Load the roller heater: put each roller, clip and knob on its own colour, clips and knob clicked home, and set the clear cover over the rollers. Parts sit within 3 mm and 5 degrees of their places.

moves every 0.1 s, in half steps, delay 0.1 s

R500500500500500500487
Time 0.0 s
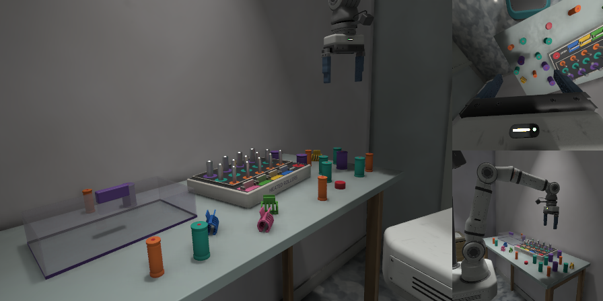C511 R589495470500600500407500462110e617423382

R508516499
R521542499500502500473
R534568500
R542588500500502500468
R549600499
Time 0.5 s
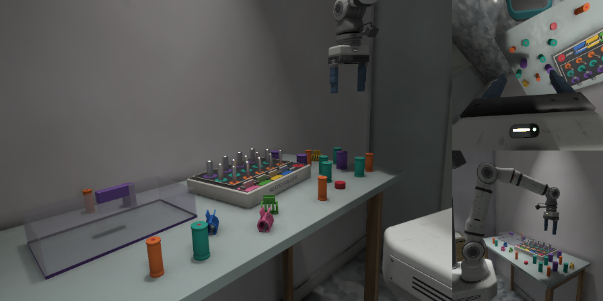C511 R594505470500600500407500463088e617423382

R551602499500502500472
R549602499502502499500
R547602500502502499477
R542600500
R536592500500502500500
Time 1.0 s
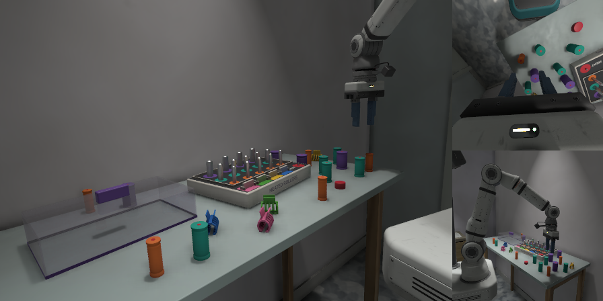C511 R606531469500600500407500464043e618424389

R525576499
R515556499502502499500
R506536500502502499500
R502520499
R500508500
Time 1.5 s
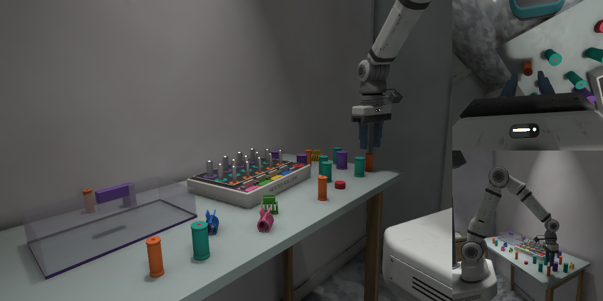C511 R611547469500600500406500466042e619427398

R500502500
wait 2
R499518498
R497536499
R498546501
R500540500500500500489
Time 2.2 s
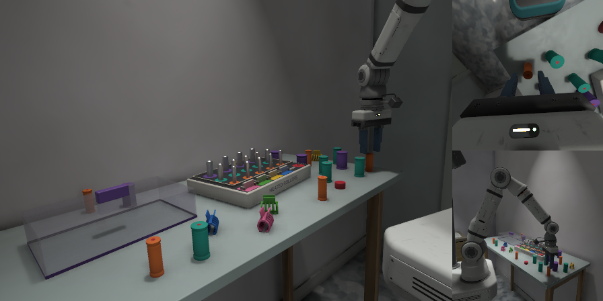C511 R611551469500600500406500466042e618428401

R502530499
R500518500
R500508500
hold
R500500500
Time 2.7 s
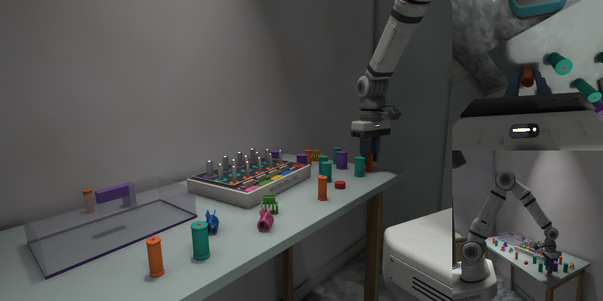C511 R611558469500600500406500466031e618430406

R500500500500500500486
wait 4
R500498500500500500495
hold
hold
hold
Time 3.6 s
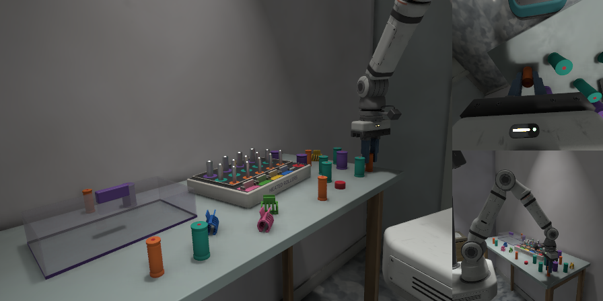C511 R611558469500600500406500466022e618430406

R496472499
R486442497
R464420489
R441420485
R419430482
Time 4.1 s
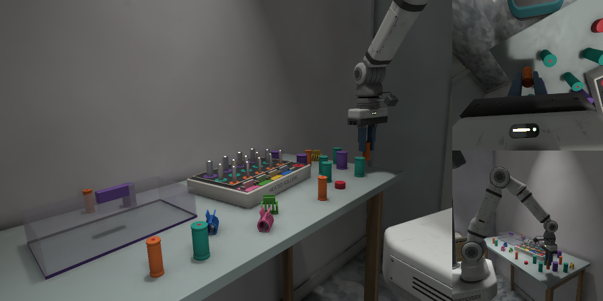C511 R606546468500600501406501466022e617427399

R406446476
R398462475
R393474475
R389484474
R389490474
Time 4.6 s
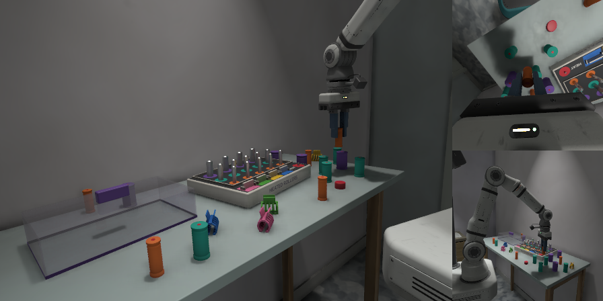C511 R581535462501600500406501466022e612425390

R389492474
R389492474
R389494474
R389494474
R391494474
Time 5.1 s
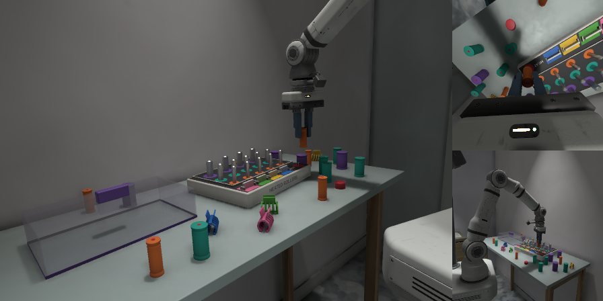C511 R553532456501600501406501466022e603427391

R391494474
R398496475
R407500478
R430504483
R454506489
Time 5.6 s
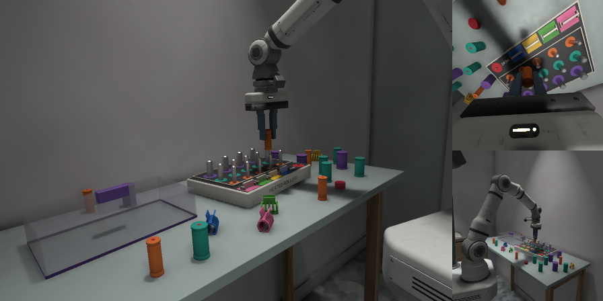C511 R527532450501600501406501466022e590431393

R477508495
R491508499
hold
R502502499
hold
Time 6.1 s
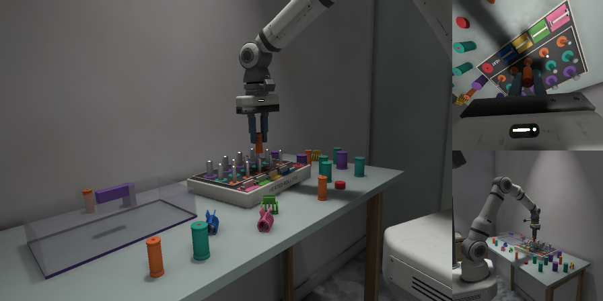C511 R522533449500600500406501466022e586433394

hold
hold
R499508498
R499516496
R499524496
R499528498
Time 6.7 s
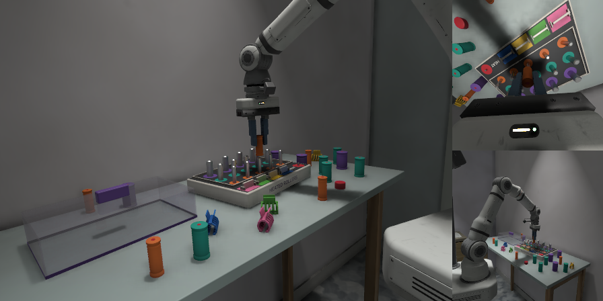C511 R522536448501600500406501466022e586433395

R500544500
R501558502
R500550500
R500530500
R500512500
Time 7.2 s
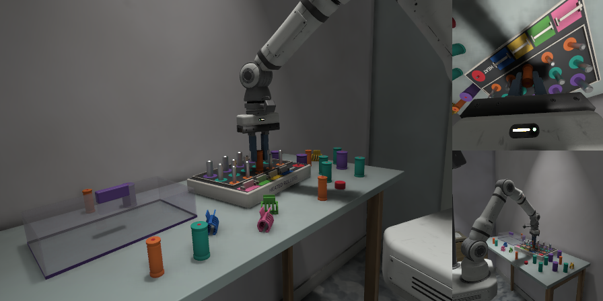C511 R522547448500600500406501466022e582436398

R500504500
hold
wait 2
R500500500500500500511
hold
hold
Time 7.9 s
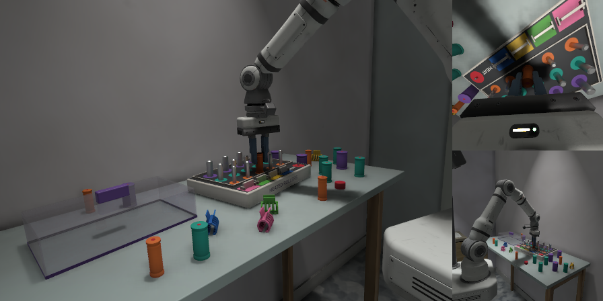C511 R522548448500600500406500466024e581436398

hold
hold
hold
R500470500
R503440501500500500503
R511412500500502500500
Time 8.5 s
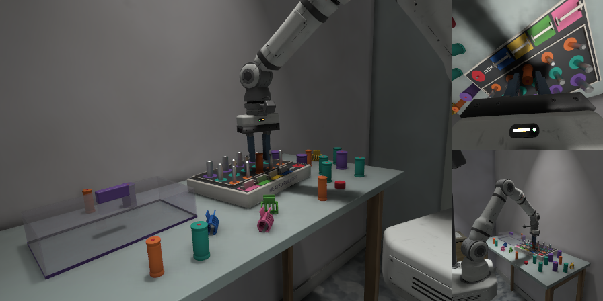C511 R522544448500600500406501466033e582436398

R524408502500502500506
R551426507500504500500
R581456511500504500503
R596490514
R600512513500502500504
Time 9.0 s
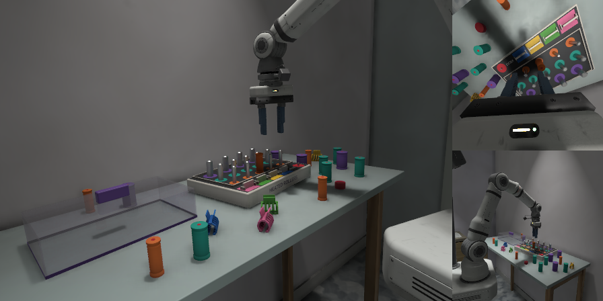C511 R535527450500600501405500468042e594429391

R600526513
R603528514499502498503
R601528515499504498500
R600528513
R600528513500502500500
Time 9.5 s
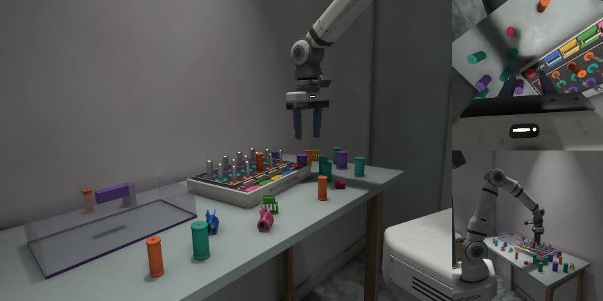C511 R560534453500600500404500470049e605426388

R601530515500502500500
R601530515500504500500
R598530513
R594528513501502497500
R587530511501502497500
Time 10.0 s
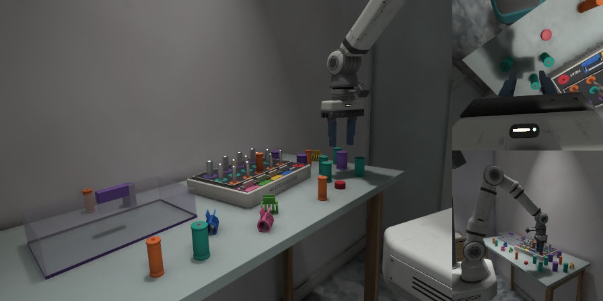C511 R586541456499600500404499472049e612424388

R565530509499504498500
R543526506
R520520503
R506512500
hold
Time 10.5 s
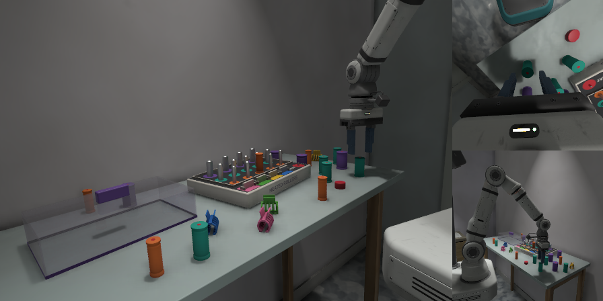C511 R598548458500600499403500474049e615425392

hold
hold
R500516500
R500532500
R500542500
R500538500500500500489
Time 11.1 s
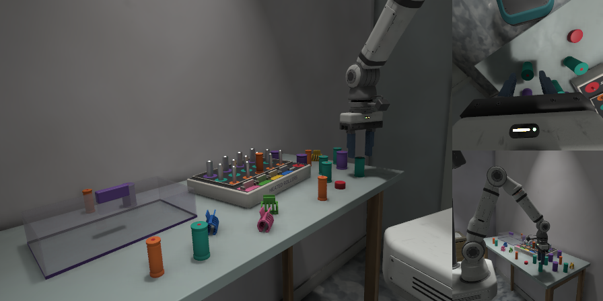C511 R598551458500600499403500474049e614426394

R500528500
R500516500
R500508500
hold
hold
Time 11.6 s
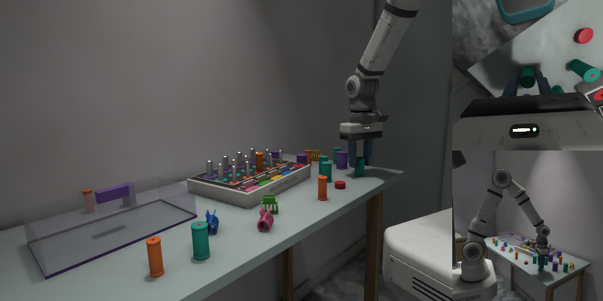C511 R598557458500600499403500474038e613428399

R500498500500500500486
hold
hold
hold
hold
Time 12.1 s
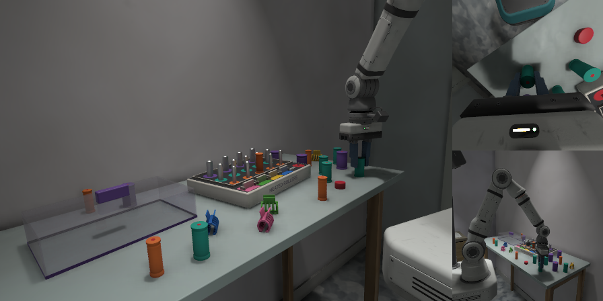C511 R598557458500600499403500474027e613428399

hold
R491472499500500500495
R478446499
R455430499503502501500
R434436498500504500500
R416446498500506500500
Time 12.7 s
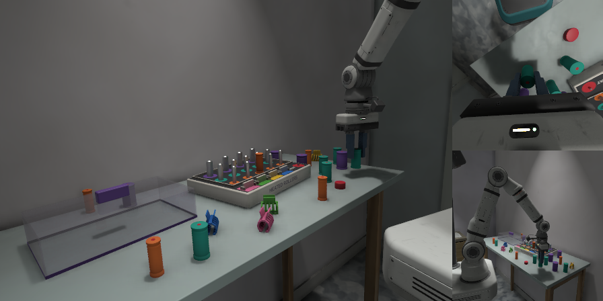C511 R594549458500600500403500475027e613426393

R408456497498506501500
R403466497499506503500
R399474498498506501500
R399480498500506500500
R399482498
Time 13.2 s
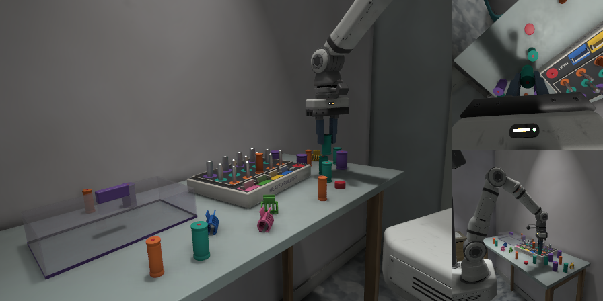C511 R571538458500600500402500480027e607426391

R399482498501504502500
R399482496501506502500
R397484499499506503500
R399484498498506501500
R399486498500506500500
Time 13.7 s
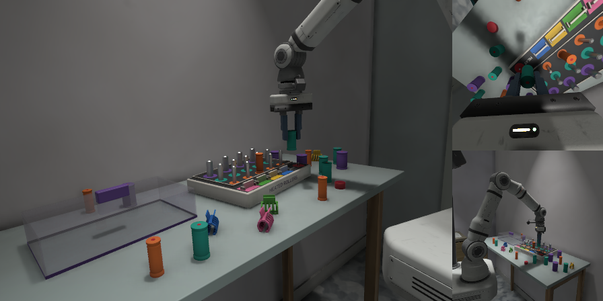C511 R545533457500600500401500484027e597429394

R399488496501506502500
R401490497501504502500
R408494499500504500500
R429504498500506500500
R453510498
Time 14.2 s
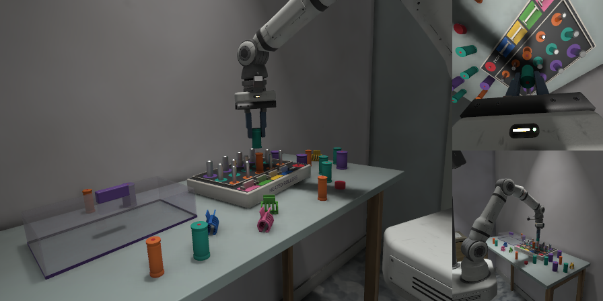C511 R519531457501600500401501489027e583436399

R478512499499504503500
R494510500
hold
hold
R500500500
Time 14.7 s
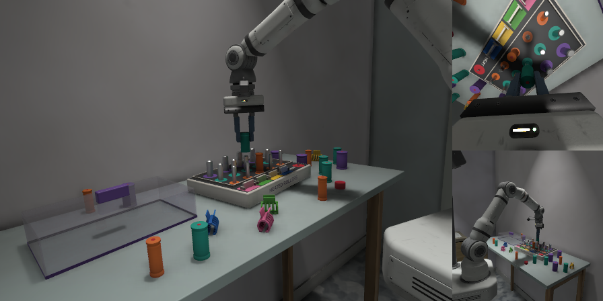C511 R513533457500600499400500492027e579439401

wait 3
R500506500
R500514500
R500524500
R500530500
R500544500
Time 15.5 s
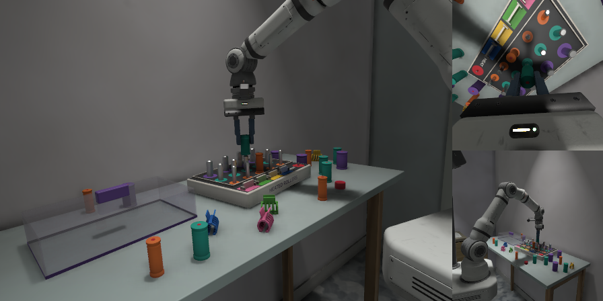C511 R513536457500600499400500492027e578439401

R500556500
R500548500
R500532500
R500512500
hold
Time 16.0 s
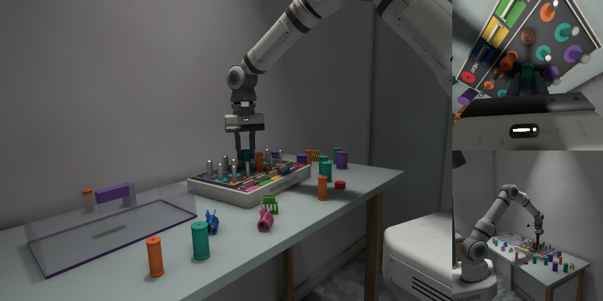C511 R513547457500600499400500492027e575442404

hold
R500500500502500499511
hold
hold
hold
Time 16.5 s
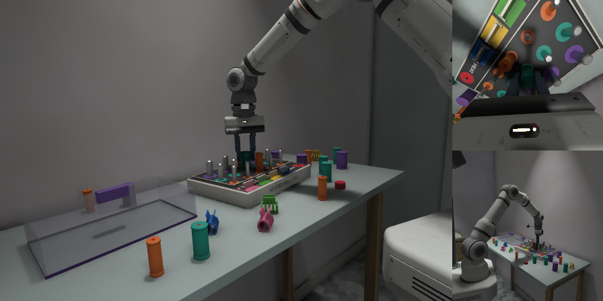C511 R513548457500600500400500492034e575443404

hold
hold
R500470500
R503438501500500500503
R510412503500504500500
R522412509500510500507
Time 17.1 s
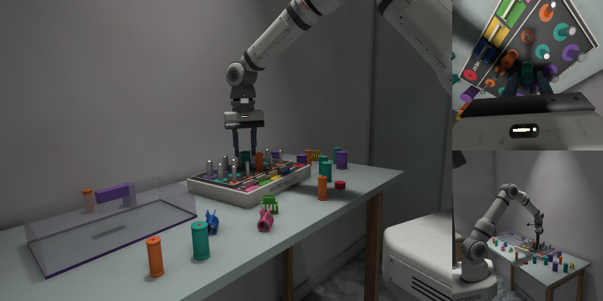C511 R513542457500600500400500492038e577441402

R547434524500514500500
R570464534500514500503
R585502542499514498500
R586524544499514498503
R586538544500514500500
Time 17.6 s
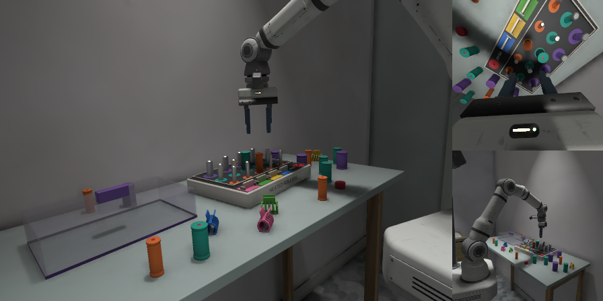C511 R526529463500600500400500502048e586435401

R585538542500514500504
R585540542500514500500
R583540542502514499500
R580542539502514499500
R574540535500514500500
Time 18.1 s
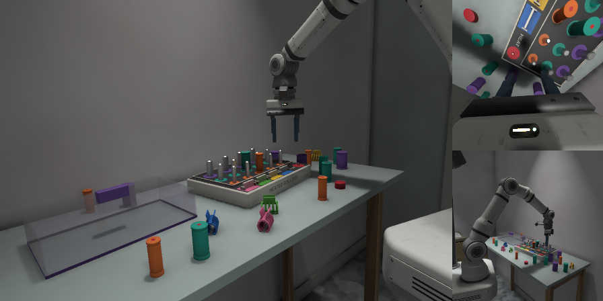C511 R548539474500600500401500515055e594435406

R554536527500514500500
R537530519499514498500
R515520507
R505512502502504499500
hold
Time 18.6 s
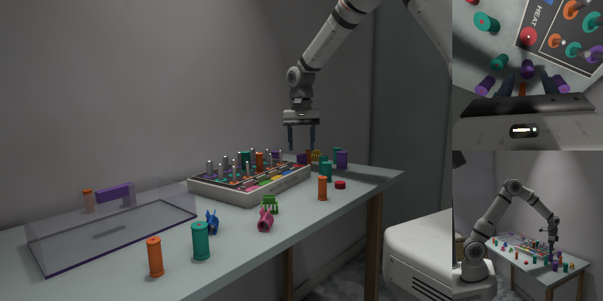C511 R560547480500600499403500526055e597437411

hold
R500500500
hold
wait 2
R500516500
R500532500
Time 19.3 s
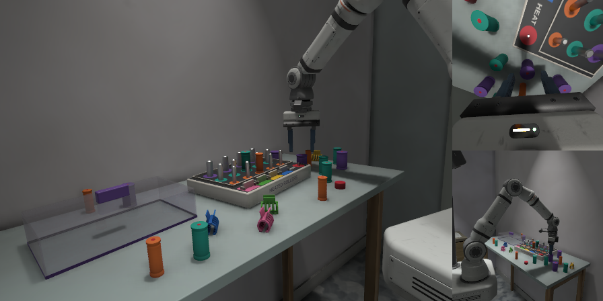C511 R560548480500600500404500526055e597437411

R500542500
R502538499500500500489
R502526499
R500516500
hold
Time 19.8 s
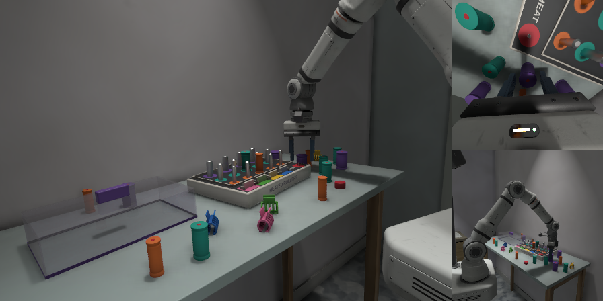C511 R561557480500600500404500526046e595439415

R499502498
hold
R500500500500500500486
hold
hold
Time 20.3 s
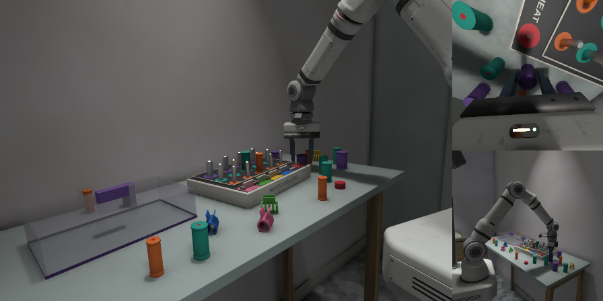C511 R560558480500600500404500526044e595440415

hold
hold
hold
R500498500500500500495
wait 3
R497472499
R492440496
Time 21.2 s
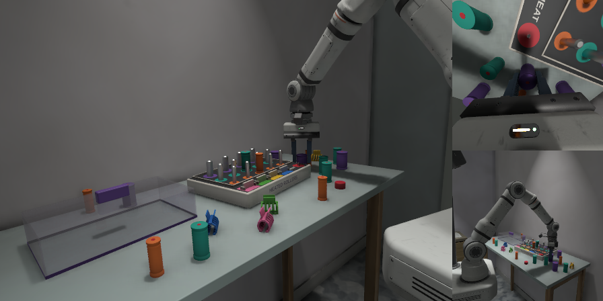C511 R560558480500600500404500526034e595440415

R479414488500496500500
R464410483500490500500
R446418475500488500500
R431430467500490500500
R416448462500490500500
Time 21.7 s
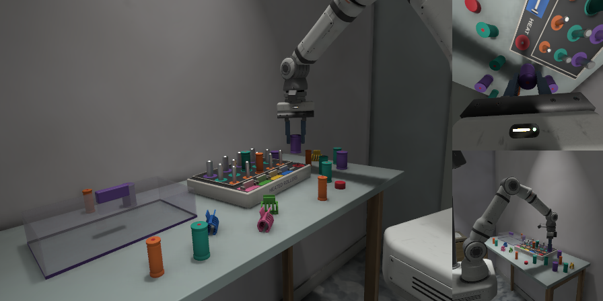C511 R554539477500600501402500521034e596434407

R409464460498488501500
R407478459498488501500
R404486458500490500500
R403492456500490500500
R402494457501488502500
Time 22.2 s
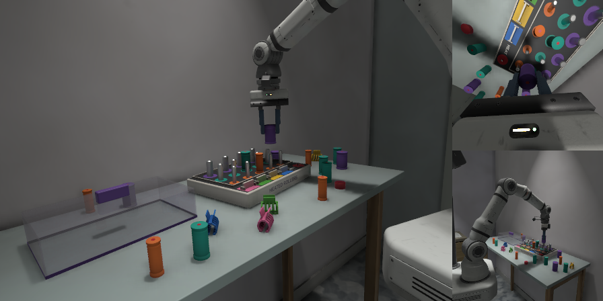C511 R531530467501600500401501512034e588435402

R403498456499488503500
R403498456500490500500
R403500456500490500500
R403502456500488500500
R409504459501488502500
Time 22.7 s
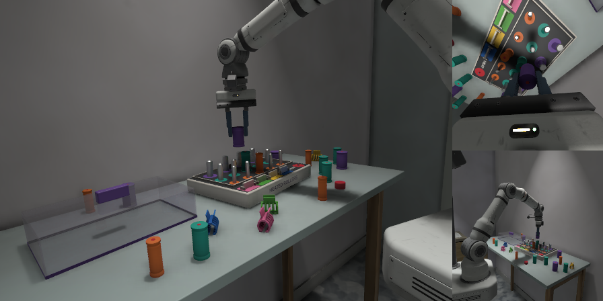C511 R506529456501600501400501502034e575441401

R416508462501490502500
R437512472498490501500
R457516481498490501500
R480516492
R494510496
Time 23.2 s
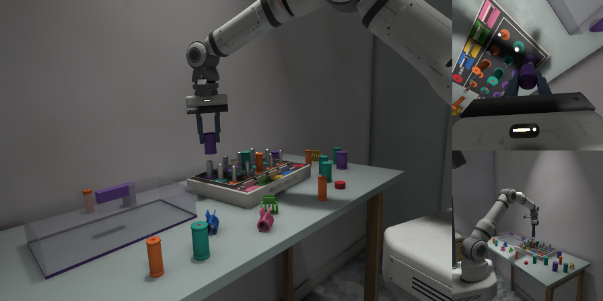C511 R487532448501600500400501493034e564448400

R502506499
hold
hold
R500498500
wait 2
R500508500
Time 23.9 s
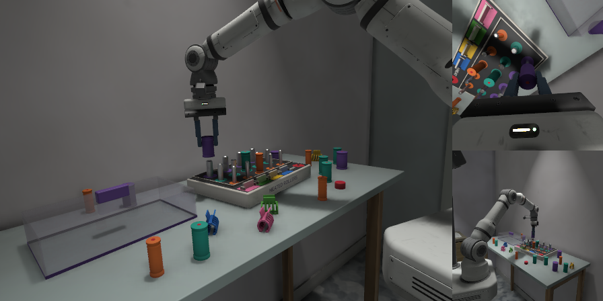C511 R486533447500600500400500492034e563449400

R500516500
R500524500
R500528500
R500544500
R502556499
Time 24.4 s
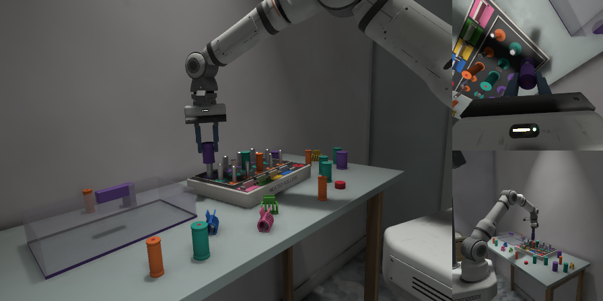C511 R486539447500600500400500492034e562450401

R500548500
R500530500
R500512500
hold
hold
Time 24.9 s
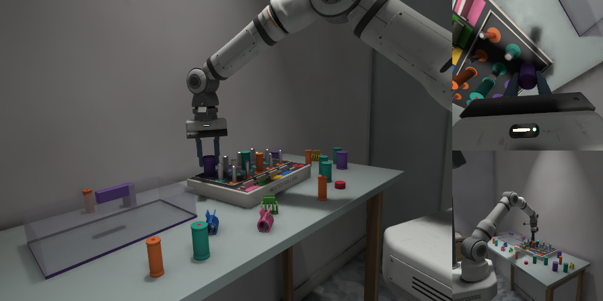C511 R486548447500600500400500492034e560453402

hold
hold
R500500500500498500511
hold
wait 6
R501470497
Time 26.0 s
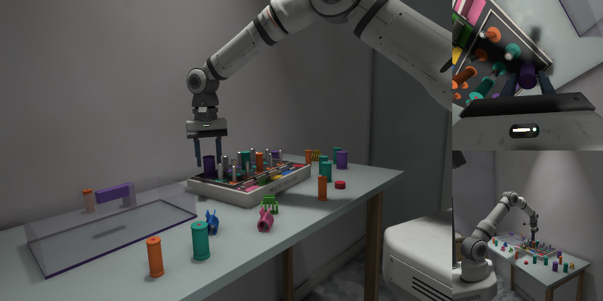C511 R486548447500600500400500491045e560453402

R501440497
R500412489
R502410476500496500500
R500424447
R503450420500494500503
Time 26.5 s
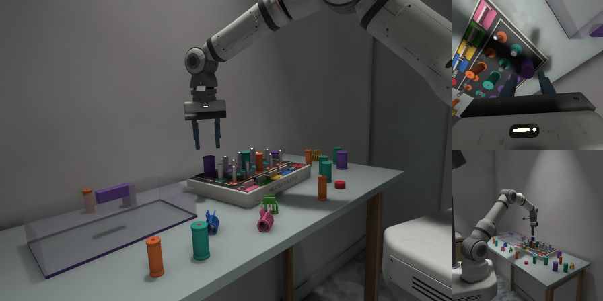C511 R486533445500600500400500490045e564448399

R502486404
R502510399500494500500
R501524397
R501524396500496500500
R503524397499496498500
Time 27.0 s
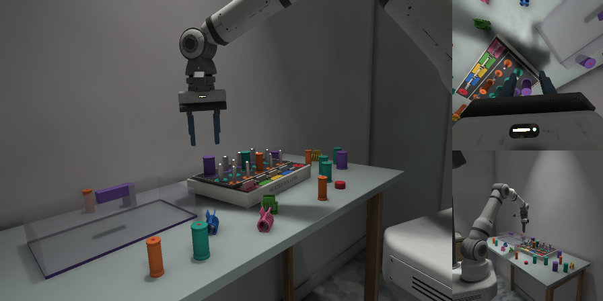C511 R487529422500600501401500486048e568440387

R503526397499494498500
R501526397498494501500
R501524397498494501500
R502524399
R501526397500496500500
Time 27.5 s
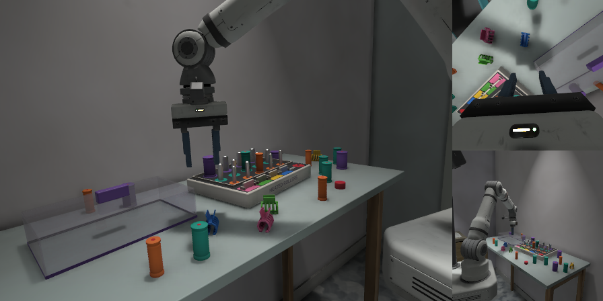C511 R487536396500600501402500481048e569437376

R501526397500494500500
R504526399500494500500
R502526404498496501500
R502528412498496501500
R500526434498494501500
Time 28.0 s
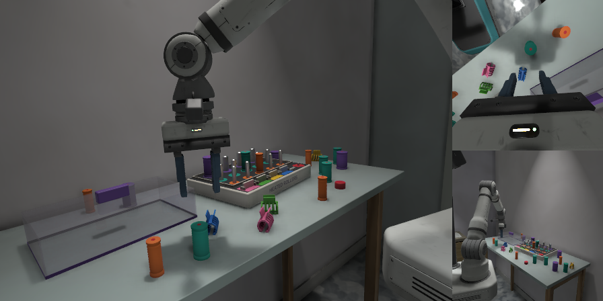C511 R487542370500600501403500477048e568437366

R502526457
R501520480
R500512494500498500500
R500504500
hold
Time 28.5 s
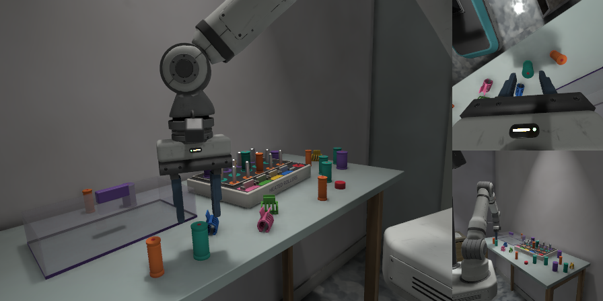C511 R488548360500600501403500474048e566438362

hold
hold
R498516501
R500532500
R500542500
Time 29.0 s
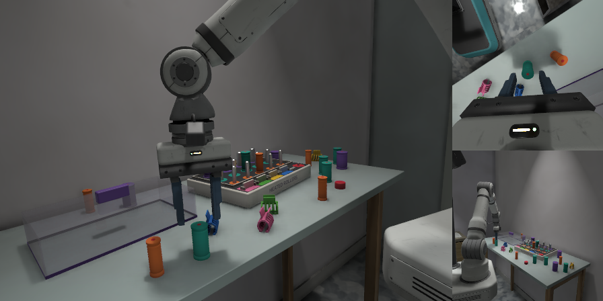C511 R487550360500600501403500474048e565439362

R500538500500500500490
R500528500
R500518500
hold
hold
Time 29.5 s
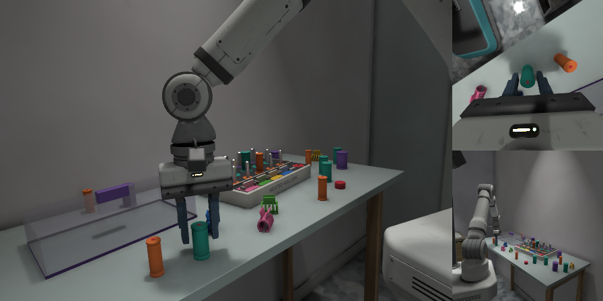C511 R487558360500600501403500474038e562441362

hold
R500500500500500500486
hold
hold
hold
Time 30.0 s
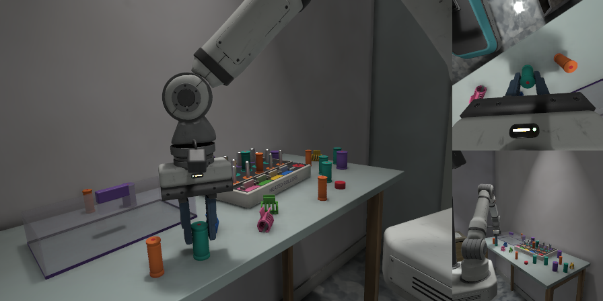C511 R487558360500600501403500474028e561442362

R502500499500500500494
hold
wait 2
R500474511
R501448525
R504434552
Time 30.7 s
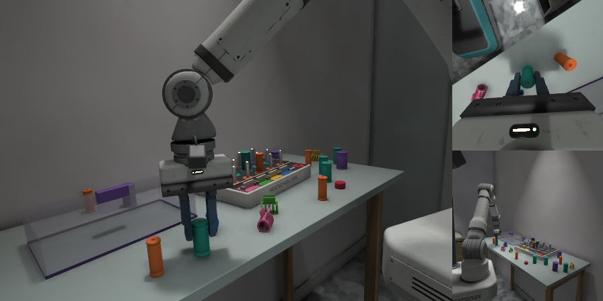C511 R487555361500600501403500474028e562441362

R507440572500498500500
R508450588
R509458595500498500500
R508468599500496500500
R509474601
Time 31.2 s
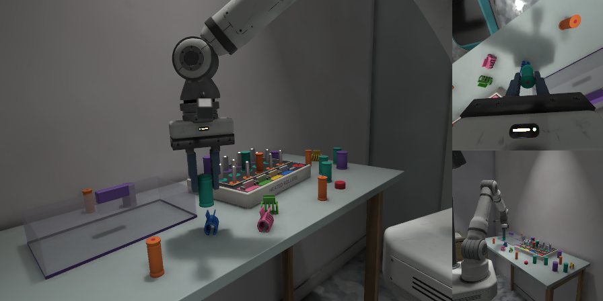C511 R489541381500600500404500473028e570436370

R509478601502496499500
R509478601
R509480601502498499500
R509482603500498500500
R509482603500496500500
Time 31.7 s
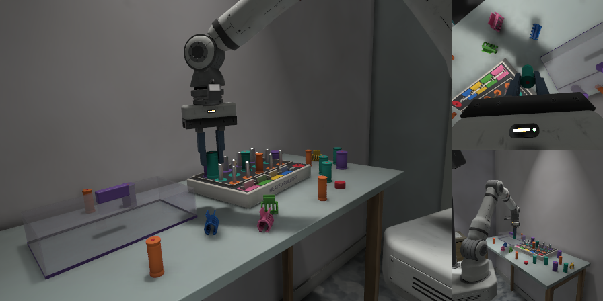C511 R492536407500600500405500470028e572436379

R509482601
R507484597502496499500
R507490591
R505496573
R505500549500498500500
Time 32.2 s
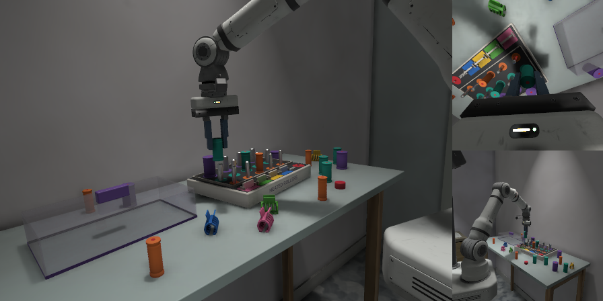C511 R494532432500600500406500467028e571439390

R502504523
R501506508
hold
hold
hold
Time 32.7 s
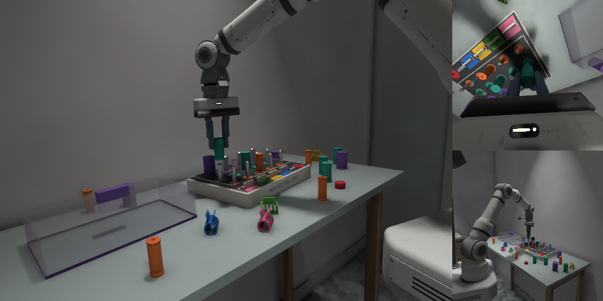C511 R494533436500600500406500466028e570441393

R499508498
R499516498
R500524500
R500528500
R500544500
R500556500
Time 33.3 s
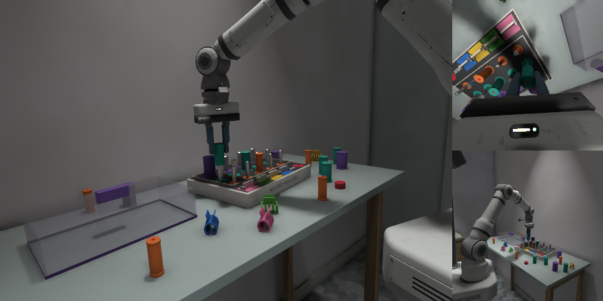C511 R494538436500600500406500466028e569442394

R500550500
R502532499
R502512499
hold
hold
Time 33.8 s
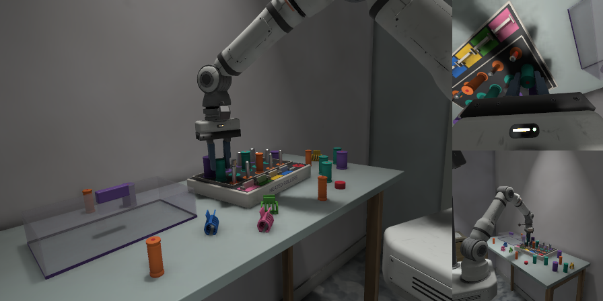C511 R495548436500600500406500466028e566444395

R500500500500500500511
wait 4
R500498500
hold
hold
hold
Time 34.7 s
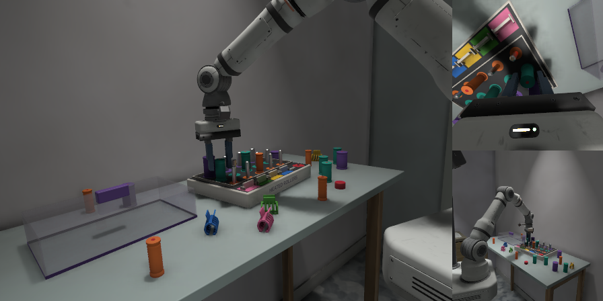C511 R495548436500600500406500466039e566444395

R500470500
R499440498
R498412488
R495408474
R485424448
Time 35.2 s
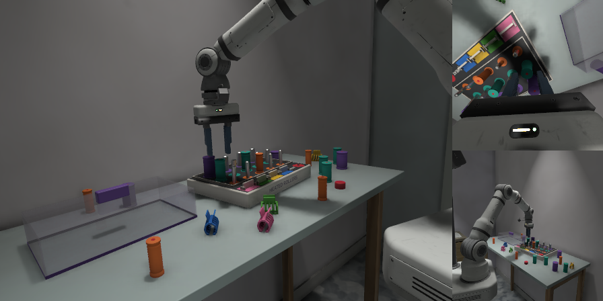C511 R494535435500600500406500466039e569442393

R480454420
R473488401
R474510397500500500503
R474522397
R474526397
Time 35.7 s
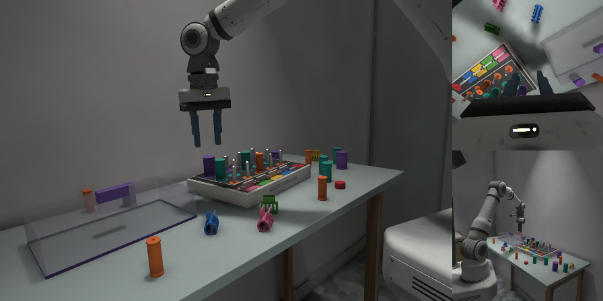C511 R488528413500600501406500466042e571437384

R474526397
R474528399
R474526399
R472526398
R474524397
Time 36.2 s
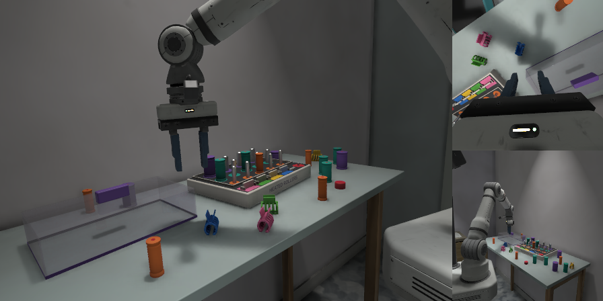C511 R481535387500600501406500466042e566439374

R474526397
R474526397
R472526399
R474528405
R478526414
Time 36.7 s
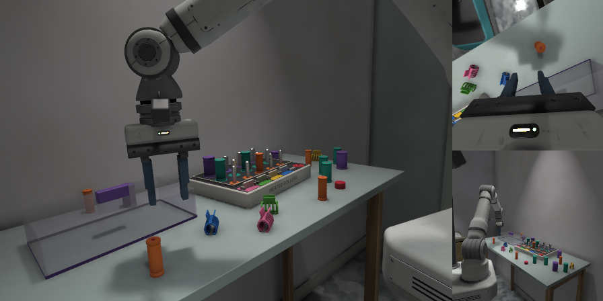C511 R474542361500600501406500466042e560443363

R483526436
R490524459
R496518482
R498512494
R500506500
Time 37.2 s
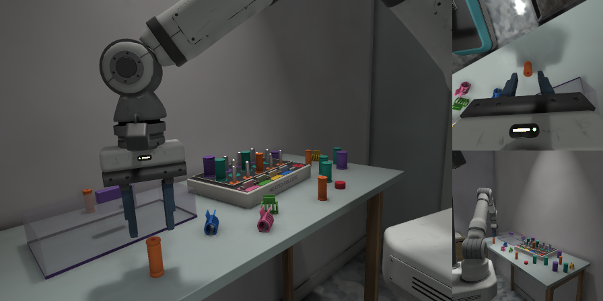C511 R471548349500600501406500466042e555447357

hold
hold
hold
R500516500
R500532500
R500542500
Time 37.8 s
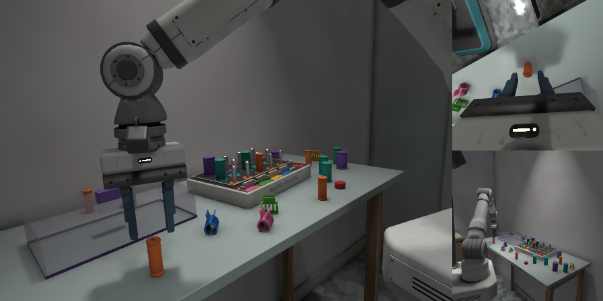C511 R471549349500600500406500466042e554448357

R500538500500498500489
R500528500
R500516500500500500500
R500506500
hold
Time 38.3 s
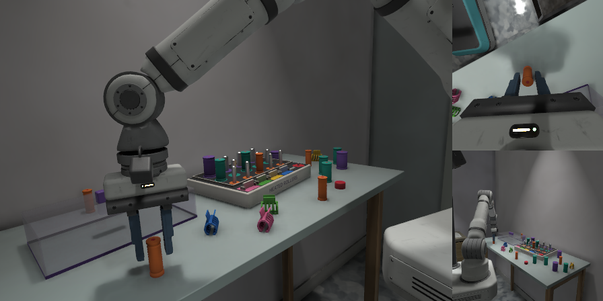C511 R471557349500600500406500466031e551451357

hold
R500500500500500500486
hold
hold
hold
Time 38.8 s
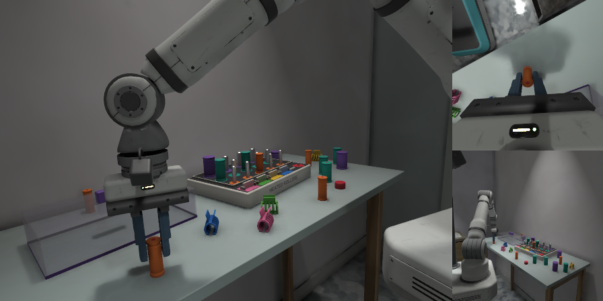C511 R471558349500600500406500466022e551451357

hold
R500500500500500500494
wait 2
R509482520
R517464543
R530452570
R536458587
R540462598
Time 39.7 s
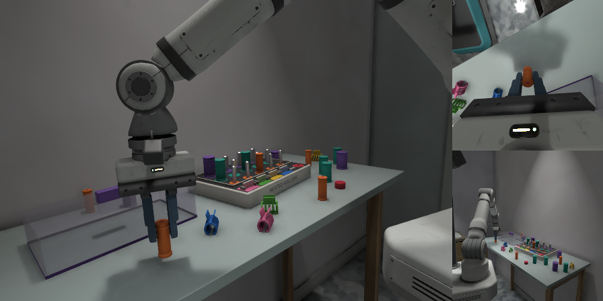C511 R474552357500600500406500466022e555447360

R540466600
R540468600
R540470600
R540470600
R540472600
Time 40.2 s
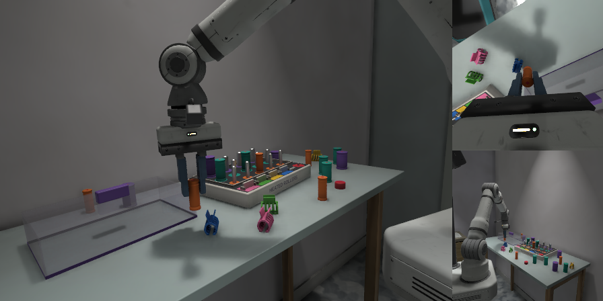C511 R485543382500600500406500466022e565439371

R542472600
R543472601
R541470602
R540474600
R538476595
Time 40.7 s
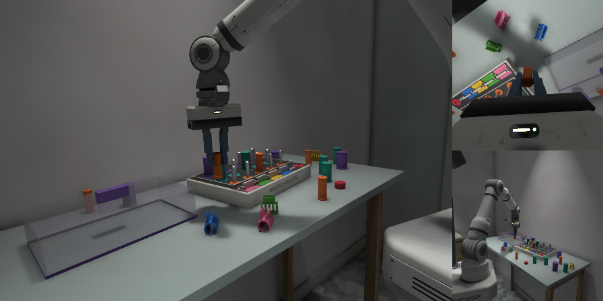C511 R495536408500600500406500466022e574435380

R534480583
R526488565
R518498544
R511506524
R503508509
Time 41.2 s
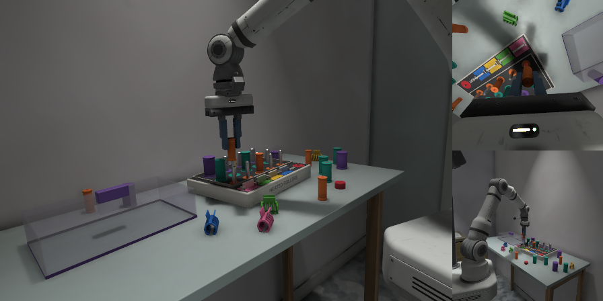C511 R503532427500600500406500466022e578434387

hold
hold
hold
R499508498
R499516498
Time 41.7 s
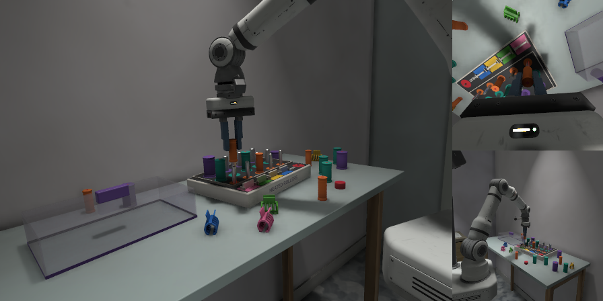C511 R503533428500600500406500466022e578435388

R499524498
R500528500
R500544500
R500556500
R500550500
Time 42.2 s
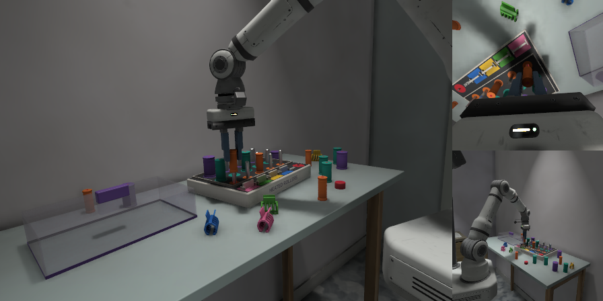C511 R503542428500600500406500466022e575436389

R500530500
R502514499
hold
hold
R500498500500500500511
hold
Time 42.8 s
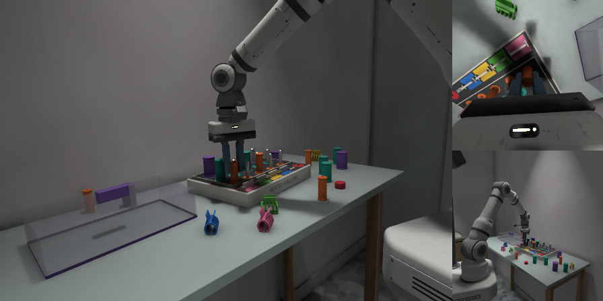C511 R504548428500600500406500466022e573438390

hold
R500500500
hold
hold
R500470500
R502440499
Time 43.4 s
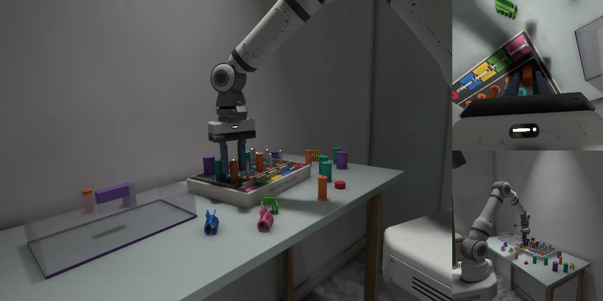C511 R504548428500600500406500466033e573438390

R512412498
R526410495500500500504
R553432487
R581466482500500500503
R594502479
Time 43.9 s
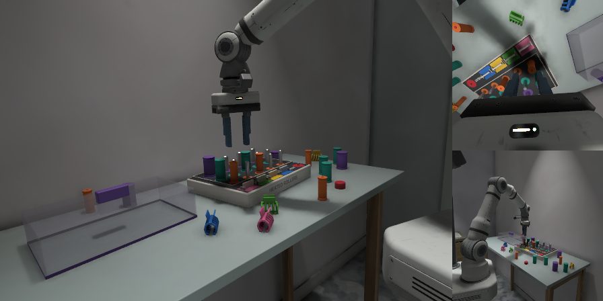C511 R509530427500600500406500466037e583431385

R597524480
R596538478
R596540478499500498504
R596540478
R594540479
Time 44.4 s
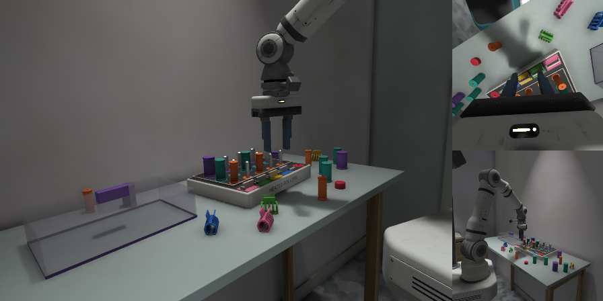C511 R533535421500600500406500466042e599425379

R591540480
R581538482
R561536487
R540530492
R518522496
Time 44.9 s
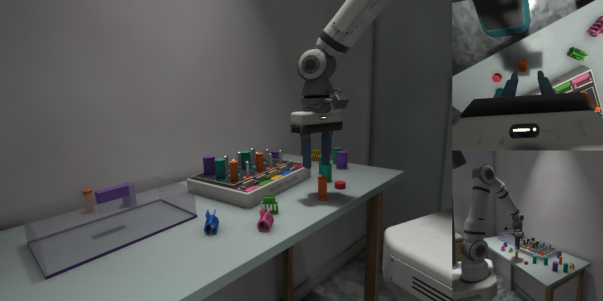C511 R554545416500600500406500466042e609422374

R506512498
R500506500
hold
hold
hold
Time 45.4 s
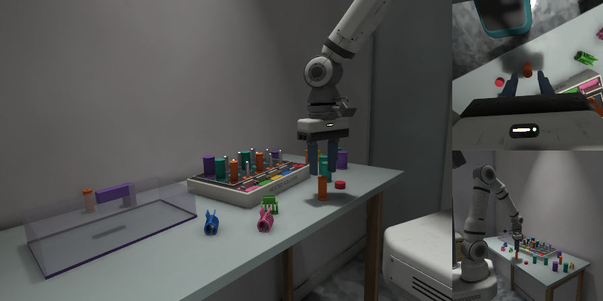C511 R557548415500600500406500466042e608423375

R500498500
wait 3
R500516500
R500532500
R500542500
R500538500500500500489
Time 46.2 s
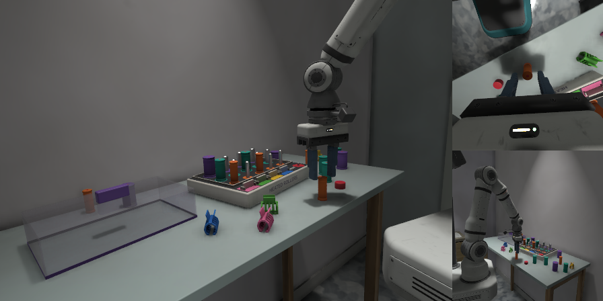C511 R556552416500600500406500466042e606423377

R502528499
R500518500
hold
R500502500
hold
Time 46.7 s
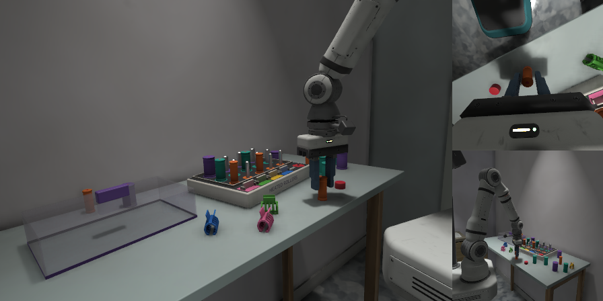C511 R556557416500600500406500466031e601425380

R502500499500500500486
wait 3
R500500500500500500494
hold
hold
R484478508
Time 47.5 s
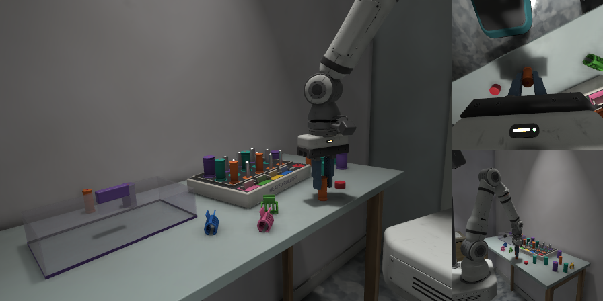C511 R557557415500600500406500466022e601425380

R464456517
R439442531
R421442539
R410446545
R406450547
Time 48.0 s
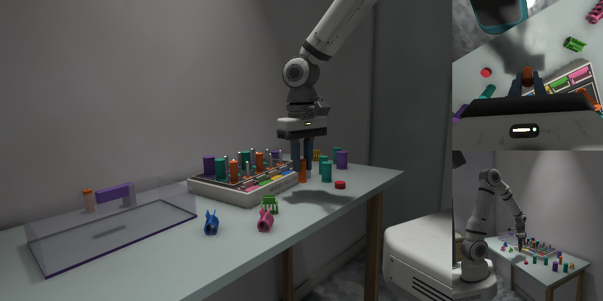C511 R543546422501600500406501466022e600425380

R407452548
R407454548
R412460544
R421466539
R439478531
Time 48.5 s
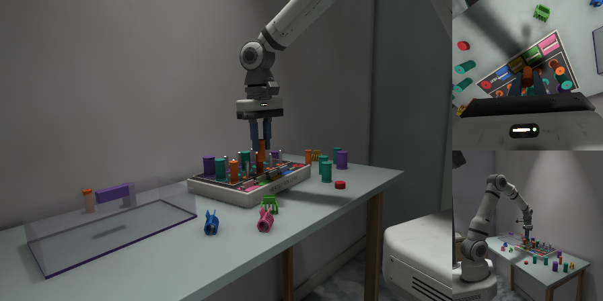C511 R520535434501600500406501466022e588430387

R459488521
R480500509
R492506503
hold
hold
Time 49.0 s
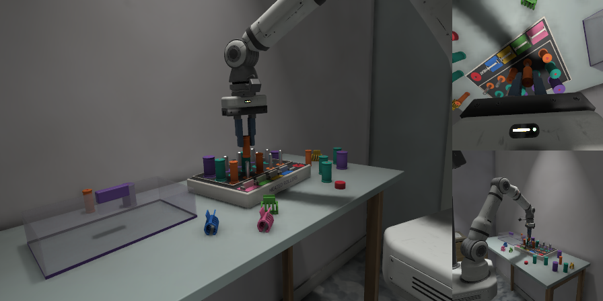C511 R513533438501600500406500466022e582433391

hold
R502508499
R500516500
R500524500
R500530500
R502544499
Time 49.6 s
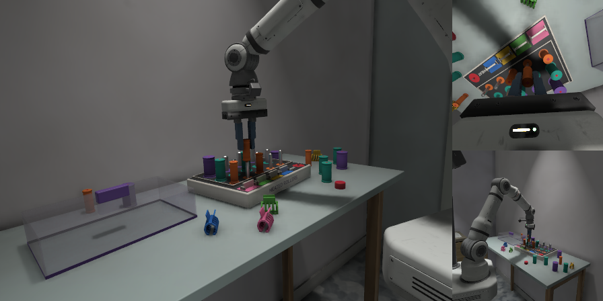C511 R513536438500600500406500466022e581434391

R500556500
R500548500
R500532500
hold
R500504500
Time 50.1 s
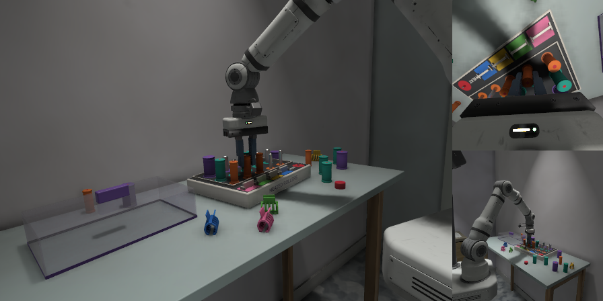C511 R513547438501600500406500466022e577437394

hold
hold
R500500500500500500511
hold
hold
hold
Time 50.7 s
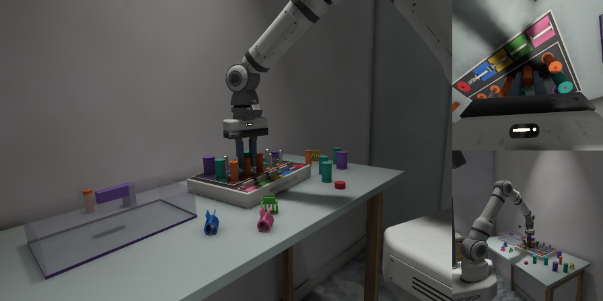C511 R513548438500600500406500466027e577437394

hold
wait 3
R500470500
R503438501500500500503
R513410502
R532406506500500500506
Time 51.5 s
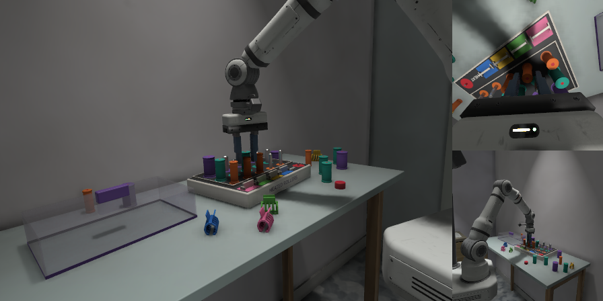C511 R513542438500600500406500466033e579435393

R560430512
R590468519500500500503
R606508522
R608528523500500500504
R606538522
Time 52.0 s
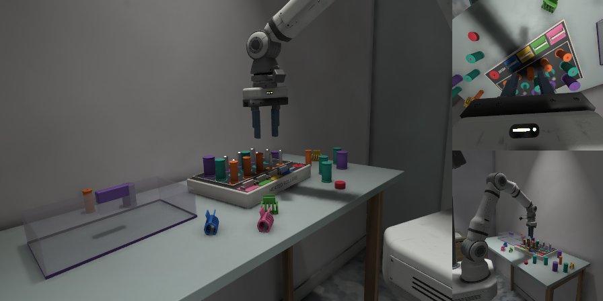C511 R530529441500600500406500466042e594428388

R606540522499500498503
R606540522
R603540520
R596538519
R585538516
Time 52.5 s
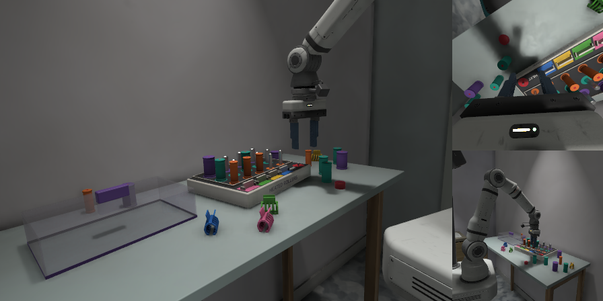C511 R556539447500600499406500466049e603426388

R562534514
R539528509
R518520504
R506514500
hold
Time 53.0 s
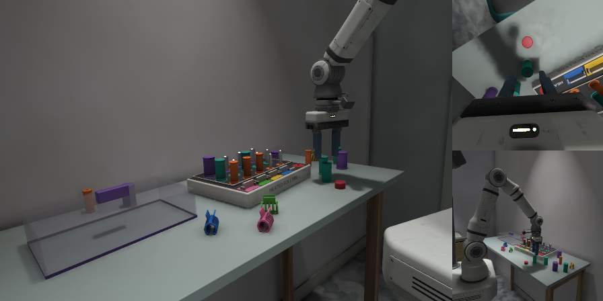C511 R571547449500600500406500466049e606426390

hold
hold
R498516501
R498532501
R500542500
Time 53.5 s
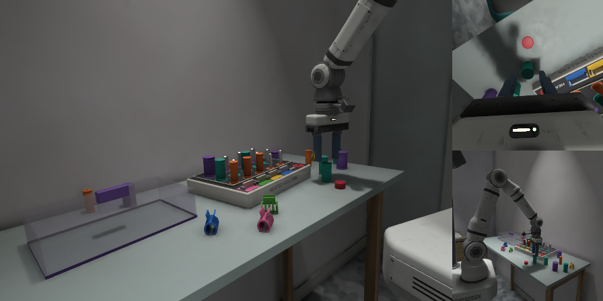C511 R571550449500600500406500466049e606426391

R500538500500500500489
R502528499
R500518500
hold
hold
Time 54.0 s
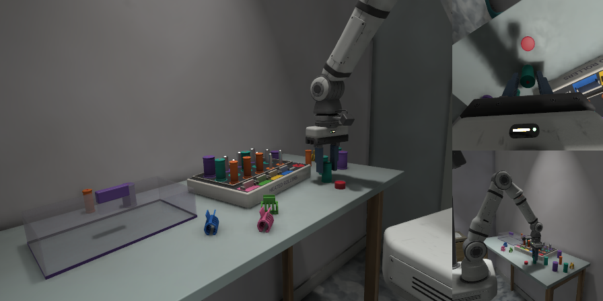C511 R571557450500600500406500466038e603429396

hold
R500500500500500500486
hold
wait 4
R502498499500500500495
hold
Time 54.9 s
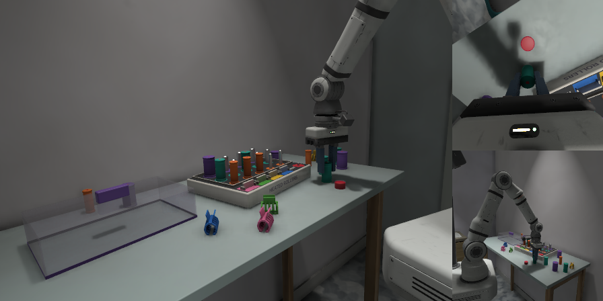C511 R571558450500600500406500466028e602429397

hold
hold
R491472499
R482444498
R459422498
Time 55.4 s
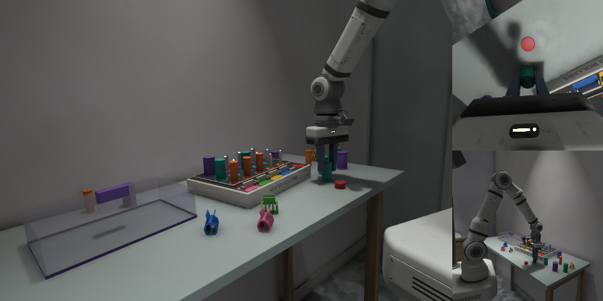C511 R570556450500600499406500466028e603428396

R435420496
R411428496
R401442495
R394454496
R390464495
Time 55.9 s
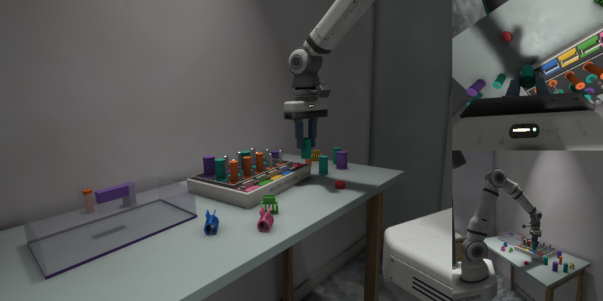C511 R553538449501600500406501466028e602426389

R389468493
R387474494
R387478492
R387484492
R394492494
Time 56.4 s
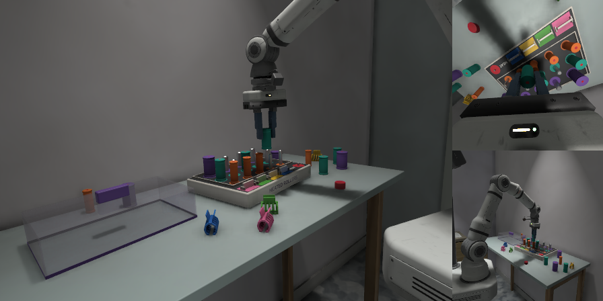C511 R525530447501600500406501466028e588431393

R407502495
R435516498
R463524498
R485520499
R494512500
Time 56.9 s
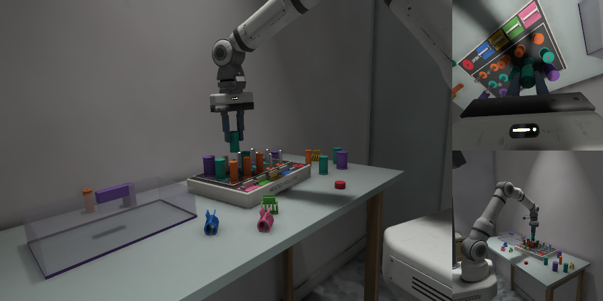C511 R504532446501600500406501466028e575439396

R500506500
hold
hold
hold
R500508500
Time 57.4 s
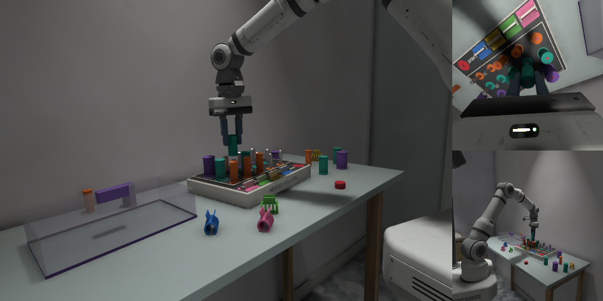C511 R504533446500600500406500466028e575439397

R500516500
R500524500
R500528500
R502544499
R502556499
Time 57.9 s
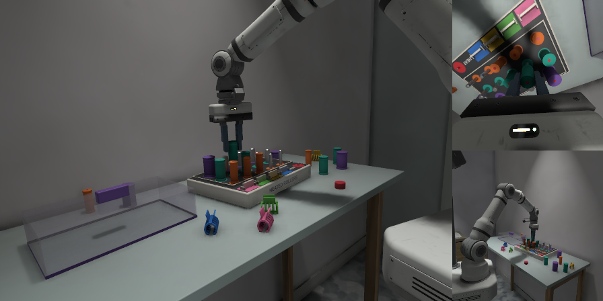C511 R504539446500600500406500466028e573441398

R500550500
R500530500
R500512500
hold
hold
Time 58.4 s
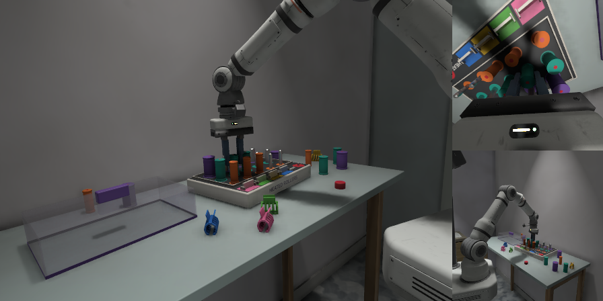C511 R504548446500600500406500466028e571443400

hold
R500498500500500500511
hold
hold
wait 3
R500472500
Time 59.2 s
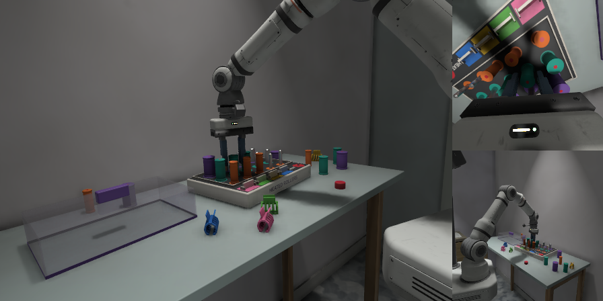C511 R504548446500600500406500466039e571443400

R502440499
R510414503
R524410506500500500504
R548428517
R574454522500500500504
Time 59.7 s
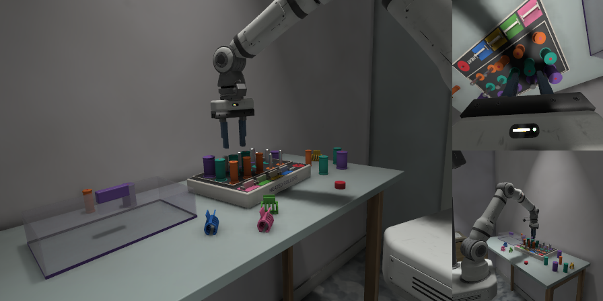C511 R506533447500600500406500466041e576439397

R589488530
R594512532
R594526532
R594528532500500500504
R594528530
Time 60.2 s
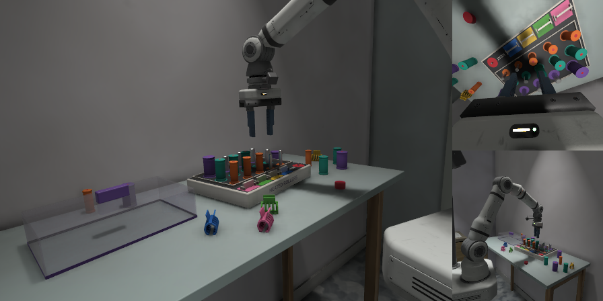C511 R527530454500600500406500466045e589432396

R594528530
R596530529
R596530531
R594528532
R592528531
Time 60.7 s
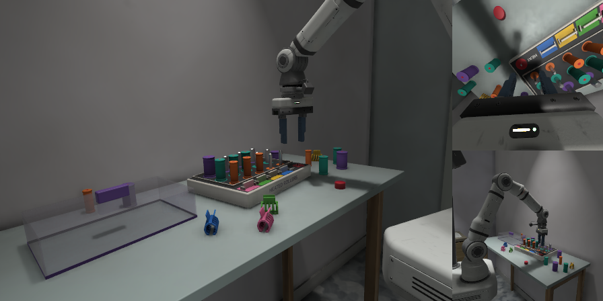C511 R551537462500600499406499466049e598430397

R589530530
R582532528
R562530520
R538526512
R518518504
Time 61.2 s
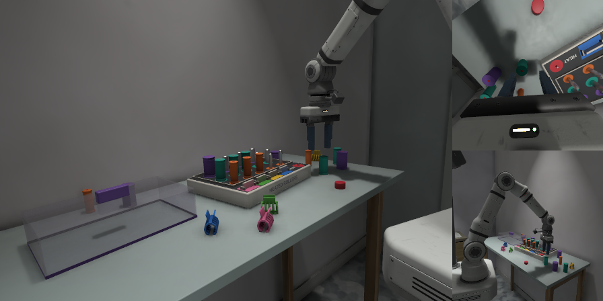C511 R573545469499600499406499466049e605430401

R507512502
hold
R498502501
hold
hold
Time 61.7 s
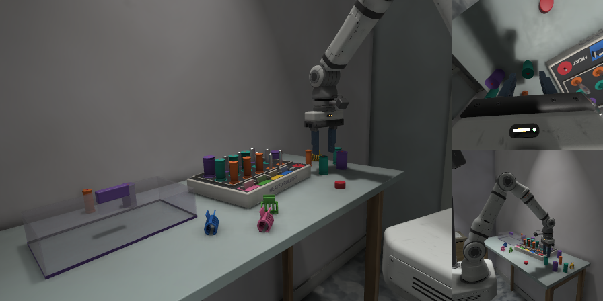C511 R575548469500600500406500466049e605431403

hold
R500516500
R500532500
R500542500
R500538500500500500489
R499528498
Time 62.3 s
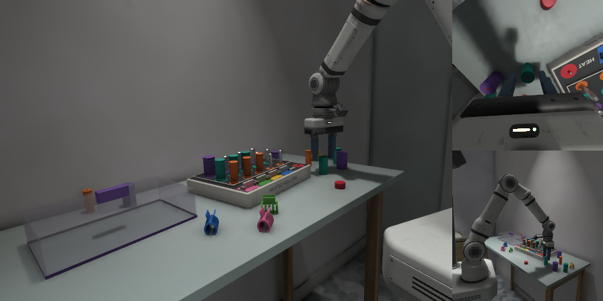C511 R575554469500600500406500466049e603432406

R499516498
R500506500
hold
hold
R500500500500500500486
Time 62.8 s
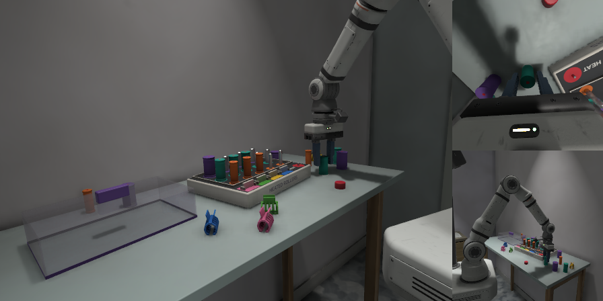C511 R575558469500600500406500466038e602434408

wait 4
R500500500500500500495
hold
hold
R496472499
R487442498
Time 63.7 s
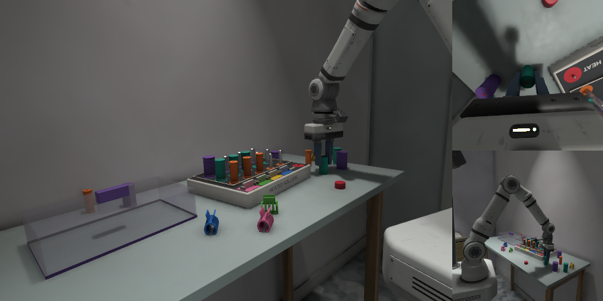C511 R575557469500600499406500466028e602434408

R469418496
R447416496
R425426497
R411440496
R401458495
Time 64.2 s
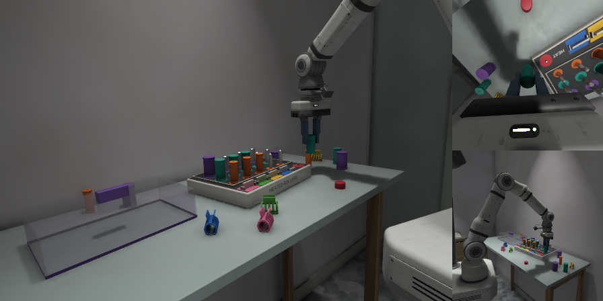C511 R562538469500600500406500466028e602430400

R396468495
R394476494
R394480494
R396486495
R407494495
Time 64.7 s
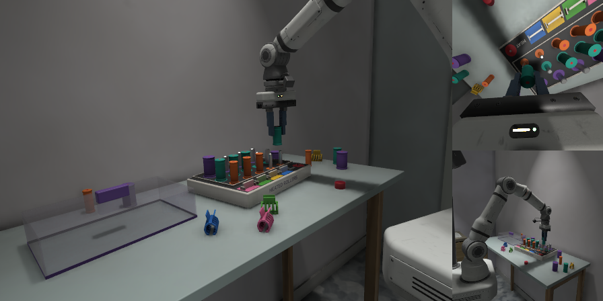C511 R536531468501600500406500466028e592434402

R430504495
R454512497
R478512499
R494510500
hold
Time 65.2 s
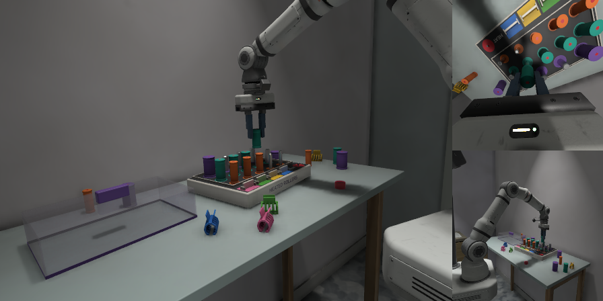C511 R522533467500600500406500466028e583439405

R502502499
hold
hold
R500508500
R500516500
R500524500
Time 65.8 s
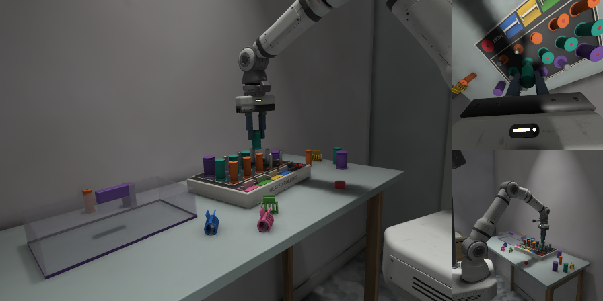C511 R523534467500600500406500466028e582439405

R500528500
R500544500
R500556500
R500548500
R500530500
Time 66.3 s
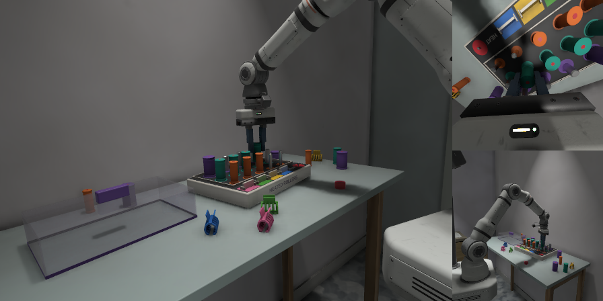C511 R523545467500600499406500466028e580442407

R500512500
hold
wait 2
R500500500500500500511
hold
hold
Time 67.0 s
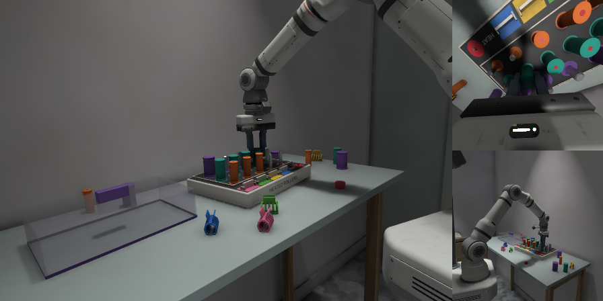C511 R522548467500600500406500466028e579443409

hold
hold
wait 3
R502470499
R502438499500500500503
R512410504
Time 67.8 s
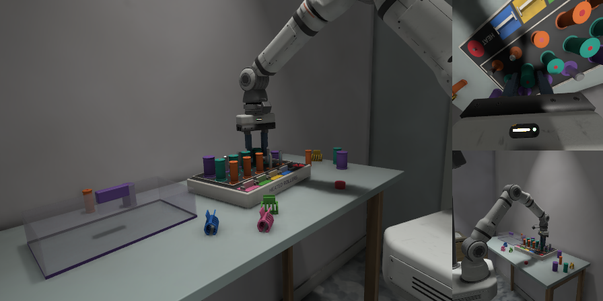C511 R522546467500600499406500466039e579442408

R525406510
R553426523
R578456534500500500503
R595494540
R598516543
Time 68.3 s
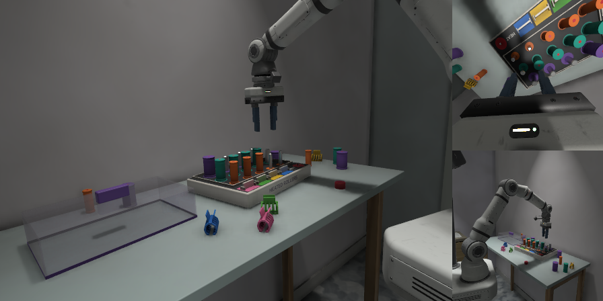C511 R532527471500600500406500466045e589436404

R600528543
R600528543500500500504
R600528543
R598528543
R598530541
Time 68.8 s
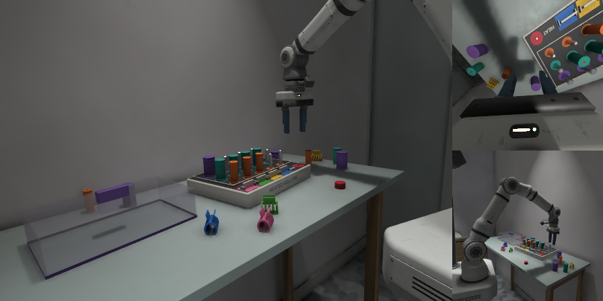C511 R558533482499600499406499466049e598434408

R598530541
R598530541
R598528543
R591530540
R582530534
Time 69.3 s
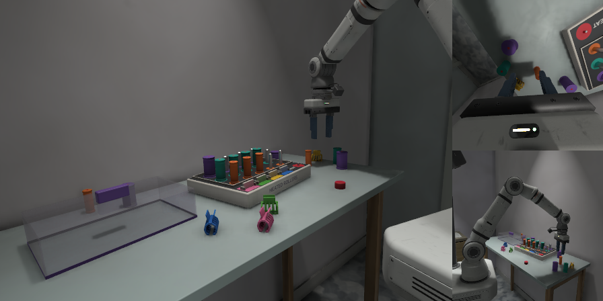C511 R583541492499600499406499466049e607436415

R560528525
R540524517
R518518508501500497500
R505512502
hold
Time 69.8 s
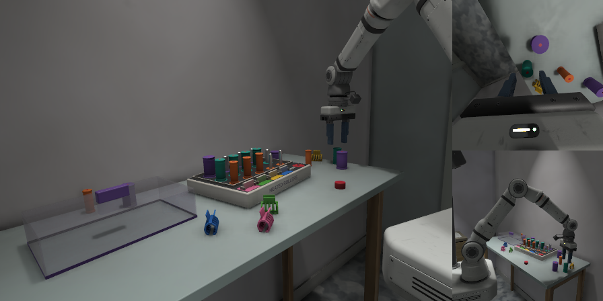C511 R597547498500600499406500466049e612439420

hold
hold
R500516500
R500534500
R500542500
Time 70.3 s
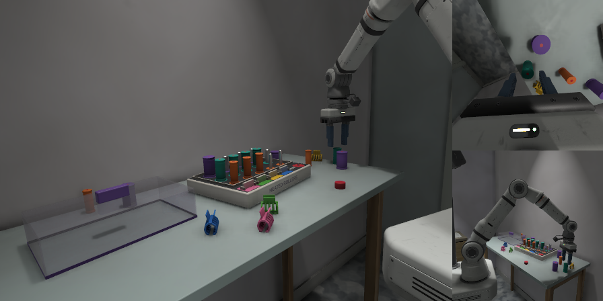C511 R597550498500600500406500466049e611440421

R500536500500500500489
R499528498
R500518500
R500508500
hold
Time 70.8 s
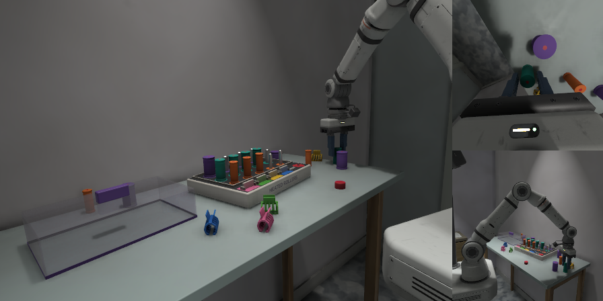C511 R597558498500600500406500466038e611443425

hold
R500498500501500502486
hold
hold
R500500500
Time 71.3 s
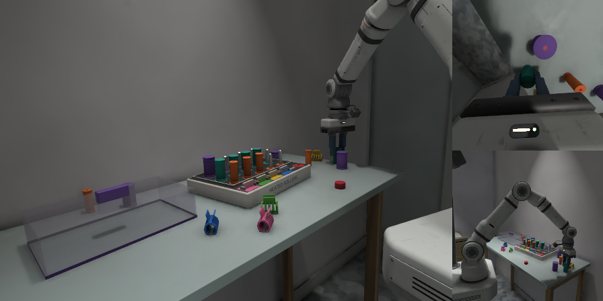C511 R597558498499600500406499466028e611443425

R500500500500500500495
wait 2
R490472497
R478446491
R452430483
R429436474
R411444472
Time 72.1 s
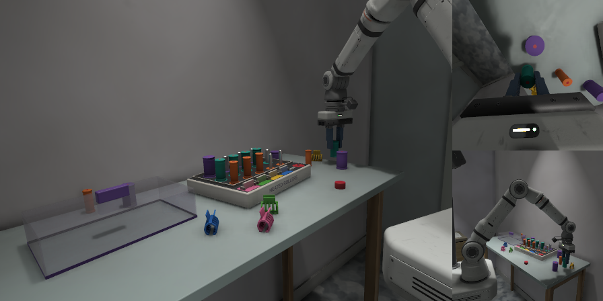C511 R592549497500600500406500466028e609439420

R406452468
R401462468
R400468466
R399472466
R399474466
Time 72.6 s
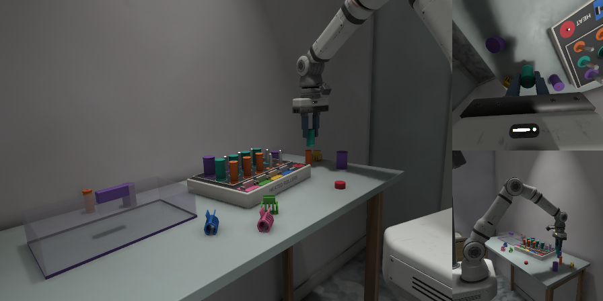C511 R568538489500600500406500466028e601436413

R396478465
R398478464
R403482467
R413488472
R433500479
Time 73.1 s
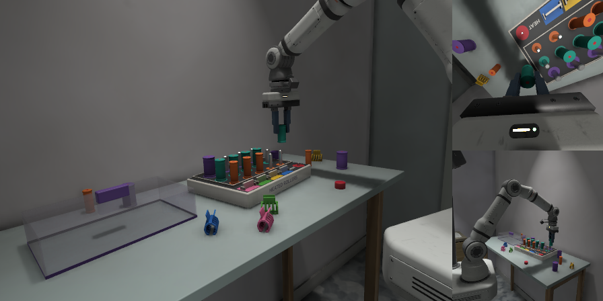C511 R542532480500600500406500466028e591437409

R457508486
R480510492
R492510496
hold
hold
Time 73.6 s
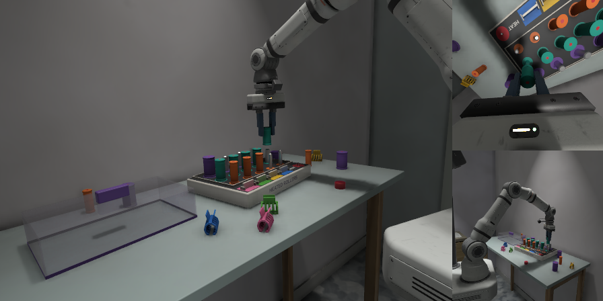C511 R532533477500600500406500466028e586440409

hold
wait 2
R500508500
R500516500
R500524500
R502528499
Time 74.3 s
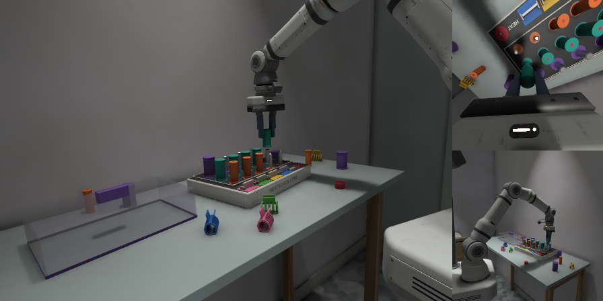C511 R532535477500600500406500466028e586440410

R502544499
R500556500
R500550500
R500530500
R500512500
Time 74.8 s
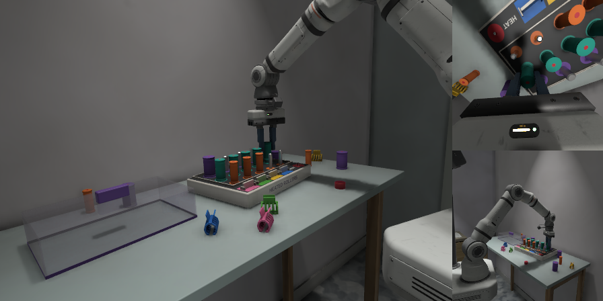C511 R532546477500600500406500466028e583443413

R500504500
hold
hold
R500500500500502500511
hold
R500500500500500500500
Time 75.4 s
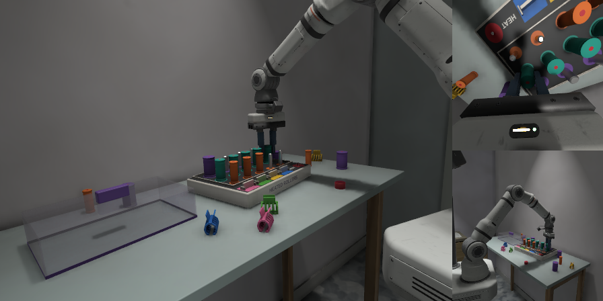C511 R532548477500600500406500466028e583443413

hold
hold
hold
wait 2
R500470500
R502438499
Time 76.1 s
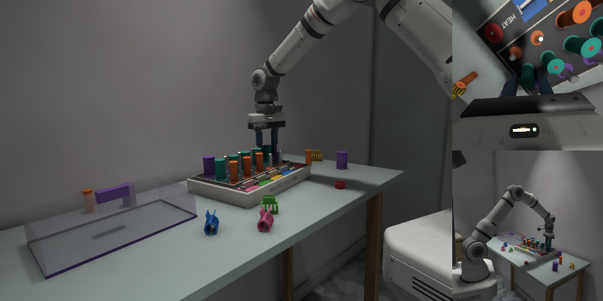C511 R532548477500600500406500466039e583443413

R510412503500496500500
R523412511500494500500
R549438525500492500500
R574474535500492500500
R587512541500492500500
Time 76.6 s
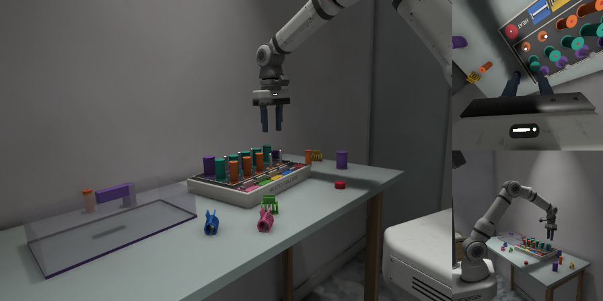C511 R539530480499600500408500462039e589438409

R586536544500492500503
R585548542499492498500
R583550542499492498500
R577548538502492499500
R572546534502492499500
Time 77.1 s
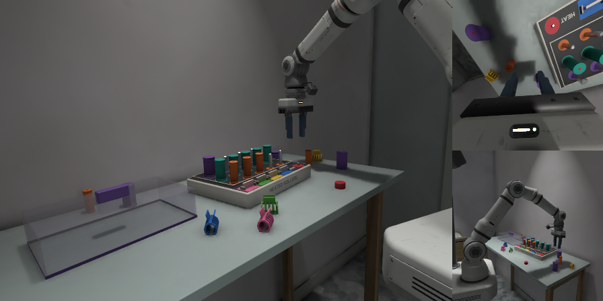C511 R560539491500600499410499455042e596439415

R554540525502492499500
R534532518499492498500
R515522507
R505514502
hold
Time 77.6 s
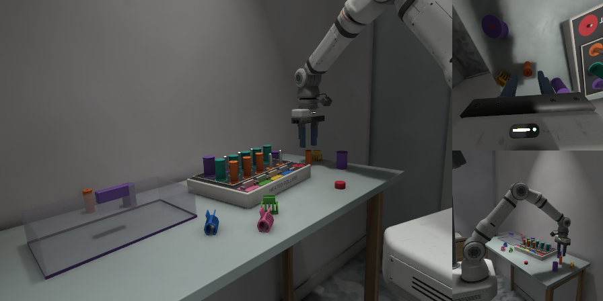C511 R570548496500600499413500450042e600442421

hold
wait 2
R499516498
R499532498
R500542500
R500538500501500502489
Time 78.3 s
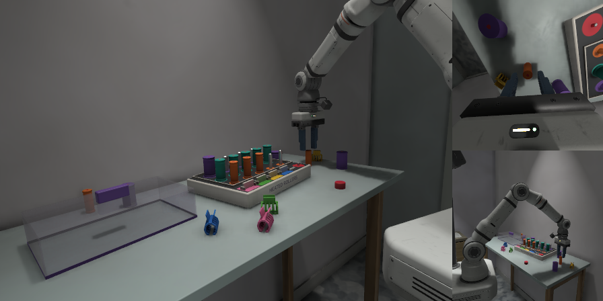C511 R570551496500600500413500450042e599443422

R500528500
R500516500
R500508500
hold
hold
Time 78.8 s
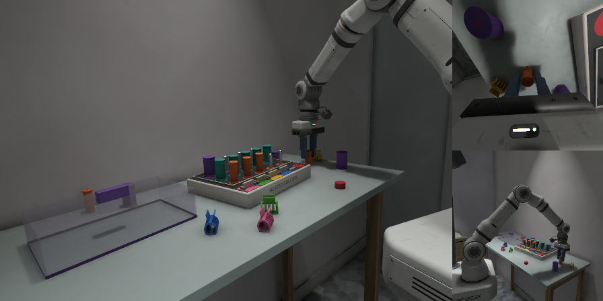C511 R570558496500600500413499450031e598445424

R500500500500500500486
hold
hold
hold
hold
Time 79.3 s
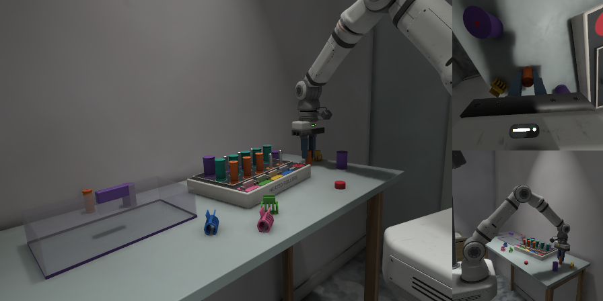C511 R570558496500600500413499450021e598445425

hold
R500498500500500500495
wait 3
R489478487
R473454473
R456438454502496499500
R444438444500494500500
R435440438500492500500
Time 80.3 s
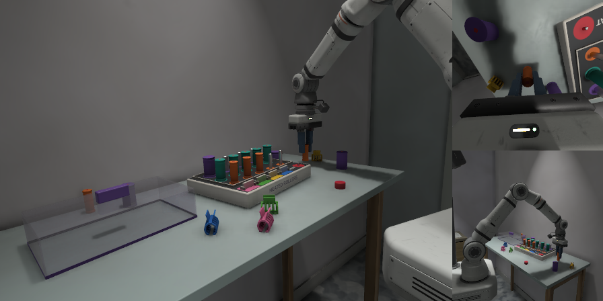C511 R565550491500600500414500450021e598441419

R434442435498492501500
R433446433498492501500
R431448433498492501500
R431450433500492500500
R429456434500490500500
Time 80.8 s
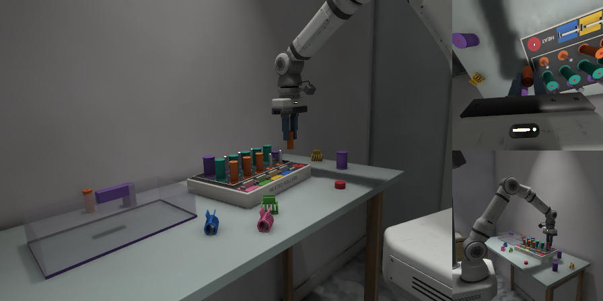C511 R549536475500600500417500444021e595434405

R431468433498490501500
R436484440498492501500
R455506457498492501500
R477522477501492502500
R493526492
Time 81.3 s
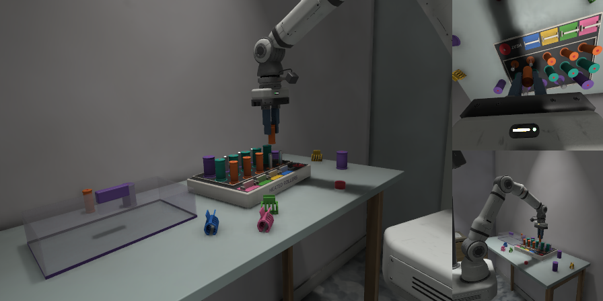C511 R532530460500600500422500437021e591432398

R499516496
R499506498
R500502500
hold
hold
hold
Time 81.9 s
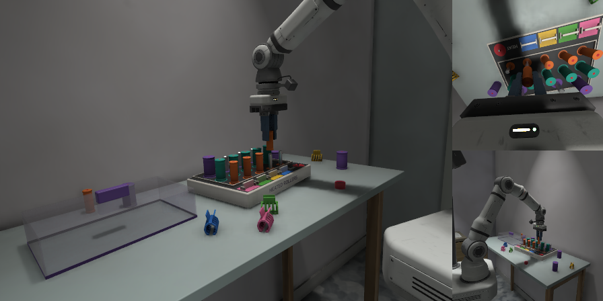C511 R531534458499600500423499436021e590433398

R500506500
R500516500
R500524500
R500530500
R500542500
R500556500
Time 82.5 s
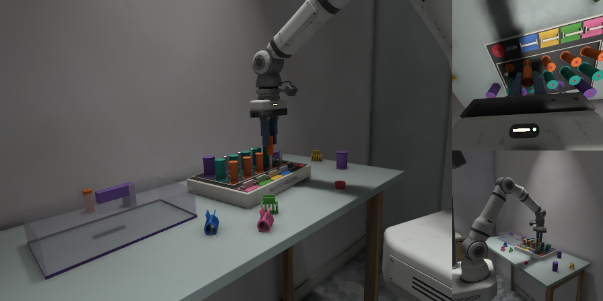C511 R531538458499600500423499436021e588434399

R500550500
R500530500
R502512499500500500500
hold
R500500500
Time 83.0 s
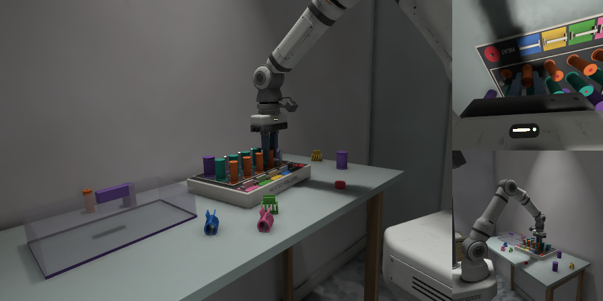C511 R531548458499600500423499436021e585436402

hold
R500500500500500500511
hold
hold
hold
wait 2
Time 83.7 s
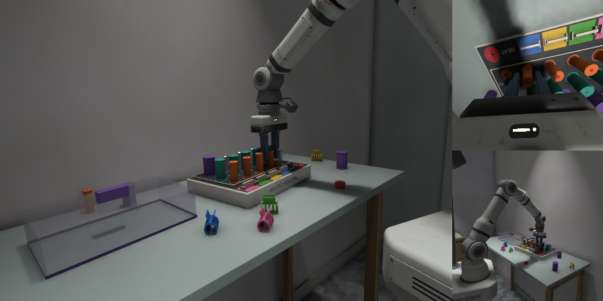C511 R531548459499600500423499436032e585437403

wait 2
R500470500
R502438499500500500505
R510412503500498500500
R524408508500496500508
R552430522500494500500
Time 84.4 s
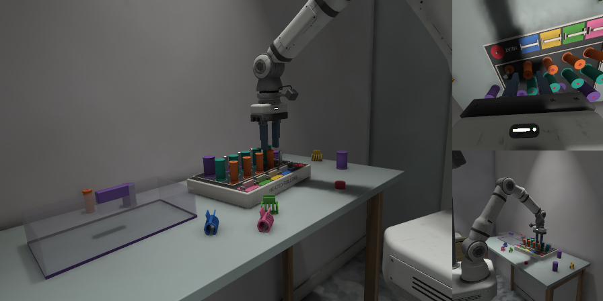C511 R532537459499600500424500436037e589434399

R579460531500494500505
R594496536499494498500
R596518536499494498504
R598532535499492498500
R598534537500494500505
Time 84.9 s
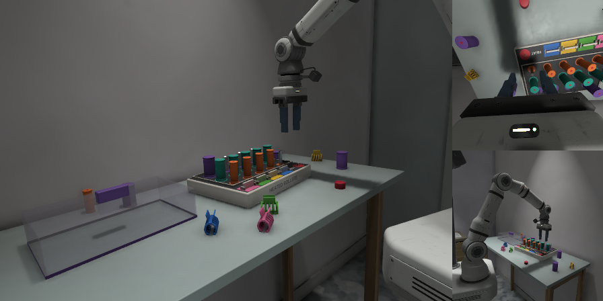C511 R551529466500600500427499432050e599430397

R596534538502494499500
R596534536502494499500
R596534536501494497500
R596534536499494498500
R591534533499494498500
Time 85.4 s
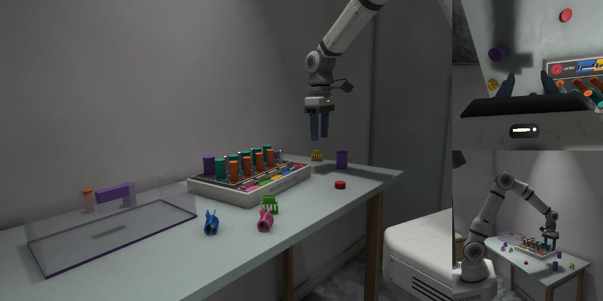C511 R576538475499600500431500428055e606430402

R581534530500494500500
R559530523502494499500
R537526514502494499500
R517518507
R507512502
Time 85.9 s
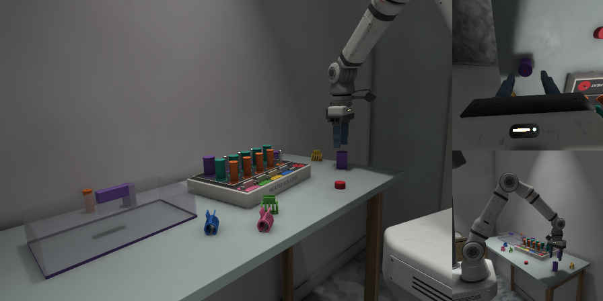C511 R593546482500600500435500424055e611432408

hold
hold
hold
R500516500
R500534500
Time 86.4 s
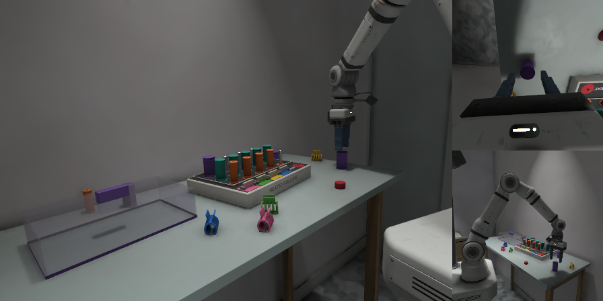C511 R594548482500600500436500424055e612433409

R500542500
R500538500500500500489
R500528500
R500518500
hold
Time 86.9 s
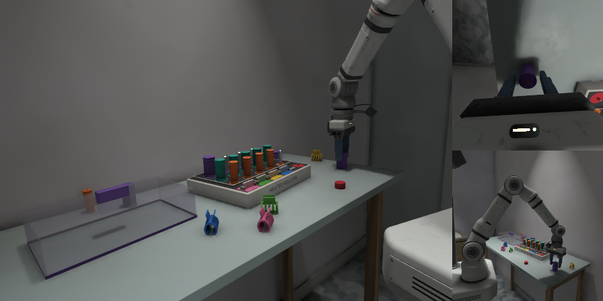C511 R594557482500600500436500424046e610435414

hold
hold
R500500500500500500486
hold
hold
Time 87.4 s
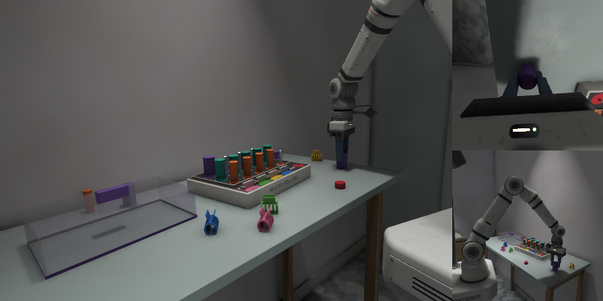C511 R594558482500600500436500424034e610436415

hold
hold
R500500500500500500496
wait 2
R490474497
R475446496
R450430492500496500500
R429434492500494500500
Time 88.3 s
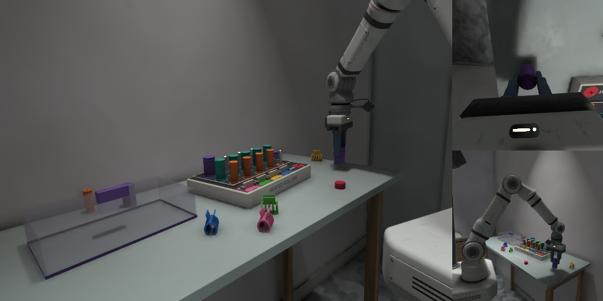C511 R591551481500600500436500423034e610434412

R411444489500492500500
R404452488500492500500
R400460487498492501500
R398466488498492501500
R398470488501492502500
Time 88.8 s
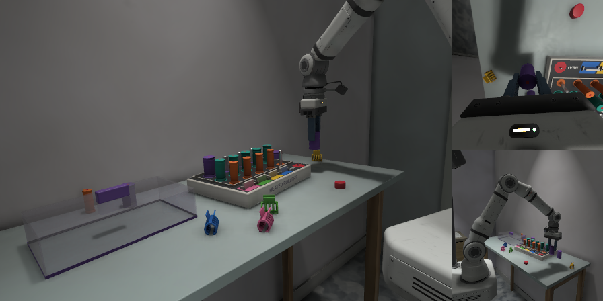C511 R568538479501600500441500419034e603432406

R397472486501492502500
R395472487501492502500
R395474487500492500500
R395474487500492500500
R395476487498492501500
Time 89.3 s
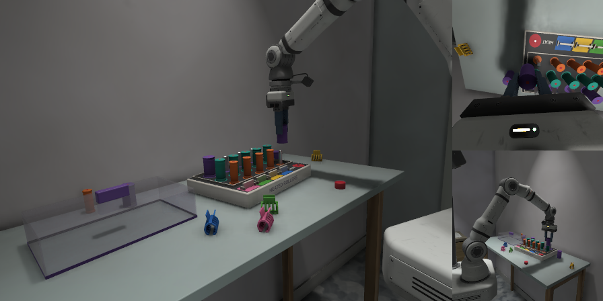C511 R541531476501600500447501415034e593435406

R395480487499490503500
R395486487501492502500
R400498487501492502500
R411512489500492500500
R439524495500492500500
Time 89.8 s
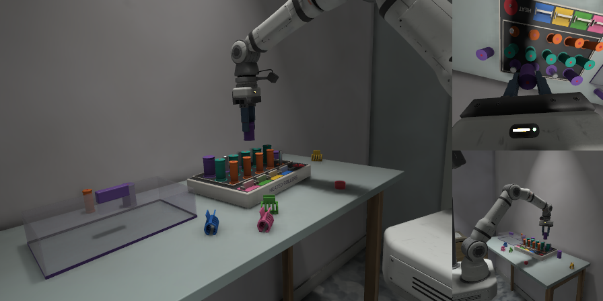C511 R515528472500600500453500412034e579442408

R467528497501492502500
R489524498501494502500
R499514498
R502506499
hold
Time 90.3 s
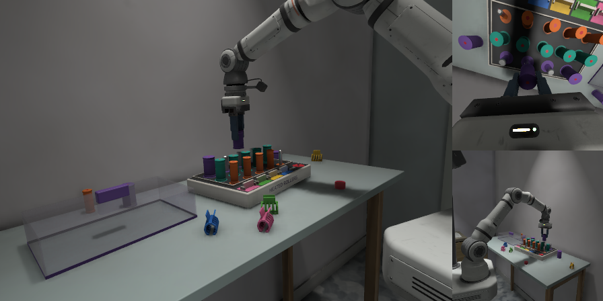C511 R509534472500600500458500409034e573447410

R500500500
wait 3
R500506500
R500516500
R502524499
R502530499
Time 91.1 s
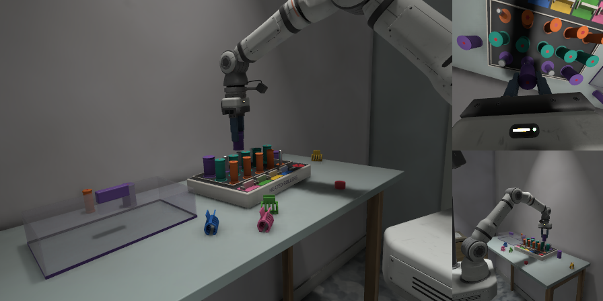C511 R508535472500600500458500409034e573447410

R500542500
R500556500
R500548500
R500530500
R500512500
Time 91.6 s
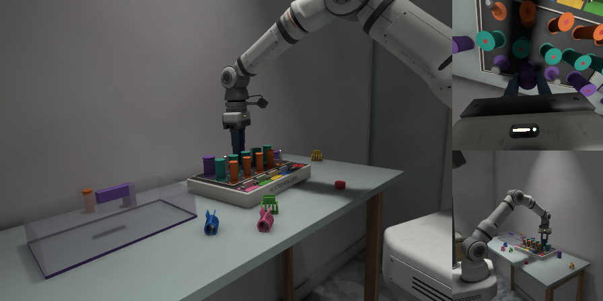C511 R509546472500600500458500409034e571450412

hold
hold
R500500500500500500511
hold
hold
hold
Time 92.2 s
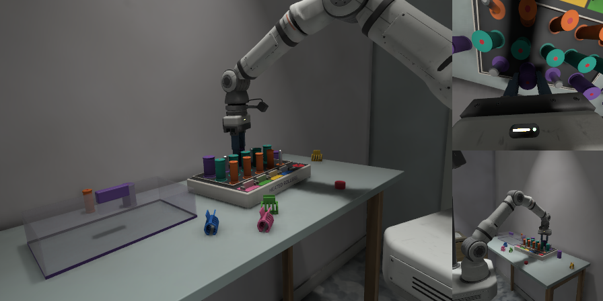C511 R509548472500600500458500409038e571451413

hold
hold
R500470500
R503438501
R509412507500494500503
R521410516500488500504
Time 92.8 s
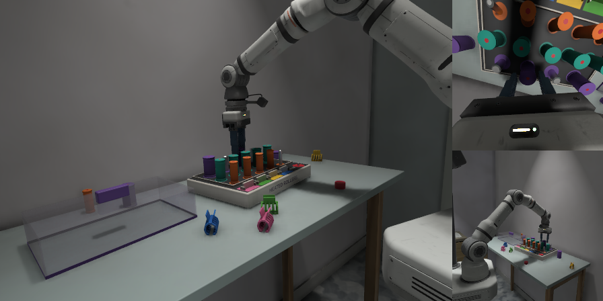C511 R509542472500600500458500409045e572449412

R543436538500484500500
R565472555500484500500
R577512566499484498500
R577534566499484498504
R575544562500482500500
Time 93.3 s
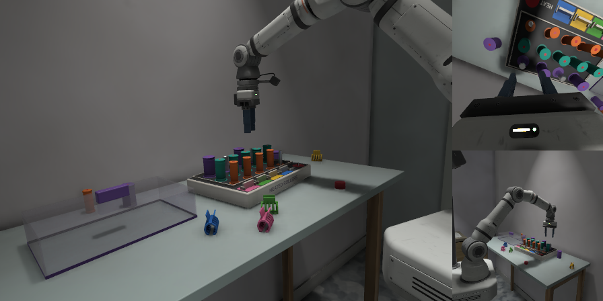C511 R521530482500600500469500405049e579446414

R574546563500482500500
R568548558500484500500
R559550551502484499500
R543544536502484499500
R525538521500486500503
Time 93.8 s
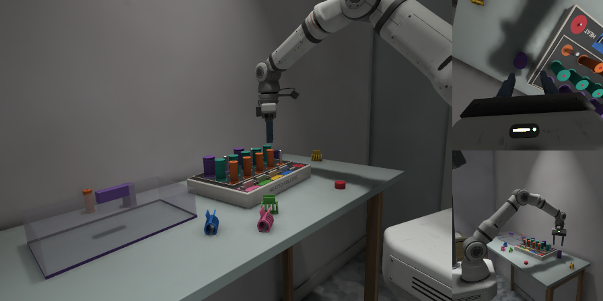C511 R538542497500600499484499401053e585450423

R509526507500490500500
R503514501
R502504499
hold
R500500500
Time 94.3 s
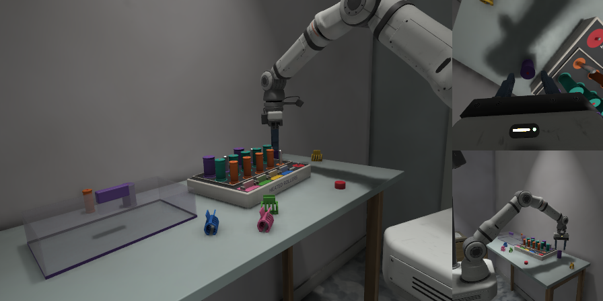C511 R542548500500600500491500400056e585452426

hold
hold
hold
R500516500
R500532500
R500542500
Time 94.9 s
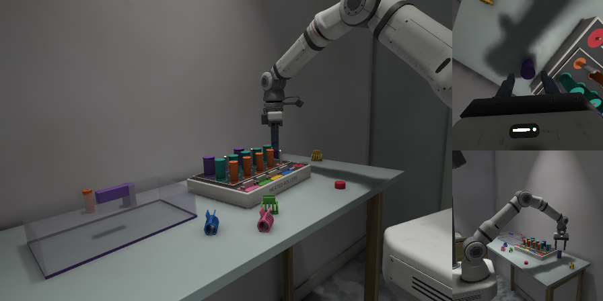C511 R542549500500600500491500400056e585452426

R500538500500500500488
R501528497
R500518500
R500506500
hold
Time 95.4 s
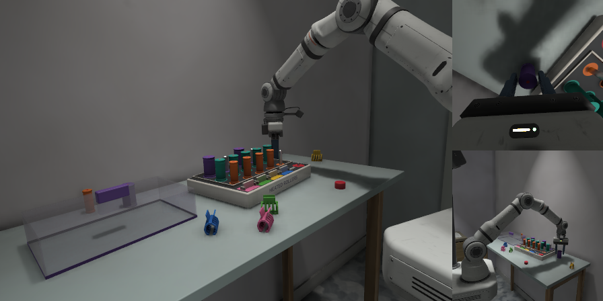C511 R542558500500600500491500400044e584455429

R500498500500500500486
hold
R500500500
hold
hold
R500500500500500500496
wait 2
R499470496
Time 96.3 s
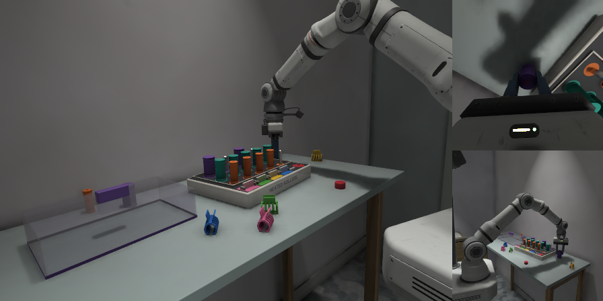C511 R542558500500600500491500400034e584455429

R495440493
R484412485
R473408473
R456412461
R443424448
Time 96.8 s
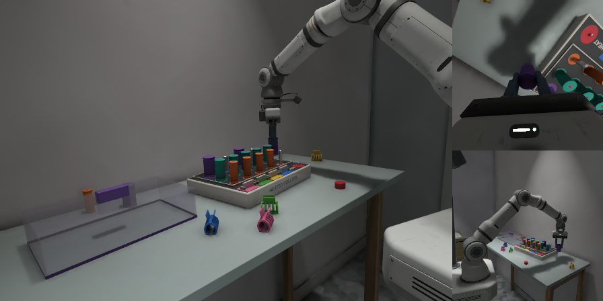C511 R539543497500600500491500400034e585450423

R430446436
R424464430
R420478427
R420488427
R420496425
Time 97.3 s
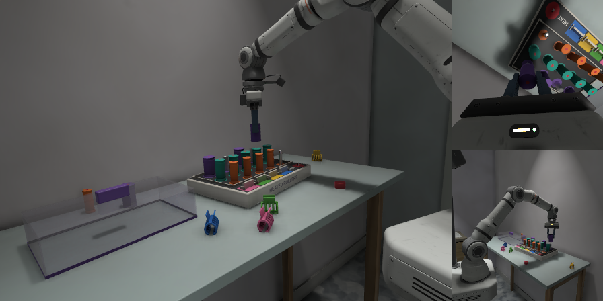C511 R521530481500600500491500400034e580445413

R420500425
R424504430
R431508438
R450514454
R468516469
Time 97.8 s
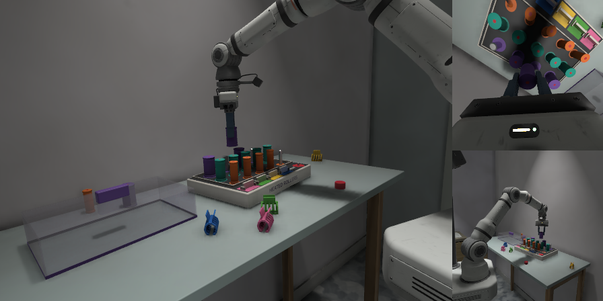C511 R502530463500600500491500400034e571446406

R484516486
R494512496
hold
hold
hold
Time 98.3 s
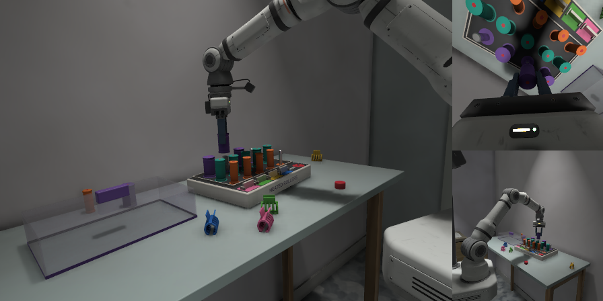C511 R497534459500600500491500400034e568448405

hold
R502506499
R502516499
R500524500
R500530500
R500544500
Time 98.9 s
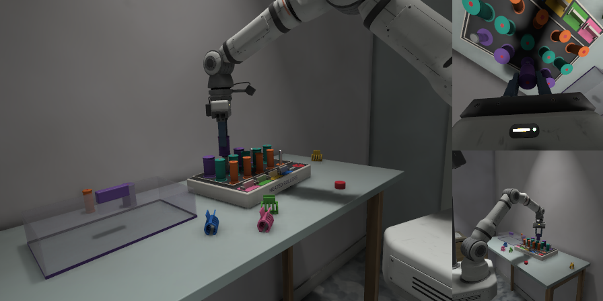C511 R497536459500600500491500400034e568448406

R500556500
R500550500
R500530500
R500512500
hold
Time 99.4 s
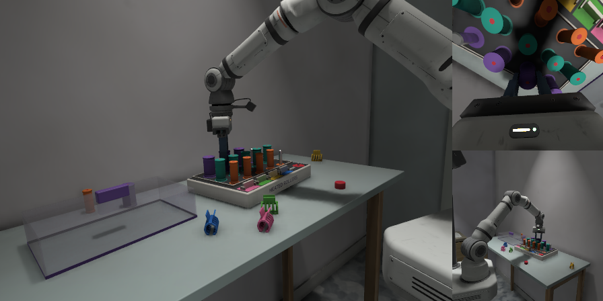C511 R497547459500600500491500400034e565451407

hold
hold
R500500500500500500511
hold
hold
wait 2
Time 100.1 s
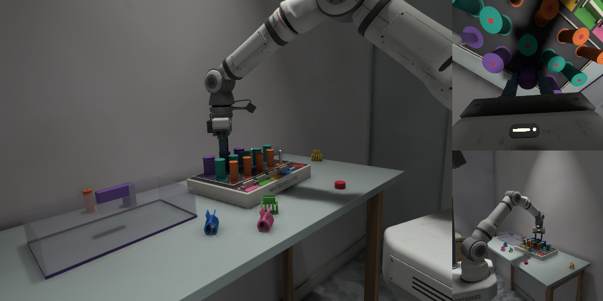C511 R497548459500600500491500400044e565451407

hold
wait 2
R500470500
R501438497
R505412490
R510410475500502500500
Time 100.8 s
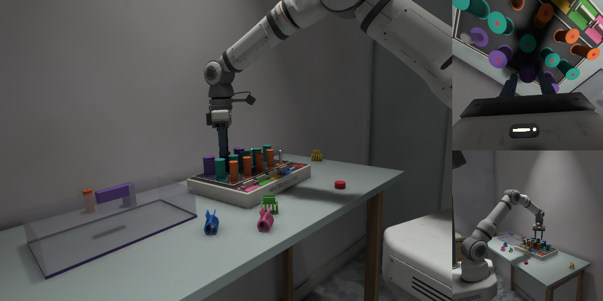C511 R497540459500600500491500400045e567450406

R520432450
R532464425
R538502410
R539526407
R540538409
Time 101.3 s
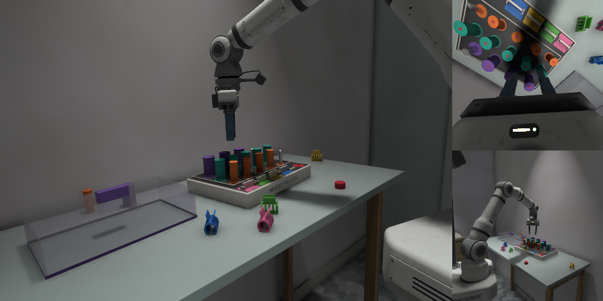C511 R504530443500600500490500400045e576438396

R540538409
R538538410
R538540410
R538540410
R538540412500502500500
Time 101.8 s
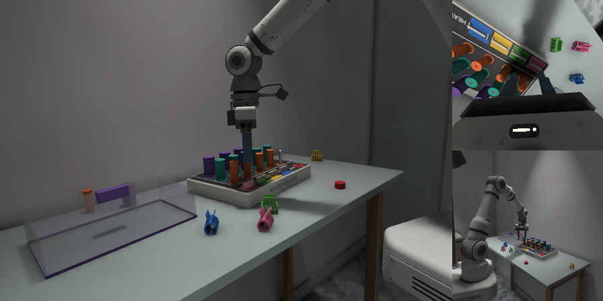C511 R514540420500600500490500400045e583431385

R535540415
R532540423
R524534442
R517530464
R509520484
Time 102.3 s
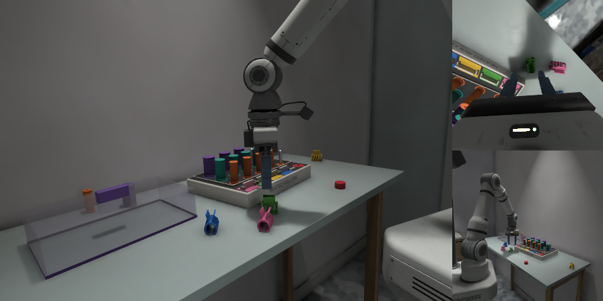C511 R521550401500600501489501401045e587428377

R502514495
hold
hold
hold
hold
R500518500
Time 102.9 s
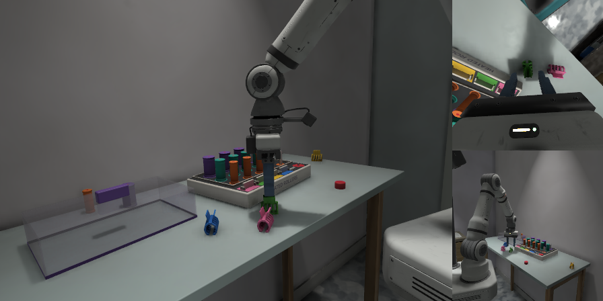C511 R522552400500600500490500401045e586429377

R500538500
R500548500
R500544500500500500490
R502532499
R502520499
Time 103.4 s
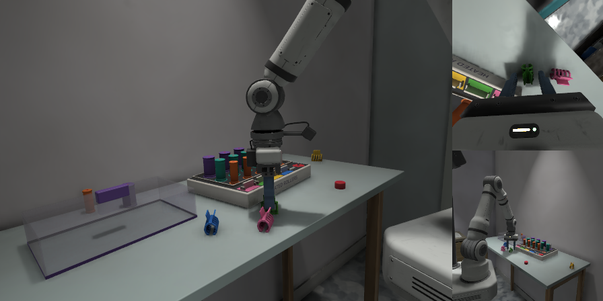C511 R522560400500600500490500401045e580432379

R500508500
hold
hold
R500500500500500500483
hold
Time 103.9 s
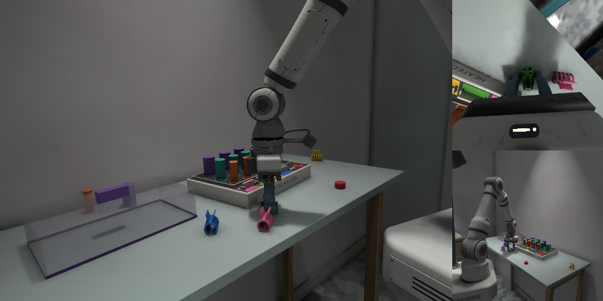C511 R522563400500600500490500401035e578433380

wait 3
R500500500500500500490
hold
hold
R501484502
R499468504
R500460506
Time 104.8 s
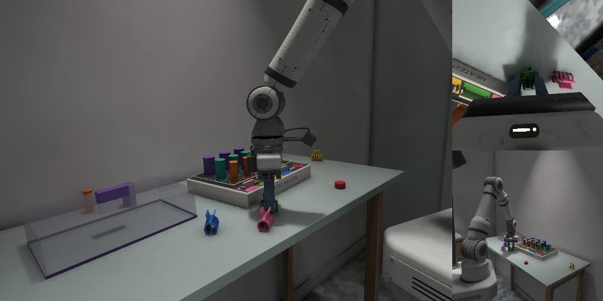C511 R522561400500600500490500401025e579432379

R500462511499498498500
R500464517499486498500
R499466522500472500500
R498470524500464500500
R498474529500462500500
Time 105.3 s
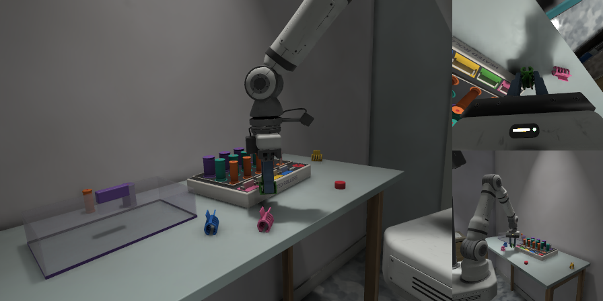C511 R522552404500600500502500400025e585430379

R497478533500462500500
R498482535500462500500
R498486537500464500500
R498488537500464500500
R499490539500462500500
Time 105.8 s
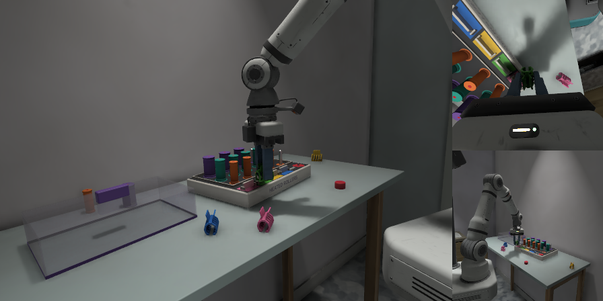C511 R521547413500600499535499406025e586429381

R497490539503462501500
R497492539502462499500
R498494537500462500500
R498500537500462500500
R498504535500466500500
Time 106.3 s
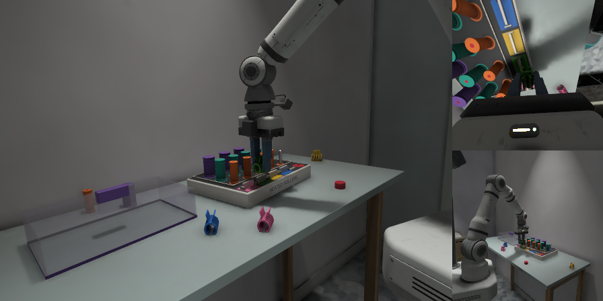C511 R521545422500600500564499423025e585430385

R497506522500478500500
R499508509
hold
hold
hold
R500512500
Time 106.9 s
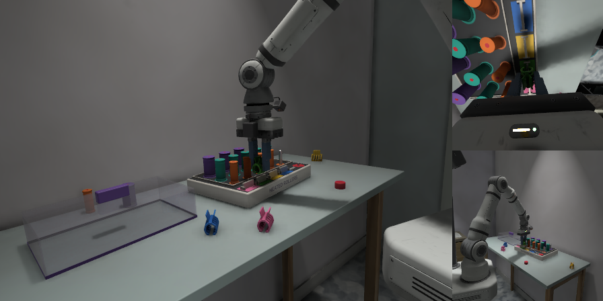C511 R521547426500600500573499432025e584432387

R500524500
R500526500
R502520499
R500518500
R500518500
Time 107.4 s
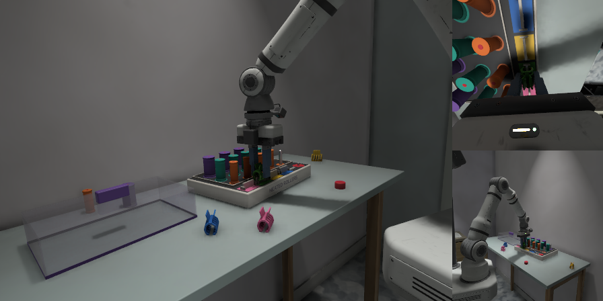C511 R521552426500600500573499432025e582433389

R500510500
hold
hold
R500508500
R500514500
R500516500
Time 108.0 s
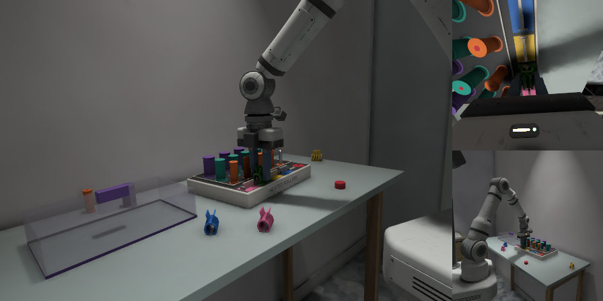C511 R521553426500600500573500432025e581434389

hold
R500508500
R500498500
R500496500
hold
hold
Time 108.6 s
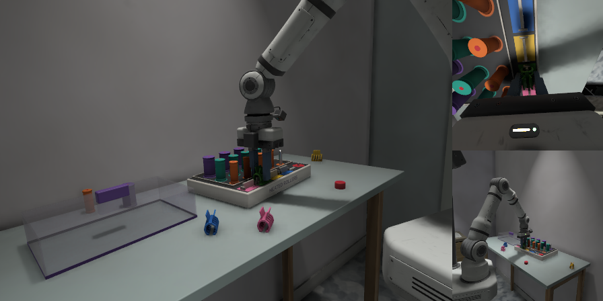C511 R521553426500600499573499432025e581434389

hold
R500494500
R500492500
R500492500
hold
R500508500
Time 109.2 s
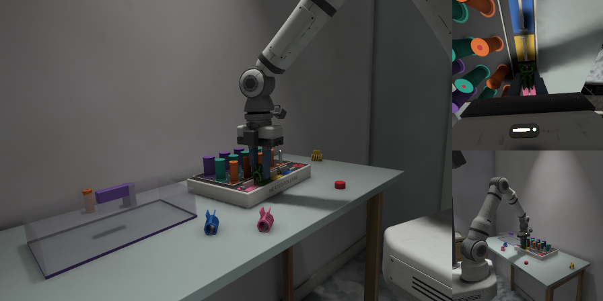C511 R521552426500600500573499432025e582433389

R500518500
R500522500
R500520500
R497522499
R498526501
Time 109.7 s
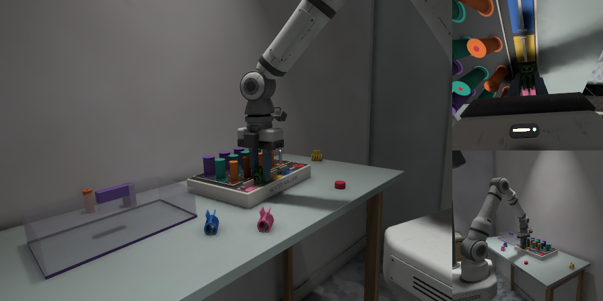C511 R521553426500600500573500432025e581434389

hold
hold
R498512501
R498500501
R498496501
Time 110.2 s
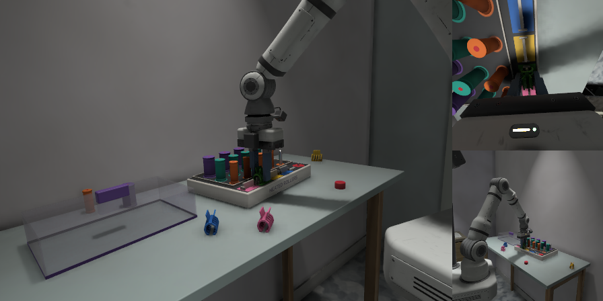C511 R521553426500600500573500432025e581434389

hold
hold
R498496501500500500511
hold
hold
hold
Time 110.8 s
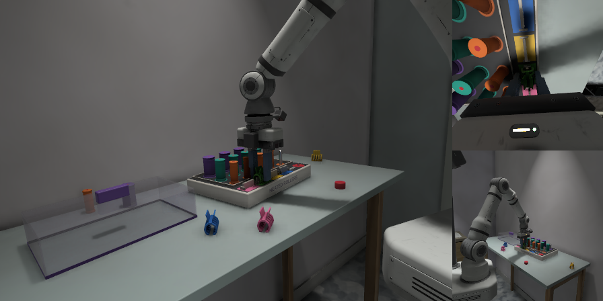C511 R521553426500600500573500432035e581433389

hold
hold
R502470499
R501440497
R501410491
R498404477500498500503
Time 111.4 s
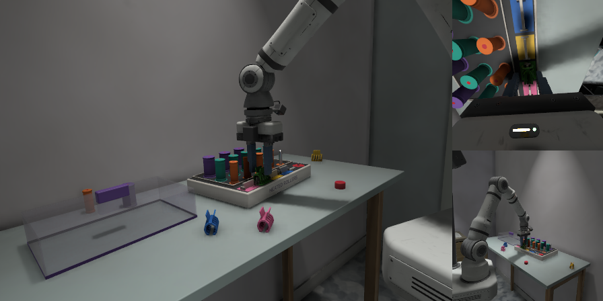C511 R521547426500600500573500432036e584432387

R496428446500490500500
R495466415500482500503
R493510398499478498500
R492538396499478498500
R493552398500478500500
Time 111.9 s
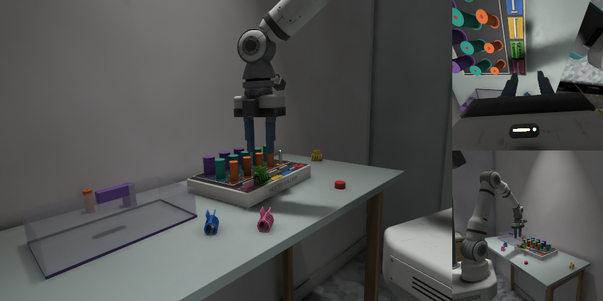C511 R519534411500600500580500440041e592427378

R493554398498478501505
R494550407498478501500
R494548419498478501500
R496542442500478500500
R499534462500480500500
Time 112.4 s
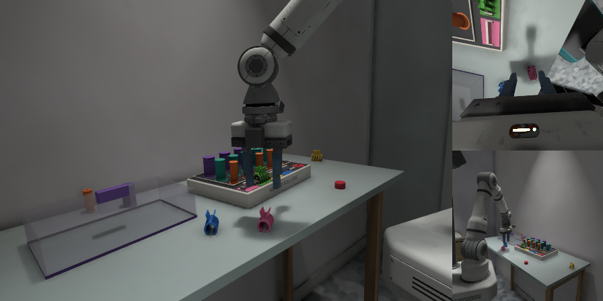C511 R517547387500600500590500457046e587428371

R500522481500486500500
R500512494
R500506500
hold
hold
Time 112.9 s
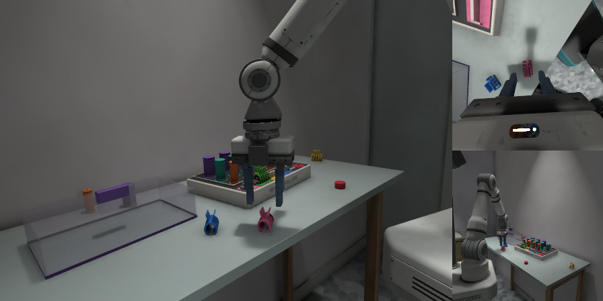C511 R517552382500600501594500466046e584429370

hold
R498518501
R500538500
R501548502
R501544502500500500489
R500532500
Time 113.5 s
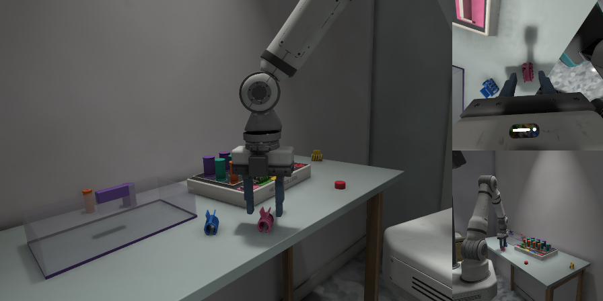C511 R517558382500600500594500466046e580431371

R499520498
R500508500
hold
hold
R500498500498500501483
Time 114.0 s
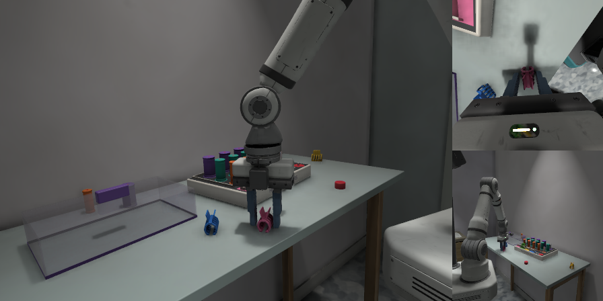C511 R517563382500600500594500466035e576433372

hold
hold
hold
hold
hold
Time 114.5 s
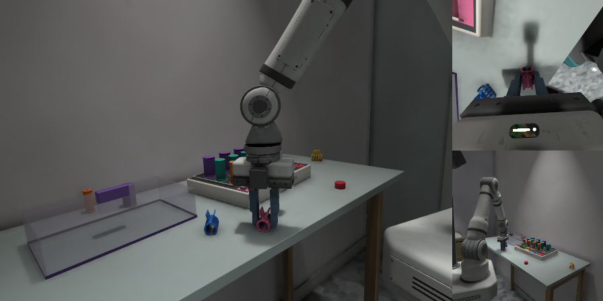C511 R517563382500600500594500466025e576433372

hold
R500500500502500499490
hold
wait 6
R498476513
R496454531500502500500
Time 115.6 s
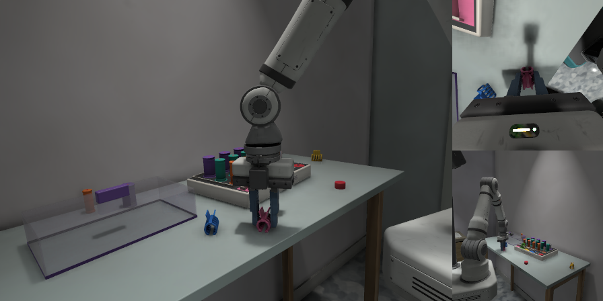C511 R517563382500600500594500466025e576433372

R490442555498512501500
R488448572500522500500
R484456586500526500500
R484462591502528499500
R484468591502528499500
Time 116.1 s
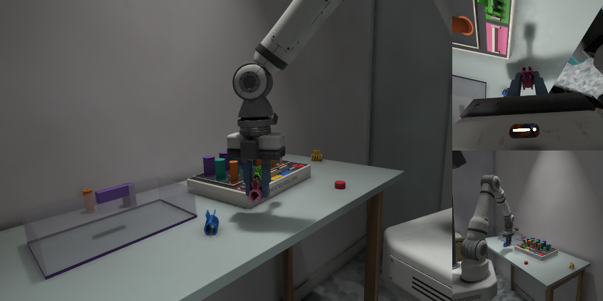C511 R515551396500600500589500455025e582430376

R484474586502528499500
R489484570500528500500
R492494548500526500500
R495502523500516500500
R498506507
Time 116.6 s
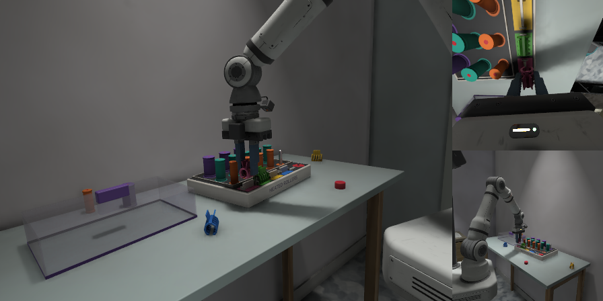C511 R512546415501600500575499434025e580432383

hold
hold
hold
R500512500
R500524500
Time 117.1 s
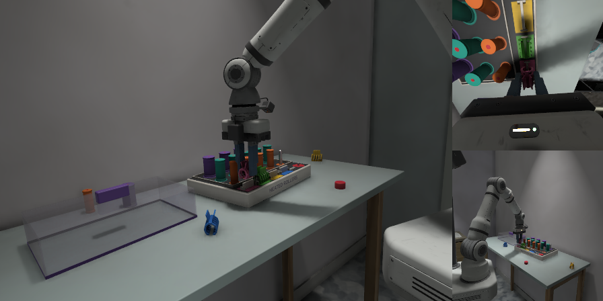C511 R511547416500600500574500433025e580433384

R500526500
R500518500
R500518500
R500520500
R500512500
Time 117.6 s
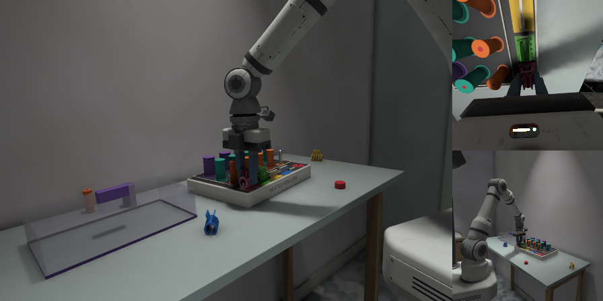C511 R512553416501600500574499433025e577434385

hold
hold
R500512500
R500520500
R500522500
R498524501
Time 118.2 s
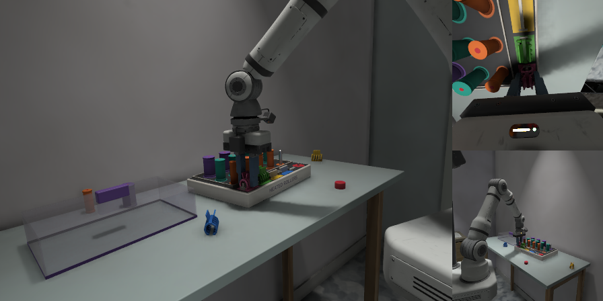C511 R512553416500600500574500433025e576435386

R498526501
hold
hold
R498512501
R498500501
R498496501
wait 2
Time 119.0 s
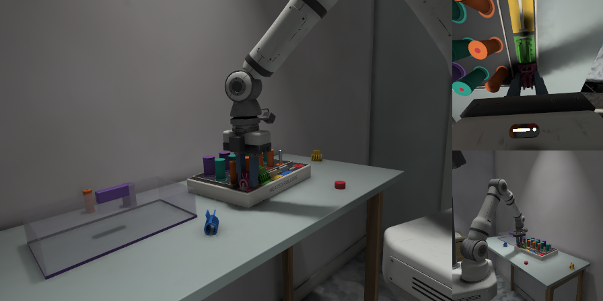C511 R512553416500600500574500433025e577435385

R498496501500500500511
hold
hold
hold
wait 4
R502472499
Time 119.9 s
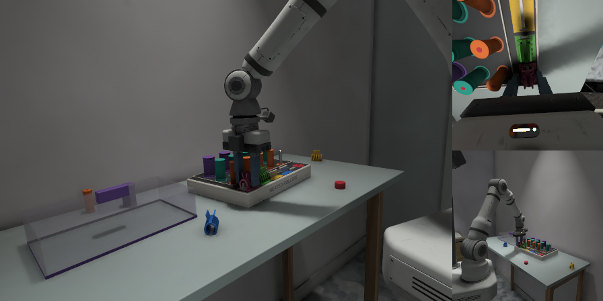C511 R511553417500600500574500433036e577435385

R502442499
R507426502
R512430504502504499500
R522436509500516500500
R534440513500530500500
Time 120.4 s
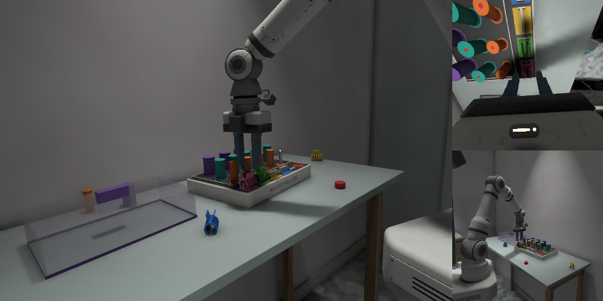C511 R513540417500600500573500432036e583431382

R548452517500538500500
R555464518499542498500
R563476522499542498500
R566484523500540500500
R568490524500540500500
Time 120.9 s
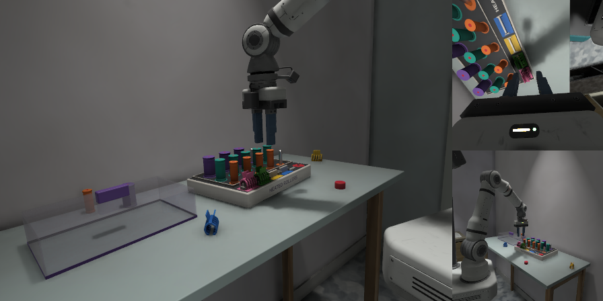C511 R525529421501600500548500412036e596426379

R568492522500540500500
R568494524499540498500
R568492524500540500500
R568492524500540500500
R568492522502540499500
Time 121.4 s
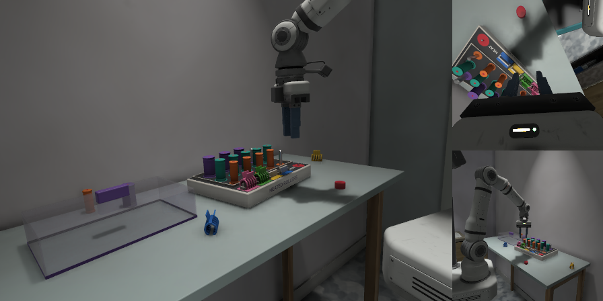C511 R542527427500600500515500401036e606423376

R568492522501540497500
R563490522499538498500
R548494517500524500500
R527500509500510500500
R512502504
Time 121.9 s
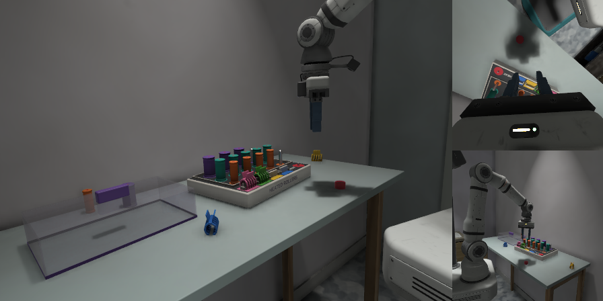C511 R558525433500600500483500401036e614422372

hold
R500500500
hold
hold
hold
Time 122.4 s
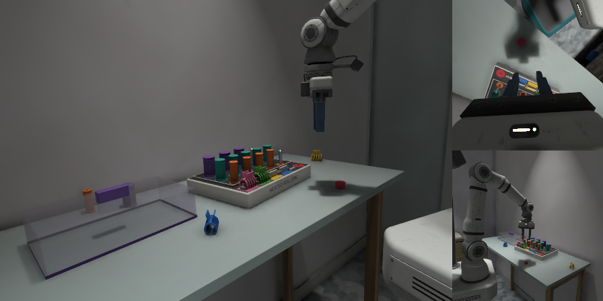C511 R560525433500600500482500402036e615422372

B498500502
B491500508
B481500517
B470499528
R501498496 B461499539
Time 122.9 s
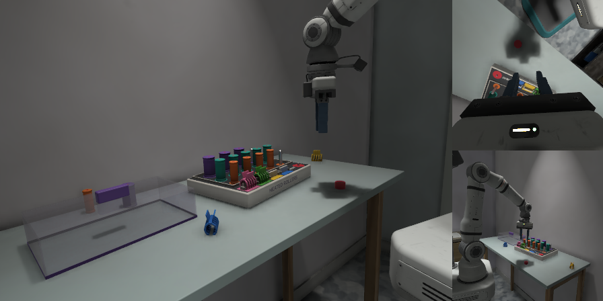C511 R560525428500600499484499401036e616422369

B453499549
B447498557
R501498497 B443498564
B443498567
B443496571
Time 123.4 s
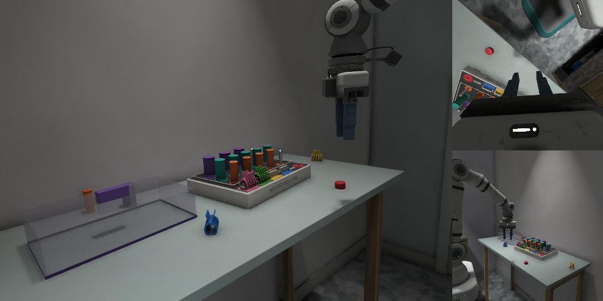C511 R563525396500600500495500400036e625422346

B447496571
B452496565
B459495558
B467494547
B477494533
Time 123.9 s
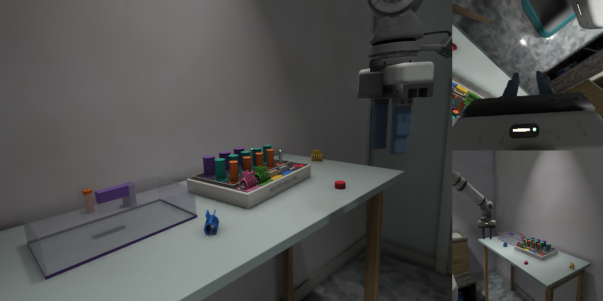C511 R566525361500600500512500401036e636422321

R499502503 B488494517
R499502504 B498493508
B507493511
B515493523
B522494538
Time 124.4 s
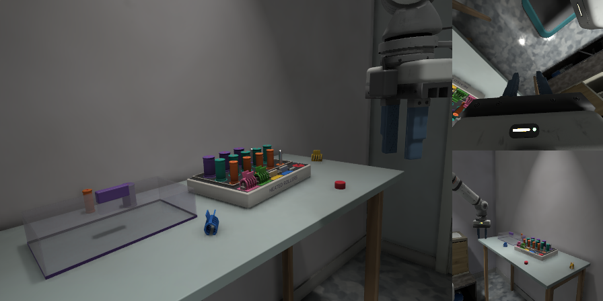C511 R565525355500600500516500401036e638422316

B530495557
R497500499 B538497575
B544499591
R497502499 B550501605
R501500497 B554503613
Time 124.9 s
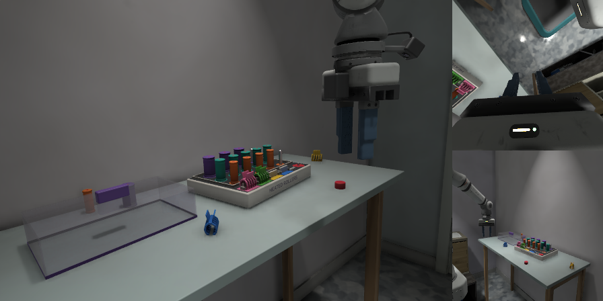C511 R547525357500600500526500404036e625422325

R499500498500498500500 B557505616
B558506616
B559509616
R497502497 B559511612
B554510604
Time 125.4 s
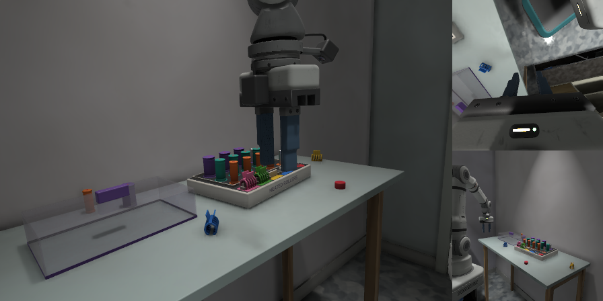C511 R514525345500600500553500415036e599422335

B553514591
R495502498 B549516571
B540511553
R510492509 B534514536
R496502499500502500500 B526516520
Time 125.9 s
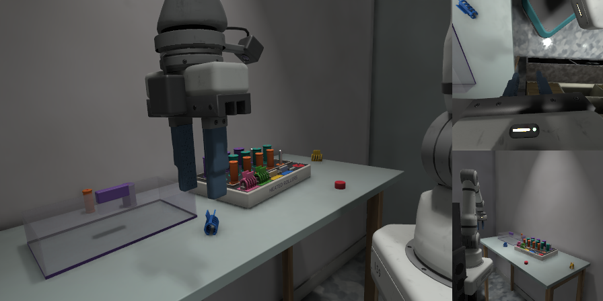C511 R492524324500600500575500433036e574422339

B518515515
R506496506 B512517503
R500500500
R499500498
hold
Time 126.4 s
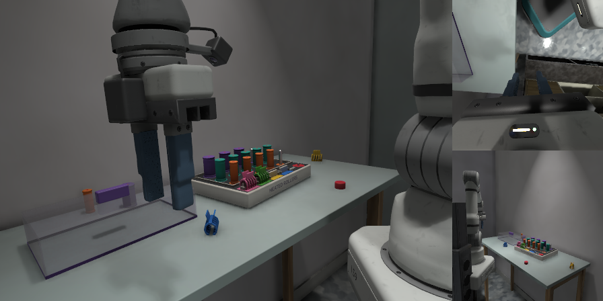C511 R485525320501600500577499437036e565422339

hold
hold
hold
hold
R483504523500512500500 B500500500
R464508547500524500503
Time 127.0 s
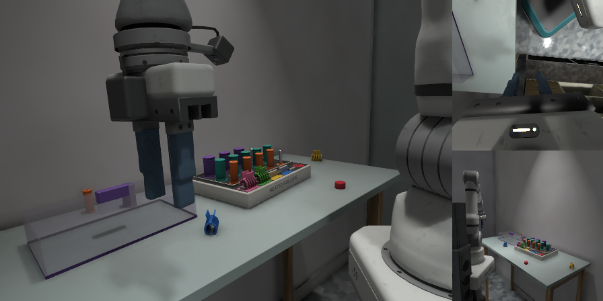C511 R485525320500600500577500436036e565422339

R445512571501532502500
R436512582501532502500
R434514588501530502500
R432514588501530502500
R432514588501532502500
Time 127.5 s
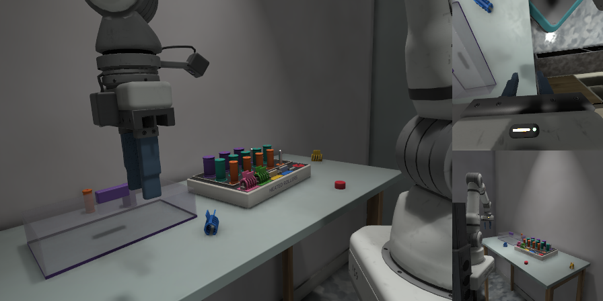C511 R473528337500600500559500420039e554423341

R433514590501532502503
R433514590501532502500
R432514588501530502500
R432514588501530502500
R432514588501530502500
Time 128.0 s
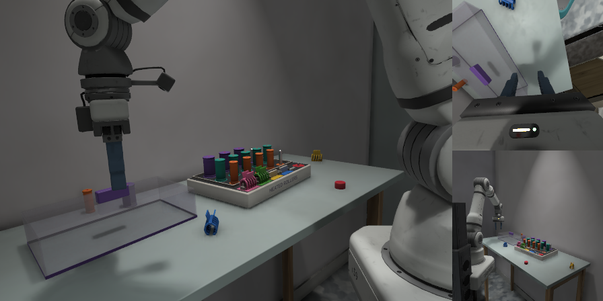C511 R455531360499600500535500406042e538429347

R432514588501532504500
R434514588501532504500
R434514588501532502500
R432514588501530502500
R432516588501530502500
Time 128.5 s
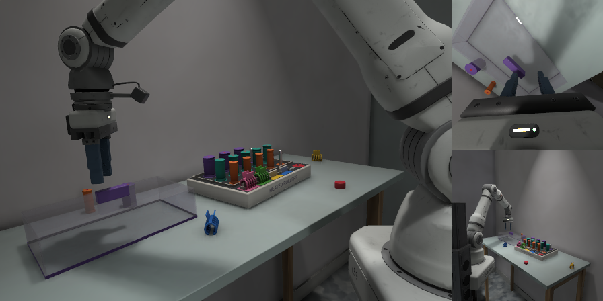C511 R438535383497600500508500400042e522439358

R434516588501530502500
R434520588501532502500
R435522585501532502500
R439528579501530502500
R449532570501530502500
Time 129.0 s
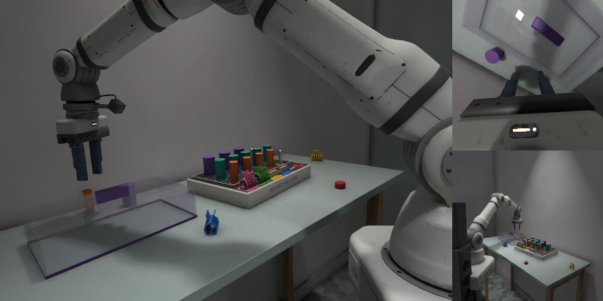C511 R421540405497600501481500402042e506455370

R463534550501530502500
R477530530501530502500
R491520512501520502500
R497512503
R500506500
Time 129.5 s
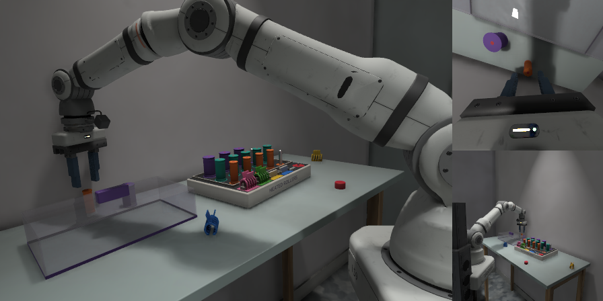C511 R413548416496600502457500410042e498470377

hold
hold
hold
hold
R500516500
R500532500
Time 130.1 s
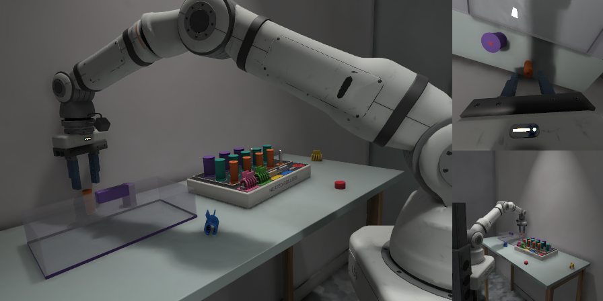C511 R413549416496600502457500410042e498470377

R499542498
R499536498500500500489
R502526499
R503518501
hold
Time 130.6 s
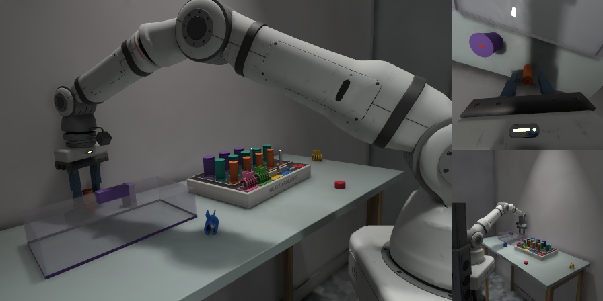C511 R413557416496600502457500410040e497472378

hold
hold
R500498500501500502486
hold
hold
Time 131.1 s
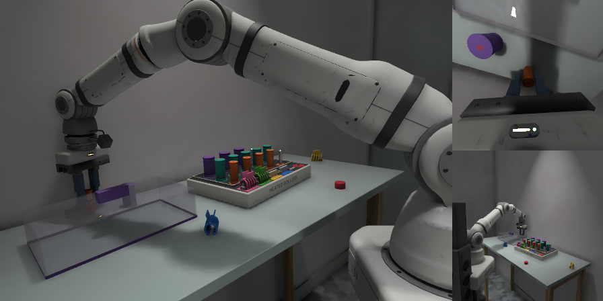C511 R413558416496600502457500410023e497472378

hold
R500500500500500500494
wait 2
R504472501
R514442503
R535416515
R558414524
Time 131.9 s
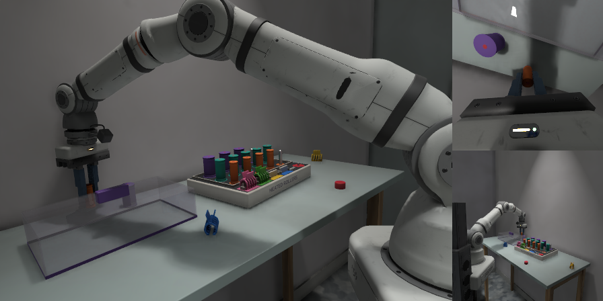C511 R414553417495600503457500410022e499469377

R580426533499502498500
R593442539
R600460543
R605472543500502500500
R609480544
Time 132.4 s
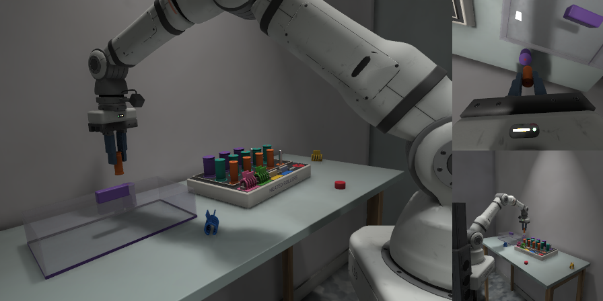C511 R434536425495600502456500410022e514452378

R609484544
R608488546499502498500
R608490546
R608490546502504499500
R609488544
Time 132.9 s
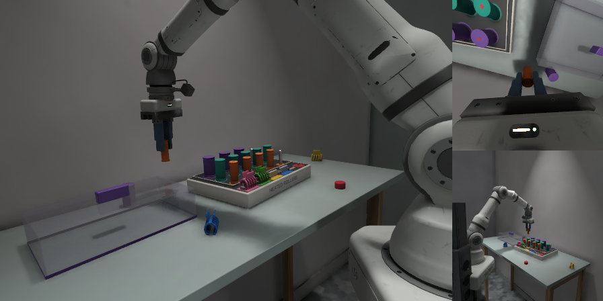C511 R461532436495600502455500411022e531440379

R607488544
R607490544499502498500
R607490544
R607488544
R608488546500502500500
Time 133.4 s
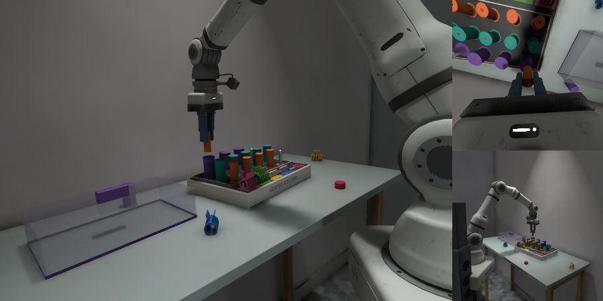C511 R489529447495600502453500412022e546434379

R608490546
R607490544
R609492544501502497500
R610494545
R607500544499502498500
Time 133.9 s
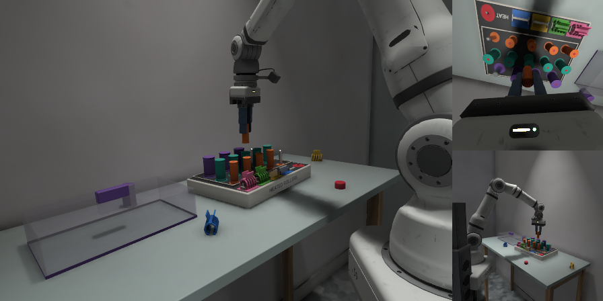C511 R517527459495600503452500412022e557431380

R598508541500502500500
R583518536500502500500
R558526524
R533528514501502497500
R515522505
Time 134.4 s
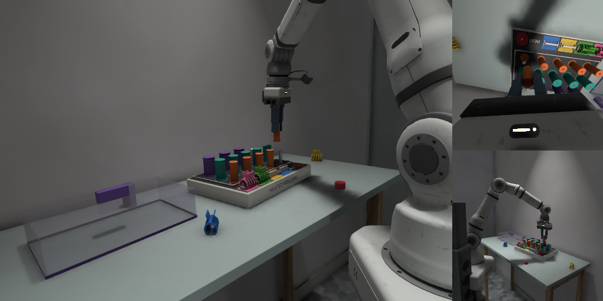C511 R539530468495600502451499413022e565432385

R504514501500502500500
R500506500
hold
hold
hold
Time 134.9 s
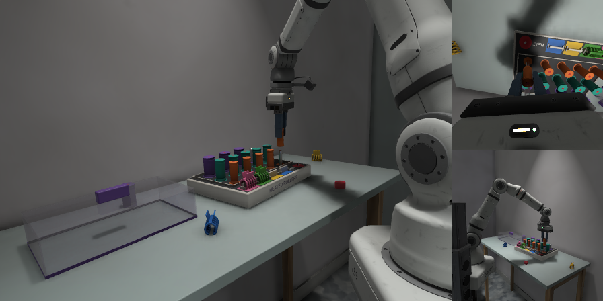C511 R541533469495600502450500414022e565432386

R500508500
R499516498
R499524498
R500530500
R500544500
R500556500
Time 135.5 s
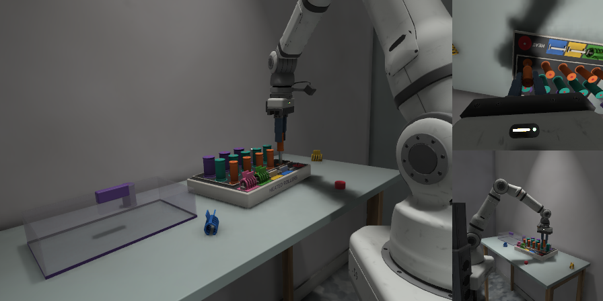C511 R541537469495600502450500414022e564433388

R500548500
R500532500
R500514500
hold
hold
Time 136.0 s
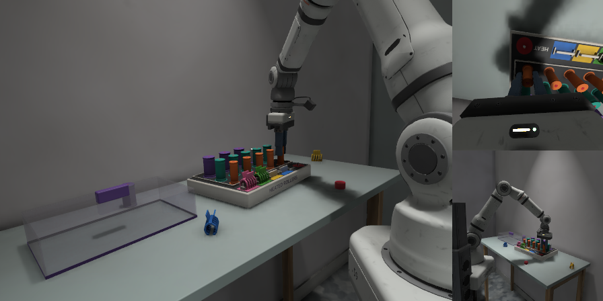C511 R541547468495600502450500414022e563436392

R500498500
hold
hold
R500500500500500500511
hold
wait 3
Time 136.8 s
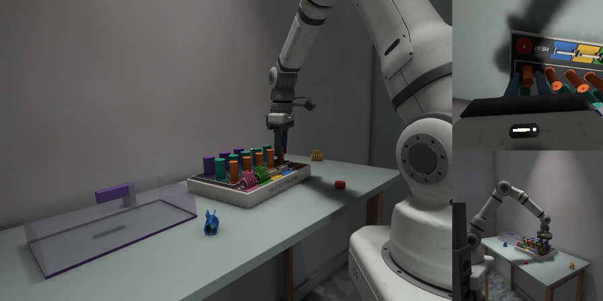C511 R541547469495600502450500414033e563436392

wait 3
R500470500
R497438499500500500504
R490410495
R477406489499500498509
R449422478
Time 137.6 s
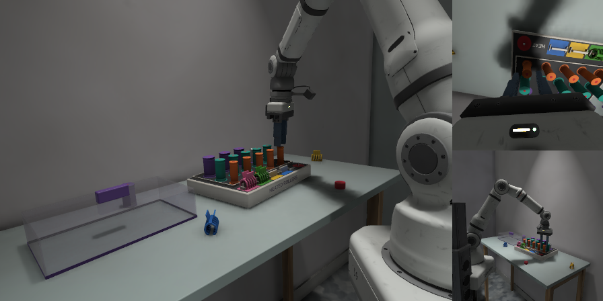C511 R540537468495600503450500414037e564433388

R422448466499500498504
R404482458
R400504457500500500505
R399516456
R399520456497500499504
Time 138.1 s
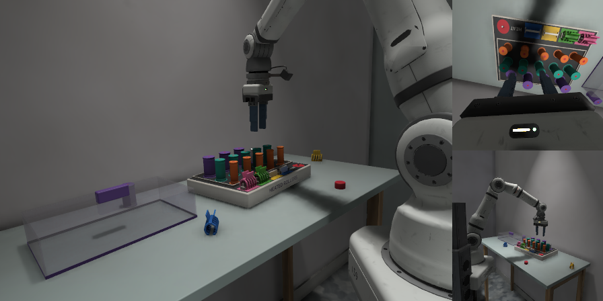C511 R521526460497600503450501414051e559431380

R399520456
R397520456
R399518456
R399520456500500500500
R400520457
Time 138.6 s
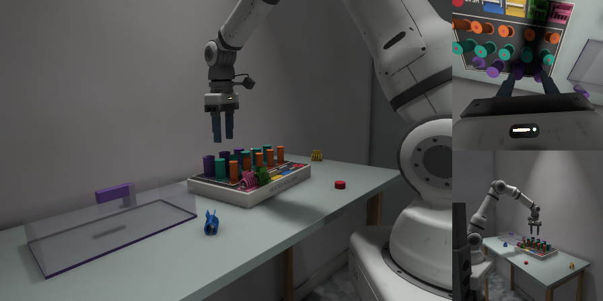C511 R495531449498600502450500414055e547433380

R399520456
R399518456498500501500
R399520456
R399520456
R399520456499500498500
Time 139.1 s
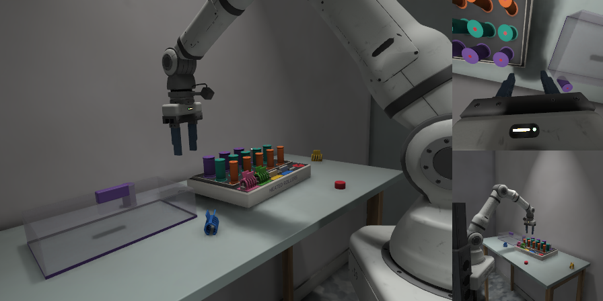C511 R469536438499600501450500414055e534439380

R399520456
R400522457
R407524461
R419528465498500501500
R444530475
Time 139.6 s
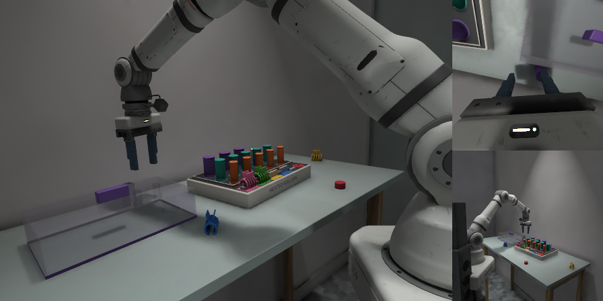C511 R444542427500600501450501414055e517450379

R467530484
R487520492500500500500
R495514498
hold
hold
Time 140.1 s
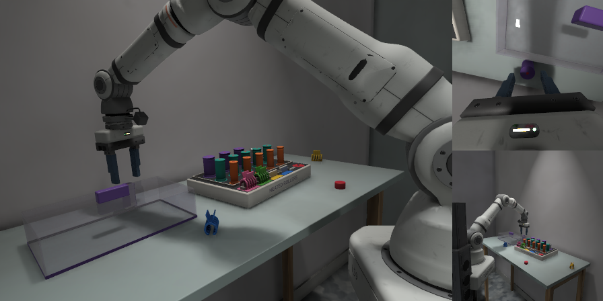C511 R435548423501600500450501414055e511456379

hold
hold
R500516500
R500532500
R500542500
R501538502500500500489
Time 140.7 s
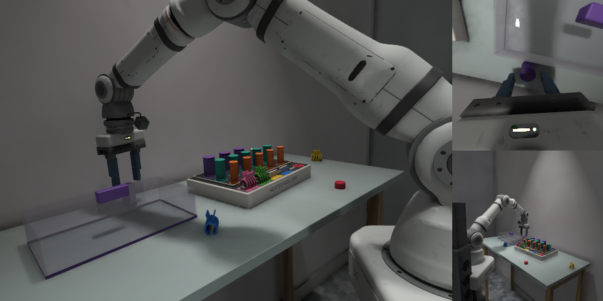C511 R435552423501600500450500414055e510457380

R503528501
R502518499
hold
hold
R500500500500500500486
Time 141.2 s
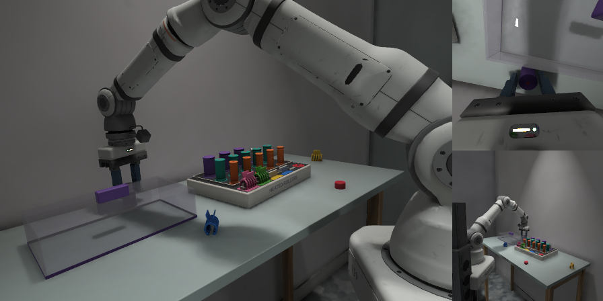C511 R436558423501600500450500414044e508459381

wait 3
R500500500500500500495
hold
hold
R503470503
R509440507
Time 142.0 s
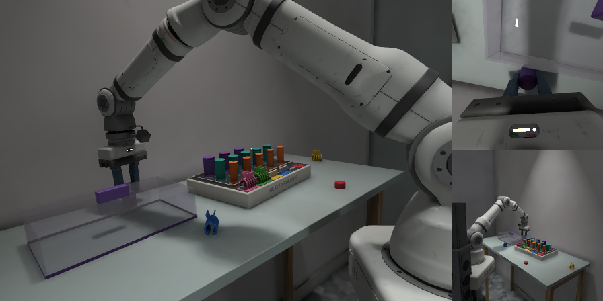C511 R436558423501600500450500414034e508459381

R524416519
R540416528
R557426541
R571438549
R577454555
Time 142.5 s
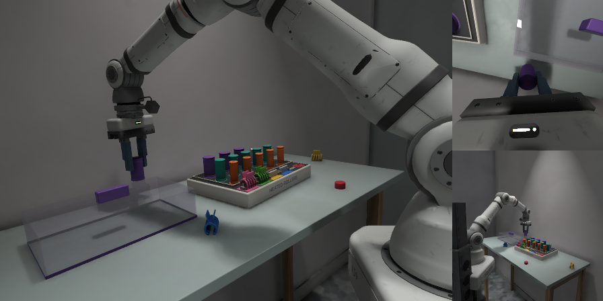C511 R443540429500600500450500414034e517451380

R582466558
R586478561
R586484562
R586490562
R586492562
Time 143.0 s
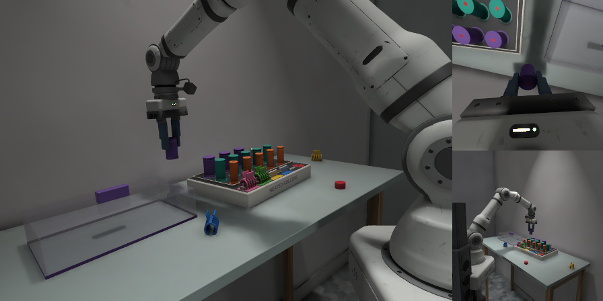C511 R464532444500600500450500414034e529444384

R586492562
R586490562
R586490562
R586490562
R586492562
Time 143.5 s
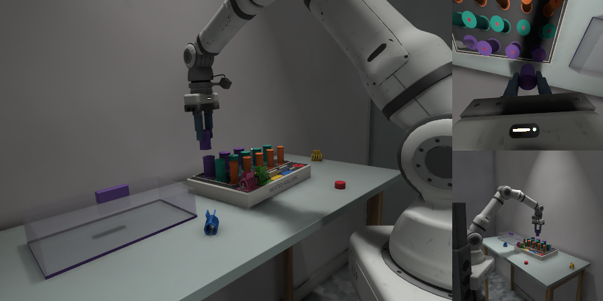C511 R486530459500600500450500414034e540441389

R586494562
R586496562
R586500561
R580504558
R575510554
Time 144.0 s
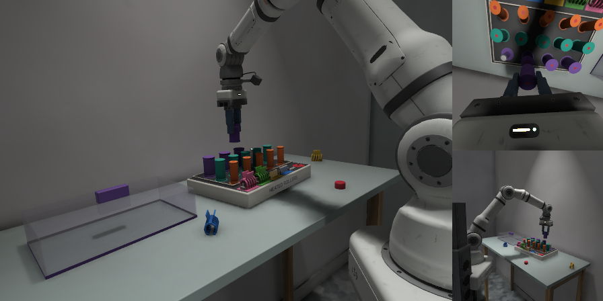C511 R508529475500600500450500414034e549442396

R555516540
R534522524
R514518510
R503512503
R500506500
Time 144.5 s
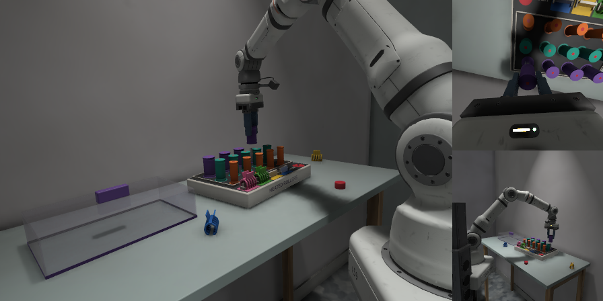C511 R520533484500600500450500414034e553445401

hold
hold
hold
R499508498
R499516498
R500524500
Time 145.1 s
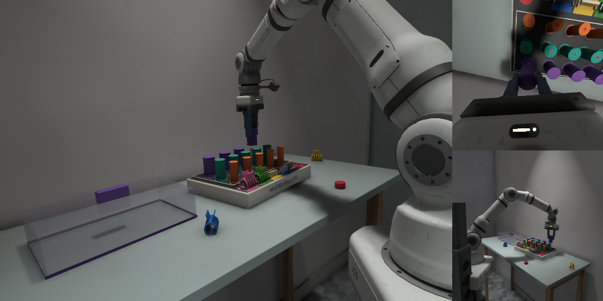C511 R520534484500600500450500414034e553445402

R500528500
R500544500
R500556500
R500550500
R500530500
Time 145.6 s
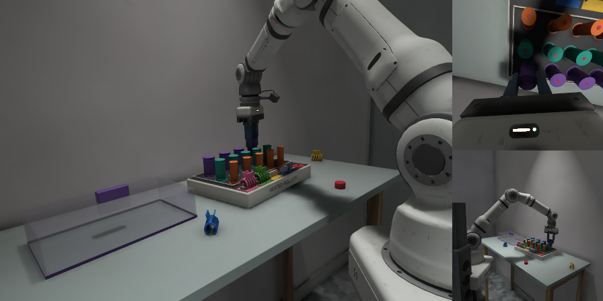C511 R520544484500600500450500414034e552447404

R500512500
hold
hold
hold
R500498500500500500511
hold
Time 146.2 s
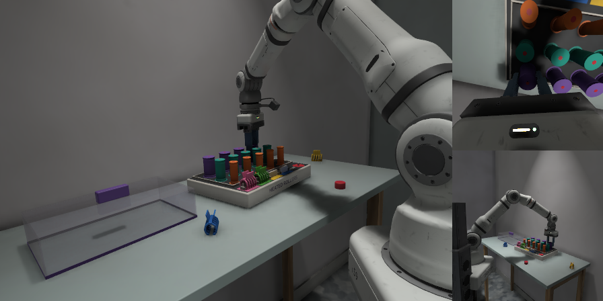C511 R520548484500600500450500414034e551448406

hold
R500500500
hold
hold
R500472500
R503440501
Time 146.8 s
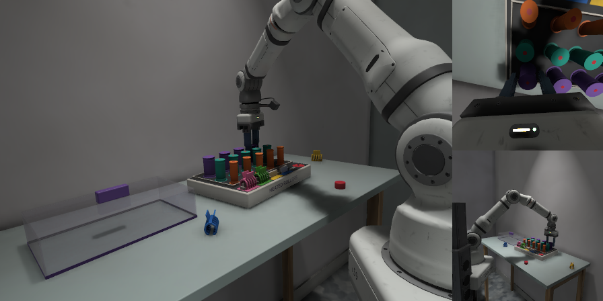C511 R520548484501600500450500414045e551448406

R512410504500498500500
R527406511
R554432525500498500500
R581470537
R595508545500498500500
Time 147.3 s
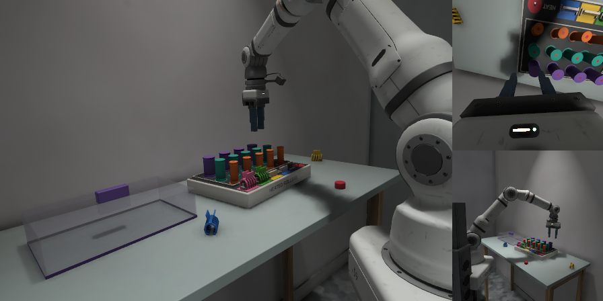C511 R528529487500600500451500413045e555444402

R597528546
R597538546500498500500
R597540546500498500500
R597540544
R595540545499498498500
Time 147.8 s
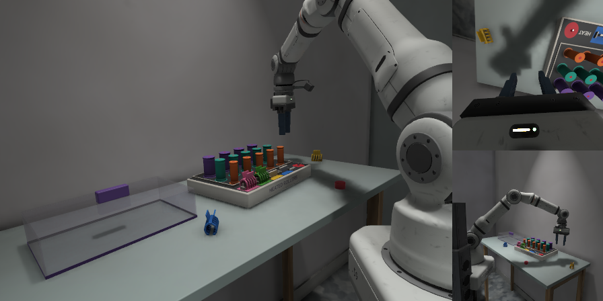C511 R553536499500600500452500412045e565449410

R597540544
R595542545502498499500
R589540540502498499500
R577538536
R556534526500498500500
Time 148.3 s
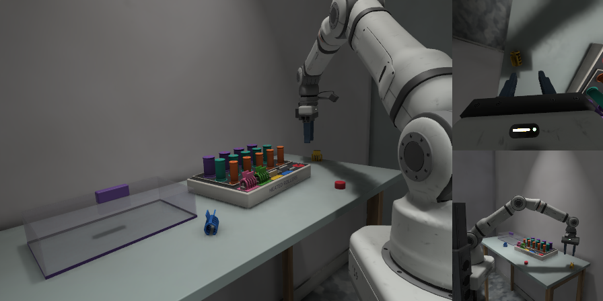C511 R576547509500600500454500411045e575458420

R536528517500496500500
R518520508
R505514502
hold
hold
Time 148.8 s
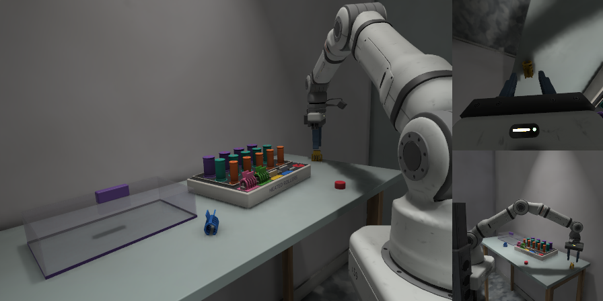C511 R583553512500600499455500411045e580465424

hold
R498500501
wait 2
R500518500500494500500
R500538500500488500500
R500548500500490500500
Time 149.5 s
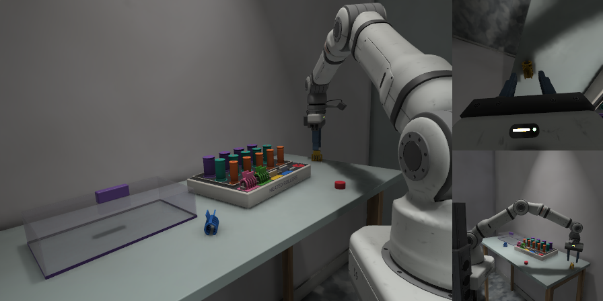C511 R583555512500600499458500409045e580465424

R500544500500496500489
R500532500
R500520500
R500508500
hold
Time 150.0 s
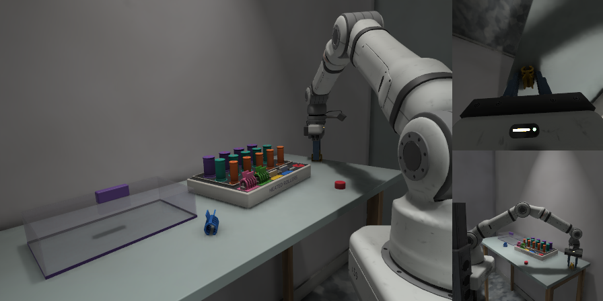C511 R583563512500600499460499408034e580468427

hold
R500500500500500500484
hold
hold
hold
hold
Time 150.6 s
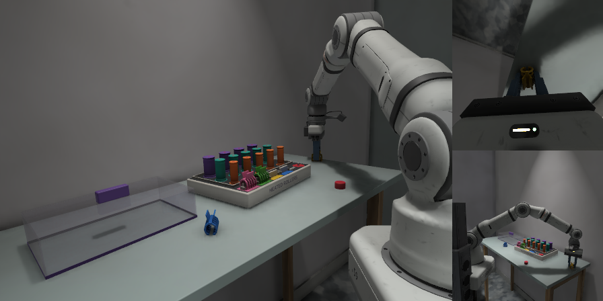C511 R583564512500600499460499408025e580469427

hold
R500500500502500499490
hold
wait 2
R495472491
R487448481500502500500
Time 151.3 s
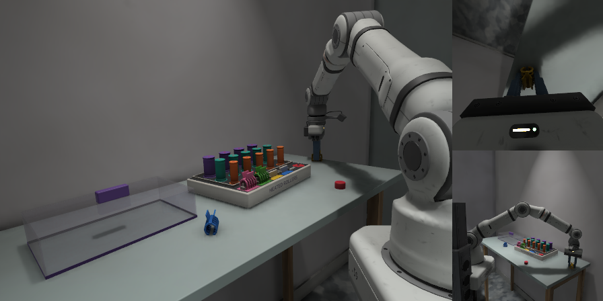C511 R583564512501600500460500408025e580468426

R478436468500514500500
R472448457498528501500
R468458452498536501500
R464462447500538500500
R461468446500540500500
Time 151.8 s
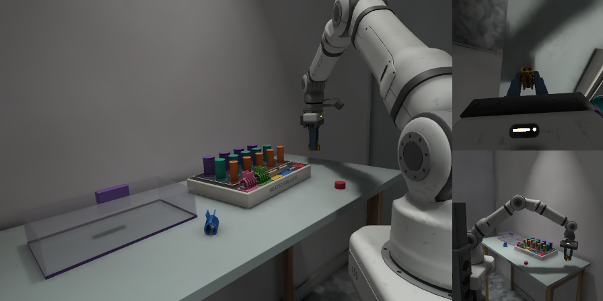C511 R577551504500600500446500416025e577456418

R461470444500540500500
R463476443498538501500
R460478442500538500500
R459480440500538500500
R459480440500538500500
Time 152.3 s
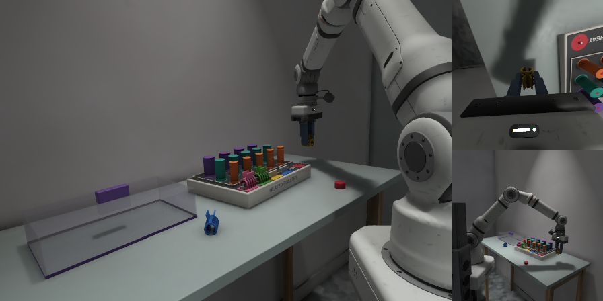C511 R567544490501600500421501439025e572445406

R462482441498538501500
R460482442498538501500
R459482440500538500500
R459482440500538500500
R460482442500538500500
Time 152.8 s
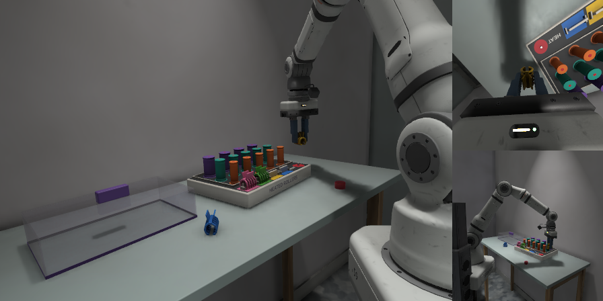C511 R557539475501600500405501469025e569436394

R460482442498538501500
R459482440498538501500
R459484440500538500500
R457486441500538500500
R457490441500538500500
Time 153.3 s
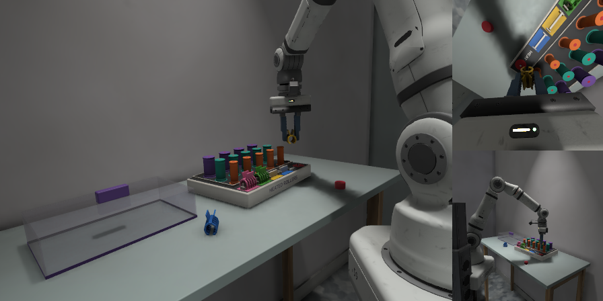C511 R547535460501600500400501502025e566430381

R459494440501538502500
R459500440501538502500
R459508440498538501500
R461518444498540501500
R465534451498540501500
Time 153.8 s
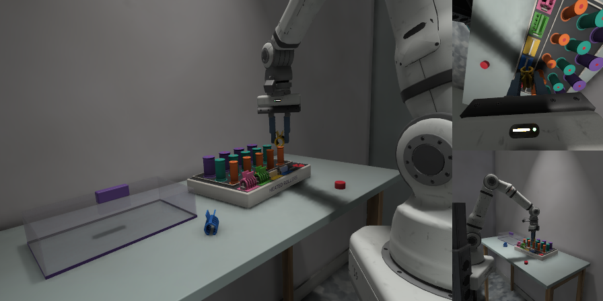C511 R536534445501600500406501535025e565426371

R472546459500538500500
R483550476500538500500
R491542488500536500500
R499528496500524500500
R500516500
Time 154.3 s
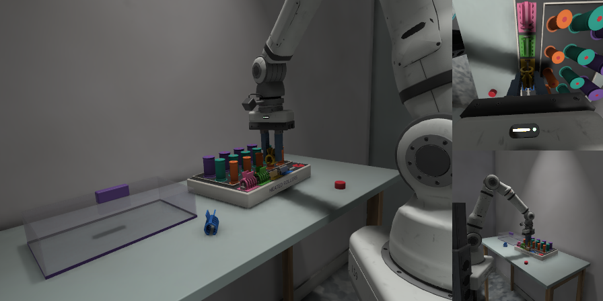C511 R530545436501600499424501565025e562427371

hold
hold
hold
R500512500
R500524500
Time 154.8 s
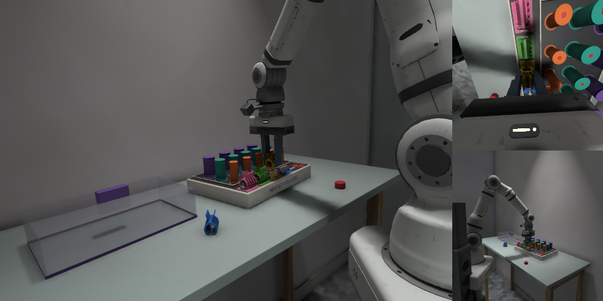C511 R530547436501600499426501568025e561427373

R500526500
R500518500
R500516500501500502500
R502518499
R502512499
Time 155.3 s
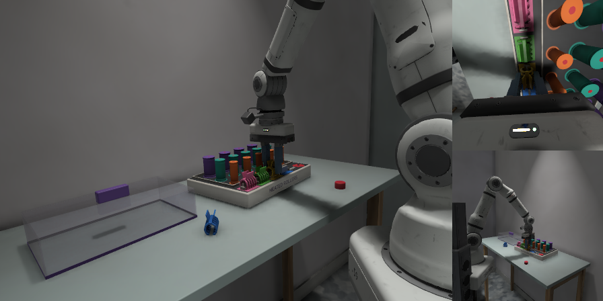C511 R530552436501600500426501568025e559429376

hold
hold
R500512500
R500518500
R500522500
R500526500
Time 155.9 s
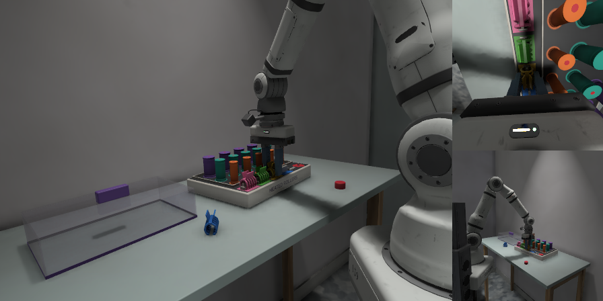C511 R530553436500600500426500568025e559429377

hold
hold
R502510499
R502500499
R502496499
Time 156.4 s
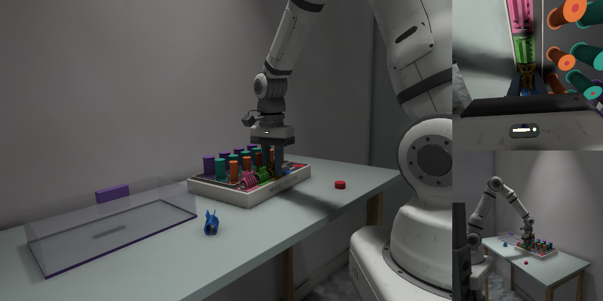C511 R530553436500600500426500568025e559429377

hold
hold
R502496499499500498511
hold
hold
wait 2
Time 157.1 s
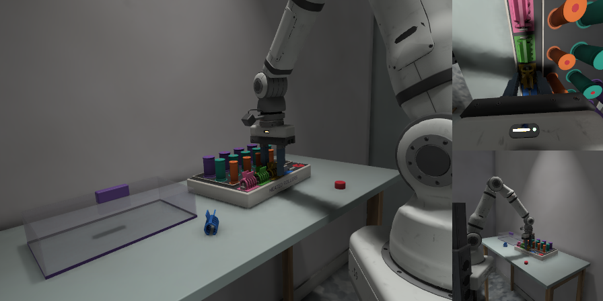C511 R530553436501600500426501568036e559429376

hold
R500470500
R499438498
R495410493
R488404485500498500500
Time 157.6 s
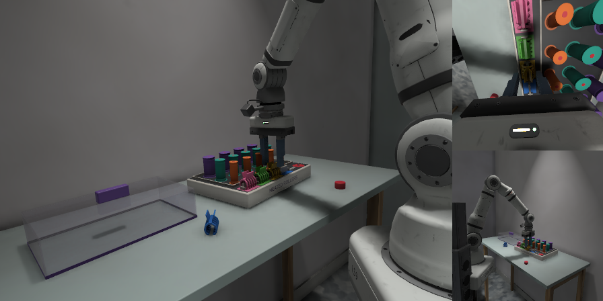C511 R530545436501600500426501568036e561427373

R471420460500490500500
R453450434500480500504
R443490418498474501500
R438518416498472501506
R437534414498472501500
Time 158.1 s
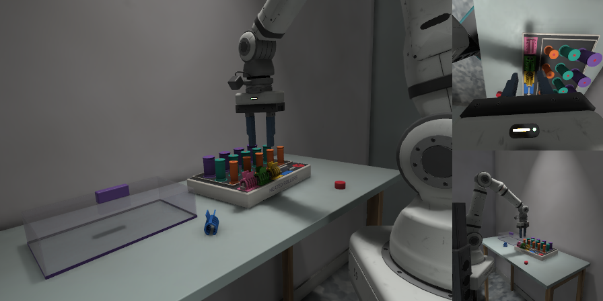C511 R520532422501600500418501557042e565423358

R437536412500472500500
R439536414500472500500
R439538414499472503504
R437540414499474503500
R438538416498474501500
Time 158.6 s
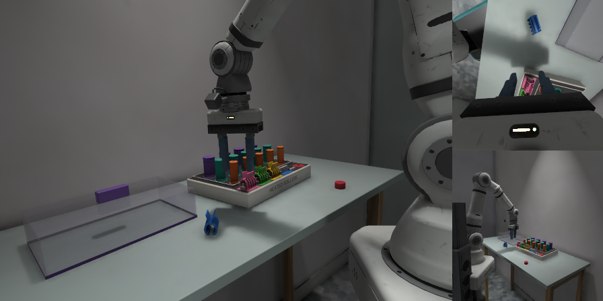C511 R504541400501600500406501535046e561423355

R442538421500472500500
R449538429501472502500
R461534446499472503500
R475530466498474501500
R488522485498484501500
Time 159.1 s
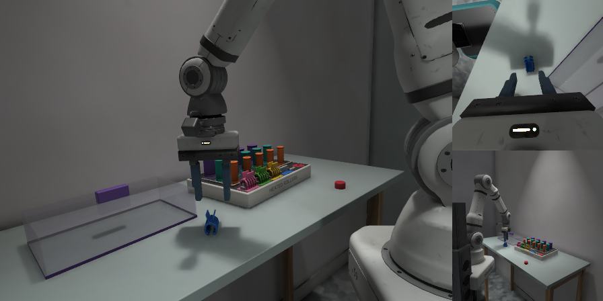C511 R492550383501600501401501511046e552425354

R496514495
hold
hold
R500500500
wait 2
R500518500500496500500
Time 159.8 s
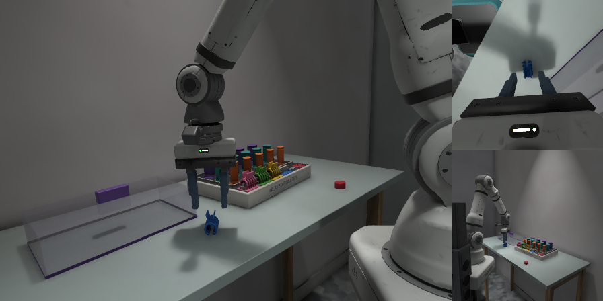C511 R491552382500600500400500507046e549426354

R500538500500494500500
R500548500
R500544500500498500489
R502532499
R500520500
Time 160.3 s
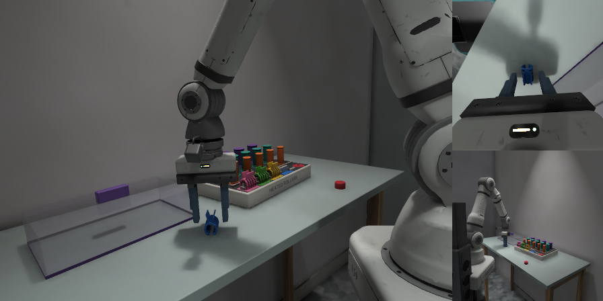C511 R491560382501600500400501504046e543428357

R500510500
hold
hold
R500498500500500500483
hold
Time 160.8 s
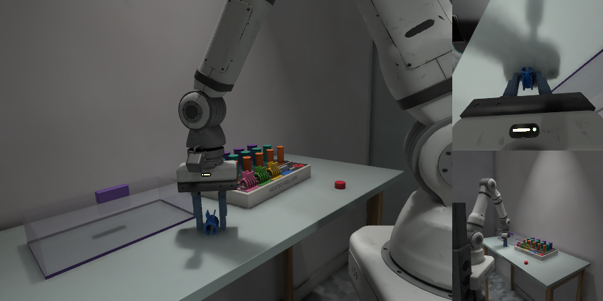C511 R491563382500600500400500504035e540429358

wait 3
R500500500500500500490
hold
hold
R506472506
R512444517500502500500
R527424535500508500500
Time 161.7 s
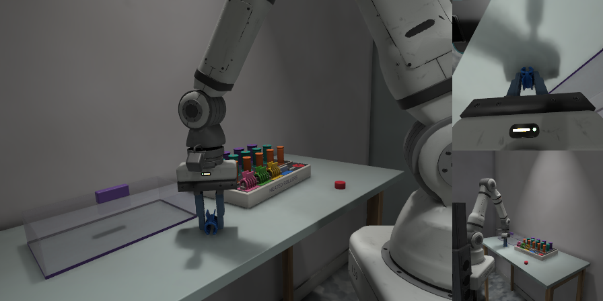C511 R491562382501600500400501504025e542429358

R540424553500516500500
R550432569500522500500
R558442577502524499500
R561454580501522497500
R562460584501522497500
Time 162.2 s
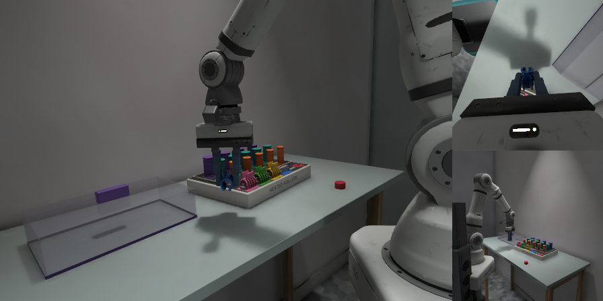C511 R501544396500600500402500518025e558424355

R563464586499522498500
R565466585500522500500
R565468587502522499500
R565470587501522497500
R566478589501522497500
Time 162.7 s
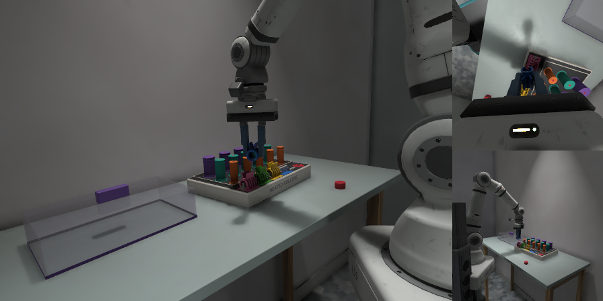C511 R517534417500600499407500536025e565423357

R565486591502522499500
R566502589502522499500
R562522584501522497500
R550550567499522498500
R534566547500522500500
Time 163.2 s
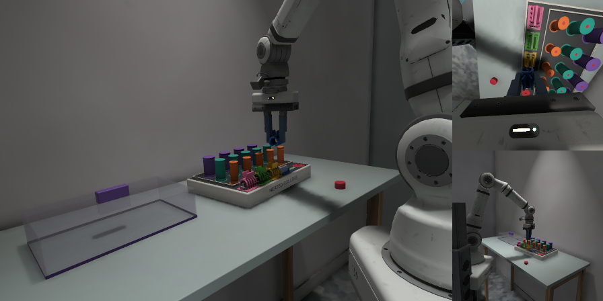C511 R534533439500600500416500554025e566425366

R518564526502522499500
R508550510502520499500
R501530502500512500500
R500516500500506500500
hold
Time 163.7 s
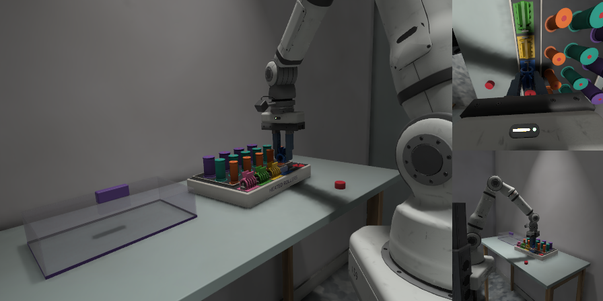C511 R539546446501600500426501567025e563429377

hold
hold
R500512500
R500524500
R500526500
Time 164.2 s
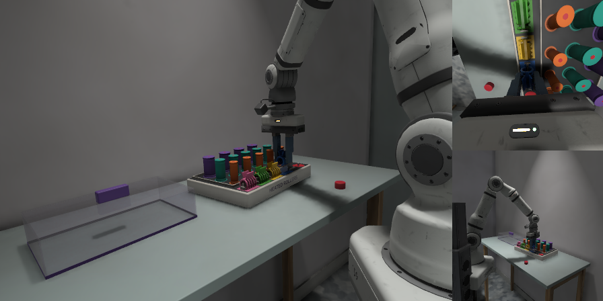C511 R539548446501600500426501568025e563429378

R498518501
R500518500
R502518499
R502512499
hold
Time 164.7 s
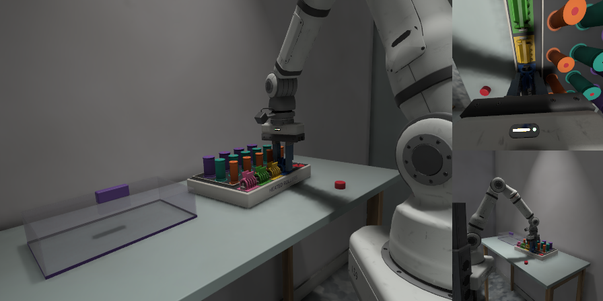C511 R539553446500600500426500568025e562431382

hold
R499512498
R499520498
R499524498
R501524497
hold
R501526497
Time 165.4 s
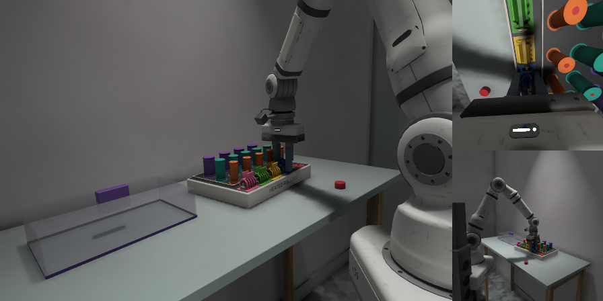C511 R539554446500600500426500568025e562431382

hold
hold
R501512497
R501500497
R501496497
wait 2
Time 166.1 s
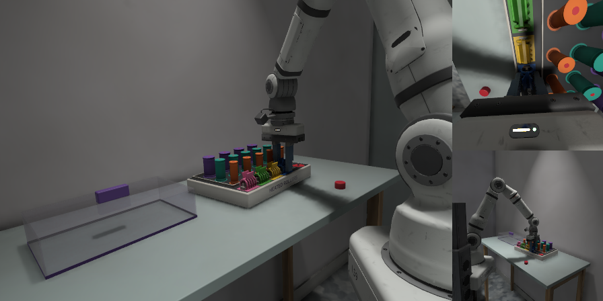C511 R539554446500600500427500568025e562431381

R501496497497500499511
hold
hold
R500498500500500500500
hold
hold
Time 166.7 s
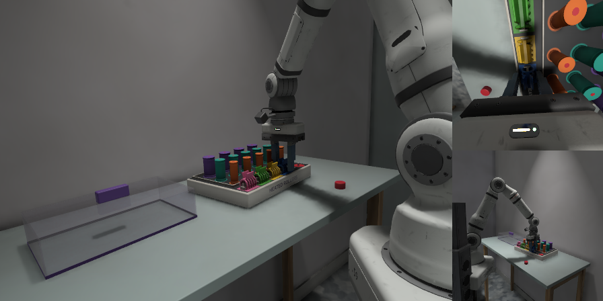C511 R539553446501600500427501568036e562431382

R500470500
R500440500
R508416497
R521418494500500500503
R548446487
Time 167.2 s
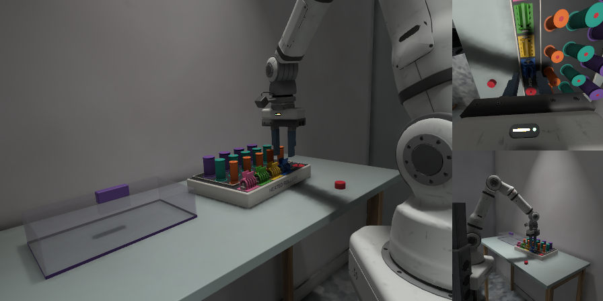C511 R540541445501600500426500568036e564428375

R571484479500502500506
R580522473
R580544473500502500500
R577556477500502500500
R577558477499502498506
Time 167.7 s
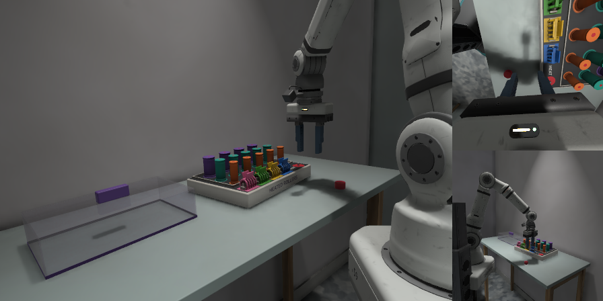C511 R558542440500600500427500569042e571425368

R572558476499502498500
R567556478500504500500
R551548484
R533538490
R515524495
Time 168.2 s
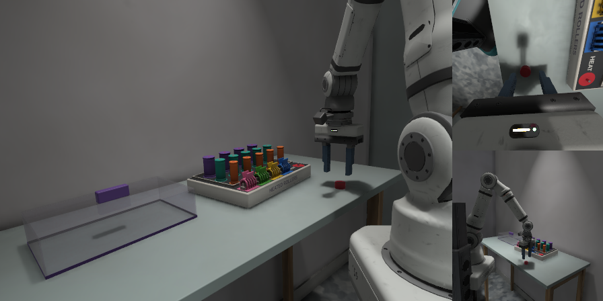C511 R574555435499600500429500570048e575426373

R506514498
R500506500
hold
hold
hold
R500508500
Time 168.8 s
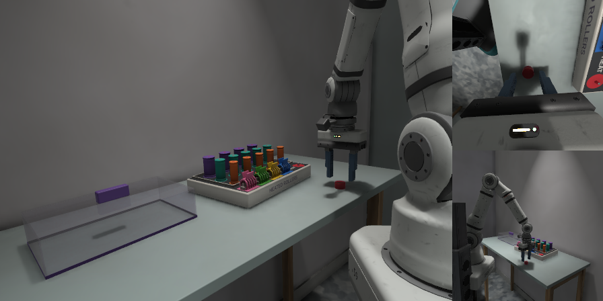C511 R575558434500600500429500570048e576427375

R500518500
R500524500
R500522500500502500489
R500516500
R501510502
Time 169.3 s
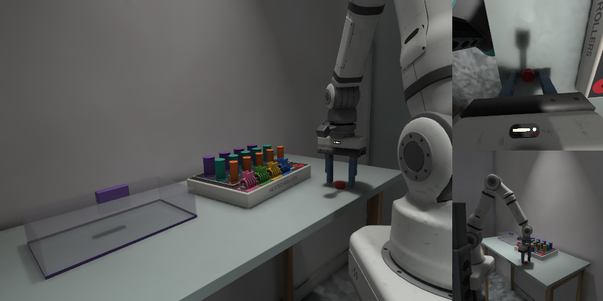C511 R575563434500600500429500571048e576428379

hold
R500502500
hold
R500500500500500500481
hold
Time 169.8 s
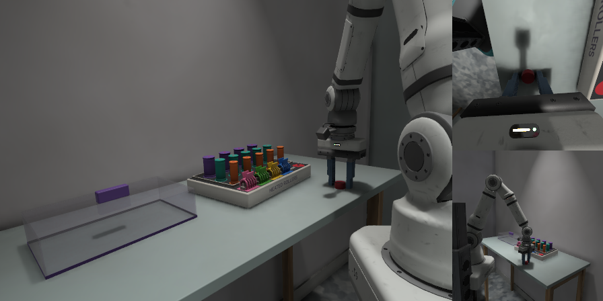C511 R575564434500600500430500571033e576429380

hold
hold
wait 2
R488478513
R477458530
R462448548
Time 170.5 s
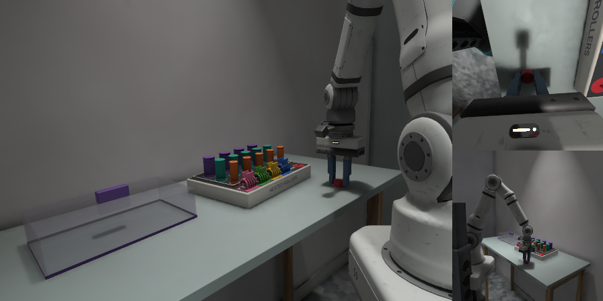C511 R573561436500600500430500571027e576429380

R453456559
R447462566
R447466566
R446468568
R448472568
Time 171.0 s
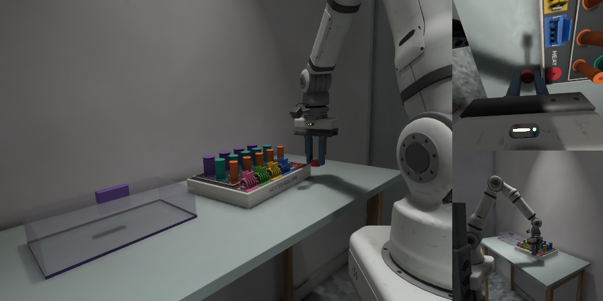C511 R561551451500600500430501571027e571430381

R456484554
R469494537
R485502518
R496506508
R501506502
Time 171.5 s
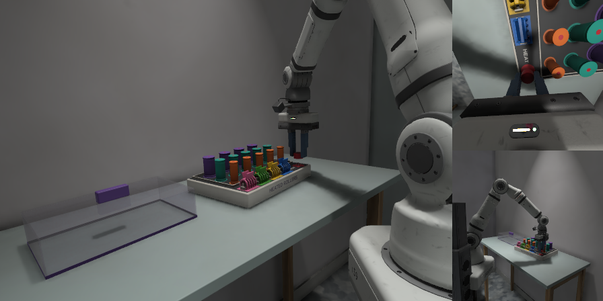C511 R553548462500600500430500571027e567433388

R500502500
hold
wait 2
R500508500
R500516500
R500518500
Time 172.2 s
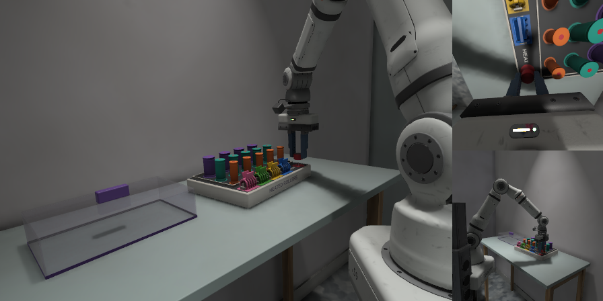C511 R553549462500600500430500571027e567433389

R502516499
R501516497
R500518500
hold
R500504500
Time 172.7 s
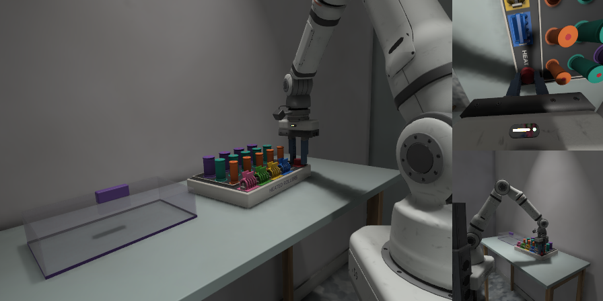C511 R553554462500600500430500571027e567435391

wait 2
R500512500
R500518500
R500522500
R500526500
hold
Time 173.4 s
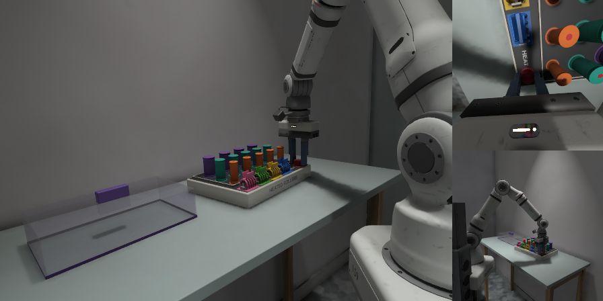C511 R553554462500600500429500571027e567435392

hold
R499522498
hold
R499520498
R499508498
R499498498
R499496498
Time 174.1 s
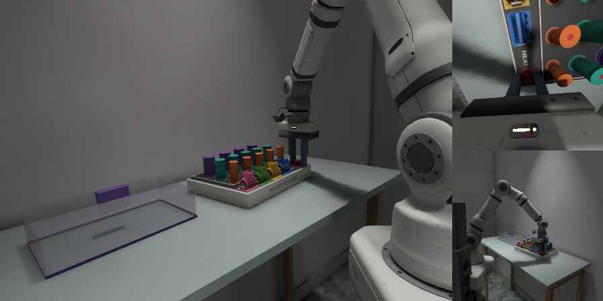C511 R553555462500600500429500571027e567435392

R499494498
hold
hold
R499494498499500498511
hold
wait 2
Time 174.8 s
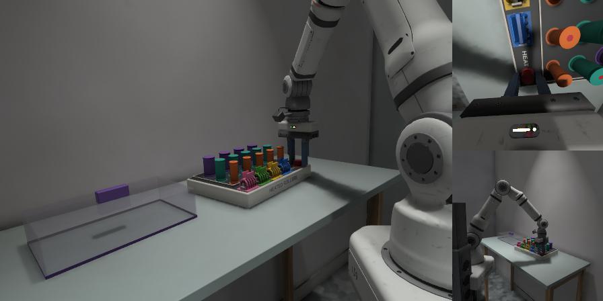C511 R553554462501600500429500571037e567435391

hold
hold
hold
hold
R500472500
R497440497
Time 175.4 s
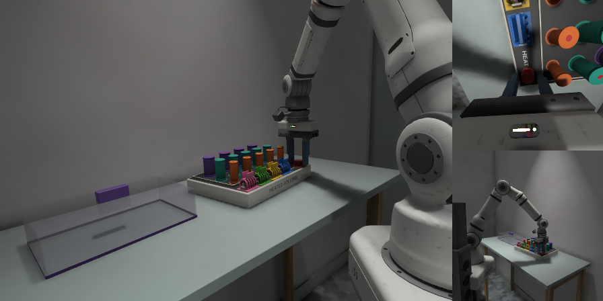C511 R553554462501600500429501571038e567435391

R483414487
R463412475
R439430460
R420456448
R408482440
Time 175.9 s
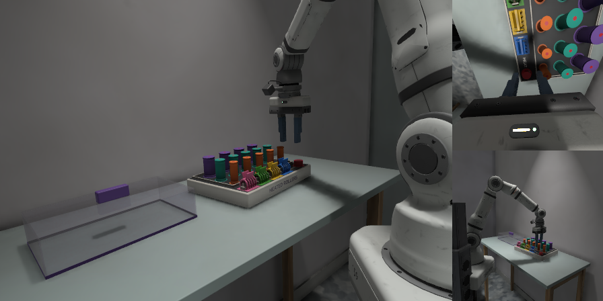C511 R544535456501600500429500571038e566429379

R406496438
R405502436499502503500
R406502438
R406502438
R405502436
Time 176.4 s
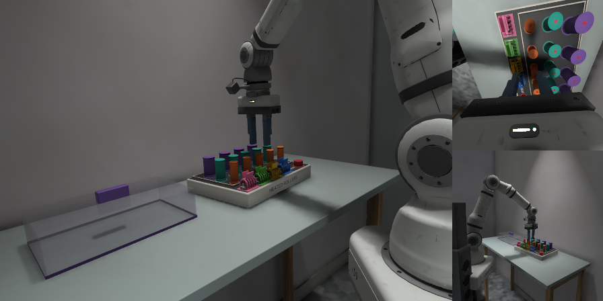C511 R520534440501600500430500571038e560427371

R403502437
R405502436
R406504438
R406504438
R404502439
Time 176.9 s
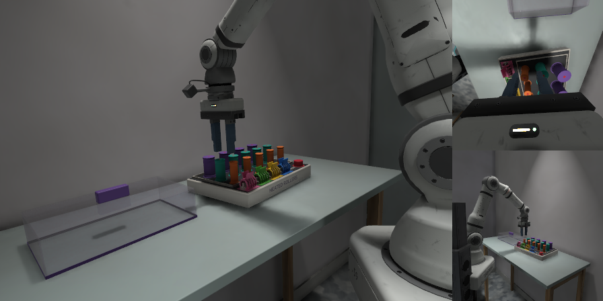C511 R496534424501600500430500571038e553427367

R403502437500502500500
R405502436
R406504438
R406502438
R406502438
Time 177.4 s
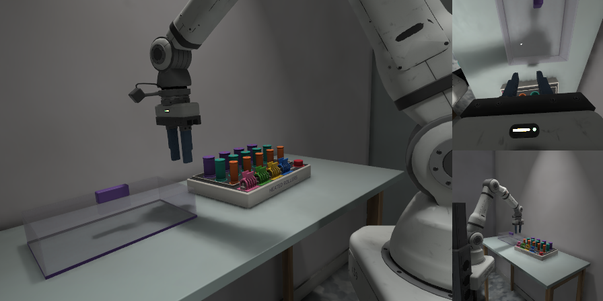C511 R471535409501600501431500572038e541430365

R405502436
R406504438
R413506442
R422508449
R442512462
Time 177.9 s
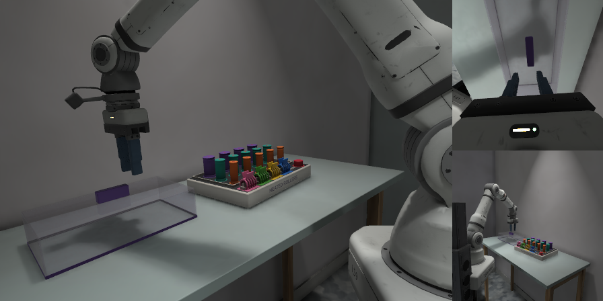C511 R448536393501600501431500572038e527436362

R461514476
R481514488
R494510496
R500506500
hold
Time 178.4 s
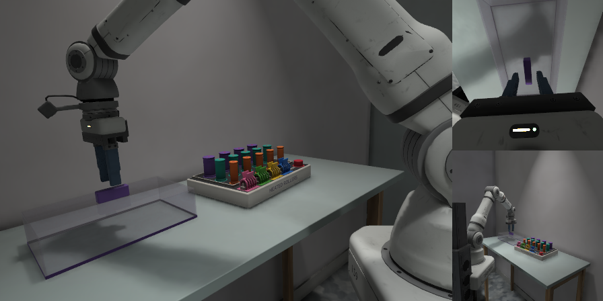C511 R441539388501600501431500572038e520441361

hold
R500498500500502500500
hold
hold
R500512500
R502524499500502500500
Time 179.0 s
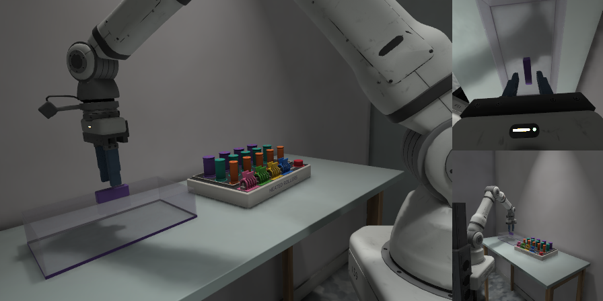C511 R441539389501600500431500573038e520441361

R502530499
R500526500500502500488
R501520502
R501512502
R500504500
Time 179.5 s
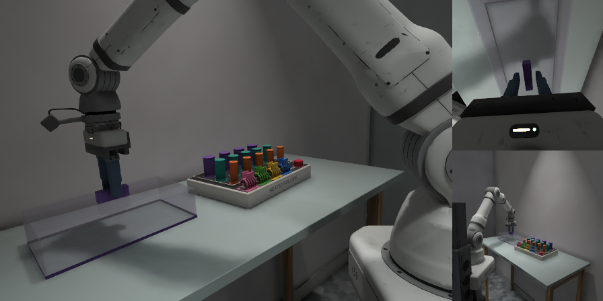C511 R441545389501600500432500574029e518442361

hold
R500500500500500500484
hold
hold
hold
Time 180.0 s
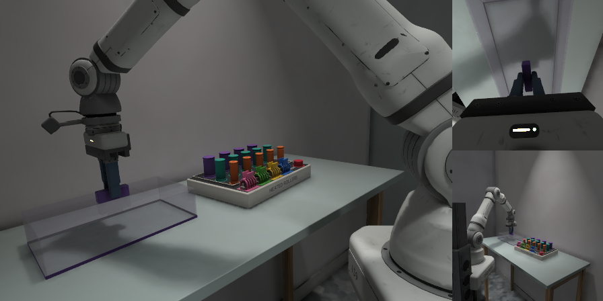C511 R441546389501600500432500574017e518442362

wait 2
R503470501
R506440506
R517410517
R532400531500498500500
R549406546
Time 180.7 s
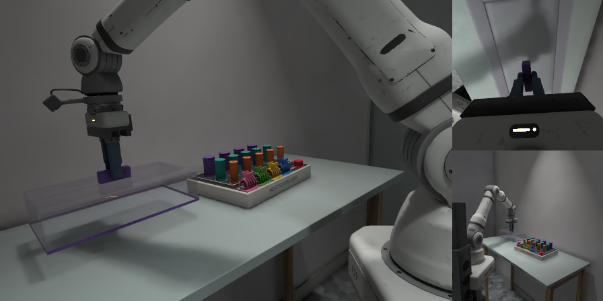C511 R443534391501600500432500574016e522439361

R562424561500498500500
R574448569500498500500
R578462574500498500500
R581476577500498500500
R582484581500498500500
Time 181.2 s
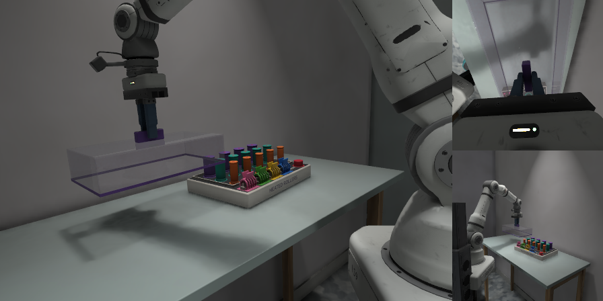C511 R460519407501600500431501572016e536432363

R582492581
R584492580502498499500
R583494578502498499500
R583494578
R582494581500498500500
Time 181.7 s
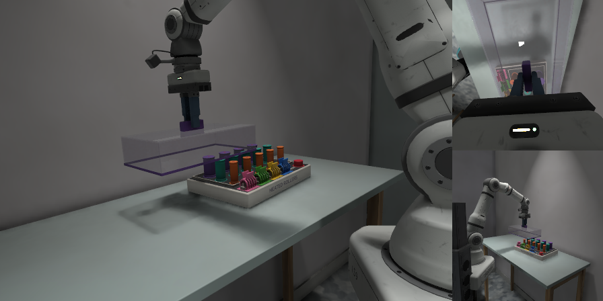C511 R481517428500600500429500571016e546429367

R582494581
R582494581499498498500
R582496579501498497500
R578498574
R568500565502498499500
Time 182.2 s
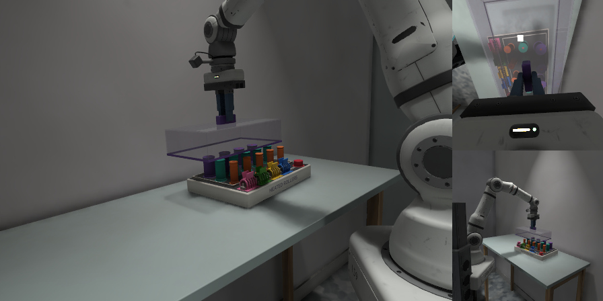C511 R502516448501600500428501569016e553430374

R552502549
R534506535500498500500
R517506517
R506506506
hold
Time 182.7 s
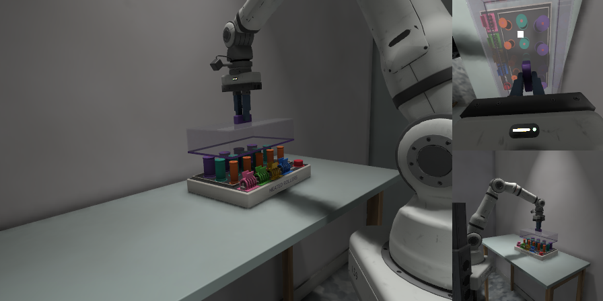C511 R512518458501600500427500568016e555431379

R499500498
hold
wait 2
R500520500
R500546500
R500566500
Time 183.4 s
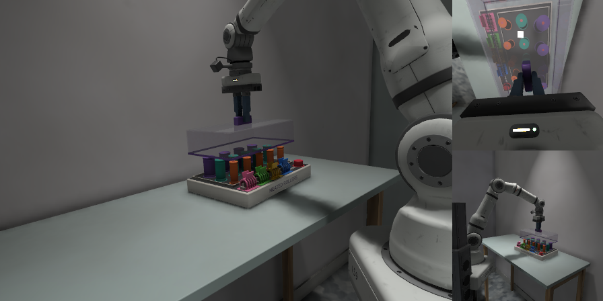C511 R512520457501600500427500568016e555431380

R502566499
R501552497
R500532500
R499516498
R500508500
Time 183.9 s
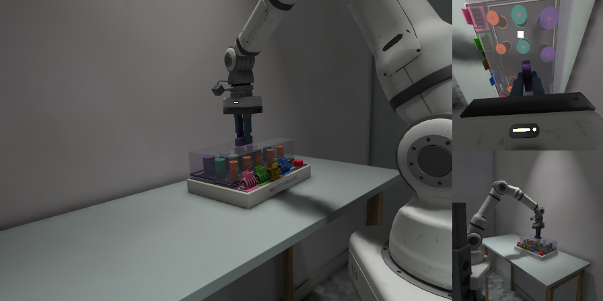C511 R512534457501600500427501568016e553434384

R502504499
hold
hold
hold
R500500500500500500513
hold
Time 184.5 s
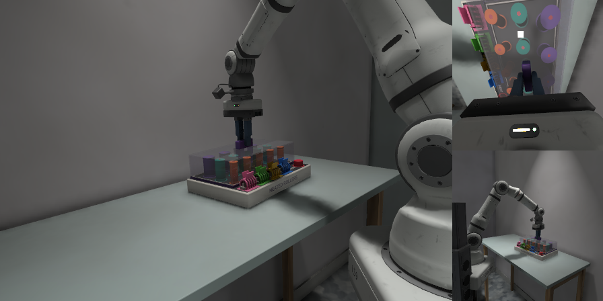C511 R513536457501600500427500568016e552434385

hold
hold
hold
hold
R500496500
R500480500
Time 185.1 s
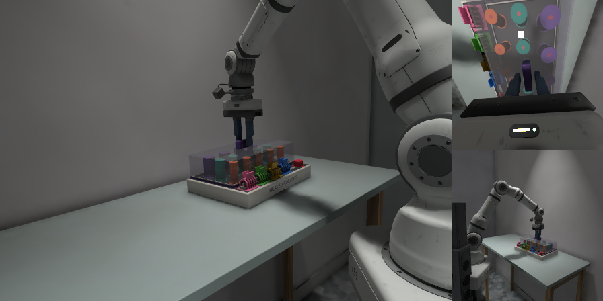C511 R513536457501600500427500568029e552434385

R500458500
R500432500
R500414500
R500408500
R500414500
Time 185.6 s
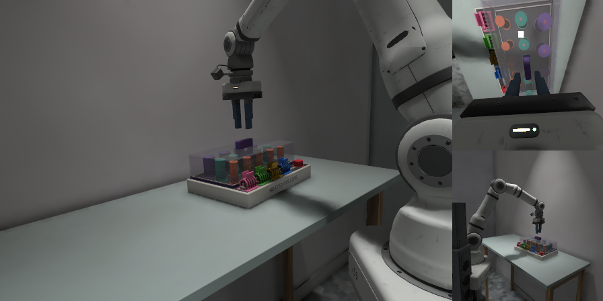C511 R512521457501600500427500568029e555432381

R500434500
R500454500
R500476500
R500492500
hold
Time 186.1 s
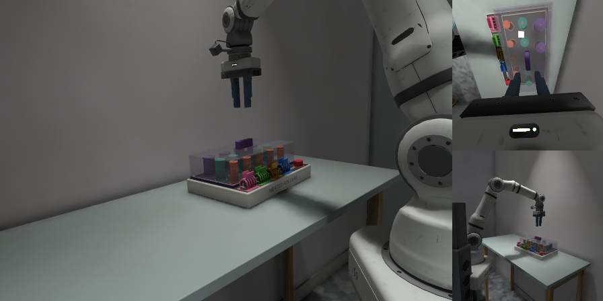C511 R512508457501600500427500568029e556430377

hold
hold
hold
hold
hold
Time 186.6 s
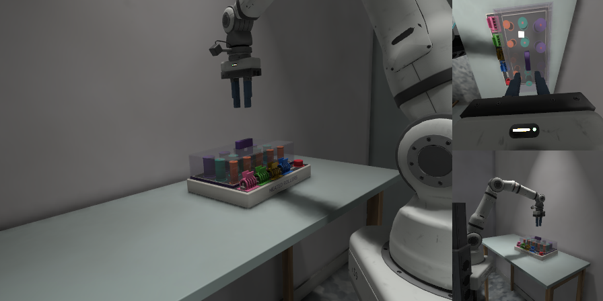C511 R512509457501600500427500568029e556430377

hold
hold
hold
hold
hold
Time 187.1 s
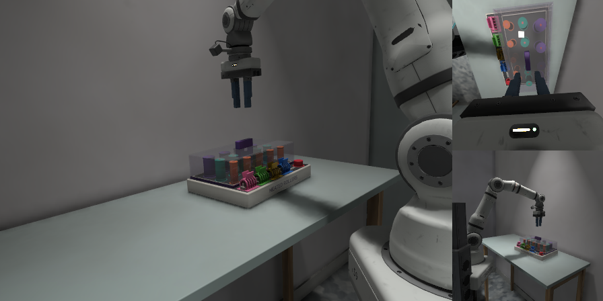C511 R512509457501600500427500568029e556430377

done
